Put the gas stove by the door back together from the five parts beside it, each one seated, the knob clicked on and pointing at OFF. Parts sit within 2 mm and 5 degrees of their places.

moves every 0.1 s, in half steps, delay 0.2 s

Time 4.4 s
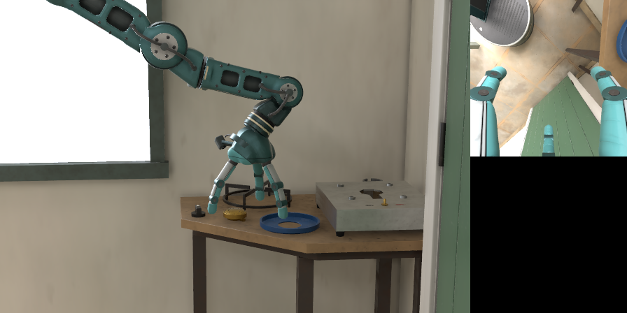C511 R508604645500600500596500527148t500416653i573542653m427542653e464522644

hold
R503502507501500497500t500506500i495497500m505497500
R508506521503502490500t500512500i490494500m510494500
R514512537504504483500t500511500i490494500m510494500
R522516552506504476500t500508500i491495500m509495500
R525516561508506469500t500506500i491495500m509495500
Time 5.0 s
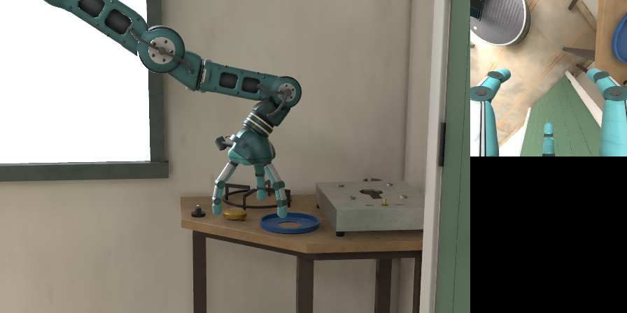C511 R510605648505600501596495526133t500425653i565537653m435537653e463524644

R521514567509508467500t500505500i491495500m509495500
R498514574508510469500t500506500i491495500m509495500
R465512582505512474500t500507500i491495500m509495500
R437510582505512479500t500508500i490494500m510494500
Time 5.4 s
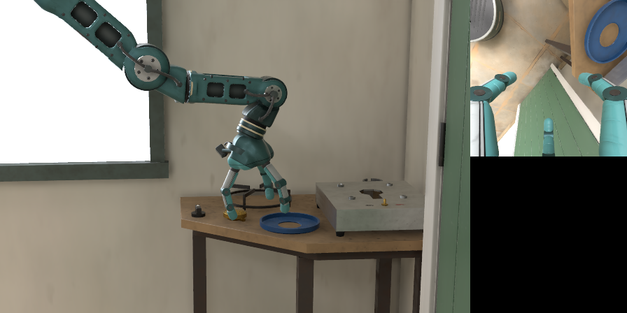C511 R515608662526596506594473521111t500433653i554531653m446531653e455533648

R423508572504512481500t500508500i490494500m510494500
R411508559503512486500t500508500i490494500m510494500
R405508549501510491500t500508500i490494500m510494500
R402508539500508496500t500508500i489494500m511494500
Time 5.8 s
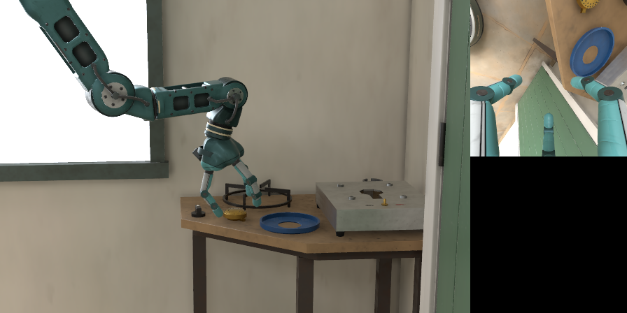C511 R504610677540592505591460513090t500442653i544525653m456525653e436547652

R398508535502506495500t500510500i489494500m511494500
R395508529503506497500t500512500i490494500m510494500
R394508525502506499500t500512500i495497500m505497500
R393508522501504502500t500513499i496498499m504498499
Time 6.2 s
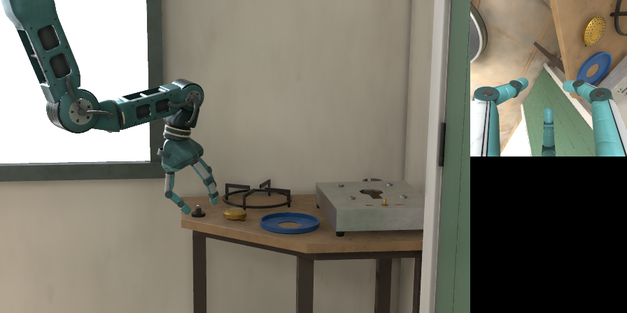C511 R480612687545589503589455506059t500455653i530517653m470517653e417555650

R393508517500504504500t500506498i491495497m509495497
R394508514499504509500t500519493i474485487m526485487
R395508510499502515500t500504501i501501501m499501501
R396508507500500522500t500509498i493496497m507496497
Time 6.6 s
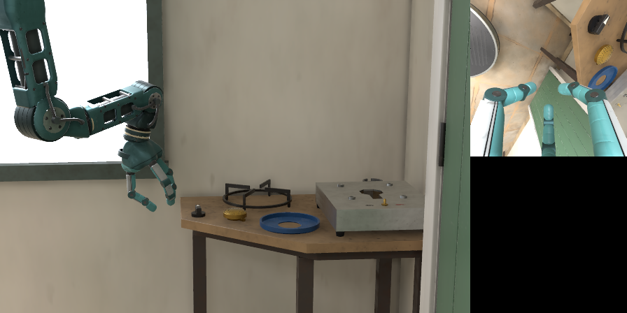C511 R459613690544590501590455502041t500468652i524514652m476514652e402558644

R398506507501500525500t500495503i514508505m486508505
R395504506502502527500i509505503m491505503
R395502506502502527500
R395500506499500526500
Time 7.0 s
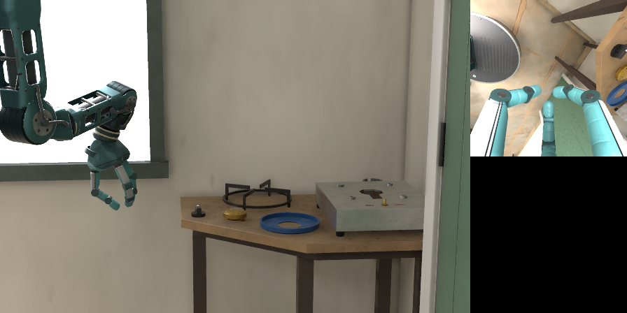C511 R433615693530595500595470501028t500475651i518510650m482510650e396559639

R395496506499500526500
R401494505501500525500
R412494506502500523500
R433496504500500517500
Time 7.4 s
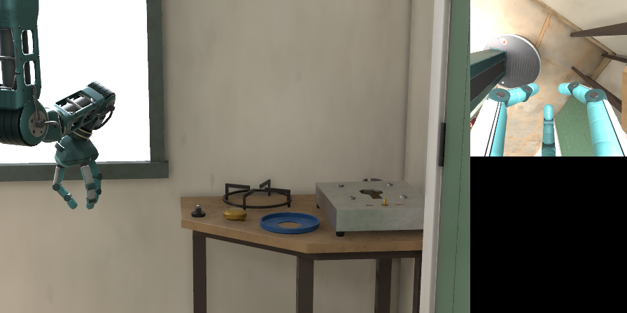C511 R410615693512599499599488501039t500472652i524514652m476514652e393559634

R452496503501500513500
R473498502501500508500
R490498502
hold
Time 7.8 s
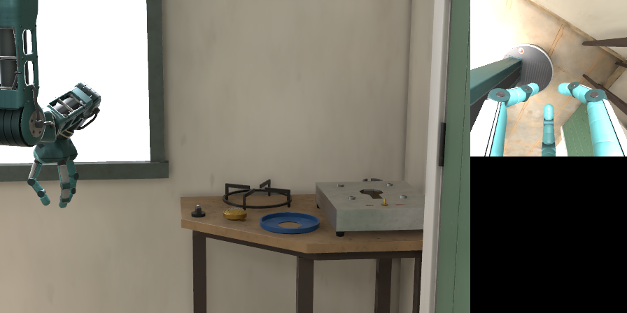C511 R397614694502600500600498501039t500472652i524514652m476514652e393559632

hold
hold
B503500501
B510500502
B520500504
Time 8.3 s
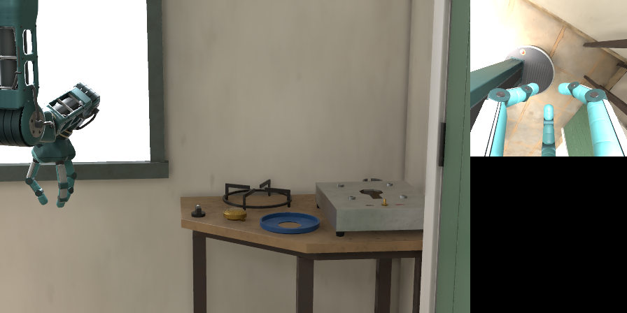C511 R396614694500600500600500501039t500472652i524514652m476514652e393559632

B530500506
B540500508
B548500509
B555501511
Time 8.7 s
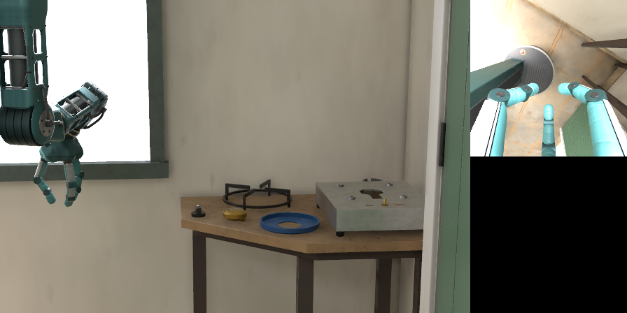C511 R402613696501600500600499502039t500472652i524514652m476514652e400559634

B561501513
B565501512
B568501511
B569501512
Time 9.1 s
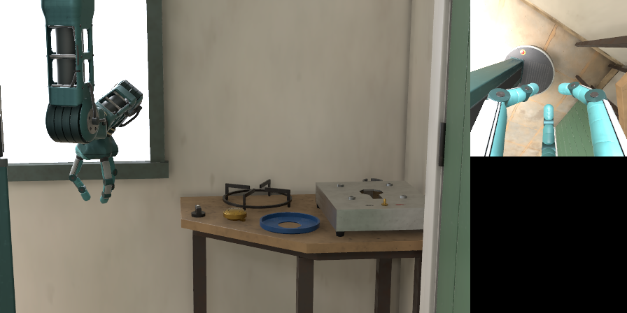C511 R422614704500600500600500505039t500472652i524514652m476514652e422559641

B569501513
B567501512
B563501512
B559501510
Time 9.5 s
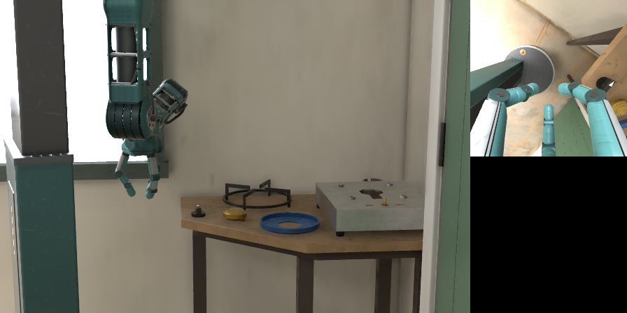C511 R445614713500600500600500508039t500472652i524514652m476514652e450559652

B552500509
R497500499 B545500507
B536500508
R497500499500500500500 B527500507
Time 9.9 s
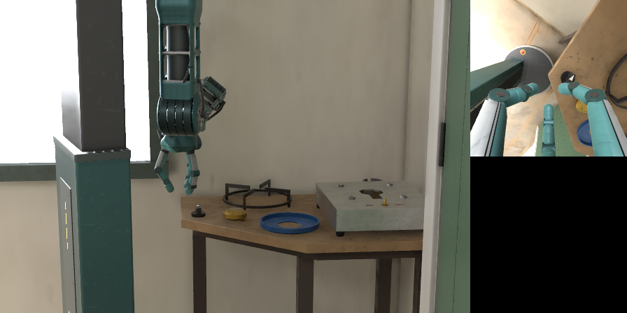C511 R470614724500600500599500512039t500472652i524514652m476514652e473559662

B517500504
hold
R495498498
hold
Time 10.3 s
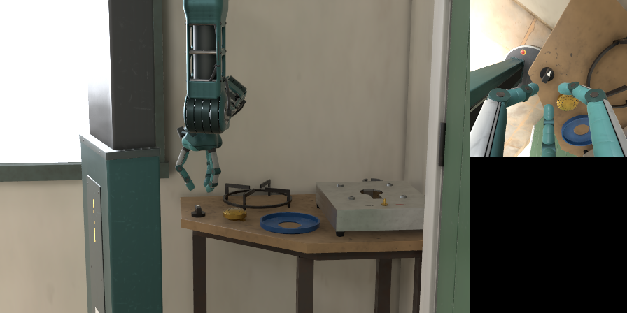C511 R480614730500600500599501513039t500472652i524514652m476514652e485559667

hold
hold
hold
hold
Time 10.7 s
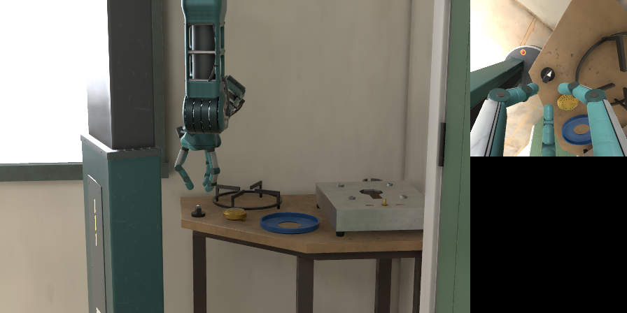C511 R479614729500600500599500514039t500472652i524514652m476514652e485559667

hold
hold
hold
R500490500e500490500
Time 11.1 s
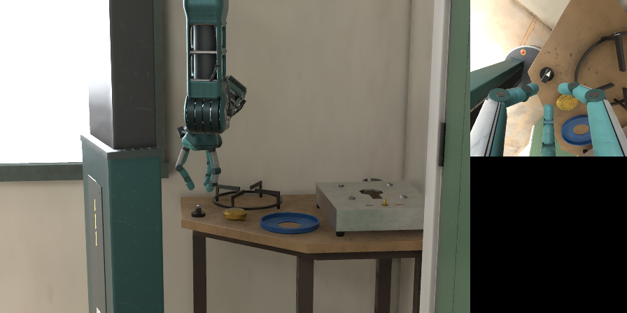C511 R480614729500600500599500514039t500472652i524514652m476514652e485559667

R500476500e500476500
R500466500e500464500
R500470500e500468500
R500482500e500480500
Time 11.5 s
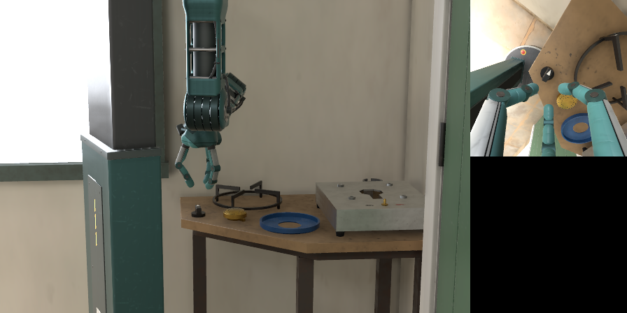C511 R480611729500600500599500514039t500472652i524514652m476514652e485557667

hold
hold
R498518501
R496536501
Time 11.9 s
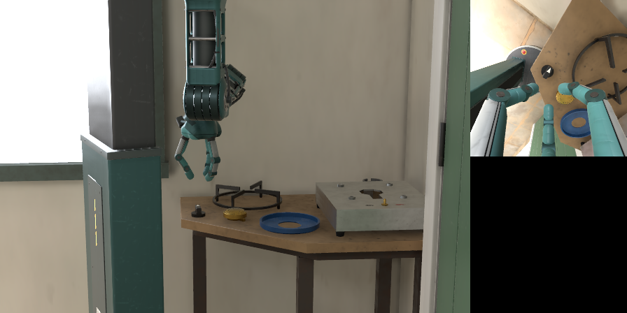C511 R479607729500600500599500514039t500472652i524514652m476514652e485552667

R492550501500498500500
R492556501
R494548500
R496534501
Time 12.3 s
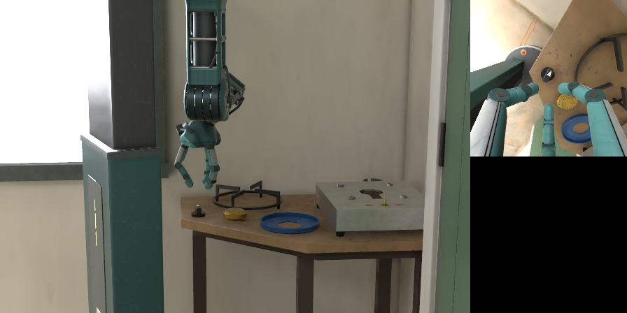C511 R479612730500600500599500514039t500472652i524514652m476514652e485552667

hold
R500504500
hold
hold
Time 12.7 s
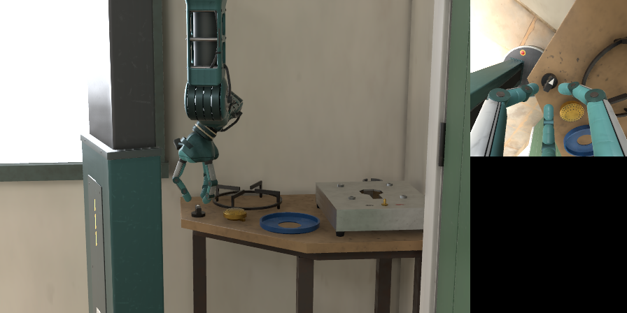C511 R478621730500600500599500514039t500472652i524514652m476514652e485552668

hold
R502512506
R504524511500498500500
R502528512
R500526506
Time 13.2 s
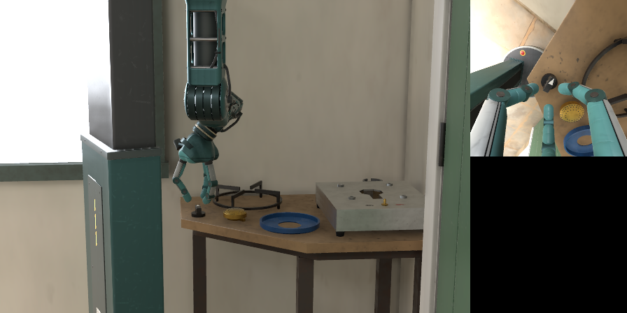C511 R478622730500600500599500514039t500472652i524514652m476514652e485552669

R501522502
R500516500
R499510498
hold
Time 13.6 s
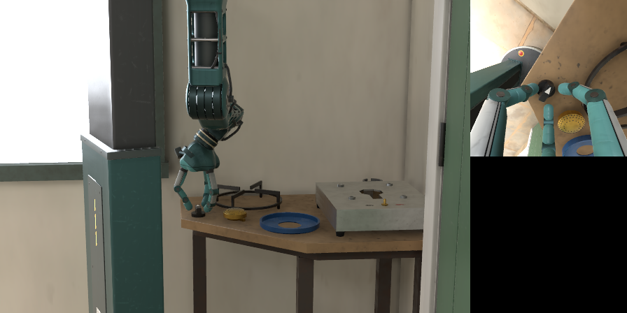C511 R478628732500600500599500515039t500472652i524514652m476514652e485552672

R500500500
hold
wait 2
Rt500505500i496498500m504498500
hold
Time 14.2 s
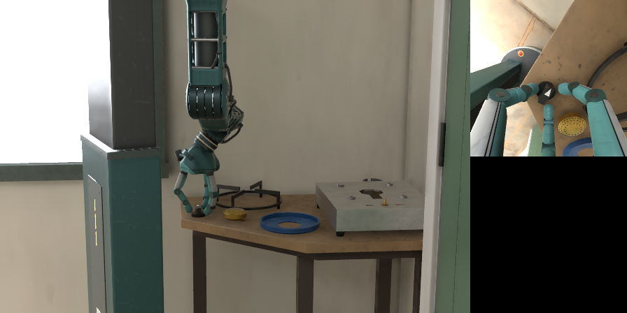C511 R478629732500600500599500515039t500472652i524514652m476514652e486552672

Rt500505500i496498500m504498500
Rt500505500i496498500m504498500
Rt500505500i496498500m504498500
Rt500505500i496498500m504498500
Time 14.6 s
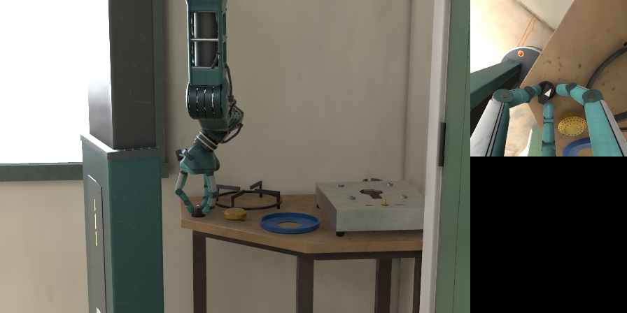C511 R478629732500600500599500515029t500478652i520512652m480512652e486552672

Rt500505500i496498500m504498500
Rt500505500i496497500m504497500
Rt500499500i495497500m500500499
Ri494497499m500500499
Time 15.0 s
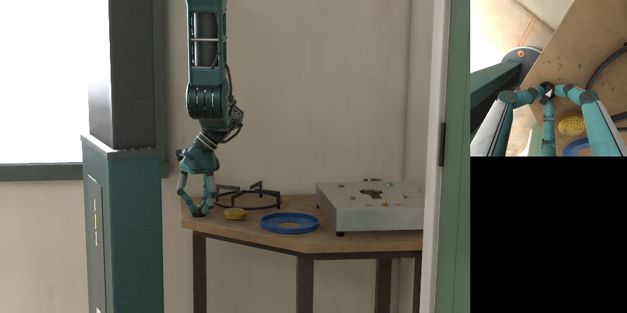C511 R478629732500600500599500515021t500483653i517510653m483510653e486552672

Rt500504498i497498498m504498498
Rt500509497i495497497m508495497
Rt500512496i492495495m511493496
Rt500512495i490494494m511493495
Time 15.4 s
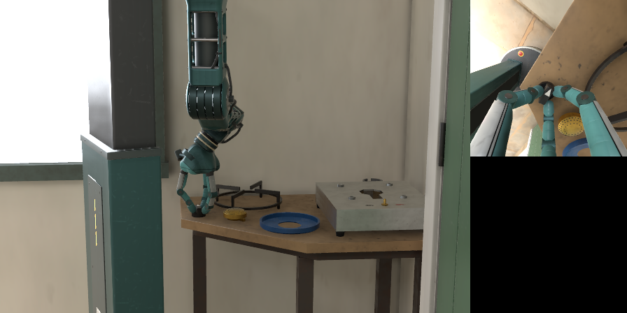C511 R478629732500600500599500515018t500482653i514508653m485509652e486552672

Rt500511495i490493494m510494495
Ri492494495m509494495
Ri493494496m508494495
Ri493494496m508494495
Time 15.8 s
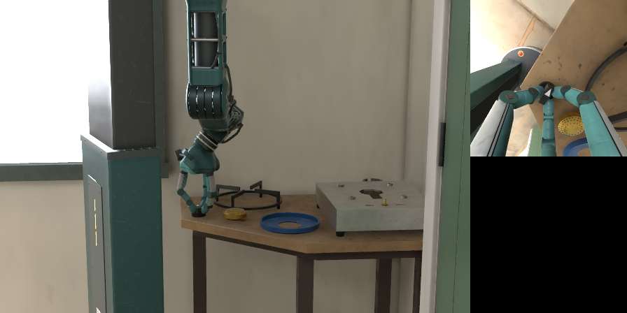C511 R478629732500600500599500515015t500483653i513507652m487508652e486552672

Ri493494496m508494496
R504492499500502500500i493494496m507494496
R509478496500504500500i494494496m507494496
R521466494500512500500i494494496m507493496
R536462488502524499500i494493497m507493496
R549462483502532499500i494493497m507493496
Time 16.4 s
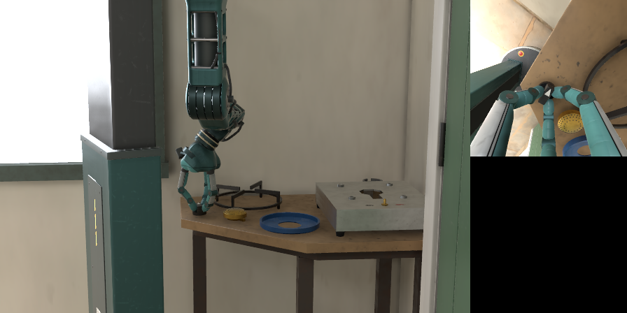C511 R479627731500600500599500514014t500483653i513507652m487507652e485552671

R559466480500536500500i495493497m507493496
R565472480500538500500i495493496m507492496
R567476479500536500500i495493496m506492496
R567478479500536500500i495493496m506492495
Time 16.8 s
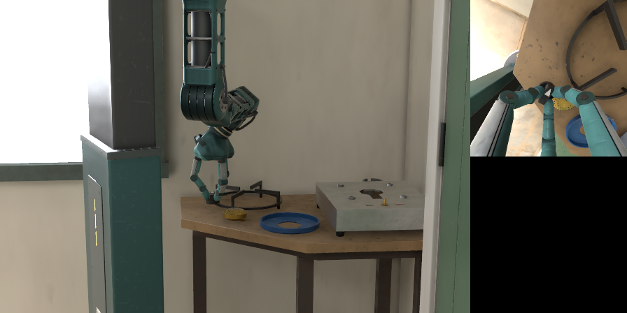C511 R489619728499600501600501492014t500483653i512507652m487507652e483552665

R569478478500536500500t500512495i495493497m506492496
R571478477499538498500i496492497m506492496
R572478477499536498500i496492497m506492496
R572478477500536500500i496492497m506492496
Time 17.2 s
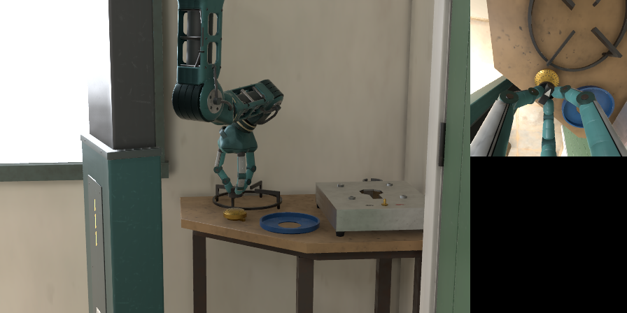C511 R503614724499600502594502466014t500483653i512507652m487507651e480552665

R574480476500536500500i496492497m505492496
R574482476499536498500i497492497m505492496
R576484475499534498500i497492497m505492496
R578486475500534500500i497492497m505491496
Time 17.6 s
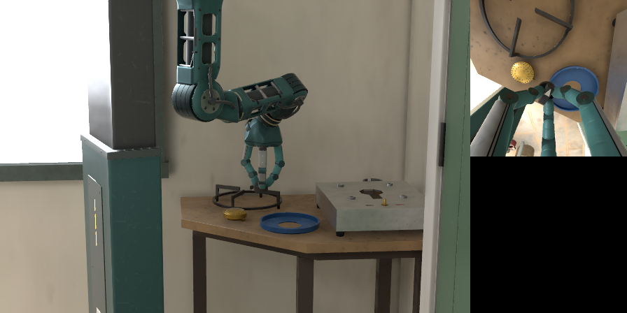C511 R519609718499600503581503441014t500483653i513507652m487507652e481552668

R580486474500534500500i497492497m505491496
R581488471500534500500i497492497m505491496
R583492471498534501500i497493497m505491496
R585494470498532501500i497493497m505491496
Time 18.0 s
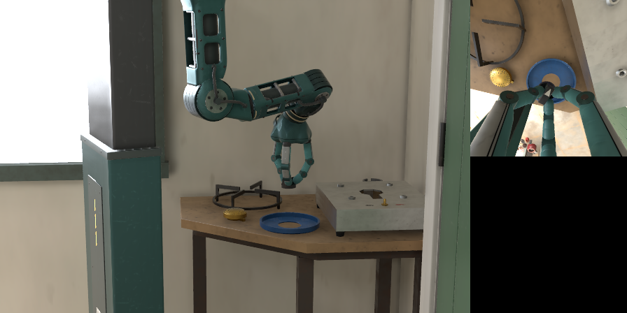C511 R536606713499600503563503423014t500483653i513507652m487507652e487552672

R585494470500532500500i497493497m505491496
R584496468500532500500i497492497m505491496
R588498467500532500500t500512494i497492497m505491496
R588500467500530500500i497493497m505491496
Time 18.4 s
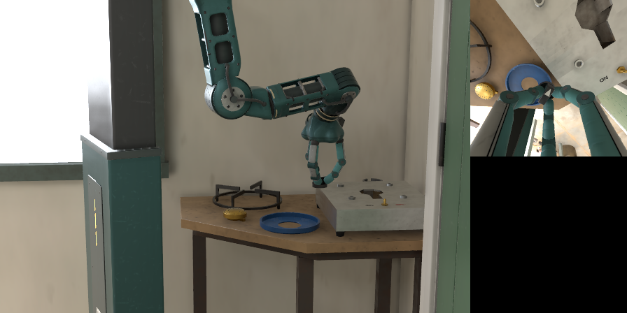C511 R554605706499600503543504410014t500483653i513507652m487507652e498551674

R590502466500530500500i497493497m505491496
R587504469500528500500i497493497m505491496
R581506471500526500500i497493497m505491496
R564508476500520500500i497493497m505491496
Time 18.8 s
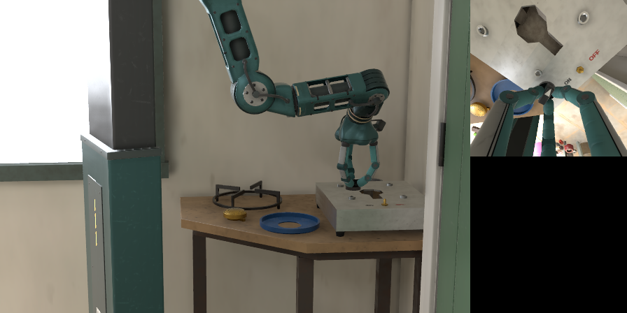C511 R573605699498600504521504402014t500483653i513507652m487507652e511548674

R543512484499510498500i497493497m505491496
R522512491499504498500i496493497m505491496
R509506496i496493498m505491496
Ri497493498m505491496
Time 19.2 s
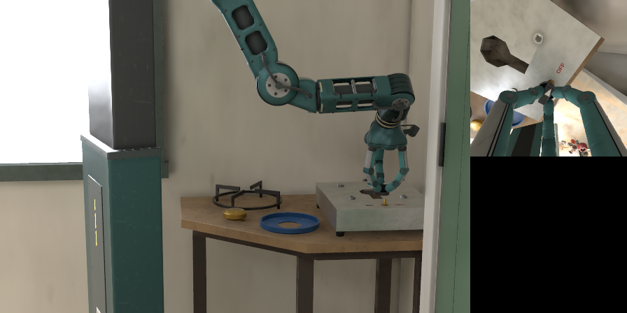C511 R587607694498600504506504400015t500483653i513507651m487507652e523544672

Ri496493497m505491496
Ri496492497m504491496
Ri496492497m504491496
Ri496493497m504491496
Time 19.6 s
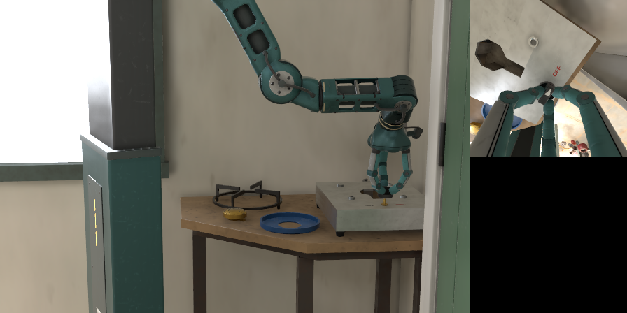C511 R588607694499600504506504400014t500483653i513507652m487507652e524543672

Ri496493497m504491496
Rt500513494i496493497m504491496
Ri496493497m504491496
Ri496493497m504491496
R497502499i496493497m504491496
R497510497499498498500i496493497m504491496
R499516496i496493497m504491497
R499518498499500498500i496493497m504491497
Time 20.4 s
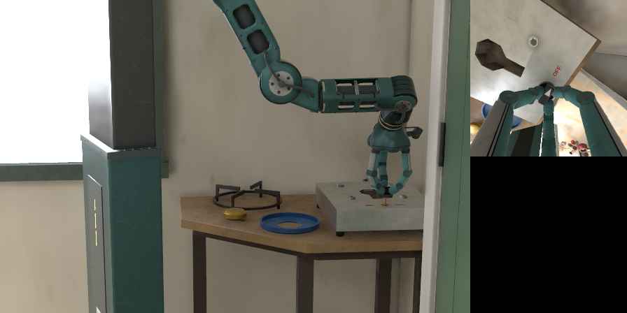C511 R588608694499600504506504400015t500483653i513507652m487507651e524543672

R500520500i496493497m504491497
R498522501i496493497m504491496
R500520500i496493497m504491496
R498524501500500500500i497493497m504491496
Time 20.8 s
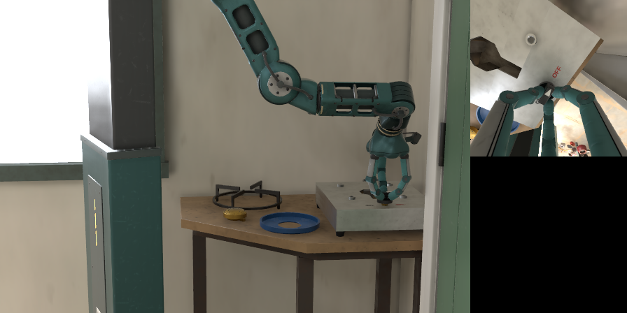C511 R588611693500600504506504400015t500483653i513507652m487507651e523543672

R498526501t500511496i490494495m509495496
hold
hold
hold
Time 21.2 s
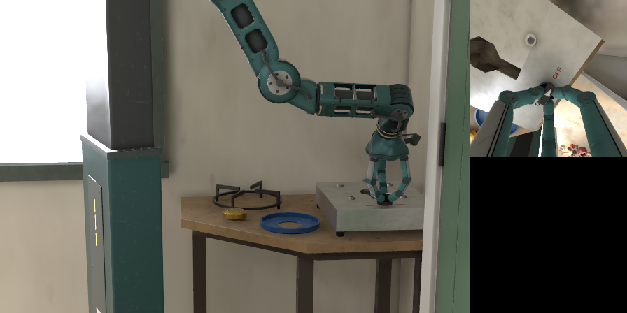C511 R588612693502600505507505400014t500483652i513507651m487507651e524543672

R498518501
R500512500
R500506500
R498500501
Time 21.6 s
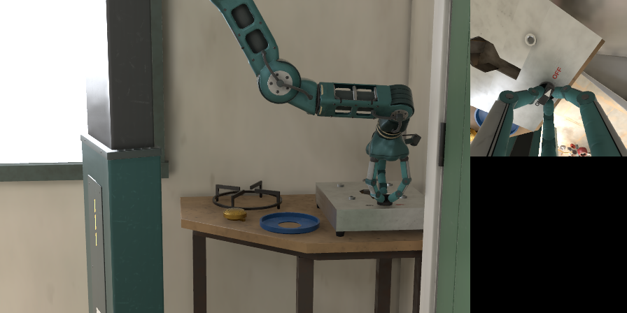C511 R588612693501600505507505400014t500483653i512507651m487507651e524543672

R498498501
R498496501
hold
hold
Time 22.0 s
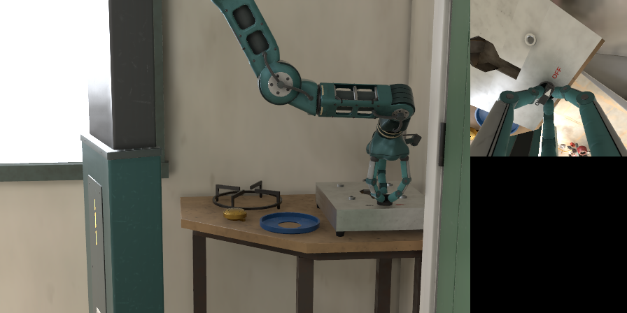C511 R588612693500600504507504400014t500483653i512507652m487507651e523544672

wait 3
Rt500506498i496497498m504497498
Rt500500499i499500500m501500500
R501500502t500499500i501500500m499500500
Rt500499500i501501500m499501500
Rt500498500i502501500m498501500
Rt500497500i503502500m497502500
Rt500493499i508505500m492505500
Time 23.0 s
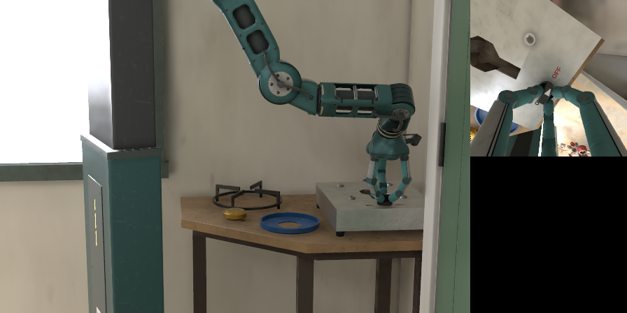C511 R588612693500600504506504400017t500480654i513508652m486508652e524543672

Rt500495499i509505500m490506500
Ri508505500
Ri503502500m498501500
R499500498t500501500i500500501
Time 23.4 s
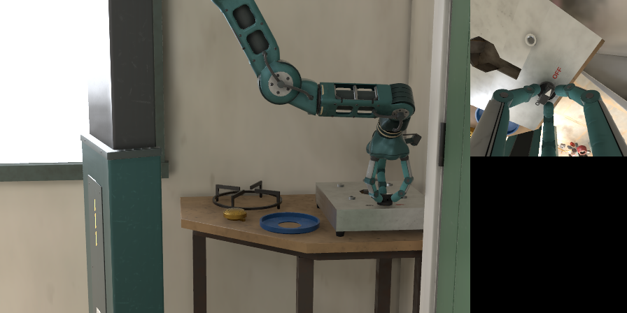C511 R588612693500600504507504400031t500474653i520511652m480512652e524543672

hold
Ri499499500m501499501
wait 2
R500482504t500494500i505503500m496503500
R500462511t500489500i510506500m491505500
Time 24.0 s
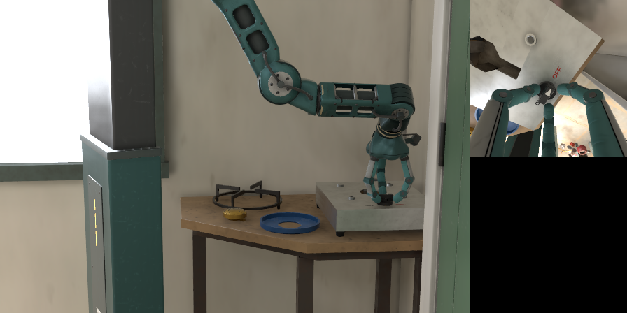C511 R588612693500600504507504400035t500475653i522513653m478513652e523543672

R503446531t500486500i512507500m488507500
R507440553
R509444576
R511454590500498500500
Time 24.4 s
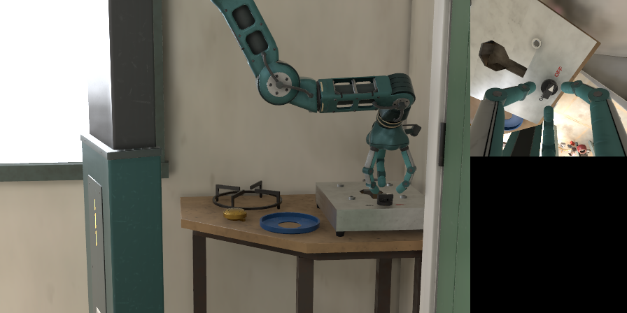C511 R588605696501600504506504400053t500464653i530517652m470517653e523544673

R512462598
R510466601498498501500
R509468602
R509470602
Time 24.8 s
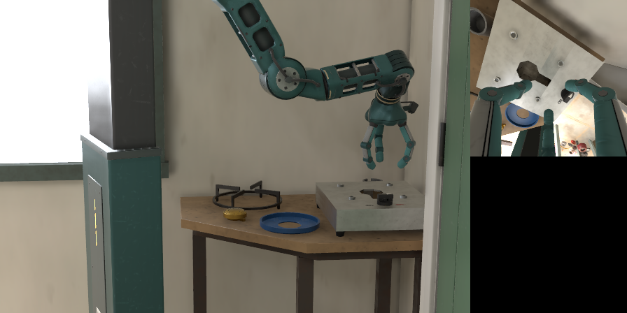C511 R590594714501600503507503400064t500460653i535520652m465520653e527541680

R507470602500498500500
R506468600
R506468600498498501500
R503470599498496501500
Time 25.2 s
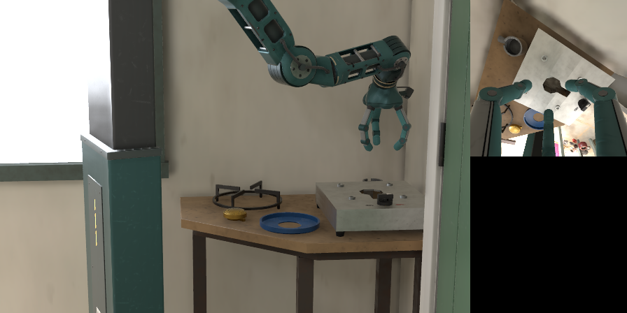C511 R592589733500600502508502400064t500460653i535520652m465520653e533535692

R502472591
R502474578499498498500
R502480557499498498500
R501488536
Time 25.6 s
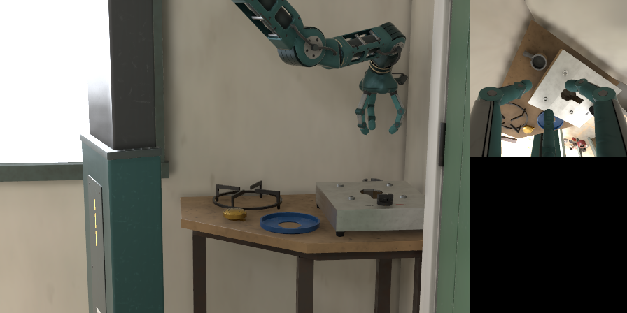C511 R593581757499600500511500401064t500460653i535520652m465520653e539525704

R500494517
hold
hold
hold
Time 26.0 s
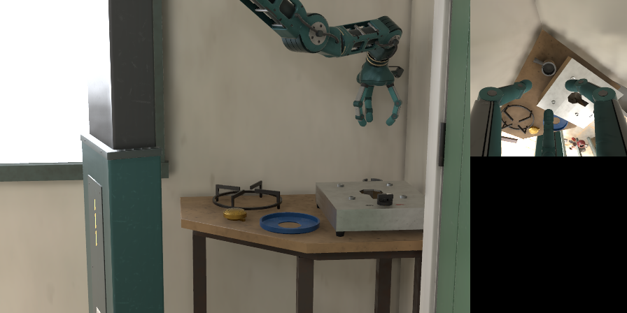C511 R593578766500600500512500401064t500460653i535520652m465520653e541519711

hold
hold
R500508500e502506499
R500520500e502518499
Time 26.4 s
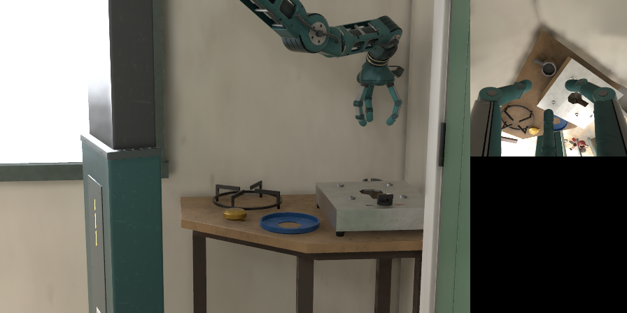C511 R593578766500600500512500401064t500460653i535520652m465520653e541519710

R500534500e502532499
R502544499e502538499
R502552499e503540501
R500546500e500540500
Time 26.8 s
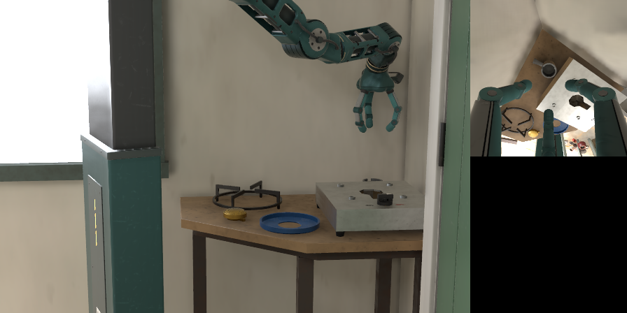C511 R593584766500600500511500401064t500460653i535520652m465520653e541523710

R500538500e500540500
R500536500e500540500
R500538500e500540500
R500540500e500540500
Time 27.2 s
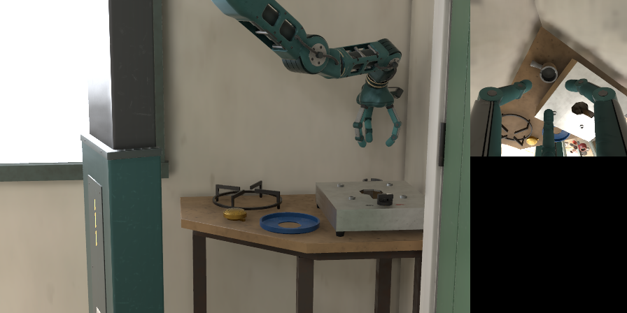C511 R593593766500600500512500401064t500460653i535520652m465520653e541531710

R500540500e500540500
R500538500e500540500
R500538500e500540500
R500540500e500540500
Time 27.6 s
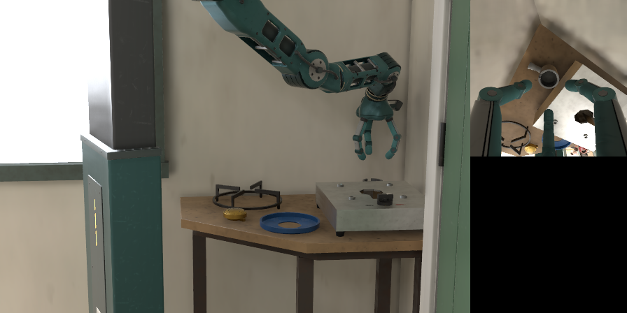C511 R593602766500600500512500401064t500460653i535520652m465520653e541540710

R500540500e500540500
R500534500e500540500
R500522500e500538500
hold
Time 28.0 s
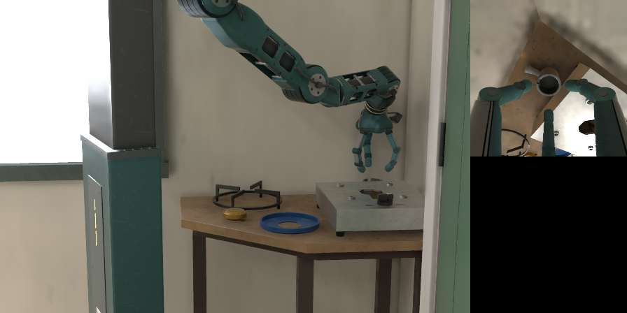C511 R593611766500600500512500401064t500460653i535520652m465520653e541548710

hold
hold
hold
hold
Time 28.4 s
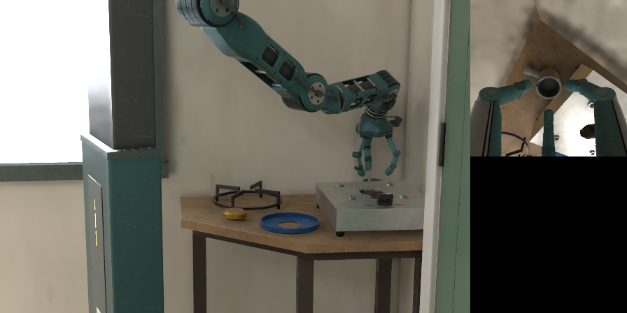C511 R593612766500600500512500401064t500460653i535520652m465520653e541553710

R500502500
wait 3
R499516498
R500530500
R502534499
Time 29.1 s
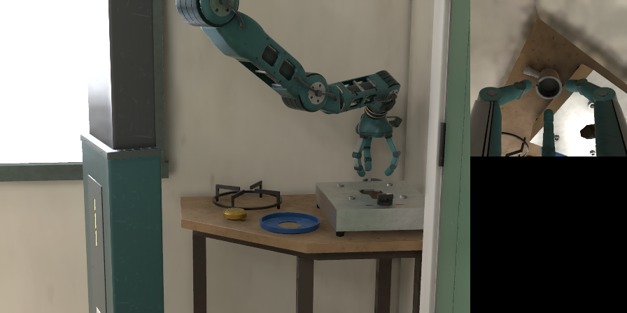C511 R593613766500600500512500401064t500460653i535520652m465520653e541553710

R502530499
R500526500
R500518500
R500508500500500500500
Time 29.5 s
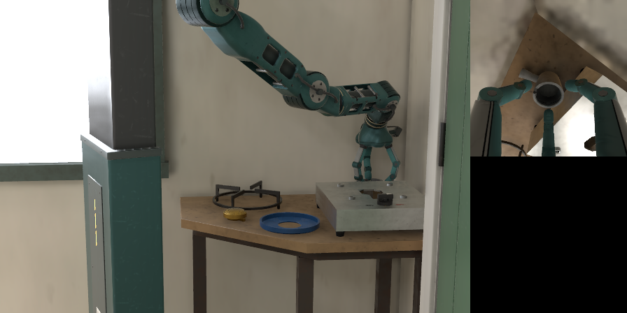C511 R593620765500600500511500401064t500460653i535520652m465520653e542552711

hold
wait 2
Rt500506500i496498500m505497500
hold
Rt500506500i496498500m505497500
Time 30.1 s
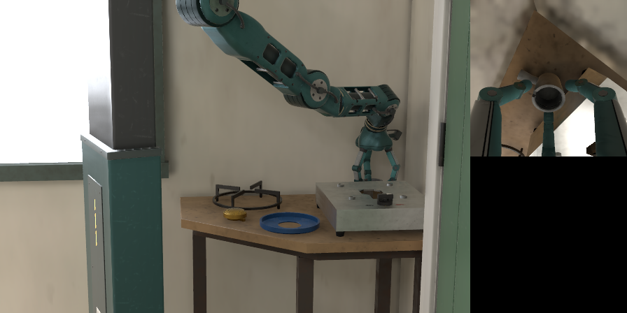C511 R593621766500600500511500401064t500460653i535520652m465520653e542552711

Rt500506500i496498500m505497500
Rt500506500i496498500m505497500
Rt500501500i496498500m505497500
Rt500510497i489494497m512493496
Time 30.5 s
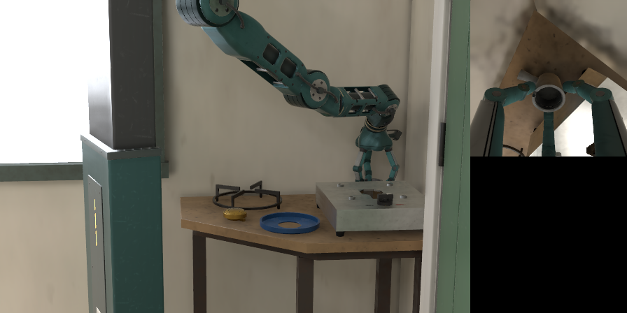C511 R593621766500600500511500401051t500467653i530518652m471517653e542552711

Rt500529487i467481482m534481480
Rt500543473i452472461m548472459
Rt500546468i449471452m551471450
Rt500545469i450471453m550471451
Ri450471454m550471452
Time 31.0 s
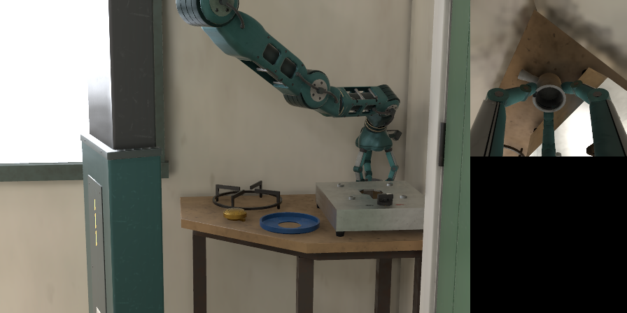C511 R593622766500600500511500401045t500470652i528516652m474515652e542552711

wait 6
R500494500
R500484500e501484502
R500470500e501468502
R501456502e500458500
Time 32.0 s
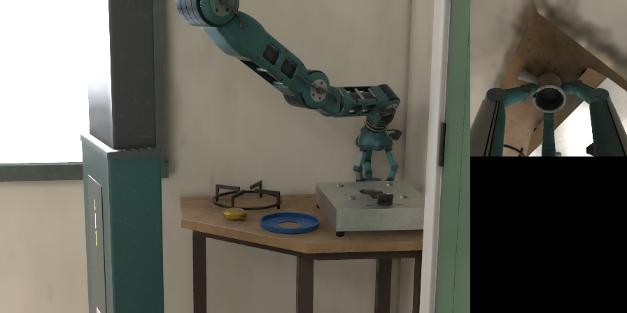C511 R593621766500600500511500401044t500470651i527516651m474515652e542552711

R498446501e497462499
R499446498e497462499
R499454498e500460500
R500456500e500458500
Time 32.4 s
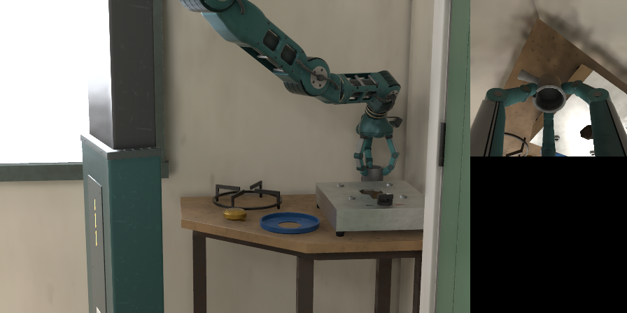C511 R593613766500600500511500401044t500470651i527516651m474515652e542544711

R500456500e500458500
R500456500e500458500
R500458500e500458500
R500460500e500458500
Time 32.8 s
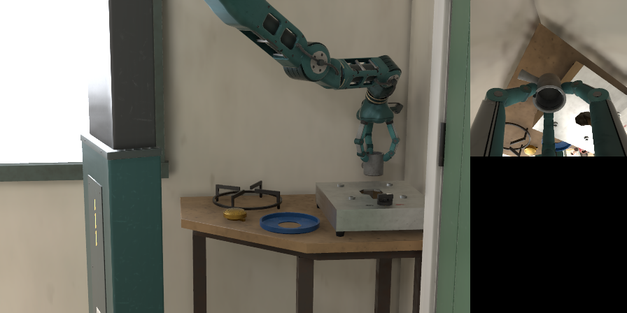C511 R593603766500600500511500401044t500470651i527516651m474515652e542535711

R500460500e500458500
R500464500e501456502
R500476500e503462501
hold
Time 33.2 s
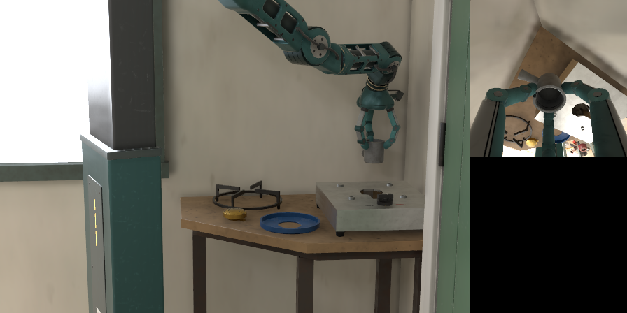C511 R593593766500600500511500401044t500470651i527516651m474515652e542526711

hold
hold
hold
hold
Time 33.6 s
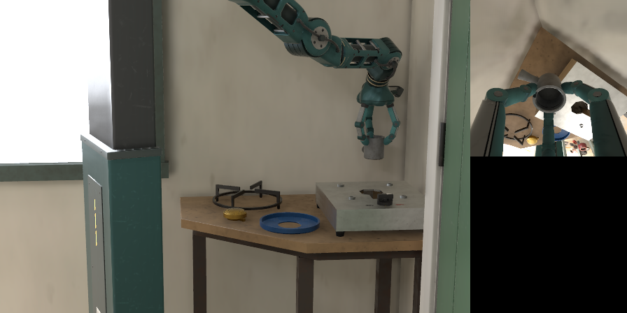C511 R593592766500600500511500401044t500470651i527516651m474515652e542522711

R497492493500490500500
R495486487500478500500
R492486479500464500500
R491490476501454502500
R489494470501446502500
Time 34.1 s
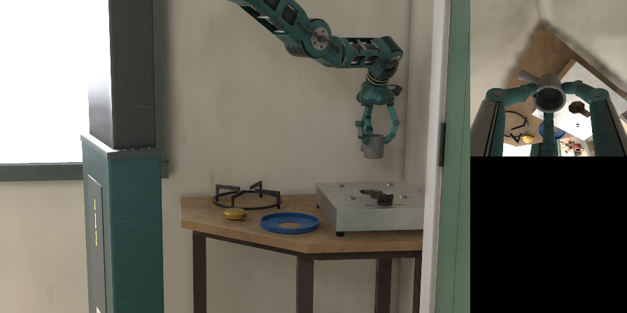C511 R593591764500600500519500402044t500470651i527516651m474515652e542522710

R488494468500442500500t500544471
R485496467500440500500
R486496469500440500500
R488498468501440502500
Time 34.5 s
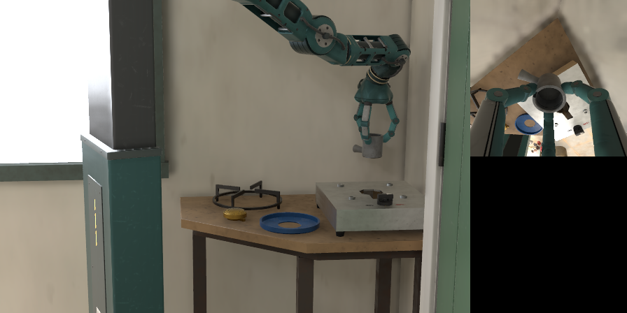C511 R591589758500600500554500416044t500470651i527516651m474515652e545520709

R490498468501440502500
R491498469500442500500
R491500469497442499500
R498502471499442496500
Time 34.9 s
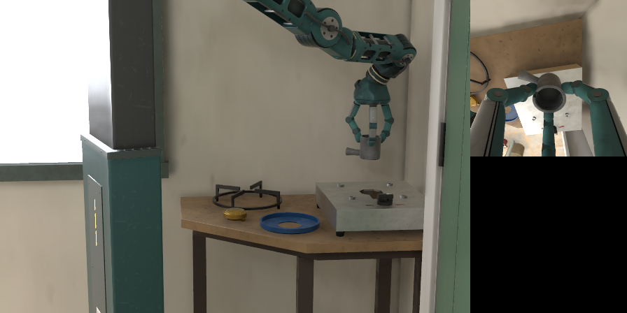C511 R588589752500600501585501448044t500470651i527516651m474515652e548515709

R508502471499442492500
R520504475499442485500
R530508482499444481500
R531508492501444480500
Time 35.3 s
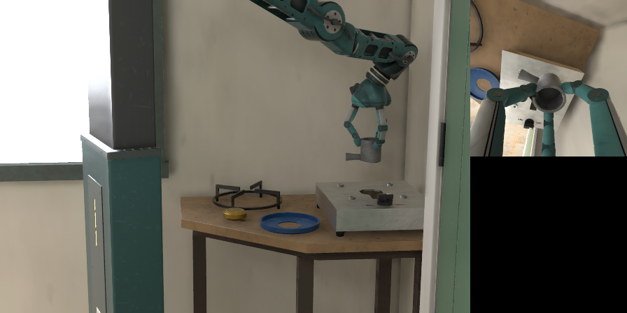C511 R588590746502600500599498483044t500470651i527516651m474515652e550512710

R530504499504444481500
R521502505506446483500
R514502510507446485500
R507502512507444489500
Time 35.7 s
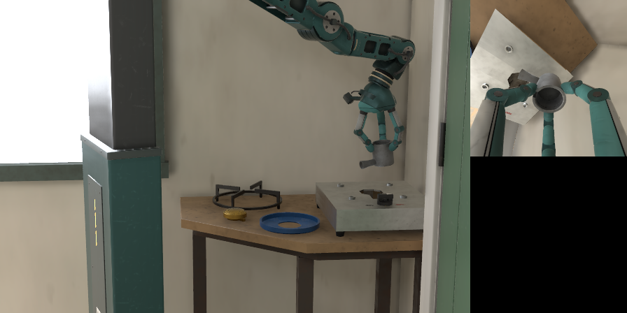C511 R595592743516599506594483530044t500470651i527516651m474515652e549513711

R501500513505444492500
R494500513505444492500
R487502511506446493500
R479504508505444496500
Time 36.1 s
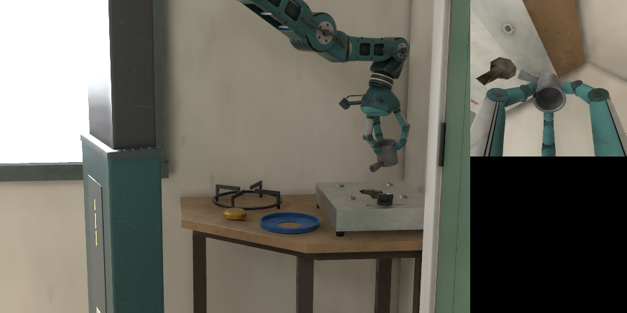C511 R597592746519596518573473563044t500470651i527516651m474515652e544519711

R474508499502444499500
R469512486498444501500
R467518474493446503500
R470524454482454505500
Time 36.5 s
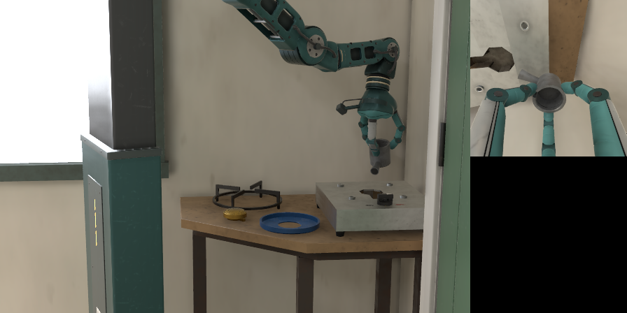C511 R594593748514595527545469584044t500470651i527516651m474515652e539527709

R476524436474464504500
R484524429469476503500
R492522434468484501500
R497518452477490500500
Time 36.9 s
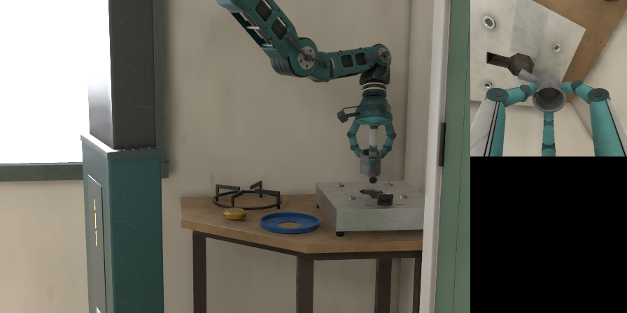C511 R587598738501598519509481598044t500470651i527516651m474515652e534533706

R499514468485496499500
R499508485491500499500
R500502496
R500498500
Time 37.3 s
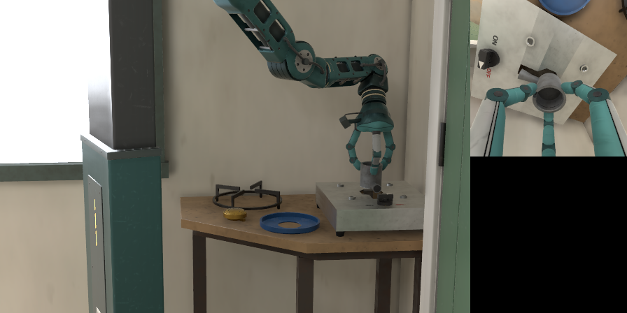C511 R585603726500600502501498600044t500470651i527516651m474515652e533534705

hold
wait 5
R500500500
hold
hold
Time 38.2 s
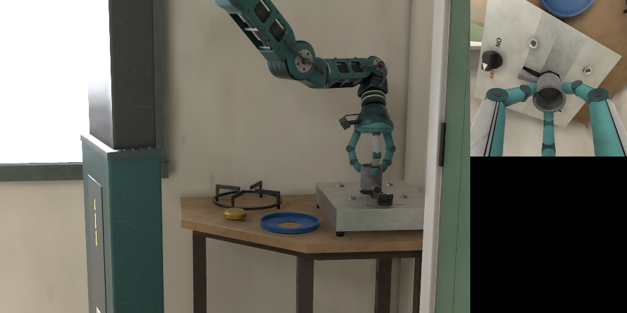C511 R585603726500600500501500600044t500470651i527516651m474515652e533534705

hold
R500504500500498500500
R500512500503496501500
R500516500
R500518500500500500500
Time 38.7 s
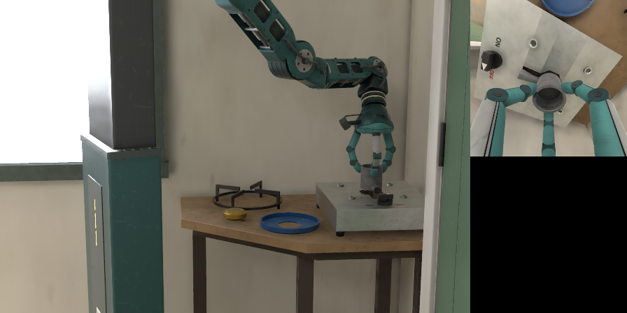C511 R585604726500600500501500600044t500470651i527516651m474515652e533534705

R500524500
R500530500
R500534500
R500530500
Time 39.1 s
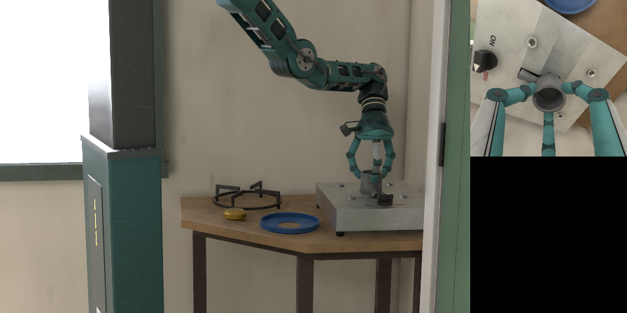C511 R585607726499600501500499600044t500470651i527516651m474515652e534533706

R500522500
R500514500
hold
hold
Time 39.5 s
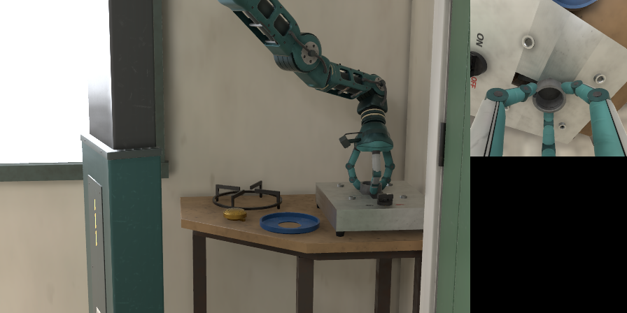C511 R585615726499600501500499600044t500470651i527516651m474515652e537529708

hold
hold
hold
R499488498
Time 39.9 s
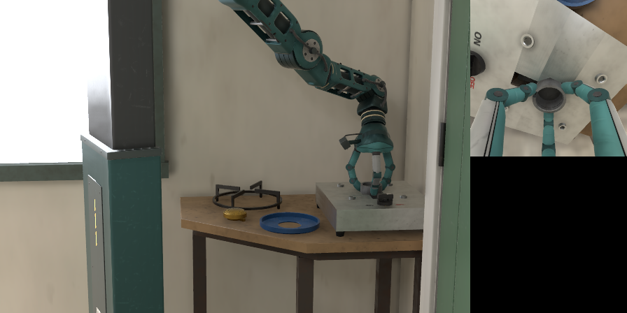C511 R586615726500600501500499600044t500470652i527516651m474515651e537529708

R500472500t500544472i450471453m550472454
R500460500498500501500
R500456500499500503500
R497460499499500503500
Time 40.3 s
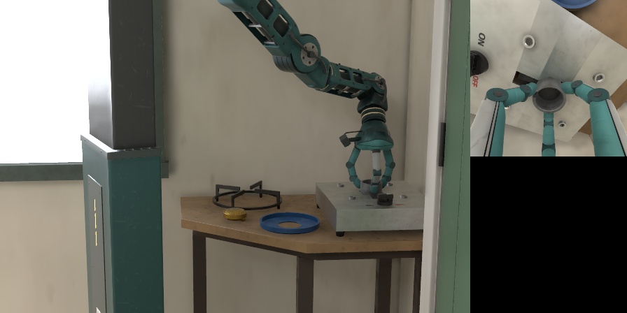C511 R586612726500600501500499600044t500470652i527516651m474515651e535531707

R500464500
R500478500
hold
hold
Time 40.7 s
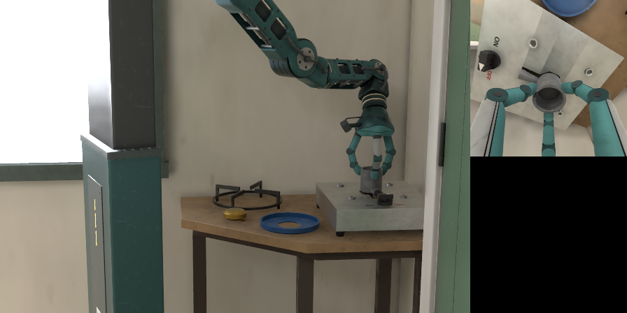C511 R585604726499600500500500600044t500470652i527516651m474515651e534533706

hold
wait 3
R500506500
R500512500499500498500
R500516500
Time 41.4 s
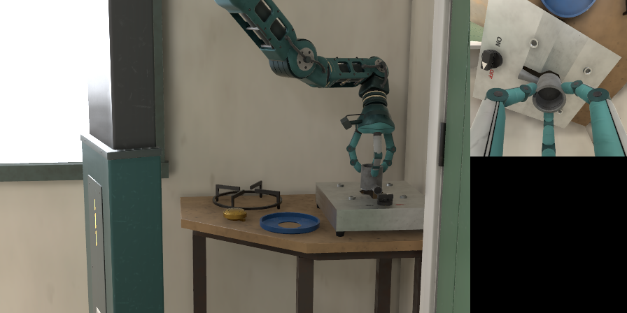C511 R586603726498600500500500600044t500470652i527516651m474515651e534533706

R499518498
R500524500
R500530500
R500532500
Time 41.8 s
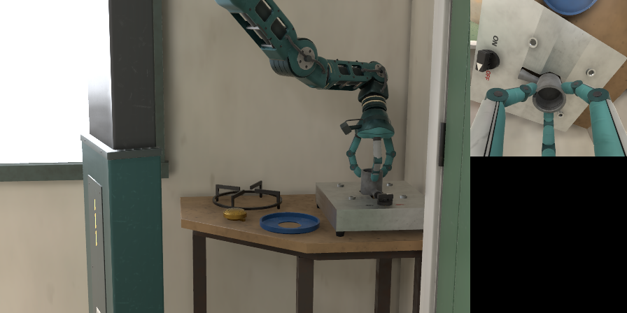C511 R586607726499600500500500600044t500470652i527516651m474515651e534533706

R500530500
R501522502
R500514500
R500506500
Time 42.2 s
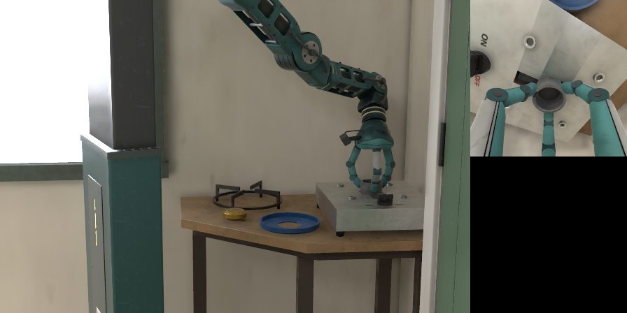C511 R585613726499600500500500600044t500470652i527516651m474515651e537529708

hold
hold
hold
hold
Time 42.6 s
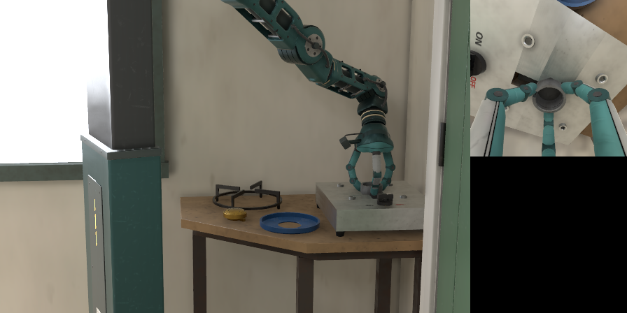C511 R586615726500600500500500600044t500470652i527516651m474515651e539526710

R500488500
R500472500
R500460500
R497456499498500501500
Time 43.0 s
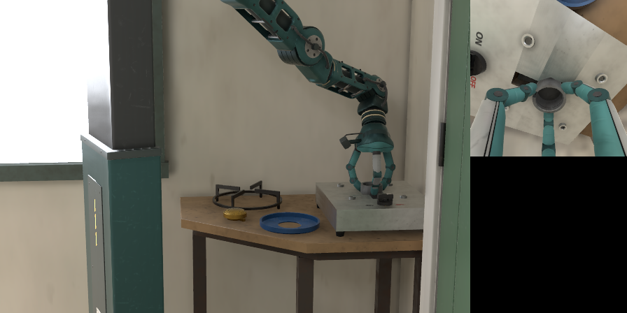C511 R586614726499600500500500600044t500470652i527516651m474515651e538528709

R497456499
R497464499
R500480500
hold
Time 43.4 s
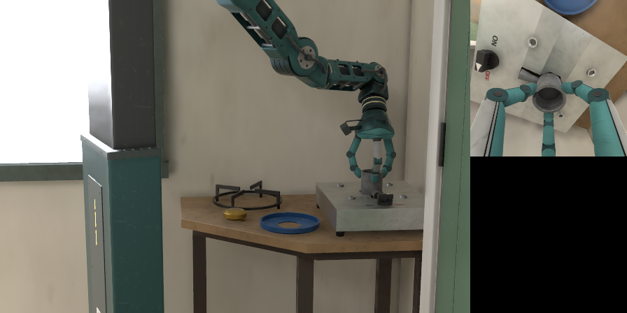C511 R586607726499600499500501600044t500470652i527516651m474515651e534533706

hold
hold
hold
hold
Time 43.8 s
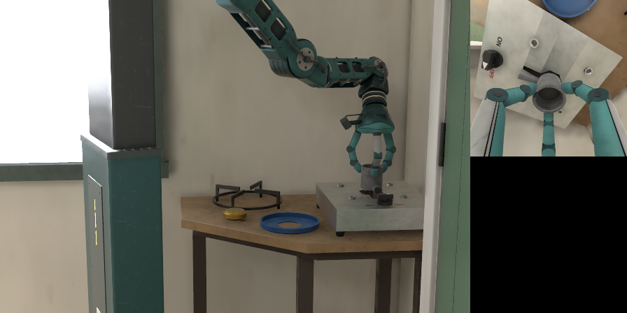C511 R586603726499600499500501600044t500470652i527516651m474515651e533533706

hold
R500498500
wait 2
R500506500
R500512500
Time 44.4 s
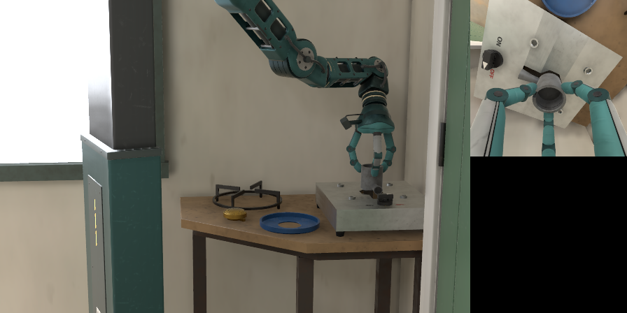C511 R586603726499600499500501600044t500470652i527516651m474515651e533533706

R500514500
R500516500
R500524500
R500532500
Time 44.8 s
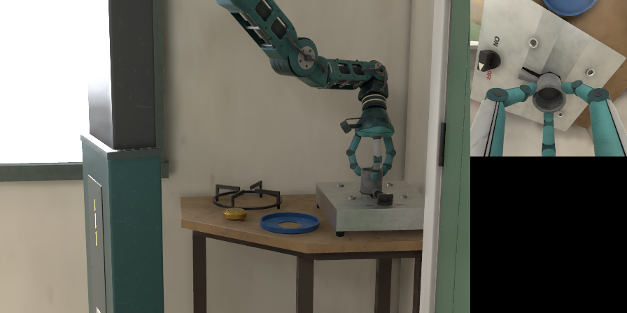C511 R586606726499600499500501600044t500470652i527516651m474515651e534533706

R500534500
R500530500
R501522502
R500512500
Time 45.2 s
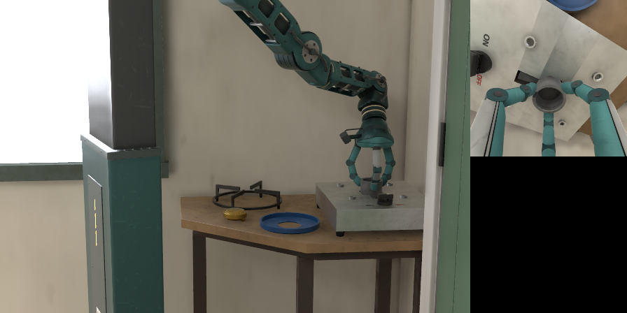C511 R586612726499600499500501600044t500470652i527516651m474515651e537529708

R500504500
hold
R499504498501500502500i450471452m550472455
hold
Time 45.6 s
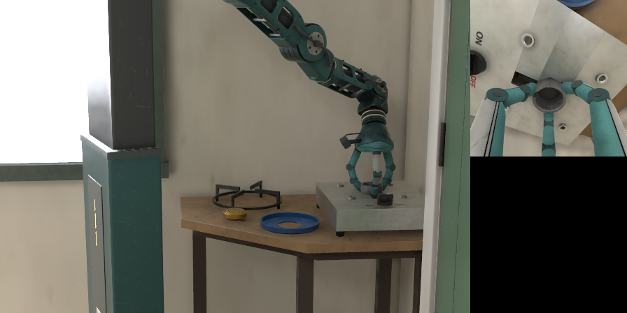C511 R586615726499600499500501600044t500470652i527516651m474515651e540525711

hold
R497488499
R499472498
R500458500
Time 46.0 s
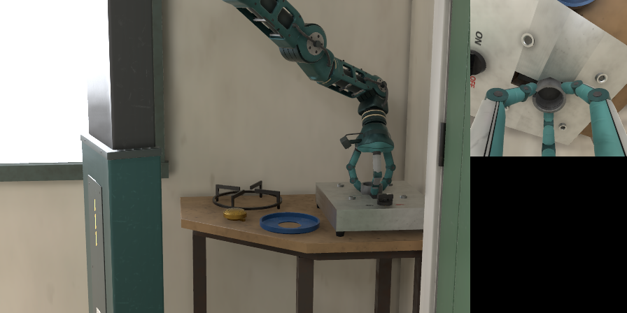C511 R586615726499600500500500600044t500470652i527516651m474515651e540525710

R500454500
R497458499498500501500
R497466499
R500480500
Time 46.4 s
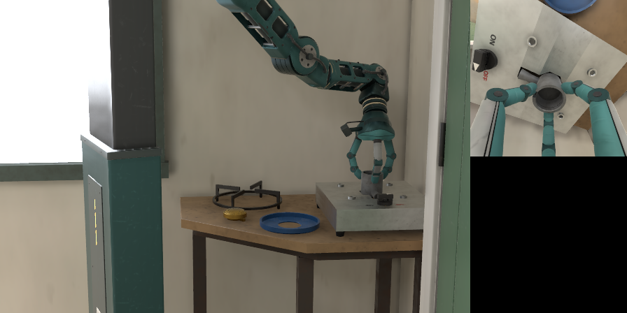C511 R586606726499600500500500600044t500470652i527516651m474515651e535532707

hold
hold
R500498500
hold
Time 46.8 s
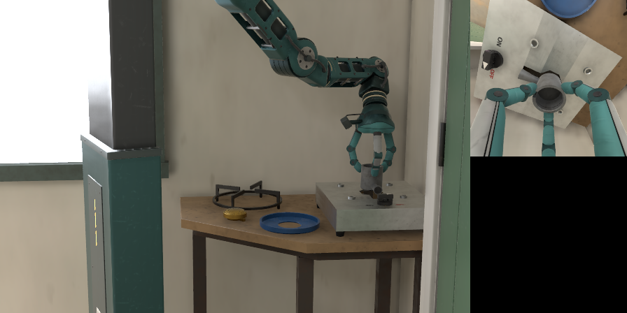C511 R586603726498600499500501600044t500470652i527516651m474515651e534533706

hold
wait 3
R500504500502500499500
R500512500
R499516498
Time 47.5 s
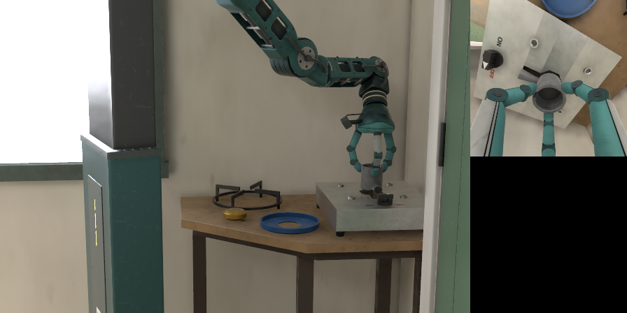C511 R586603726498600499500501600044t500470652i527516651m474515651e534533706

R499516498
R500522500
R501528502
R498532501
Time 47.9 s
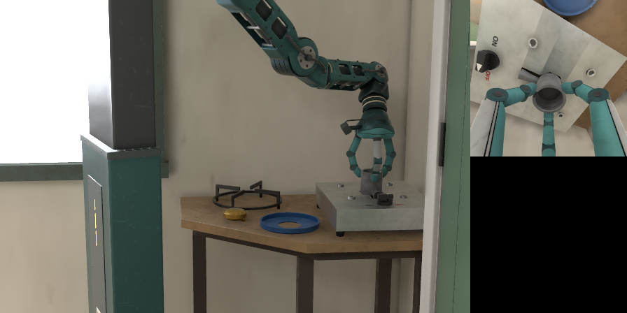C511 R586607726499600500500500600044t500470652i527516651m474515651e534532706

R498530501
R500522500
R500512500
R500504500
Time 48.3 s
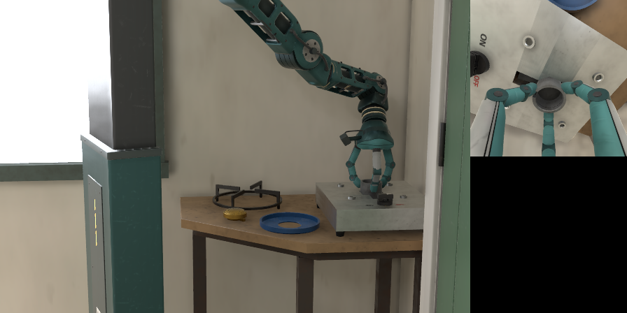C511 R585614726498600500500500600044t500470652i527516651m474515651e537529709

R500500500
hold
hold
hold
Rt500525489i469481481m531483483
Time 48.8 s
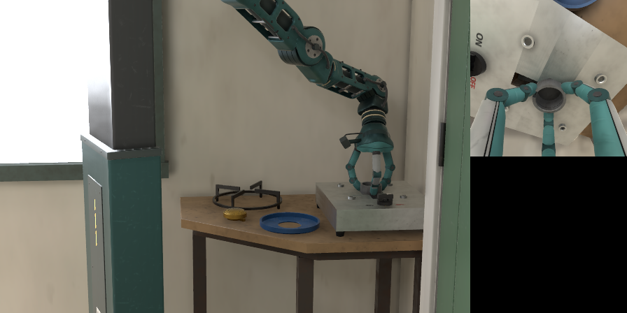C511 R585615726499600500500500600044t500470652i527516651m474515651e539526710

Rt500501500i499500500m501500500
Rt500499500i500500501m500500501
Rt500499500i501500500m499501500
R502502499500500500500t500499500m499500500
Rt500499499i501500499m498501500
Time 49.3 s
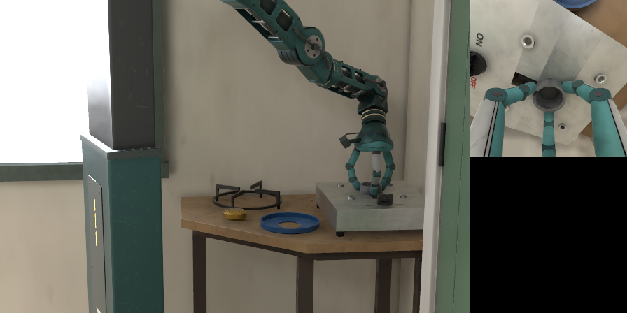C511 R585615726499600500500500600049t500468652i530517653m473516652e539527710

Rt500493500i505503500m492504501
Rt500492500i506503500m491505501
Rt500495500i504502500m490506500
Rt500499500i501501500m492505500
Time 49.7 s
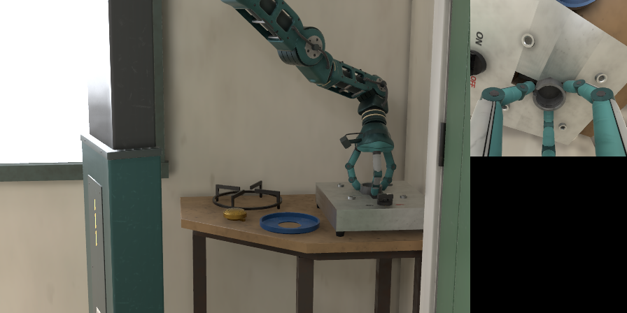C511 R586615726499600500500500600056t500463652i533519652m470517652e539527709

hold
Rm496502501
hold
hold
R498486501500496500500t500493500i506503500m491505501
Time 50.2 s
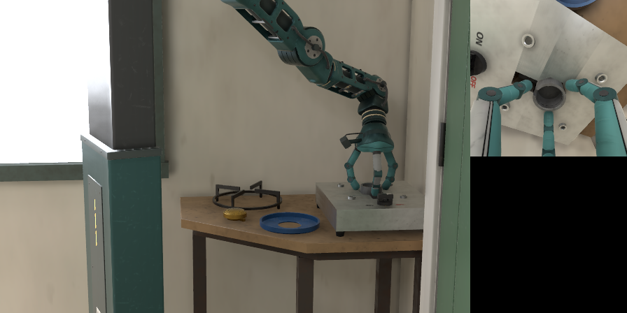C511 R586615726499600500500500600066t500460652i535520652m463521651e539527709

R494472500500492500500t500487500i511506500m485509500
R477464500500484500500t500483500i514508500m487508500
R458464501500478500500t500482500i515509500m489506500
R440478495500472500500t500483500i516509500m489506500
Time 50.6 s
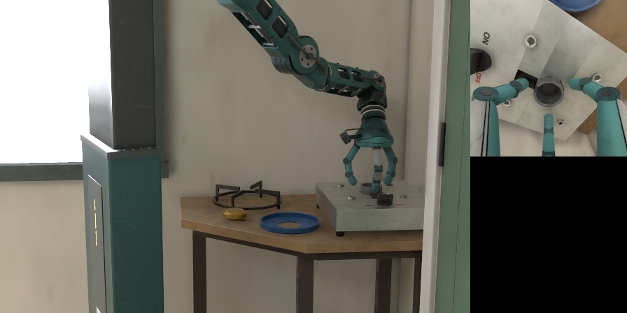C511 R585611726499600500496500600086t500451652i542524652m452527652e535532707

R429492488500468500500t500483500i516509500m487507500
R424500480501468502500t500484500i516509500m486508500
R426502475500468500500t500487501i513508500m487507500
R430502473500466500500t500491500
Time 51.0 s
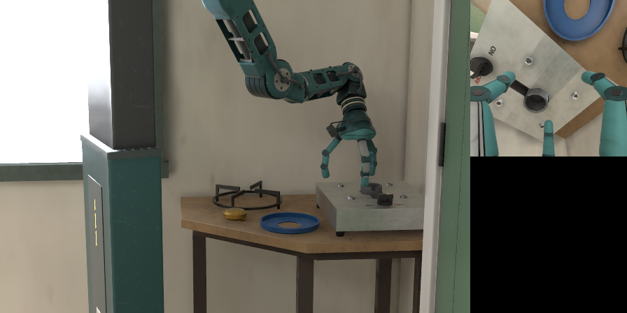C511 R572607725500600500475500597127t500428652i562536653m438536653e520544700

R432500472500466500500
R434500474500466500500
R436502473500466500500
R436504473501466502500
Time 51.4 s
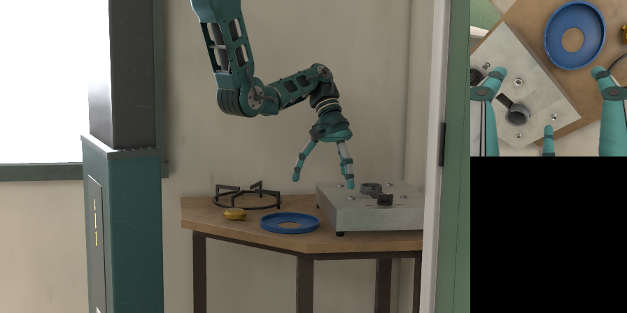C511 R557607719500600500452500588148t500416653i573542653m427542653e504553689

R439508474501466502500
R443516474500466500500
R446526476500466500500
R454538479500466500500
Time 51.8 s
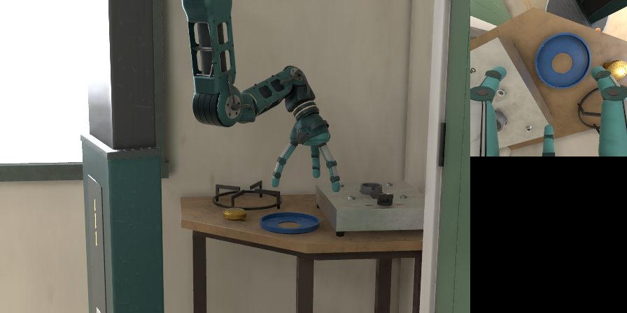C511 R543608713499600500431500572148t500416652i573542653m427542653e491557677

R464546484500466500500
R475548490500468500500
R485546495502474499500
R493540498503484501500
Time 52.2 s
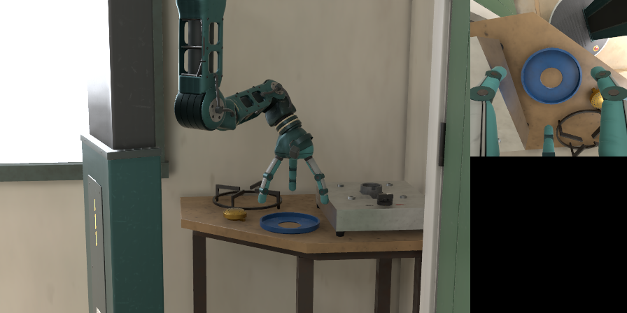C511 R534616709500600500415500553148t500416652i573542653m427542653e481557666

R497532499
R500518500500500500500
hold
R500500500
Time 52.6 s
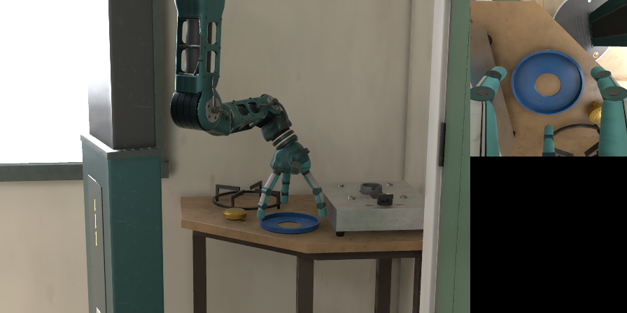C511 R533624709499600501410499544148t500416652i573542653m427542653e479556663

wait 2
R502516499
R502532499
R502534499499500498500
R500524500
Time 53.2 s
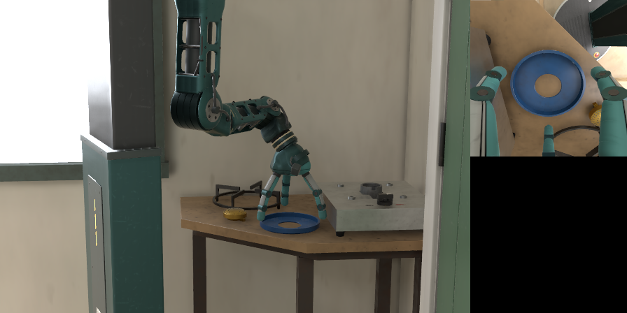C511 R533626709500600500410499544148t500416652i573542653m427542653e480556663

R500512500
hold
hold
R500500500t500503500i498499500m502499500
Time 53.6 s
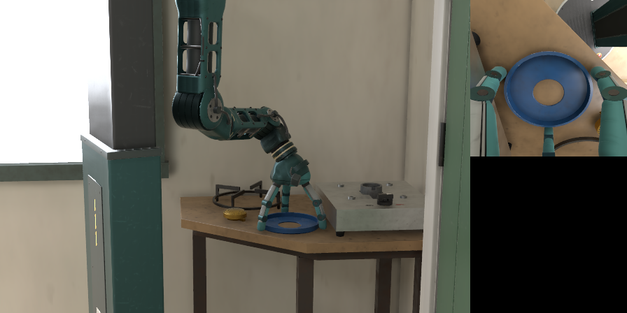C511 R533631708500600500410500544148t500416652i573542653m427542653e480556664

Rt500506500i496498500m504498500
hold
Rt500504500i497498500m503498500
Rt500499500i499500500m501500500
Rt500520504i472484505m527484505
Rt500543502i444468497m556468497
Rt500560496i426457483m574457483
Rt500559495
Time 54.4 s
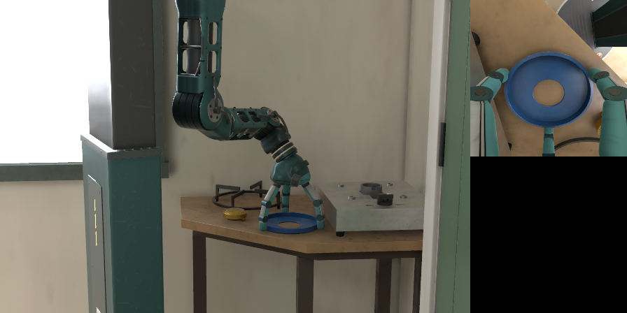C511 R533631708500600500410500544139t500423653i567539653m433539653e480556664

hold
Rm574457482
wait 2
R500480500
R500458500
R503430501
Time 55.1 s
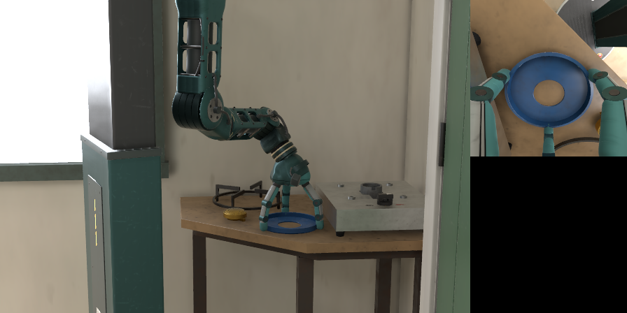C511 R533631708501600500410501544137t500424654i566538654m433539653e480556664

R507412502
R525408510
R550416519
R575444529
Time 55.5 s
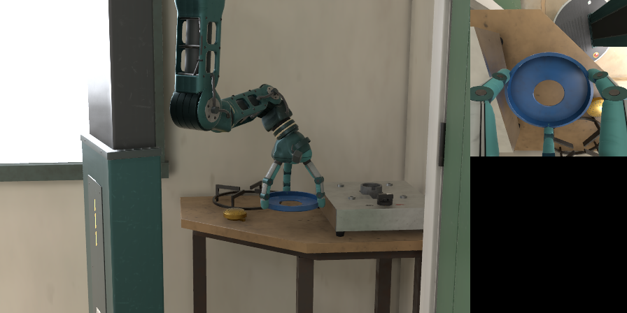C511 R534617709501600500410500544137t500424654i566538654m433539653e479556663

R595474537
R605494539
R607502539
R605504535
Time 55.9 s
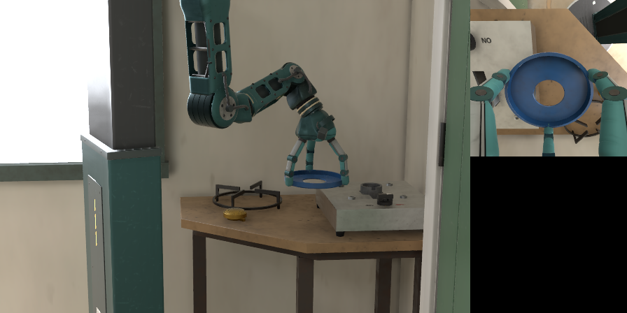C511 R551605715500600500410500544137t500424654i566538654m433539653e488557674

R602504532
R596504528
R584506524
R560510518
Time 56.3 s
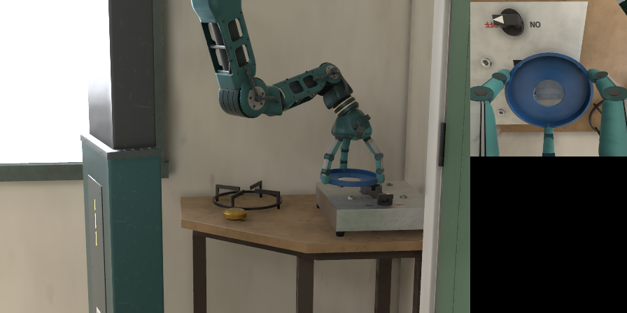C511 R574606723500600500410500544137t500424654i566538654m433539653e505553687

R536512510
R514508503
R503502501
hold
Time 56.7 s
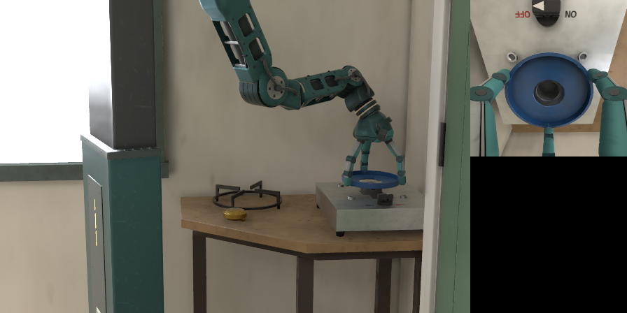C511 R585608726500600500410500544137t500424654i566538654m433539653e516548694

hold
hold
hold
hold
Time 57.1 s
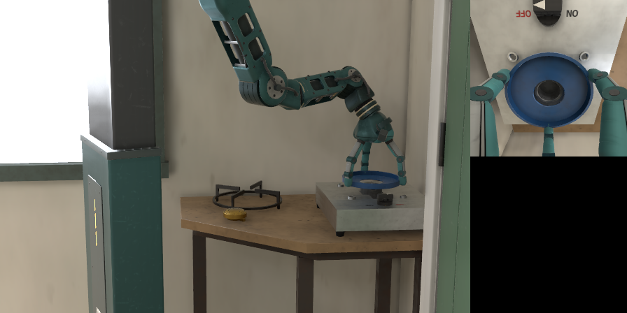C511 R585608726500600500410500544137t500424654i566538654m433539653e516548694

R500506500
R500512500
R501514502498500501500
R501514502
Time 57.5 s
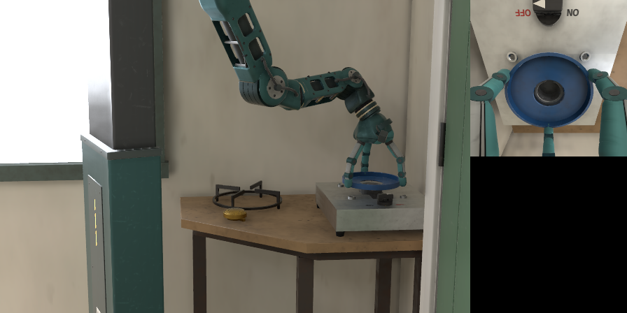C511 R585610726500600500410500544137t500424654i566538654m433539653e516548694

R500514500
R499516498
R499514498
R500510500
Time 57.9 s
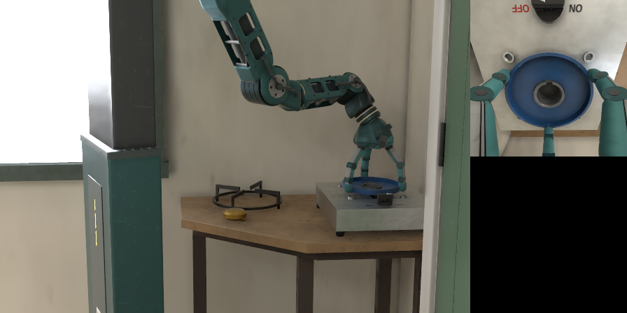C511 R585613726500600499410500544137t500424654i566538654m433539653e517547695

hold
R500502500
hold
hold
hold
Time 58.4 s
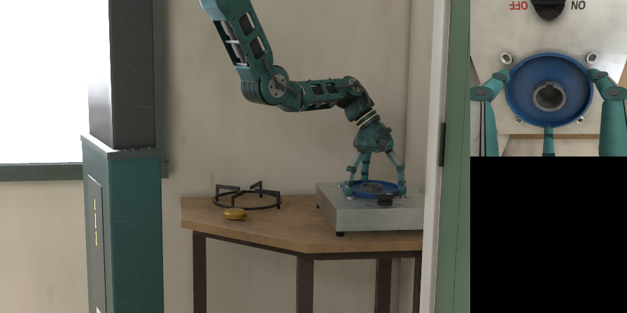C511 R585614726500600500410501544137t500424654i566538654m433539653e517547695

Rt500530502i460478501m540476501
Rt500499500i500500501m500500501
R500500500i501500500m499500500
Rt500499500i501501500m499501500
Rt500499500i501500500m499500500
Ri501501501m499501501
Rt500494500i502501501m498501501
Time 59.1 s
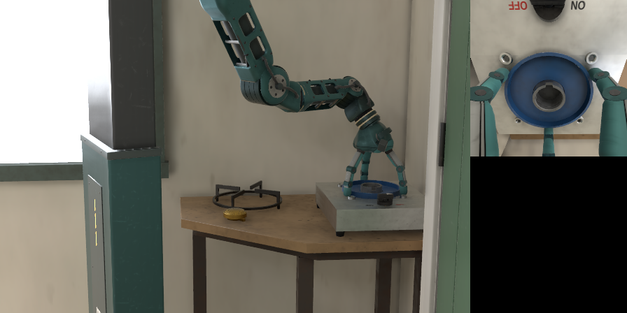C511 R585615726500600499410500544144t500420653i570540653m430541653e517547695

Rt500495500i502501500m498501500
hold
Ri501501499
R500494500t500501500
R500486500
R500480500
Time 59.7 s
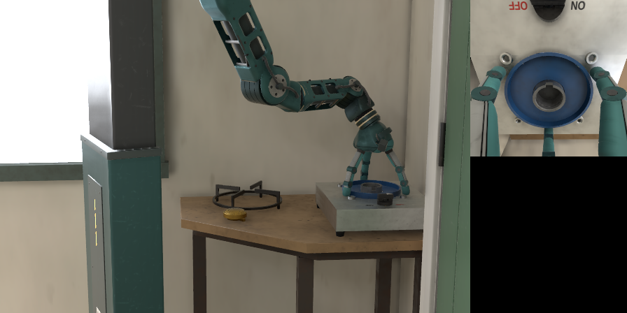C511 R585614726500600499410500544148t500415653i572542653m427542653e517547695

R500480500
R500488500
hold
R500498500
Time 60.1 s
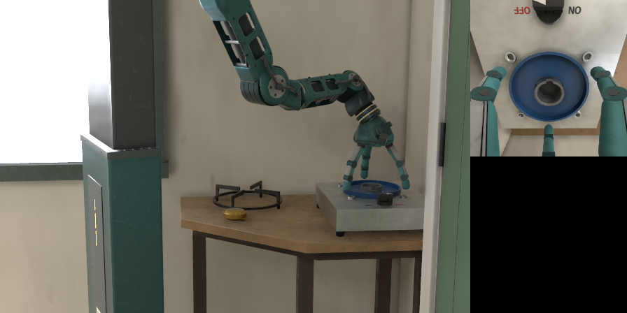C511 R586611726500600499410500544148t500416653i573542653m427542653e517547695

hold
hold
hold
R489486500500496500500t500505500i496497500m504497500
R474474499500494500500t500511500i491495500m509495500
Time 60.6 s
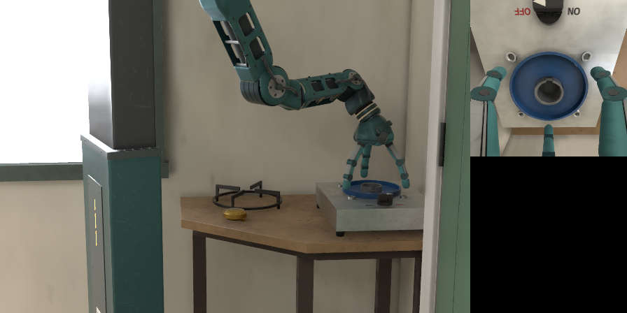C511 R585610726500600499410500544148t500416653i573542653m427542653e517547695

R446476499500490500500t500511499i491495499m509495499
R421486500500488500500t500509499i491495499m508495499
R406496499500484500500t500506499i491495499m508495499
R397502499500482500500t500505500i490494500m510494500
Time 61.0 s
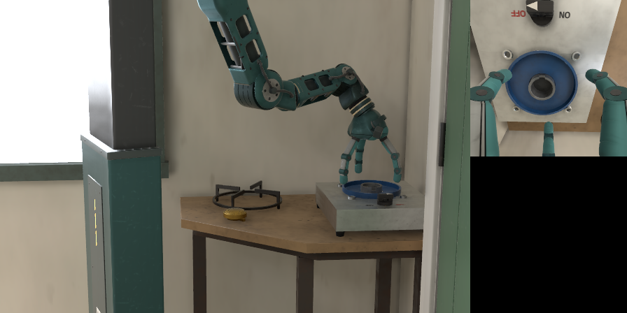C511 R582607726500600499409501541135t500424653i566538653m434538653e512550692

R394506497501482502500t500505500i489494500m510494500
R397506499501482502500t500507500i489494500m510494500
R395506499501480502500t500508500i489494500m510494500
R394508497501478502500t500508500i489494500m510494500
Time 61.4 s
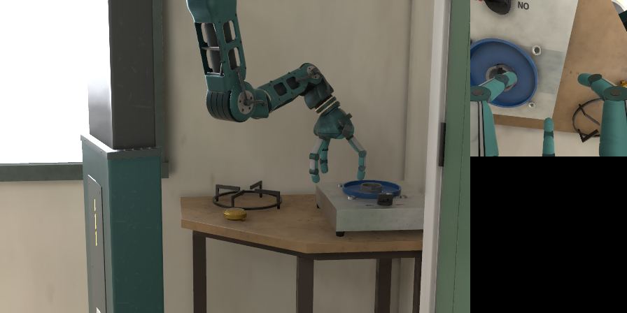C511 R558606726501600499404501528109t500434652i552530652m447530653e496555683

R394510497501478502500t500508500i495497500m509495500
R396510497501480502500t500509500i496498500m504498500
R396512497499478503500t500509500i497498500m503498500
R398516496499478503500i499500500m501500500
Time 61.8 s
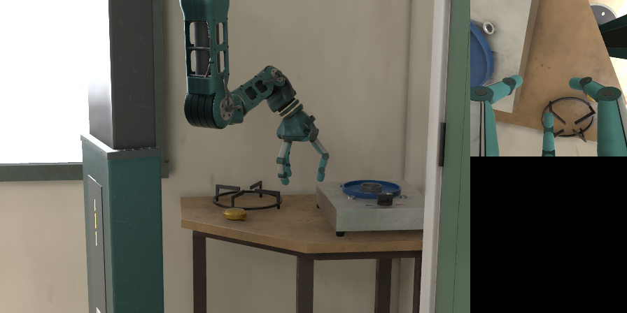C511 R536608725501600500401501513083t500444652i540523652m459524653e485557671

R399522498501478502500t500512499i483490497m518490496
R405530498501478502500t500502500i499499500m501499500
R422542498501478504500t500505499i496498499m504498499
R442548499501482504500t500499500i507504501m493504501
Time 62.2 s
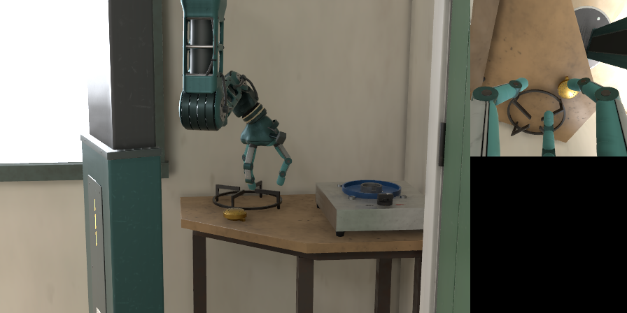C511 R516610724501600499400501499074t500453652i538522652m462522652e483556659

R466544500501490502500t500500501
R485534501t500499501
R496520501
hold
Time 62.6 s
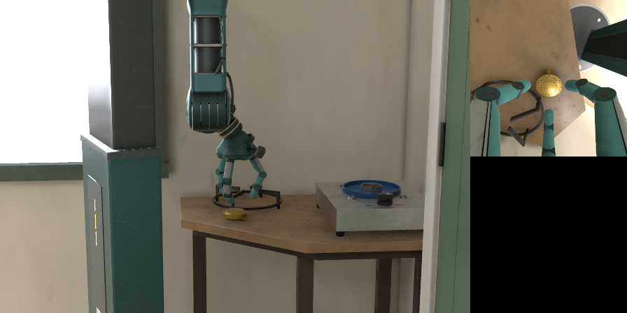C511 R500620724500600500401500484067t500457652i536521652m465520652e486555655

hold
hold
hold
R501514502
R501528504
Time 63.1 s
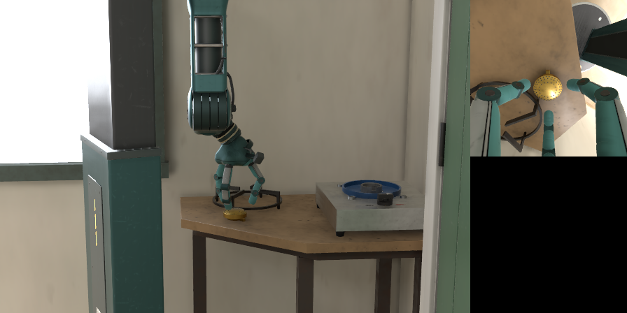C511 R500622724500600500401500484069t500457653i537522652m463521652e486555656

R501532504
R499528503
R499524503
R500518500
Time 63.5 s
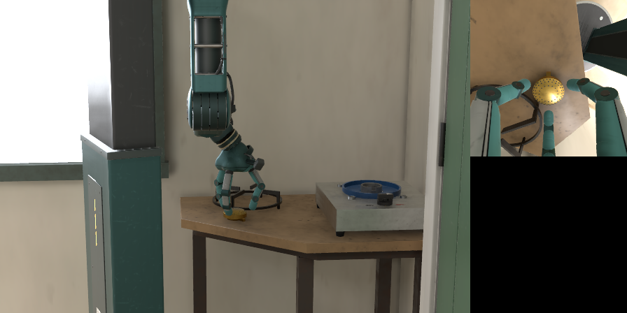C511 R500627724500600500401500484069t500457653i537522652m463521652e486556657

hold
R500502500
hold
hold
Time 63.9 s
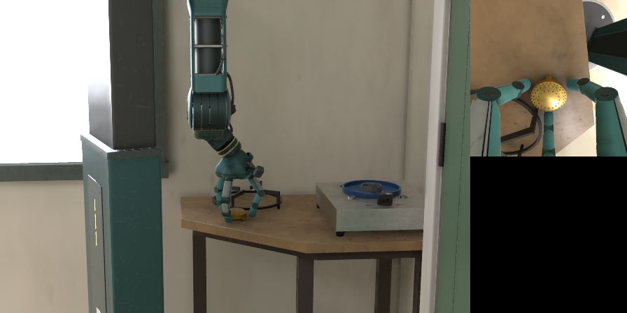C511 R500631725500600500401500484069t500457653i537522652m463521652e486556658

Rt500503500i498499500m502499500
Rt500505500i496498500m504498500
Rt500505500
Rt500505500i496498500m504498500
Rt500505500i496498500m504498500
Rt500505500i496498500m504498500
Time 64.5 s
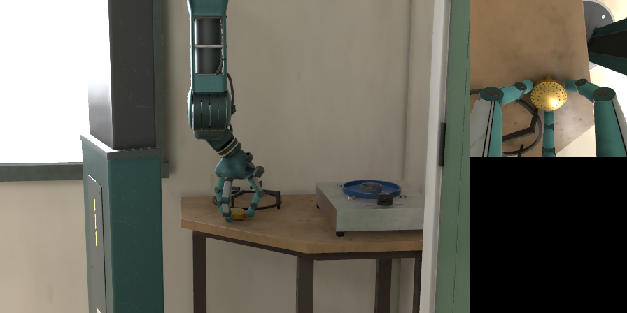C511 R500631725500600500401500484062t500461653i535520652m466520652e486556658

Rt500500499i499500500m504498500
Rt500509497i489494497m510494497
Rt500528488i466481483m532481483
Rt500543476i451472462m547473463
Rt500546471i448470455m551471456
Rt500545472m550471457
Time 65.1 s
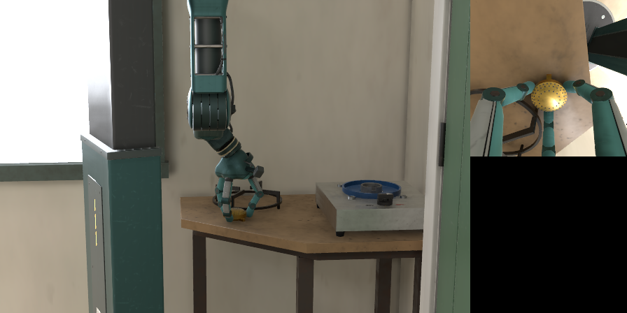C511 R500631725500600500401500484053t500466652i531518652m471517652e486556658

hold
hold
R500480500
R502458499500502500500
R504436499500508500500
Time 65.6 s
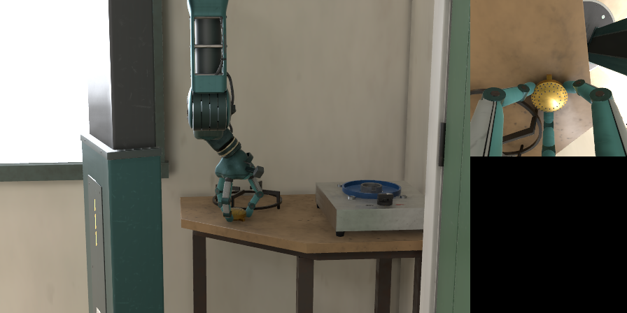C511 R500631725500600500401500484051t500467651i531518652m471517651e486556658

R509418501498512501500
R527410503498516501500
R548416503500518500500
R572438505500520500500
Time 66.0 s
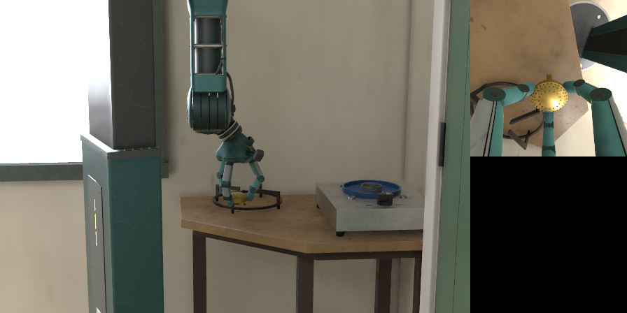C511 R501621724500600500401500488051t500467651i531518652m471516651e486556657

R592462506498518501500
R603484506498518501500
R607496506499518498500
R607504504499520498500
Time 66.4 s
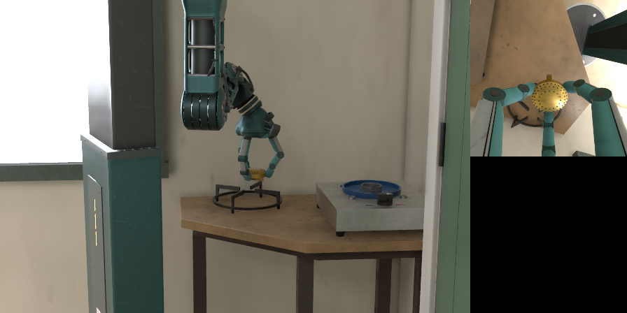C511 R512605725499600500400499501051t500467651i531518652m471516651e483556663

R607504504499520498500
R607504504499520498500
R607504504499518498500
R608504502499518498500
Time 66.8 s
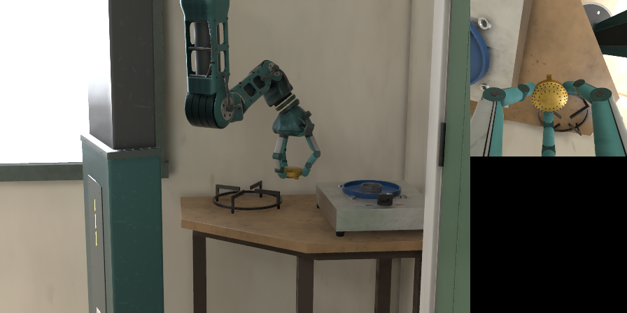C511 R535605726498600499401498515051t500467651i531518652m471516651e487557674

R608504502499520498500
R608504502499520498500
R606506503499520498500
R595506502499518498500
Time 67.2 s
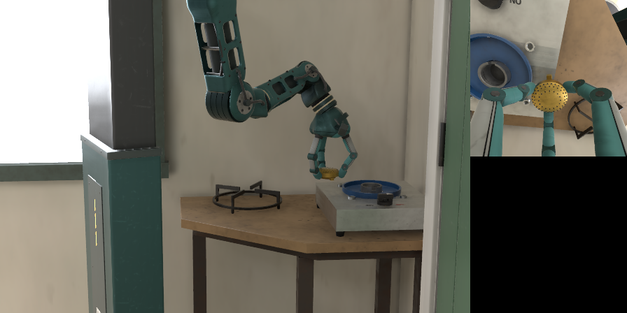C511 R561605727498600499405498531051t500467651i531518652m471516651e499555686

R579508500499514498500
R556512500499510498500
R534512500
R515506501
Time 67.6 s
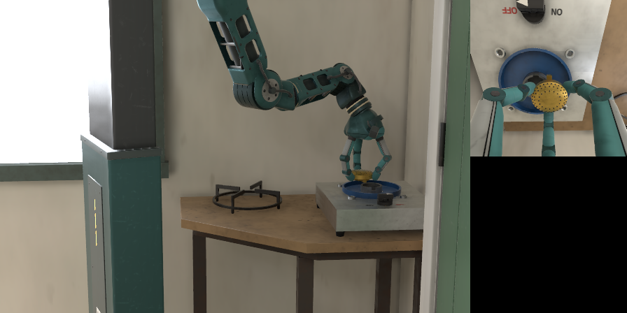C511 R581607727498600499410499543051t500467651i531518652m471516651e514549694

hold
hold
hold
hold
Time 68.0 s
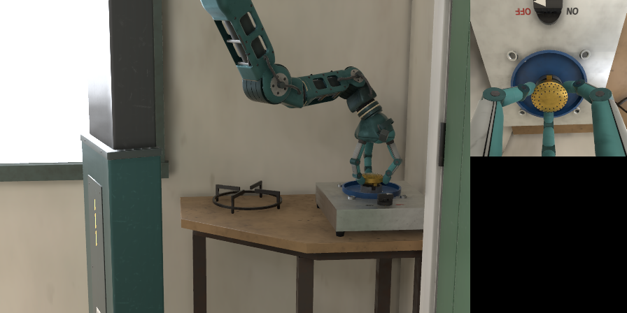C511 R586609727498600499411499545051t500467651i531518652m471516651e518547696

hold
hold
R500506500t500544474i448470455m550473458
R499512498499502498500
R499514498m550473458
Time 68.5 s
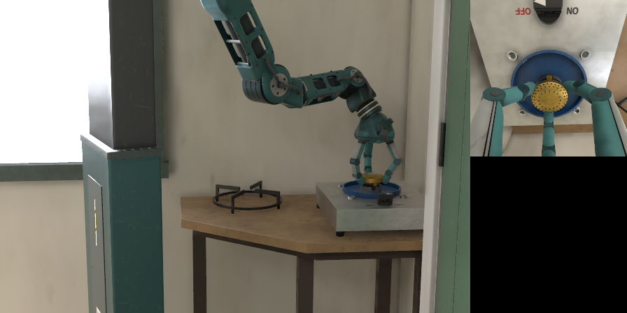C511 R586609727499600499411499545051t500467651i531518652m471516651e518547696

R500512500m550473458
Rm550473458
R500502500m550473458
Rm550473458
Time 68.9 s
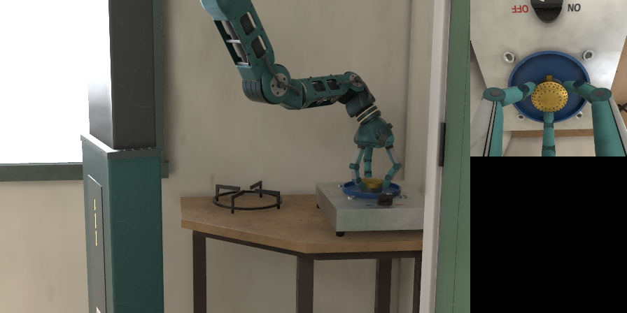C511 R586612726499600498411500546051t500467651i531518652m471516651e518547696

Rm550473458
Rm550473458
Rm550473458
Ri449469454m550473458
Ri449469454m550473458
Rt500535482i457474470m542478472
Rt500513496i483490494m517491494
R501500502t500499500i500500501m500500501
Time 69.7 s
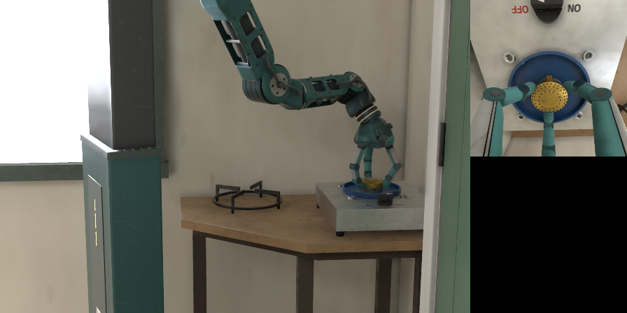C511 R586612726500600498411500546051t500467651i531518652m471517651e518547696

Rt500499500i501500500m499500500
Rt500499500i501500500m499500500
Rt500499500i501500500m499501500
Rt500495500i504502500m495503500
Rt500493501i505503500m494504501
hold
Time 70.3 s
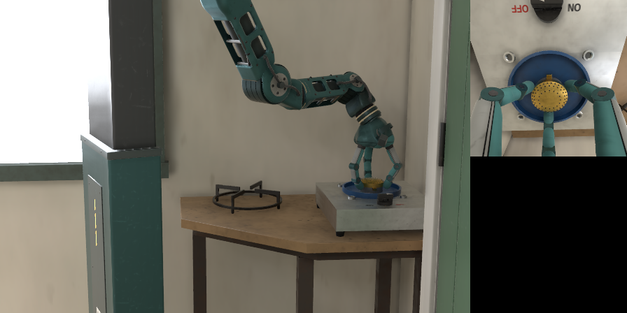C511 R586612726499600498411500546058t500463652i534519652m469518652e518547696

Ri502501500
R500500500
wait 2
R498486501500496500500t500495500i504502500m495503500
R494472502500490500500t500489500i509505500m490506500
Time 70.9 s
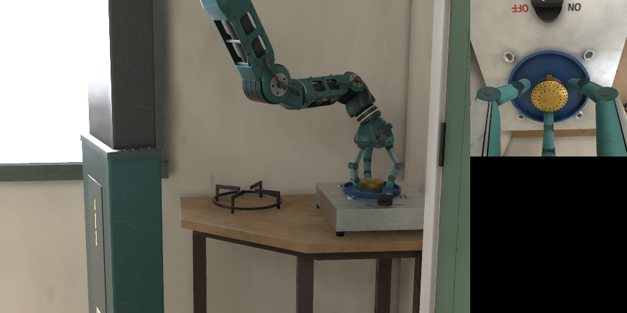C511 R586612727499600498411500546069t500457653i538522652m463521653e518547696

R483460506502482499500t500485500i513508500m486508500
R468456510503474501500t500483500i515509500m484509500
R450466519501470502500t500483500i516509500m484509500
R436478524500470500500t500483500i516509500m484509500
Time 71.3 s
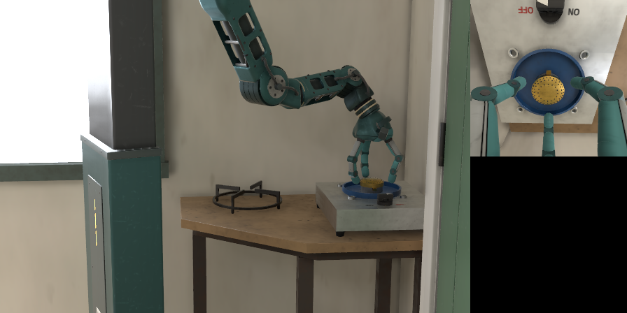C511 R584607727500600499408500539089t500446653i546526653m454526653e516548695

R427494528500470500500t500484500i516509500m485509500
R424504531501470502500t500487500i512507500m488507500
R422510532501470502500t500492499m493504499
R420514531500472500500
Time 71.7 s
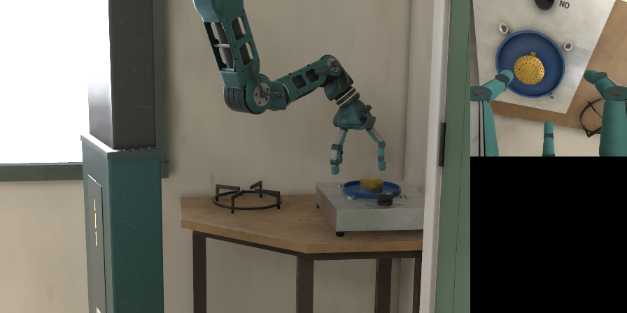C511 R574601731500600499402500520130t500427653i563537653m436537653e506552691

R416516532500472500500t500499500
R414516533503474501500
R411516536503476501500
R409518537501476502500
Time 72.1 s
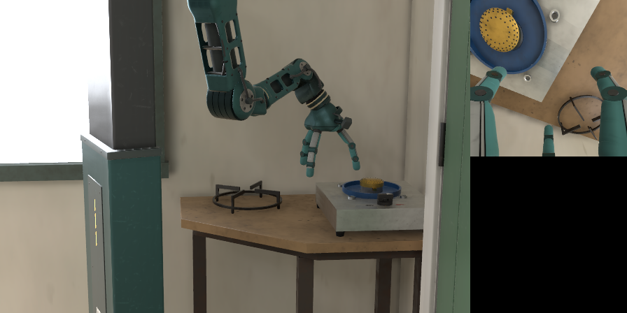C511 R554604739500600499400500496148t500416652i573542653m427542652e497555686

R407518535501478502500
R406520534501482502500
R407520535500486500500
R408522535500488500500
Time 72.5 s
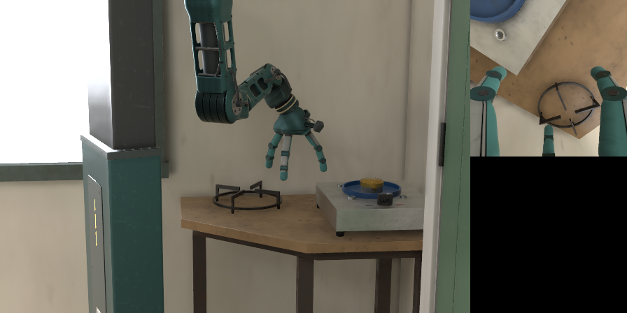C511 R537607746500600500402500480148t500416653i573542653m427542652e490556683

R418522531501490502500
R433522526501492502500
R456522519
R475520512
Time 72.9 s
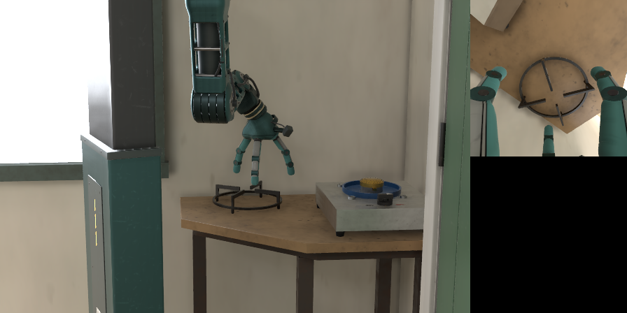C511 R517612753501600500405501470148t500416653i573542653m427542652e487556683

R489512504
hold
hold
hold
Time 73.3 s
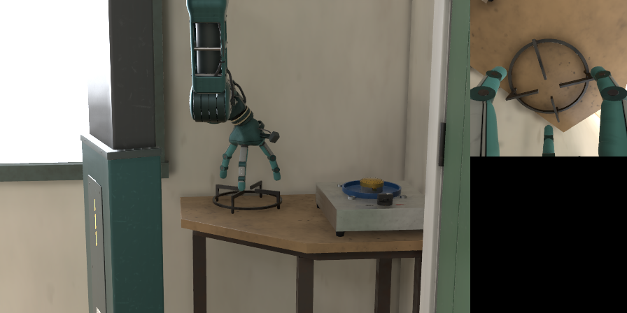C511 R508616757500600500405500468148t500416653i573542653m427542652e486556685

hold
Rt500498499i501501499m499501500
Rt500492496i507504496m493504497
Rt500484490i515508491m486508491
Rt500480486i518511487m482510487
Rt500484487i515509488m485509488
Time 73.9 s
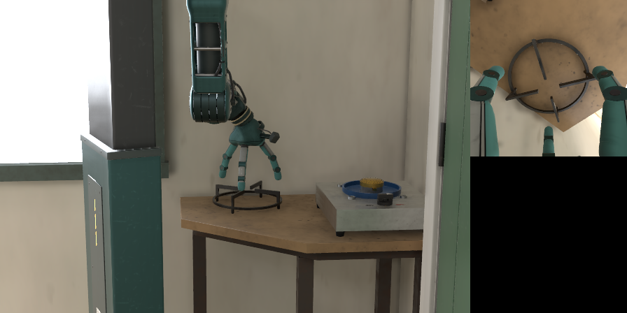C511 R508616756500600500405500468148t500411650i577544651m423545651e486556685

hold
hold
hold
hold
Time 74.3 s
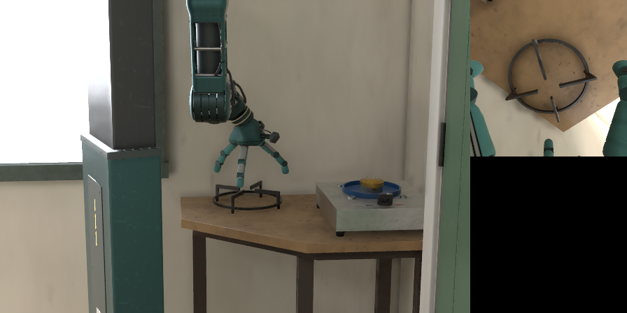C511 R508616756500600500405500468148t500392636i593554639m407554639e486556685

R500514500
R500532500
R500546500
R501552502501500502500
R500548500
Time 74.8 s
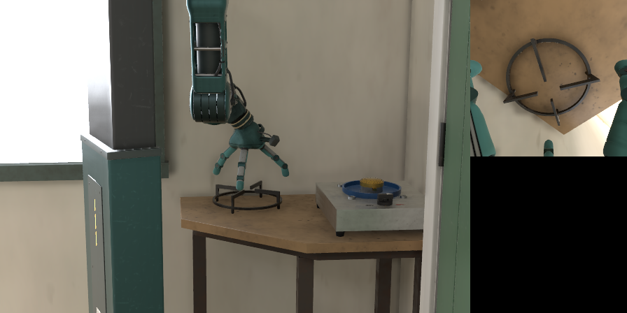C511 R508620756500600500405500467148t500391635i595555637m405555637e487556685

R500538500
R500526500
R500518500
R500510500
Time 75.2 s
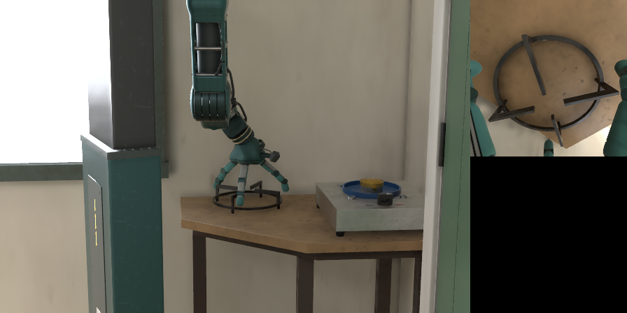C511 R508630756499600500405499467148t500391635i595555637m405555637e487555687

hold
hold
hold
Rt500506505i495497503m505497503
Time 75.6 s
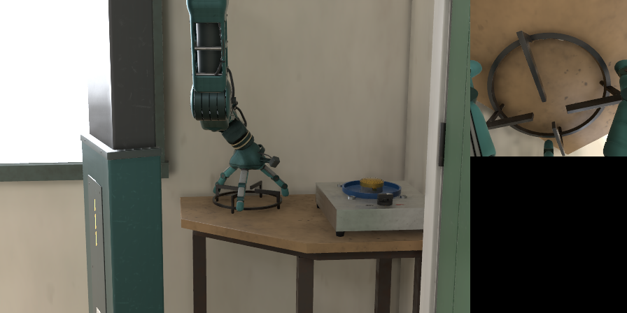C511 R508632757499600500405499467148t500391635i595555637m405555637e487555688

hold
Rt500505504i495497503
Rt500503503i495497503m504498502
Rt500503503i496497503m504498503
Rt500504503i496498504m504498503
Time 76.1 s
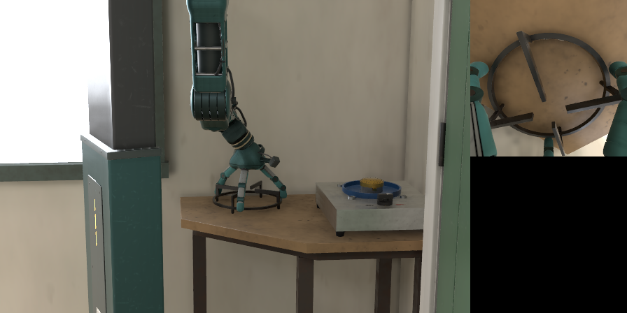C511 R508632757499600500405499467148t500397640i589552640m410552640e487555688

Rt500505503i501500500m505497504
Rt500505503m505497504
Rt500508503i486492507m512493506
Rt500527509i458476513m538478511
Rt500547510i434462508m564464507
Rt500553509i427458503m571460502
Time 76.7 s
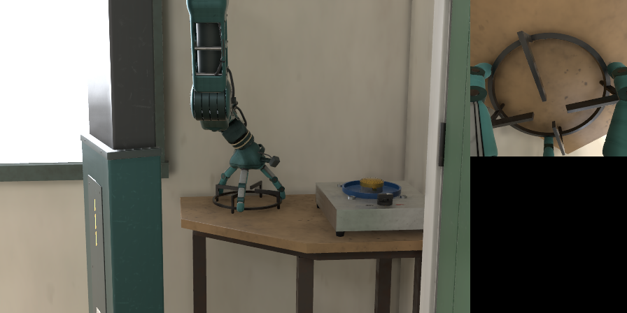C511 R508632757499600500405499467148t500402643i587550642m415549644e487555688

hold
hold
Rm570460502
Rm570460502
hold
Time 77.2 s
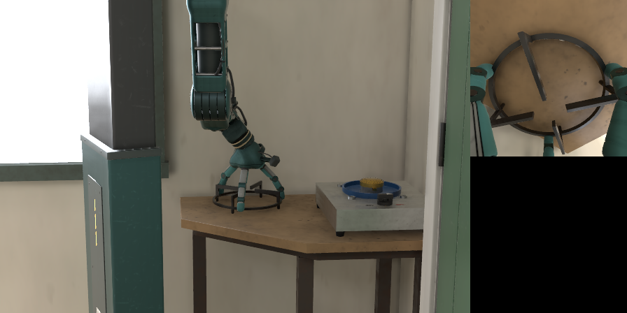C511 R508632757499600500405499467148t500404645i585549643m416548644e487555688

R501492497
R503474497
R514450492501504497500
R529438476502508499500t500555508i430460498m572458500
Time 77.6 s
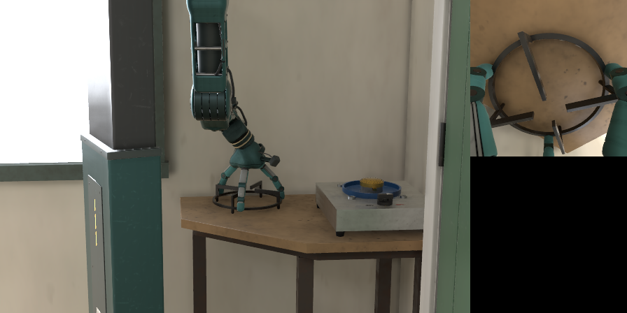C511 R508631756499600500405499468148t500404644i585549644m417548644e487555687

R547426467502510499500
R566434454500512500500
R578446447500512500500
R586458446500512500500
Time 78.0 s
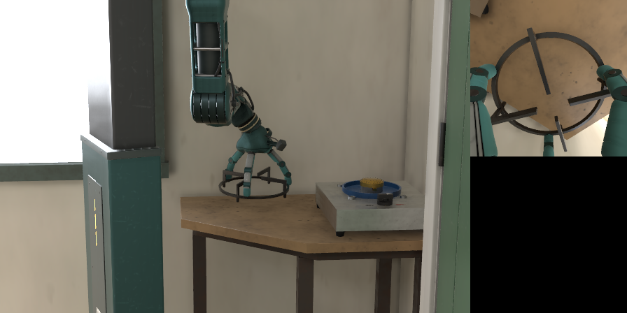C511 R514619752499600500404499472148t500405645i578545647m419547646e487556682

R591468446500510500500
R594474449497510499500t500545499i434462482m571459485
R599480456497510499500t500535489i464479469m538478467
R600484464499508498500t500484500i531518508m470517507
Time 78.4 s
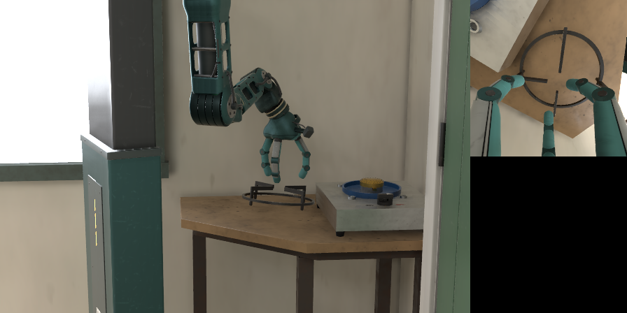C511 R532609741498600501402499480052t500454654i523513651m475514652e488557677

R563492480500504500500t500454502i511506511m490506510
R521498494t500459503i511506511m490506510
Rt500489499i499499502m501499502
Rt500507499i496497500m504498500
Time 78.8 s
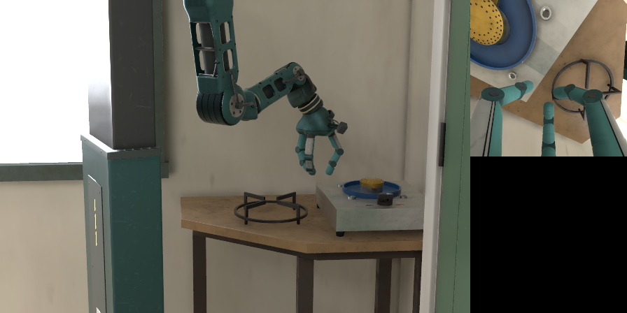C511 R550606733499600500401499486033t500463653i516509647m484509647e493556680

R500500500500500500500t500508499i495497500m504497500
R502500499t500507500
Rt500505500i495497500m505497500
Rt500505500i495497500m505497500
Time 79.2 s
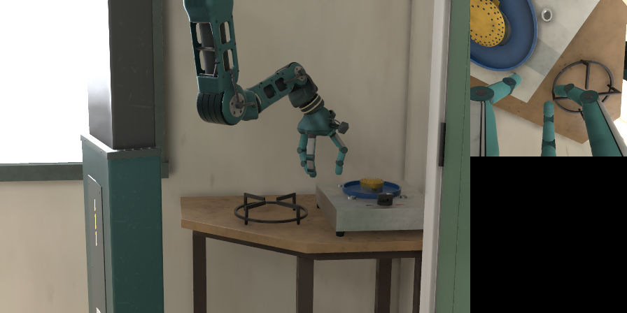C511 R551606733498600500401498486048t500442653i517510653m483510653e493556680

Rt500505500i495497500m505497500
Rt500508500i497499500m502499500
Rt500512500i523514500m477513500
Rt500504500i529517500m472516500
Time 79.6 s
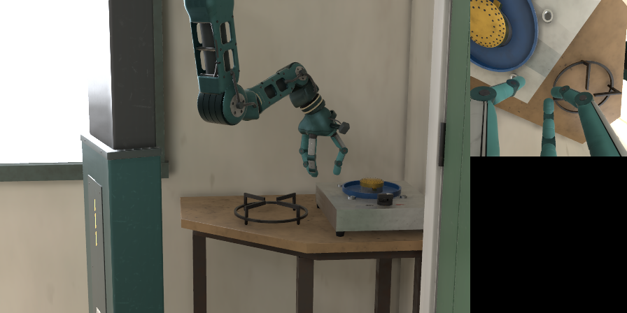C511 R551606733498600500401498486035t500448653i511506653m488507653e493556680

Rt500494500i530517499m471517499
Rt500486500i522513499m478513499
Rt500484499i518510499m482510499
Rt500483500i517510500m484510500
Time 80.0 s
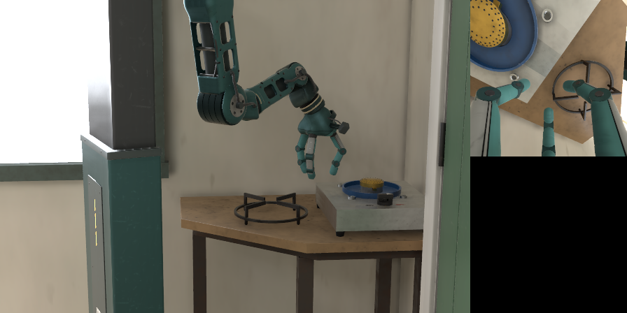C511 R551606733498600500401498486069t500454653i536521653m464521653e493556680

Rt500483500i516509500m484509500
Rt500483500i516509500m484509500
Rt500486500i515509499m484509499
Rt500486497i515509496m485509496
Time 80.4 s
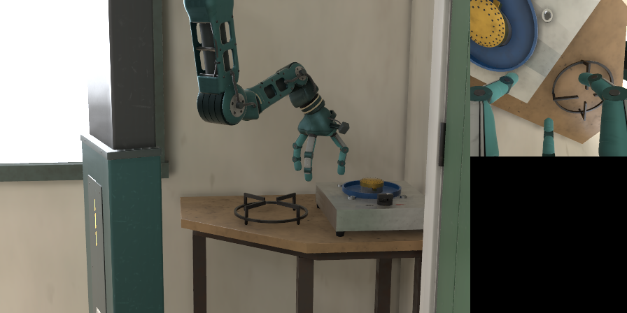C511 R551606733498600500401498486118t500432653i558533653m442533653e493556680

Rt500483493i515508493m485508493
Rt500481489i515509489m485509489
Rt500481487i516509488m484509488
Rt500485489i513508491m487507491
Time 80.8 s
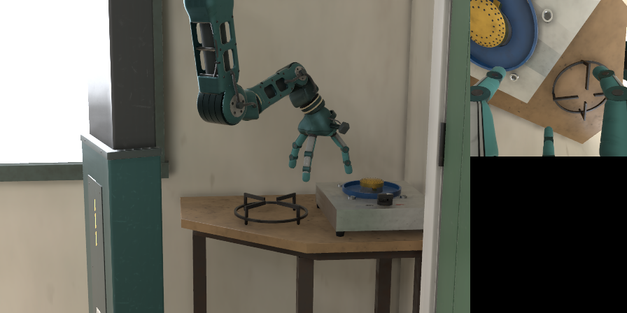C511 R551606733498600500401498486148t500412650i577544650m423545650e493556680

Rt500492494
hold
Rt500500499i501500499
hold
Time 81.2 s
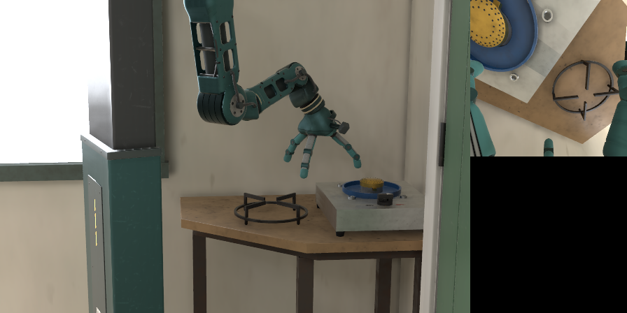C511 R551606733498600500401498486148t500392636i594554638m406554638e493556680

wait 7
R489502498500506500500
R477506496500512500500
R467508493500520500500
R460510492500526500500
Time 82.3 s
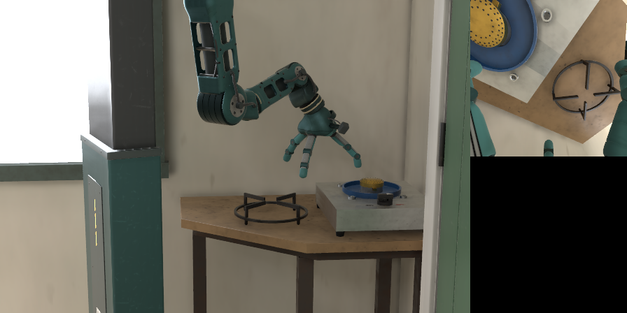C511 R550606733498600500401498488148t500392635i595555637m406555637e492556680

R455512489499532498500
R453512488497536499500
R453512490500536500500
R452514491500536500500
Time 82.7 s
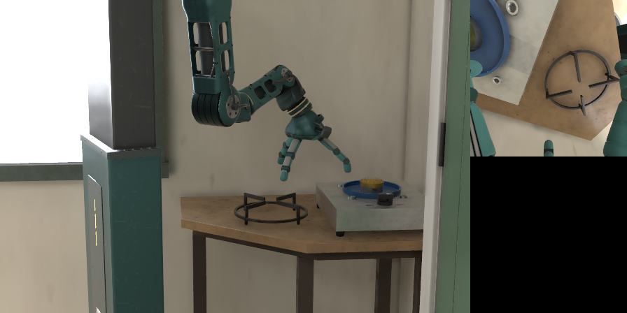C511 R542608731499600501400499506148t500392635i595555637m406555637e489557677

R451514489500536500500
R453514490498536501500
R458516490498532501500
R465516492500526500500
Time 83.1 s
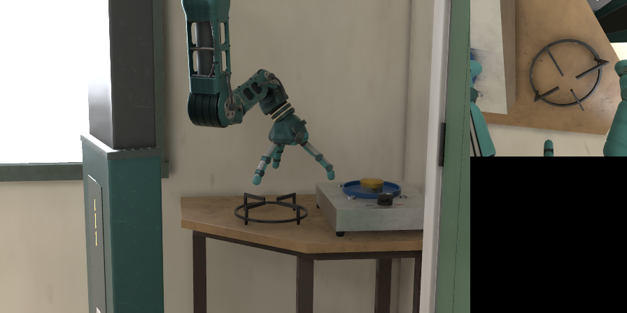C511 R533610729500600501404500529148t500392635i595555637m406555637e487557675

R472520494500516500500
R479520495
R489512498
hold
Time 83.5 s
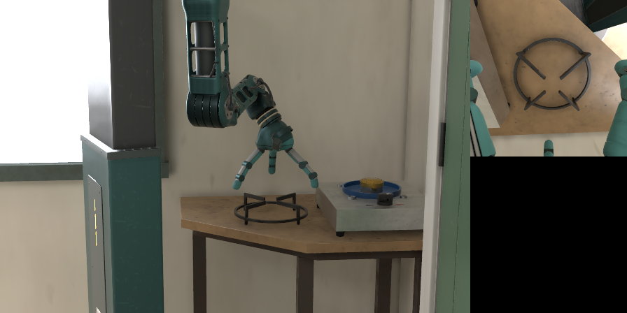C511 R524614727501600500414500550148t500392635i595555637m406555637e486557674

hold
hold
R500500500
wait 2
R500516500
R502532499
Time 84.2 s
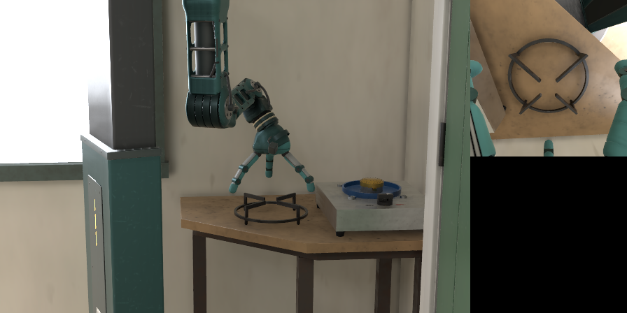C511 R523616727500600500414500550148t500392635i595555637m406555637e486557673

R502546499
R501554502
R500548500
R500538500
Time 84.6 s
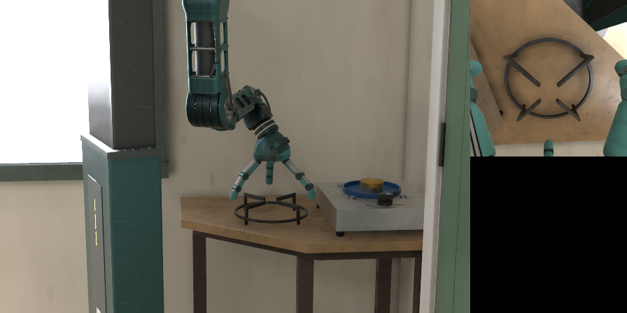C511 R523622727500600500414500550148t500392635i595555637m406555637e486557674

R499528498
R500520500
R500510500
hold
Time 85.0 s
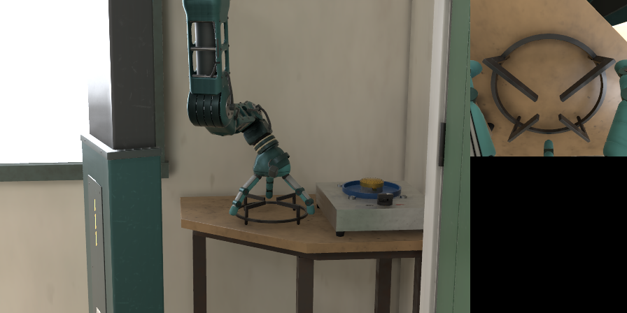C511 R523631727500600500414500550148t500392635i595555637m406555637e487557675

hold
Rt500503503i497498502m503498502
Rt500505505i495497503m505497503
Ri495497503
Rt500504504i495497503m505497503
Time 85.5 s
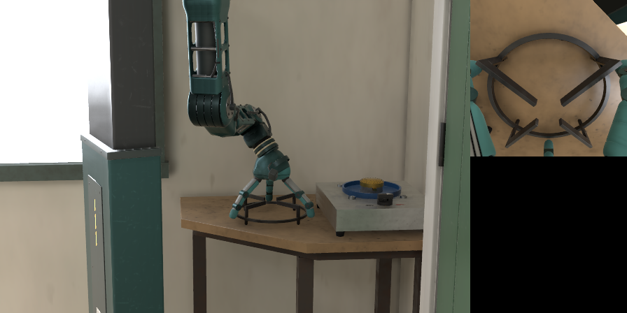C511 R523632727500600500414500550148t500392636i594554638m406554638e487557675

Rt500505504i496497503m504498503
Rt500505504i496498503m504498503
Rt500505504i496497504m505497504
Rt500500499i499500500m505497504
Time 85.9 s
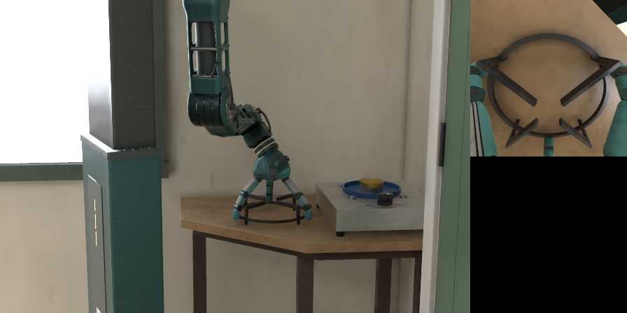C511 R523632727500600500414500550148t500398641i588551641m412551641e487557675

Rt500517507i477487510m523487510
Rt500538511i450471512m550471511
Rt500555510i429459504m571459503
Rt500554509
hold
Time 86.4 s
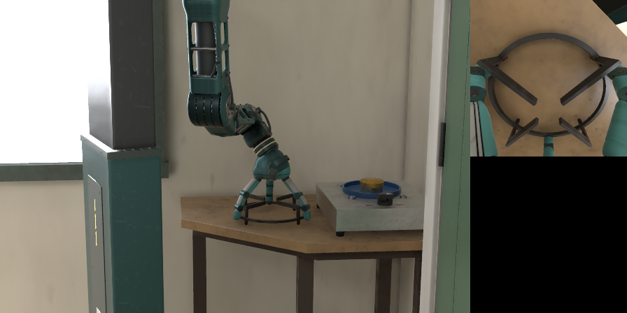C511 R523632727500600500414500550148t500402644i585549643m416548644e487557675

Ri430459503
Rt500554508
R500502500
R500486500
R504464499
R513440501500498500500
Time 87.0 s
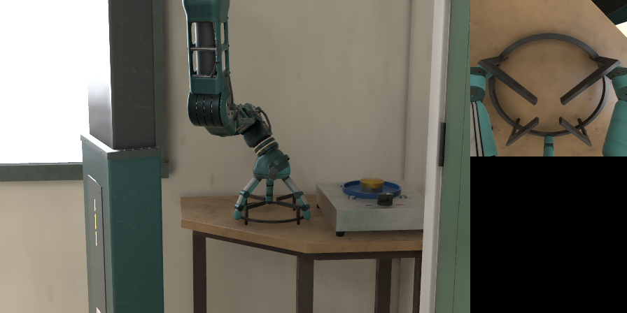C511 R523631727500600500414500550148t500403644i585549644m416548644e487557675

R523422500500496500500
R543416501500496500500
R564422499
R579440500498496501500t500539494i456474474m547473472
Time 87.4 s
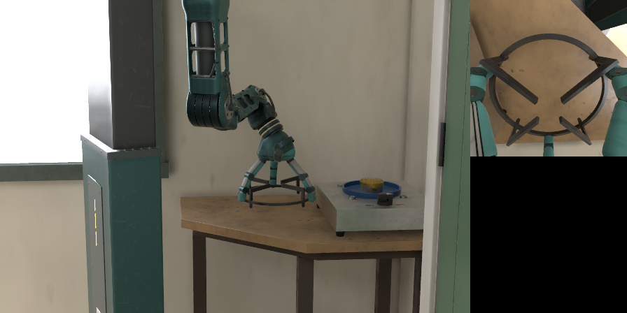C511 R525620727500600500413500549148t500404645i584549644m416548644e486557674

R590454500t500539485i471483479m530483477
R579470500500498500500t500459500i512507509m489507509
R540488500t500438505i513508513m487508513
R509498501t500451503
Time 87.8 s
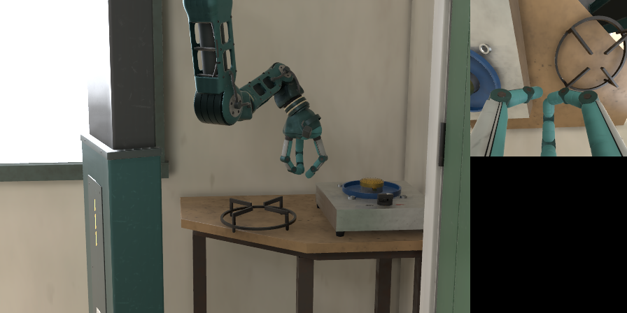C511 R544606727499600500412499547003t500483645i506503640m495503639e491556680

Rt500492497i502501503m498501503
R497500499500500500500t500511499i497498501m502499501
Rt500512499
R502500499t500512499i496498500m504498500
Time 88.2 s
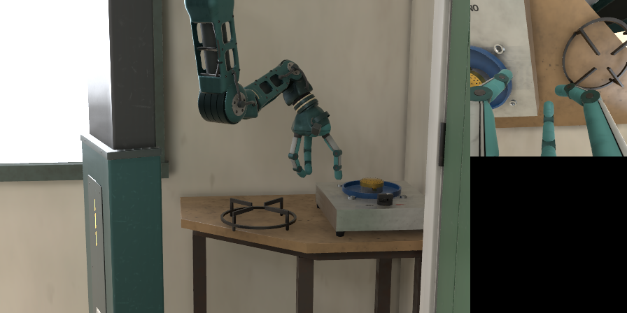C511 R547605727499600500412499547059t500427653i518510652m483510652e493556682

Rt500510500i495497500m504498500
Rt500508500i495497500m504498500
Rt500506500i495497500m504498500
Rt500505500i495497500m504498500
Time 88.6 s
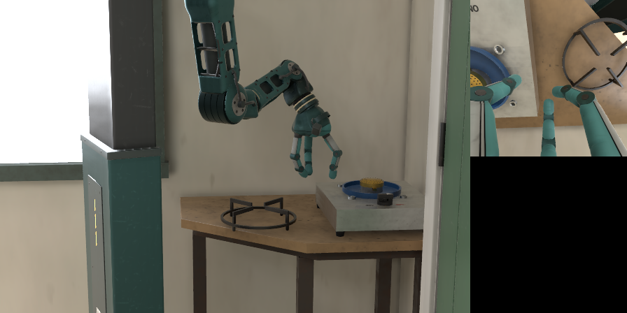C511 R547605727499600500412499547042t500443652i513507653m487508652e493556682

Rt500505500i495497500m504498500
Rt500505500i495497500m504497500
Rt500505500m504497500
Rt500505500i497498499m505497500
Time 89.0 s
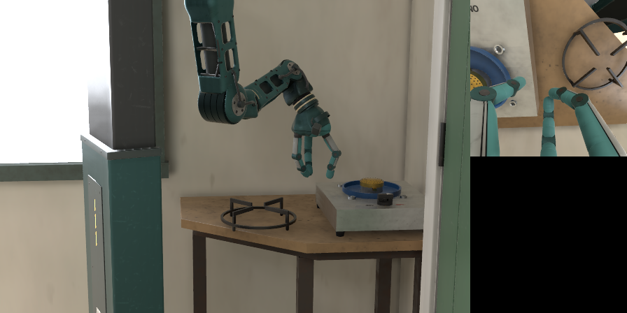C511 R547605727499600500412499547030t500449652i507504653m491505653e493556682

Rt500505500
Rt500505500
Rt500505500
Rt500505500m503498498
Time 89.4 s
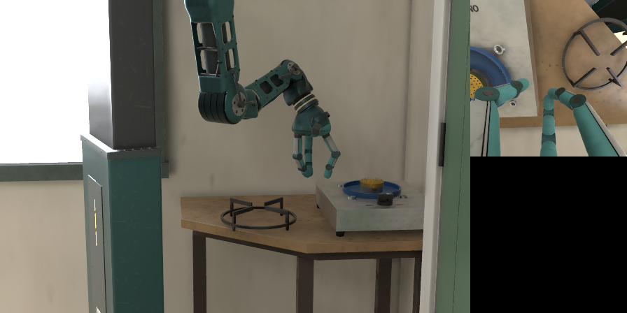C511 R547605727499600500412499547023t500455652i506504654m493504654e493556682

Rt500505500
Rt500505500
Rt500505500
Rt500505500
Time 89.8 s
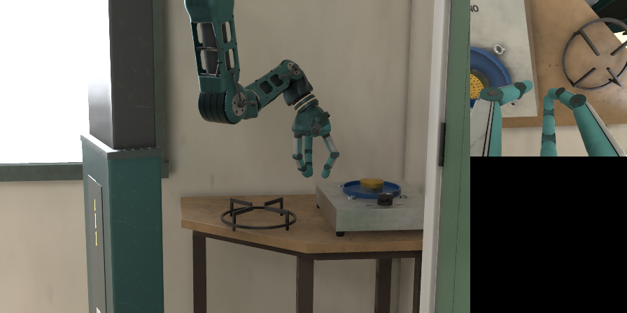C511 R547605727499600500412499547019t500462653i507504654m493504654e493556682

Rt500505500
Rt500505500
Rt500505500
Rt500505500i498499499
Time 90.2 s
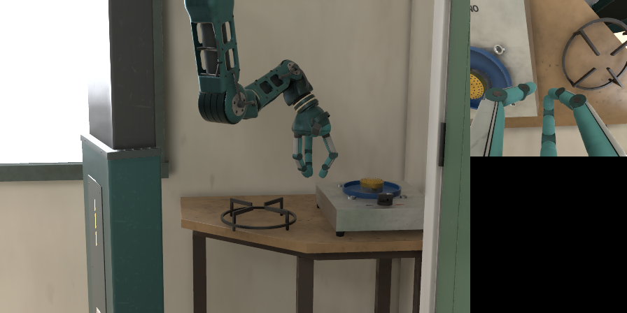C511 R547605727499600500412499547015t500467653i506504654m493504654e493556682

Rt500505500
Rt500505500
Rt500505500
Rt500505500
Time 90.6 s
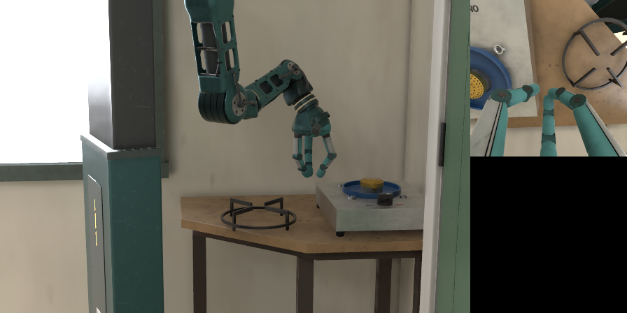C511 R547605727499600500412499547011t500475653i507504654m493504654e493556682

Rt500505500
Rt500505500
Rt500505500
Rt500505500
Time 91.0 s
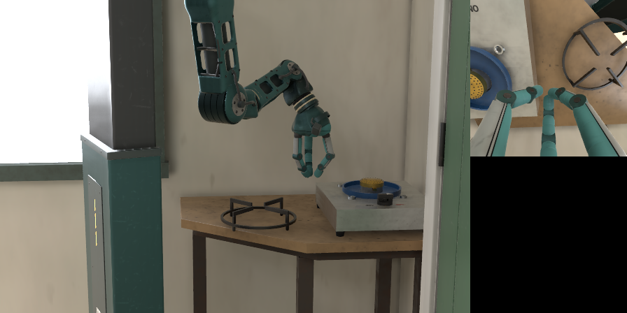C511 R547605727499600500412499547007t500481653i507504654m493504654e493556682

R496502500t500502500i506504499m494504499
R481504494t500495500i511506499m489506499
R462508484t500489500i515509499m485509499
R441514475t500485500i516509500m484509500
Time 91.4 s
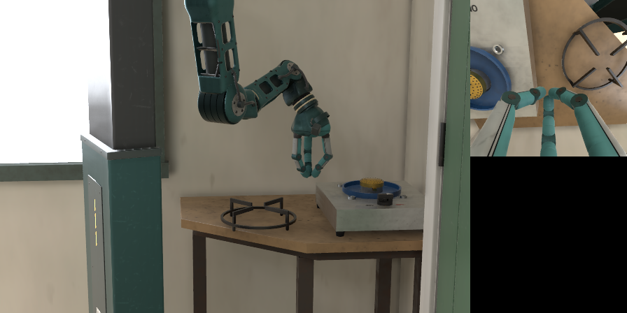C511 R546605727499600500412499547007t500485653i509505653m491505653e493556682

R424520469t500483500i516509500m484509500
R412524465499500498500t500483500i516509500m484509500
R410524466t500483500i516509500m484509500
R420526468t500483500i516509500m484509500
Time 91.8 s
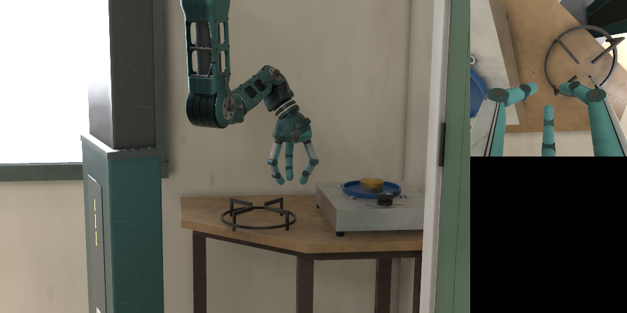C511 R532608721499600500412500547048t500467653i528516653m472516653e487557674

R434526474t500483500i516509500m484509500
R454526481t500482500i516509500m484509500
R475520490501498502500t500482500i516509500m484509500
R490512495t500483499i516509499m484509499
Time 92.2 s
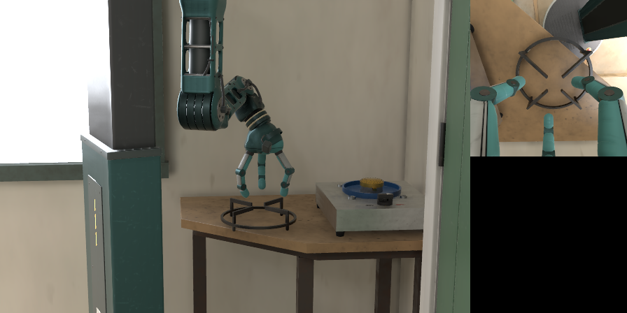C511 R518613715501600500412501547087t500447653i545526653m455526653e482556661

Rt500483499i516509499m484509499
Rt500484499i516509498m484509498
Rt500486496i515509495m485509495
Rt500483492i515508492m486508492
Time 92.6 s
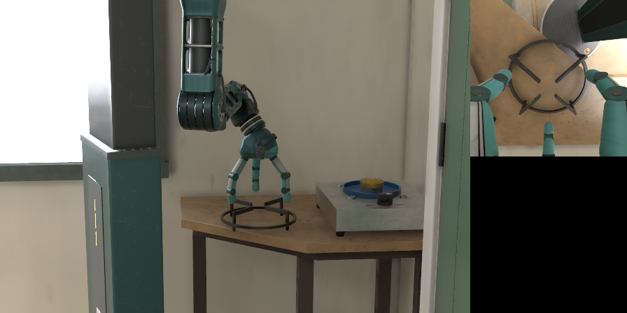C511 R514616714500600500411500546140t500421652i568539653m432539653e482556658

Rt500482488i515509489m485509489
Rt500481487i516509489m484509489
hold
Rt500495496
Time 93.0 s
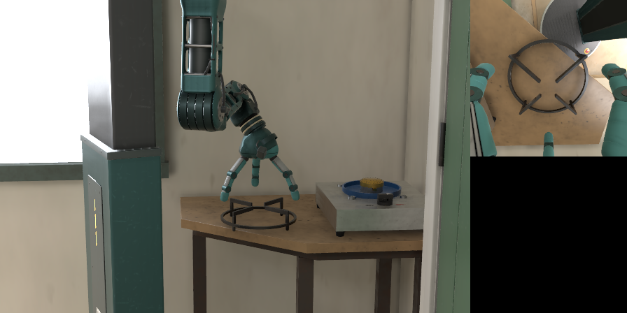C511 R514616714500600500411500546148t500399642i586550643m414550643e482556658

Rt500500498
hold
R501504502
R501518502
R501534502500502500500
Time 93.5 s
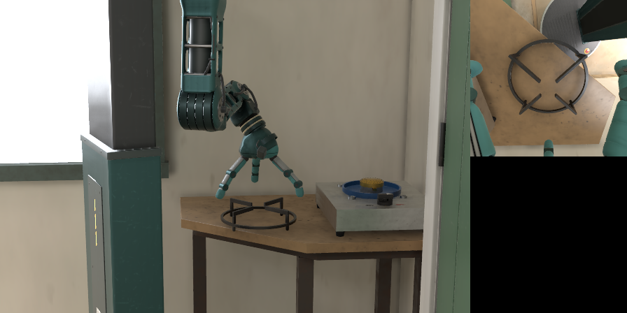C511 R514616714500600500411500546148t500392635i595555638m405555638e482556658

R501550502
R500558500
R500552500
R500540500
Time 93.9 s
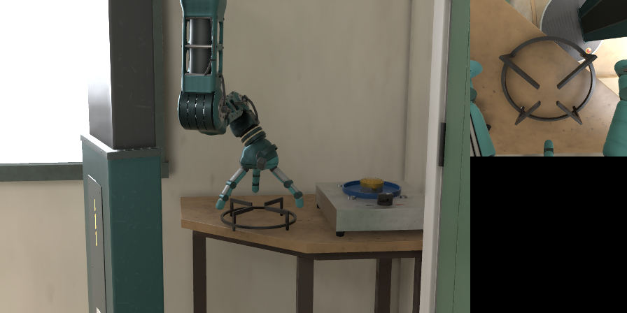C511 R514624714500600500412500547148t500392635i595555638m405555638e482556659

R500528500
R500520500
R500510500
hold
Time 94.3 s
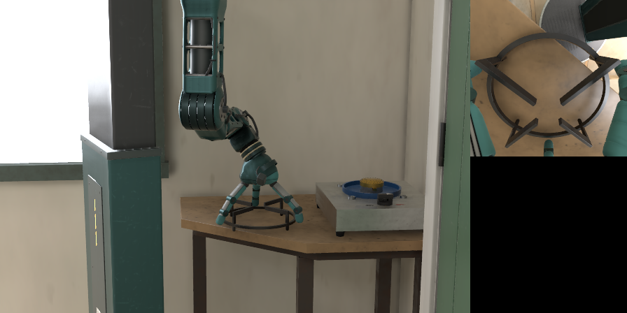C511 R514632714500600500412500547148t500392635i595555638m405555638e483556661

hold
Rt500503504i497498502m503498502
Rt500509508i491495505m509495505
Rt500512510i489494507m511494507
Rt500511509i491495507m509495507
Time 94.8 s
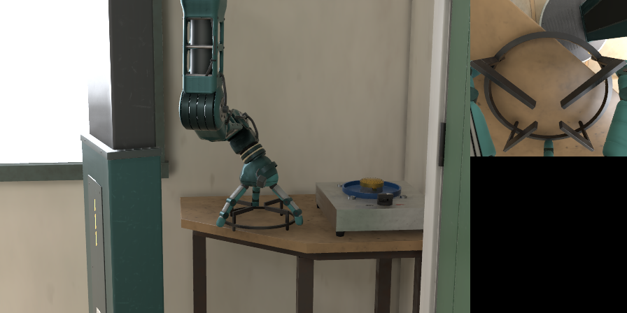C511 R514633714500600500412500547148t500394637i593554639m407554639e483556662

Rt500500499i500500499m500500499
Rt500507502i489494505m509495504
Rt500516506i478487510m521488509
Rt500521508i472484511m528484511
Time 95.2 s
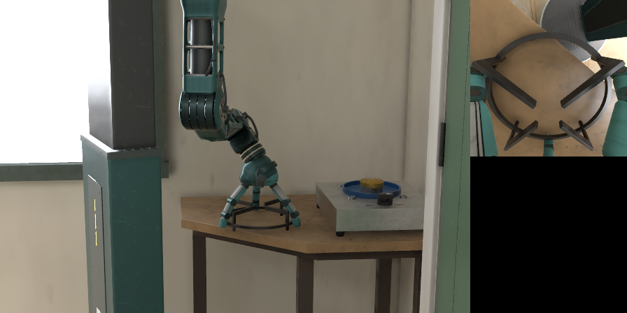C511 R514633714500600500412500547148t500399642i588551642m413550642e483556661

hold
Rm526485510
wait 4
R500494500
R500486500
R500482500
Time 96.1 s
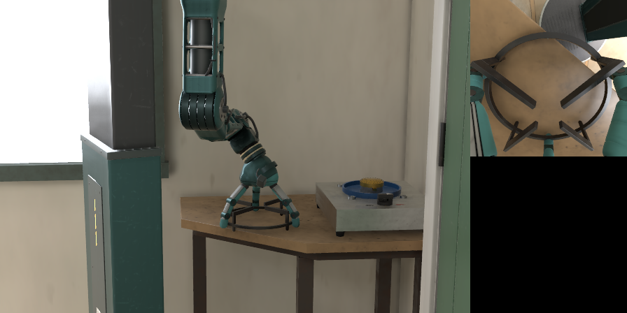C511 R514633714500600500412500547148t500402642i585549643m415549643e483556661

R500482500
R500480500
R501482502
R501488502
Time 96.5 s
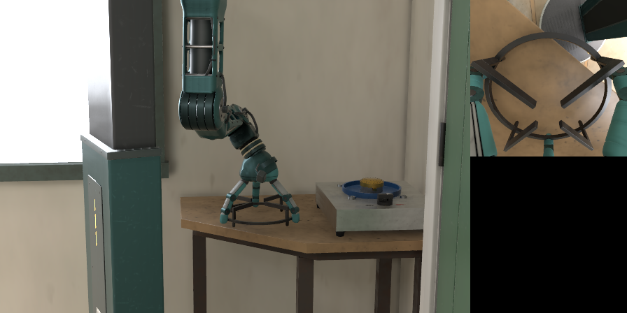C511 R514630714500600500412500547148t500402643i585549643m415549643e483556660

hold
hold
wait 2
R504480500
R511462502
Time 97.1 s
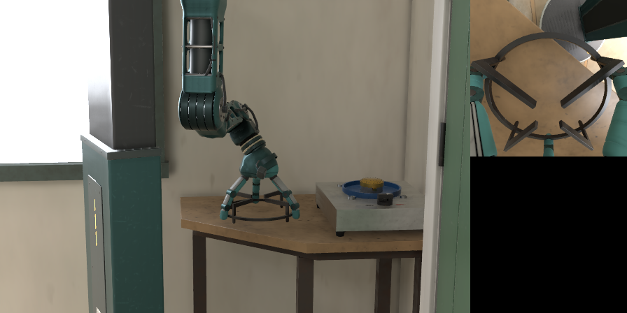C511 R514628714500600500412500547148t500402643i585549643m415549643e483556660

R533448509500498500500
R554442514
R574442519
R587452520498498501500
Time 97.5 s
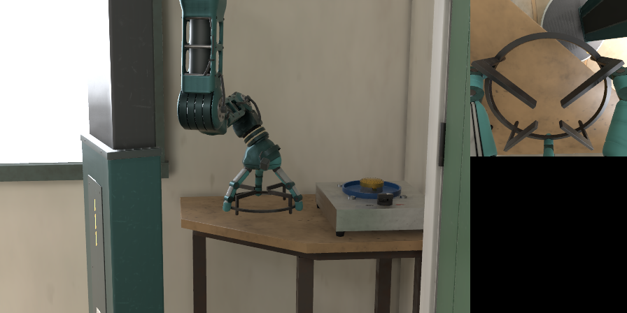C511 R518621715500600500411500546148t500402643i585549643m415549643e482556661

R595460524
R597466523
R600472522
R602476521i474484510m526484510
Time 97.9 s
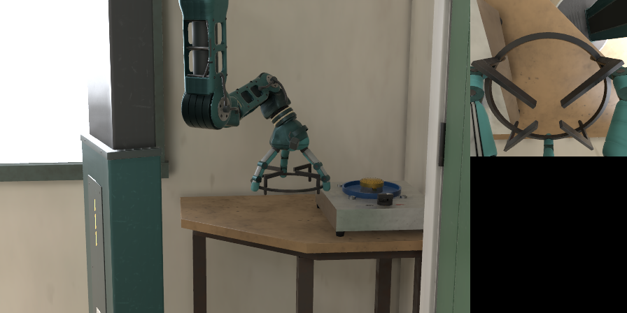C511 R535611719499600499411499545148t500402643i585549643m415549643e486557672

R603482519500498500500i474484510m526484510
R602490515i474484510m526484510
R603500512i474484510m526484510
R602508508i474484510m526484510
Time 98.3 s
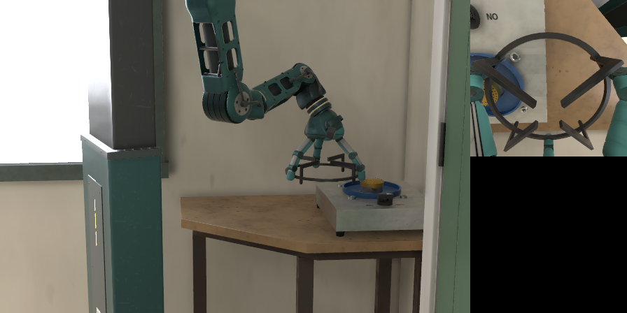C511 R557606724498600499410499544148t500402643i585549643m415549643e497555684

R590516506i474483510m526484510
R572522505i475483510m526484510
R546526504i475483510m526484510
R522524502i475483510m526484510
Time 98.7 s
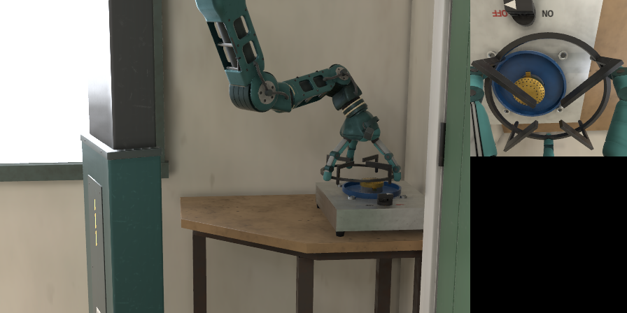C511 R578608726498600499410498544148t500402643i585549643m415549643e512550693

R505514502i475483510m526484510
Ri475483510m526484510
R498498501i475483510m526484510
Ri475483510m526484510
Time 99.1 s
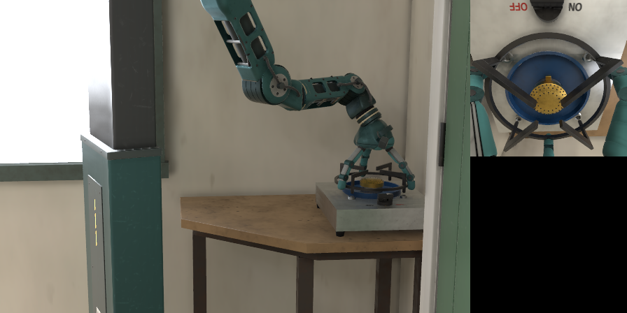C511 R585613726498600499410499544148t500402643i585549643m415549643e518547695

Ri475483510m526484510
Ri475483510m526484510
Ri475483510m526484510
Ri475483510m526484510
Ri475483510m526483510
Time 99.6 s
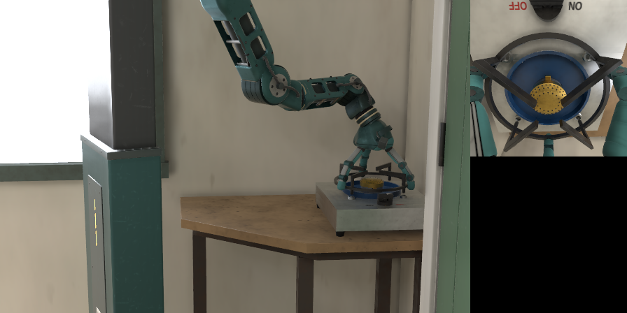C511 R585613726499600499410499544148t500402643i585549643m415549643e517547695

Ri475483510m526483510
Ri475483510m526483510
R502504499i475483510m526483510
R502510499499500503500i475483510m526483510
R500512500i475483510m526483510
R500510500i475483510m526483510
R500506500i476483510m526483510
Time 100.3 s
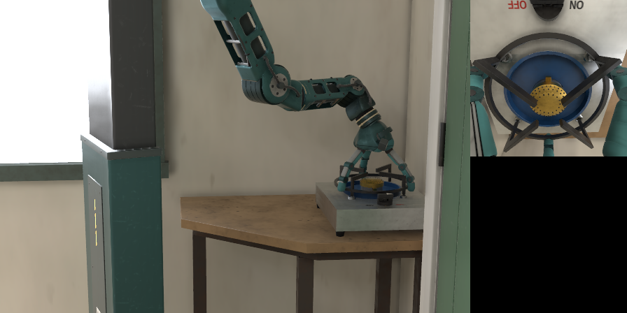C511 R585615726498600499410498544148t500402643i585549643m416549643e518547696

Ri475483510m526483510
Ri475483510m526483510
Ri476483510m526483510
Ri476483510m526483510
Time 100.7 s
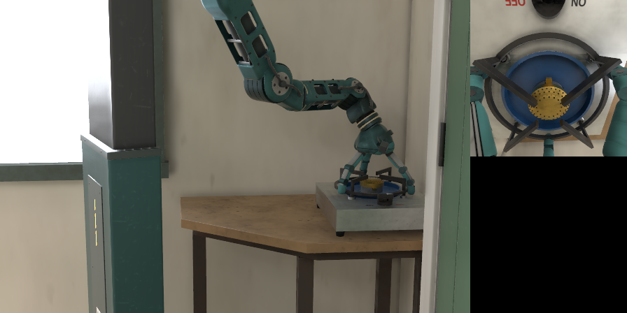C511 R585616726497600498410498544148t500402643i585549643m416549643e519546696

Ri476483510m526483510
Ri476483510m526483510
Ri476483510m526483510
R499502498t500514506i482487509m519487509
R500500500t500505503i494496504m506496504
Rt500499500i501500500m499500500
Rt500499499i501501499m499501499
Rt500499498i501501499m499501499
Rt500498498i502501499m498501499
Rt500494495i506503497m494503497
Rt500493495i506504496m494504496
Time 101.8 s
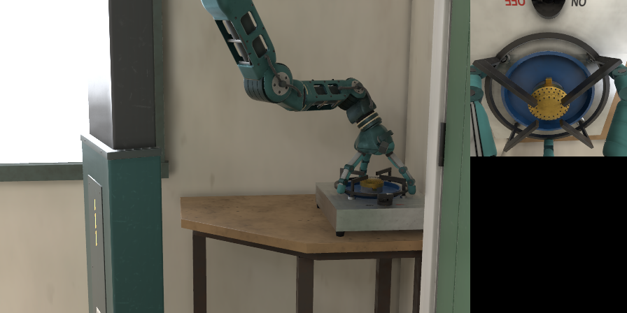C511 R585616726497600499410498544148t500399641i587550642m413550642e519546696

Rm495503497
hold
hold
Ri501501499
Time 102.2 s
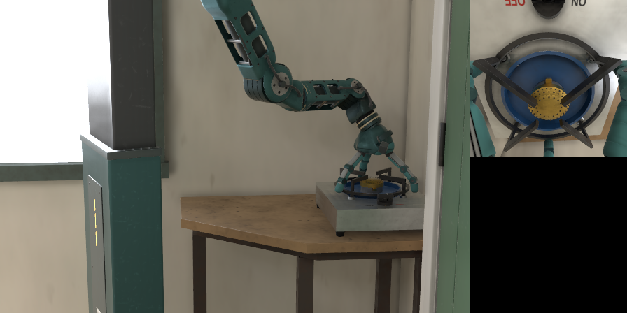C511 R585616726497600499410498544148t500392636i593554638m406554638e519546696

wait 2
R497476497
R492452495
R479428489
R460418479
R440422467501500497500
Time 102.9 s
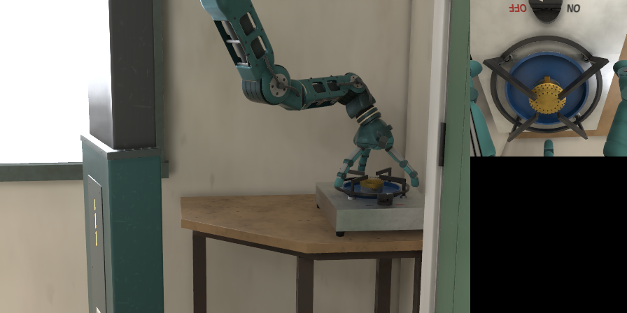C511 R585611726498600499410498544148t500392635i593554638m406555638e517547695

R427434459
R419448456
R421462455500500500500
R437476464
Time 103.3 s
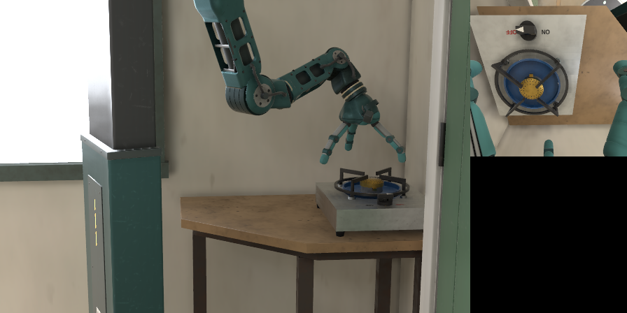C511 R573595720500600500410500544148t500392635i594554638m406555638e507552688

R457486476500498500500
R479494489
hold
hold
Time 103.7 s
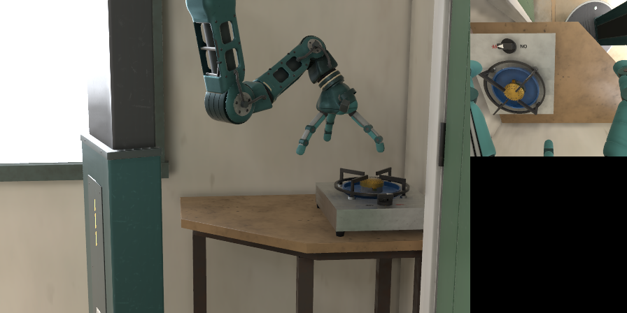C511 R560589712501600500410500544148t500392635i594554638m406555638e496556681

hold
hold
hold
hold
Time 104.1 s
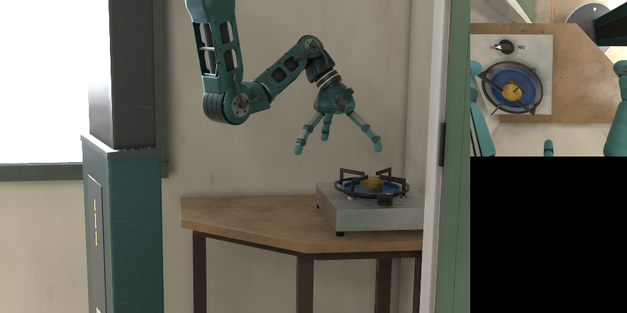C511 R559589712500600500410500543148t500392635i594554638m406555638e496556680

hold
hold
hold
hold
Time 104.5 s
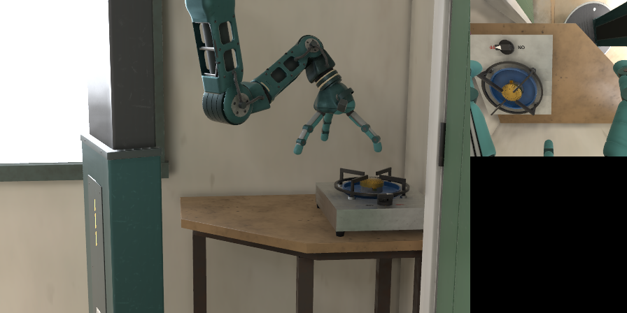C511 R559589712500600500410500543148t500392635i594554638m406555638e496556680

hold
hold
hold
hold
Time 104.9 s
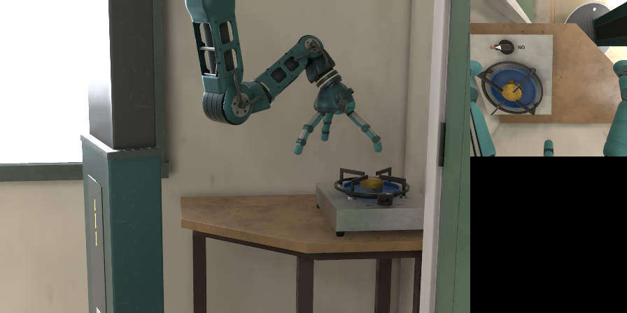C511 R559589712500600500410500543148t500392635i594554638m406555638e496556680

done
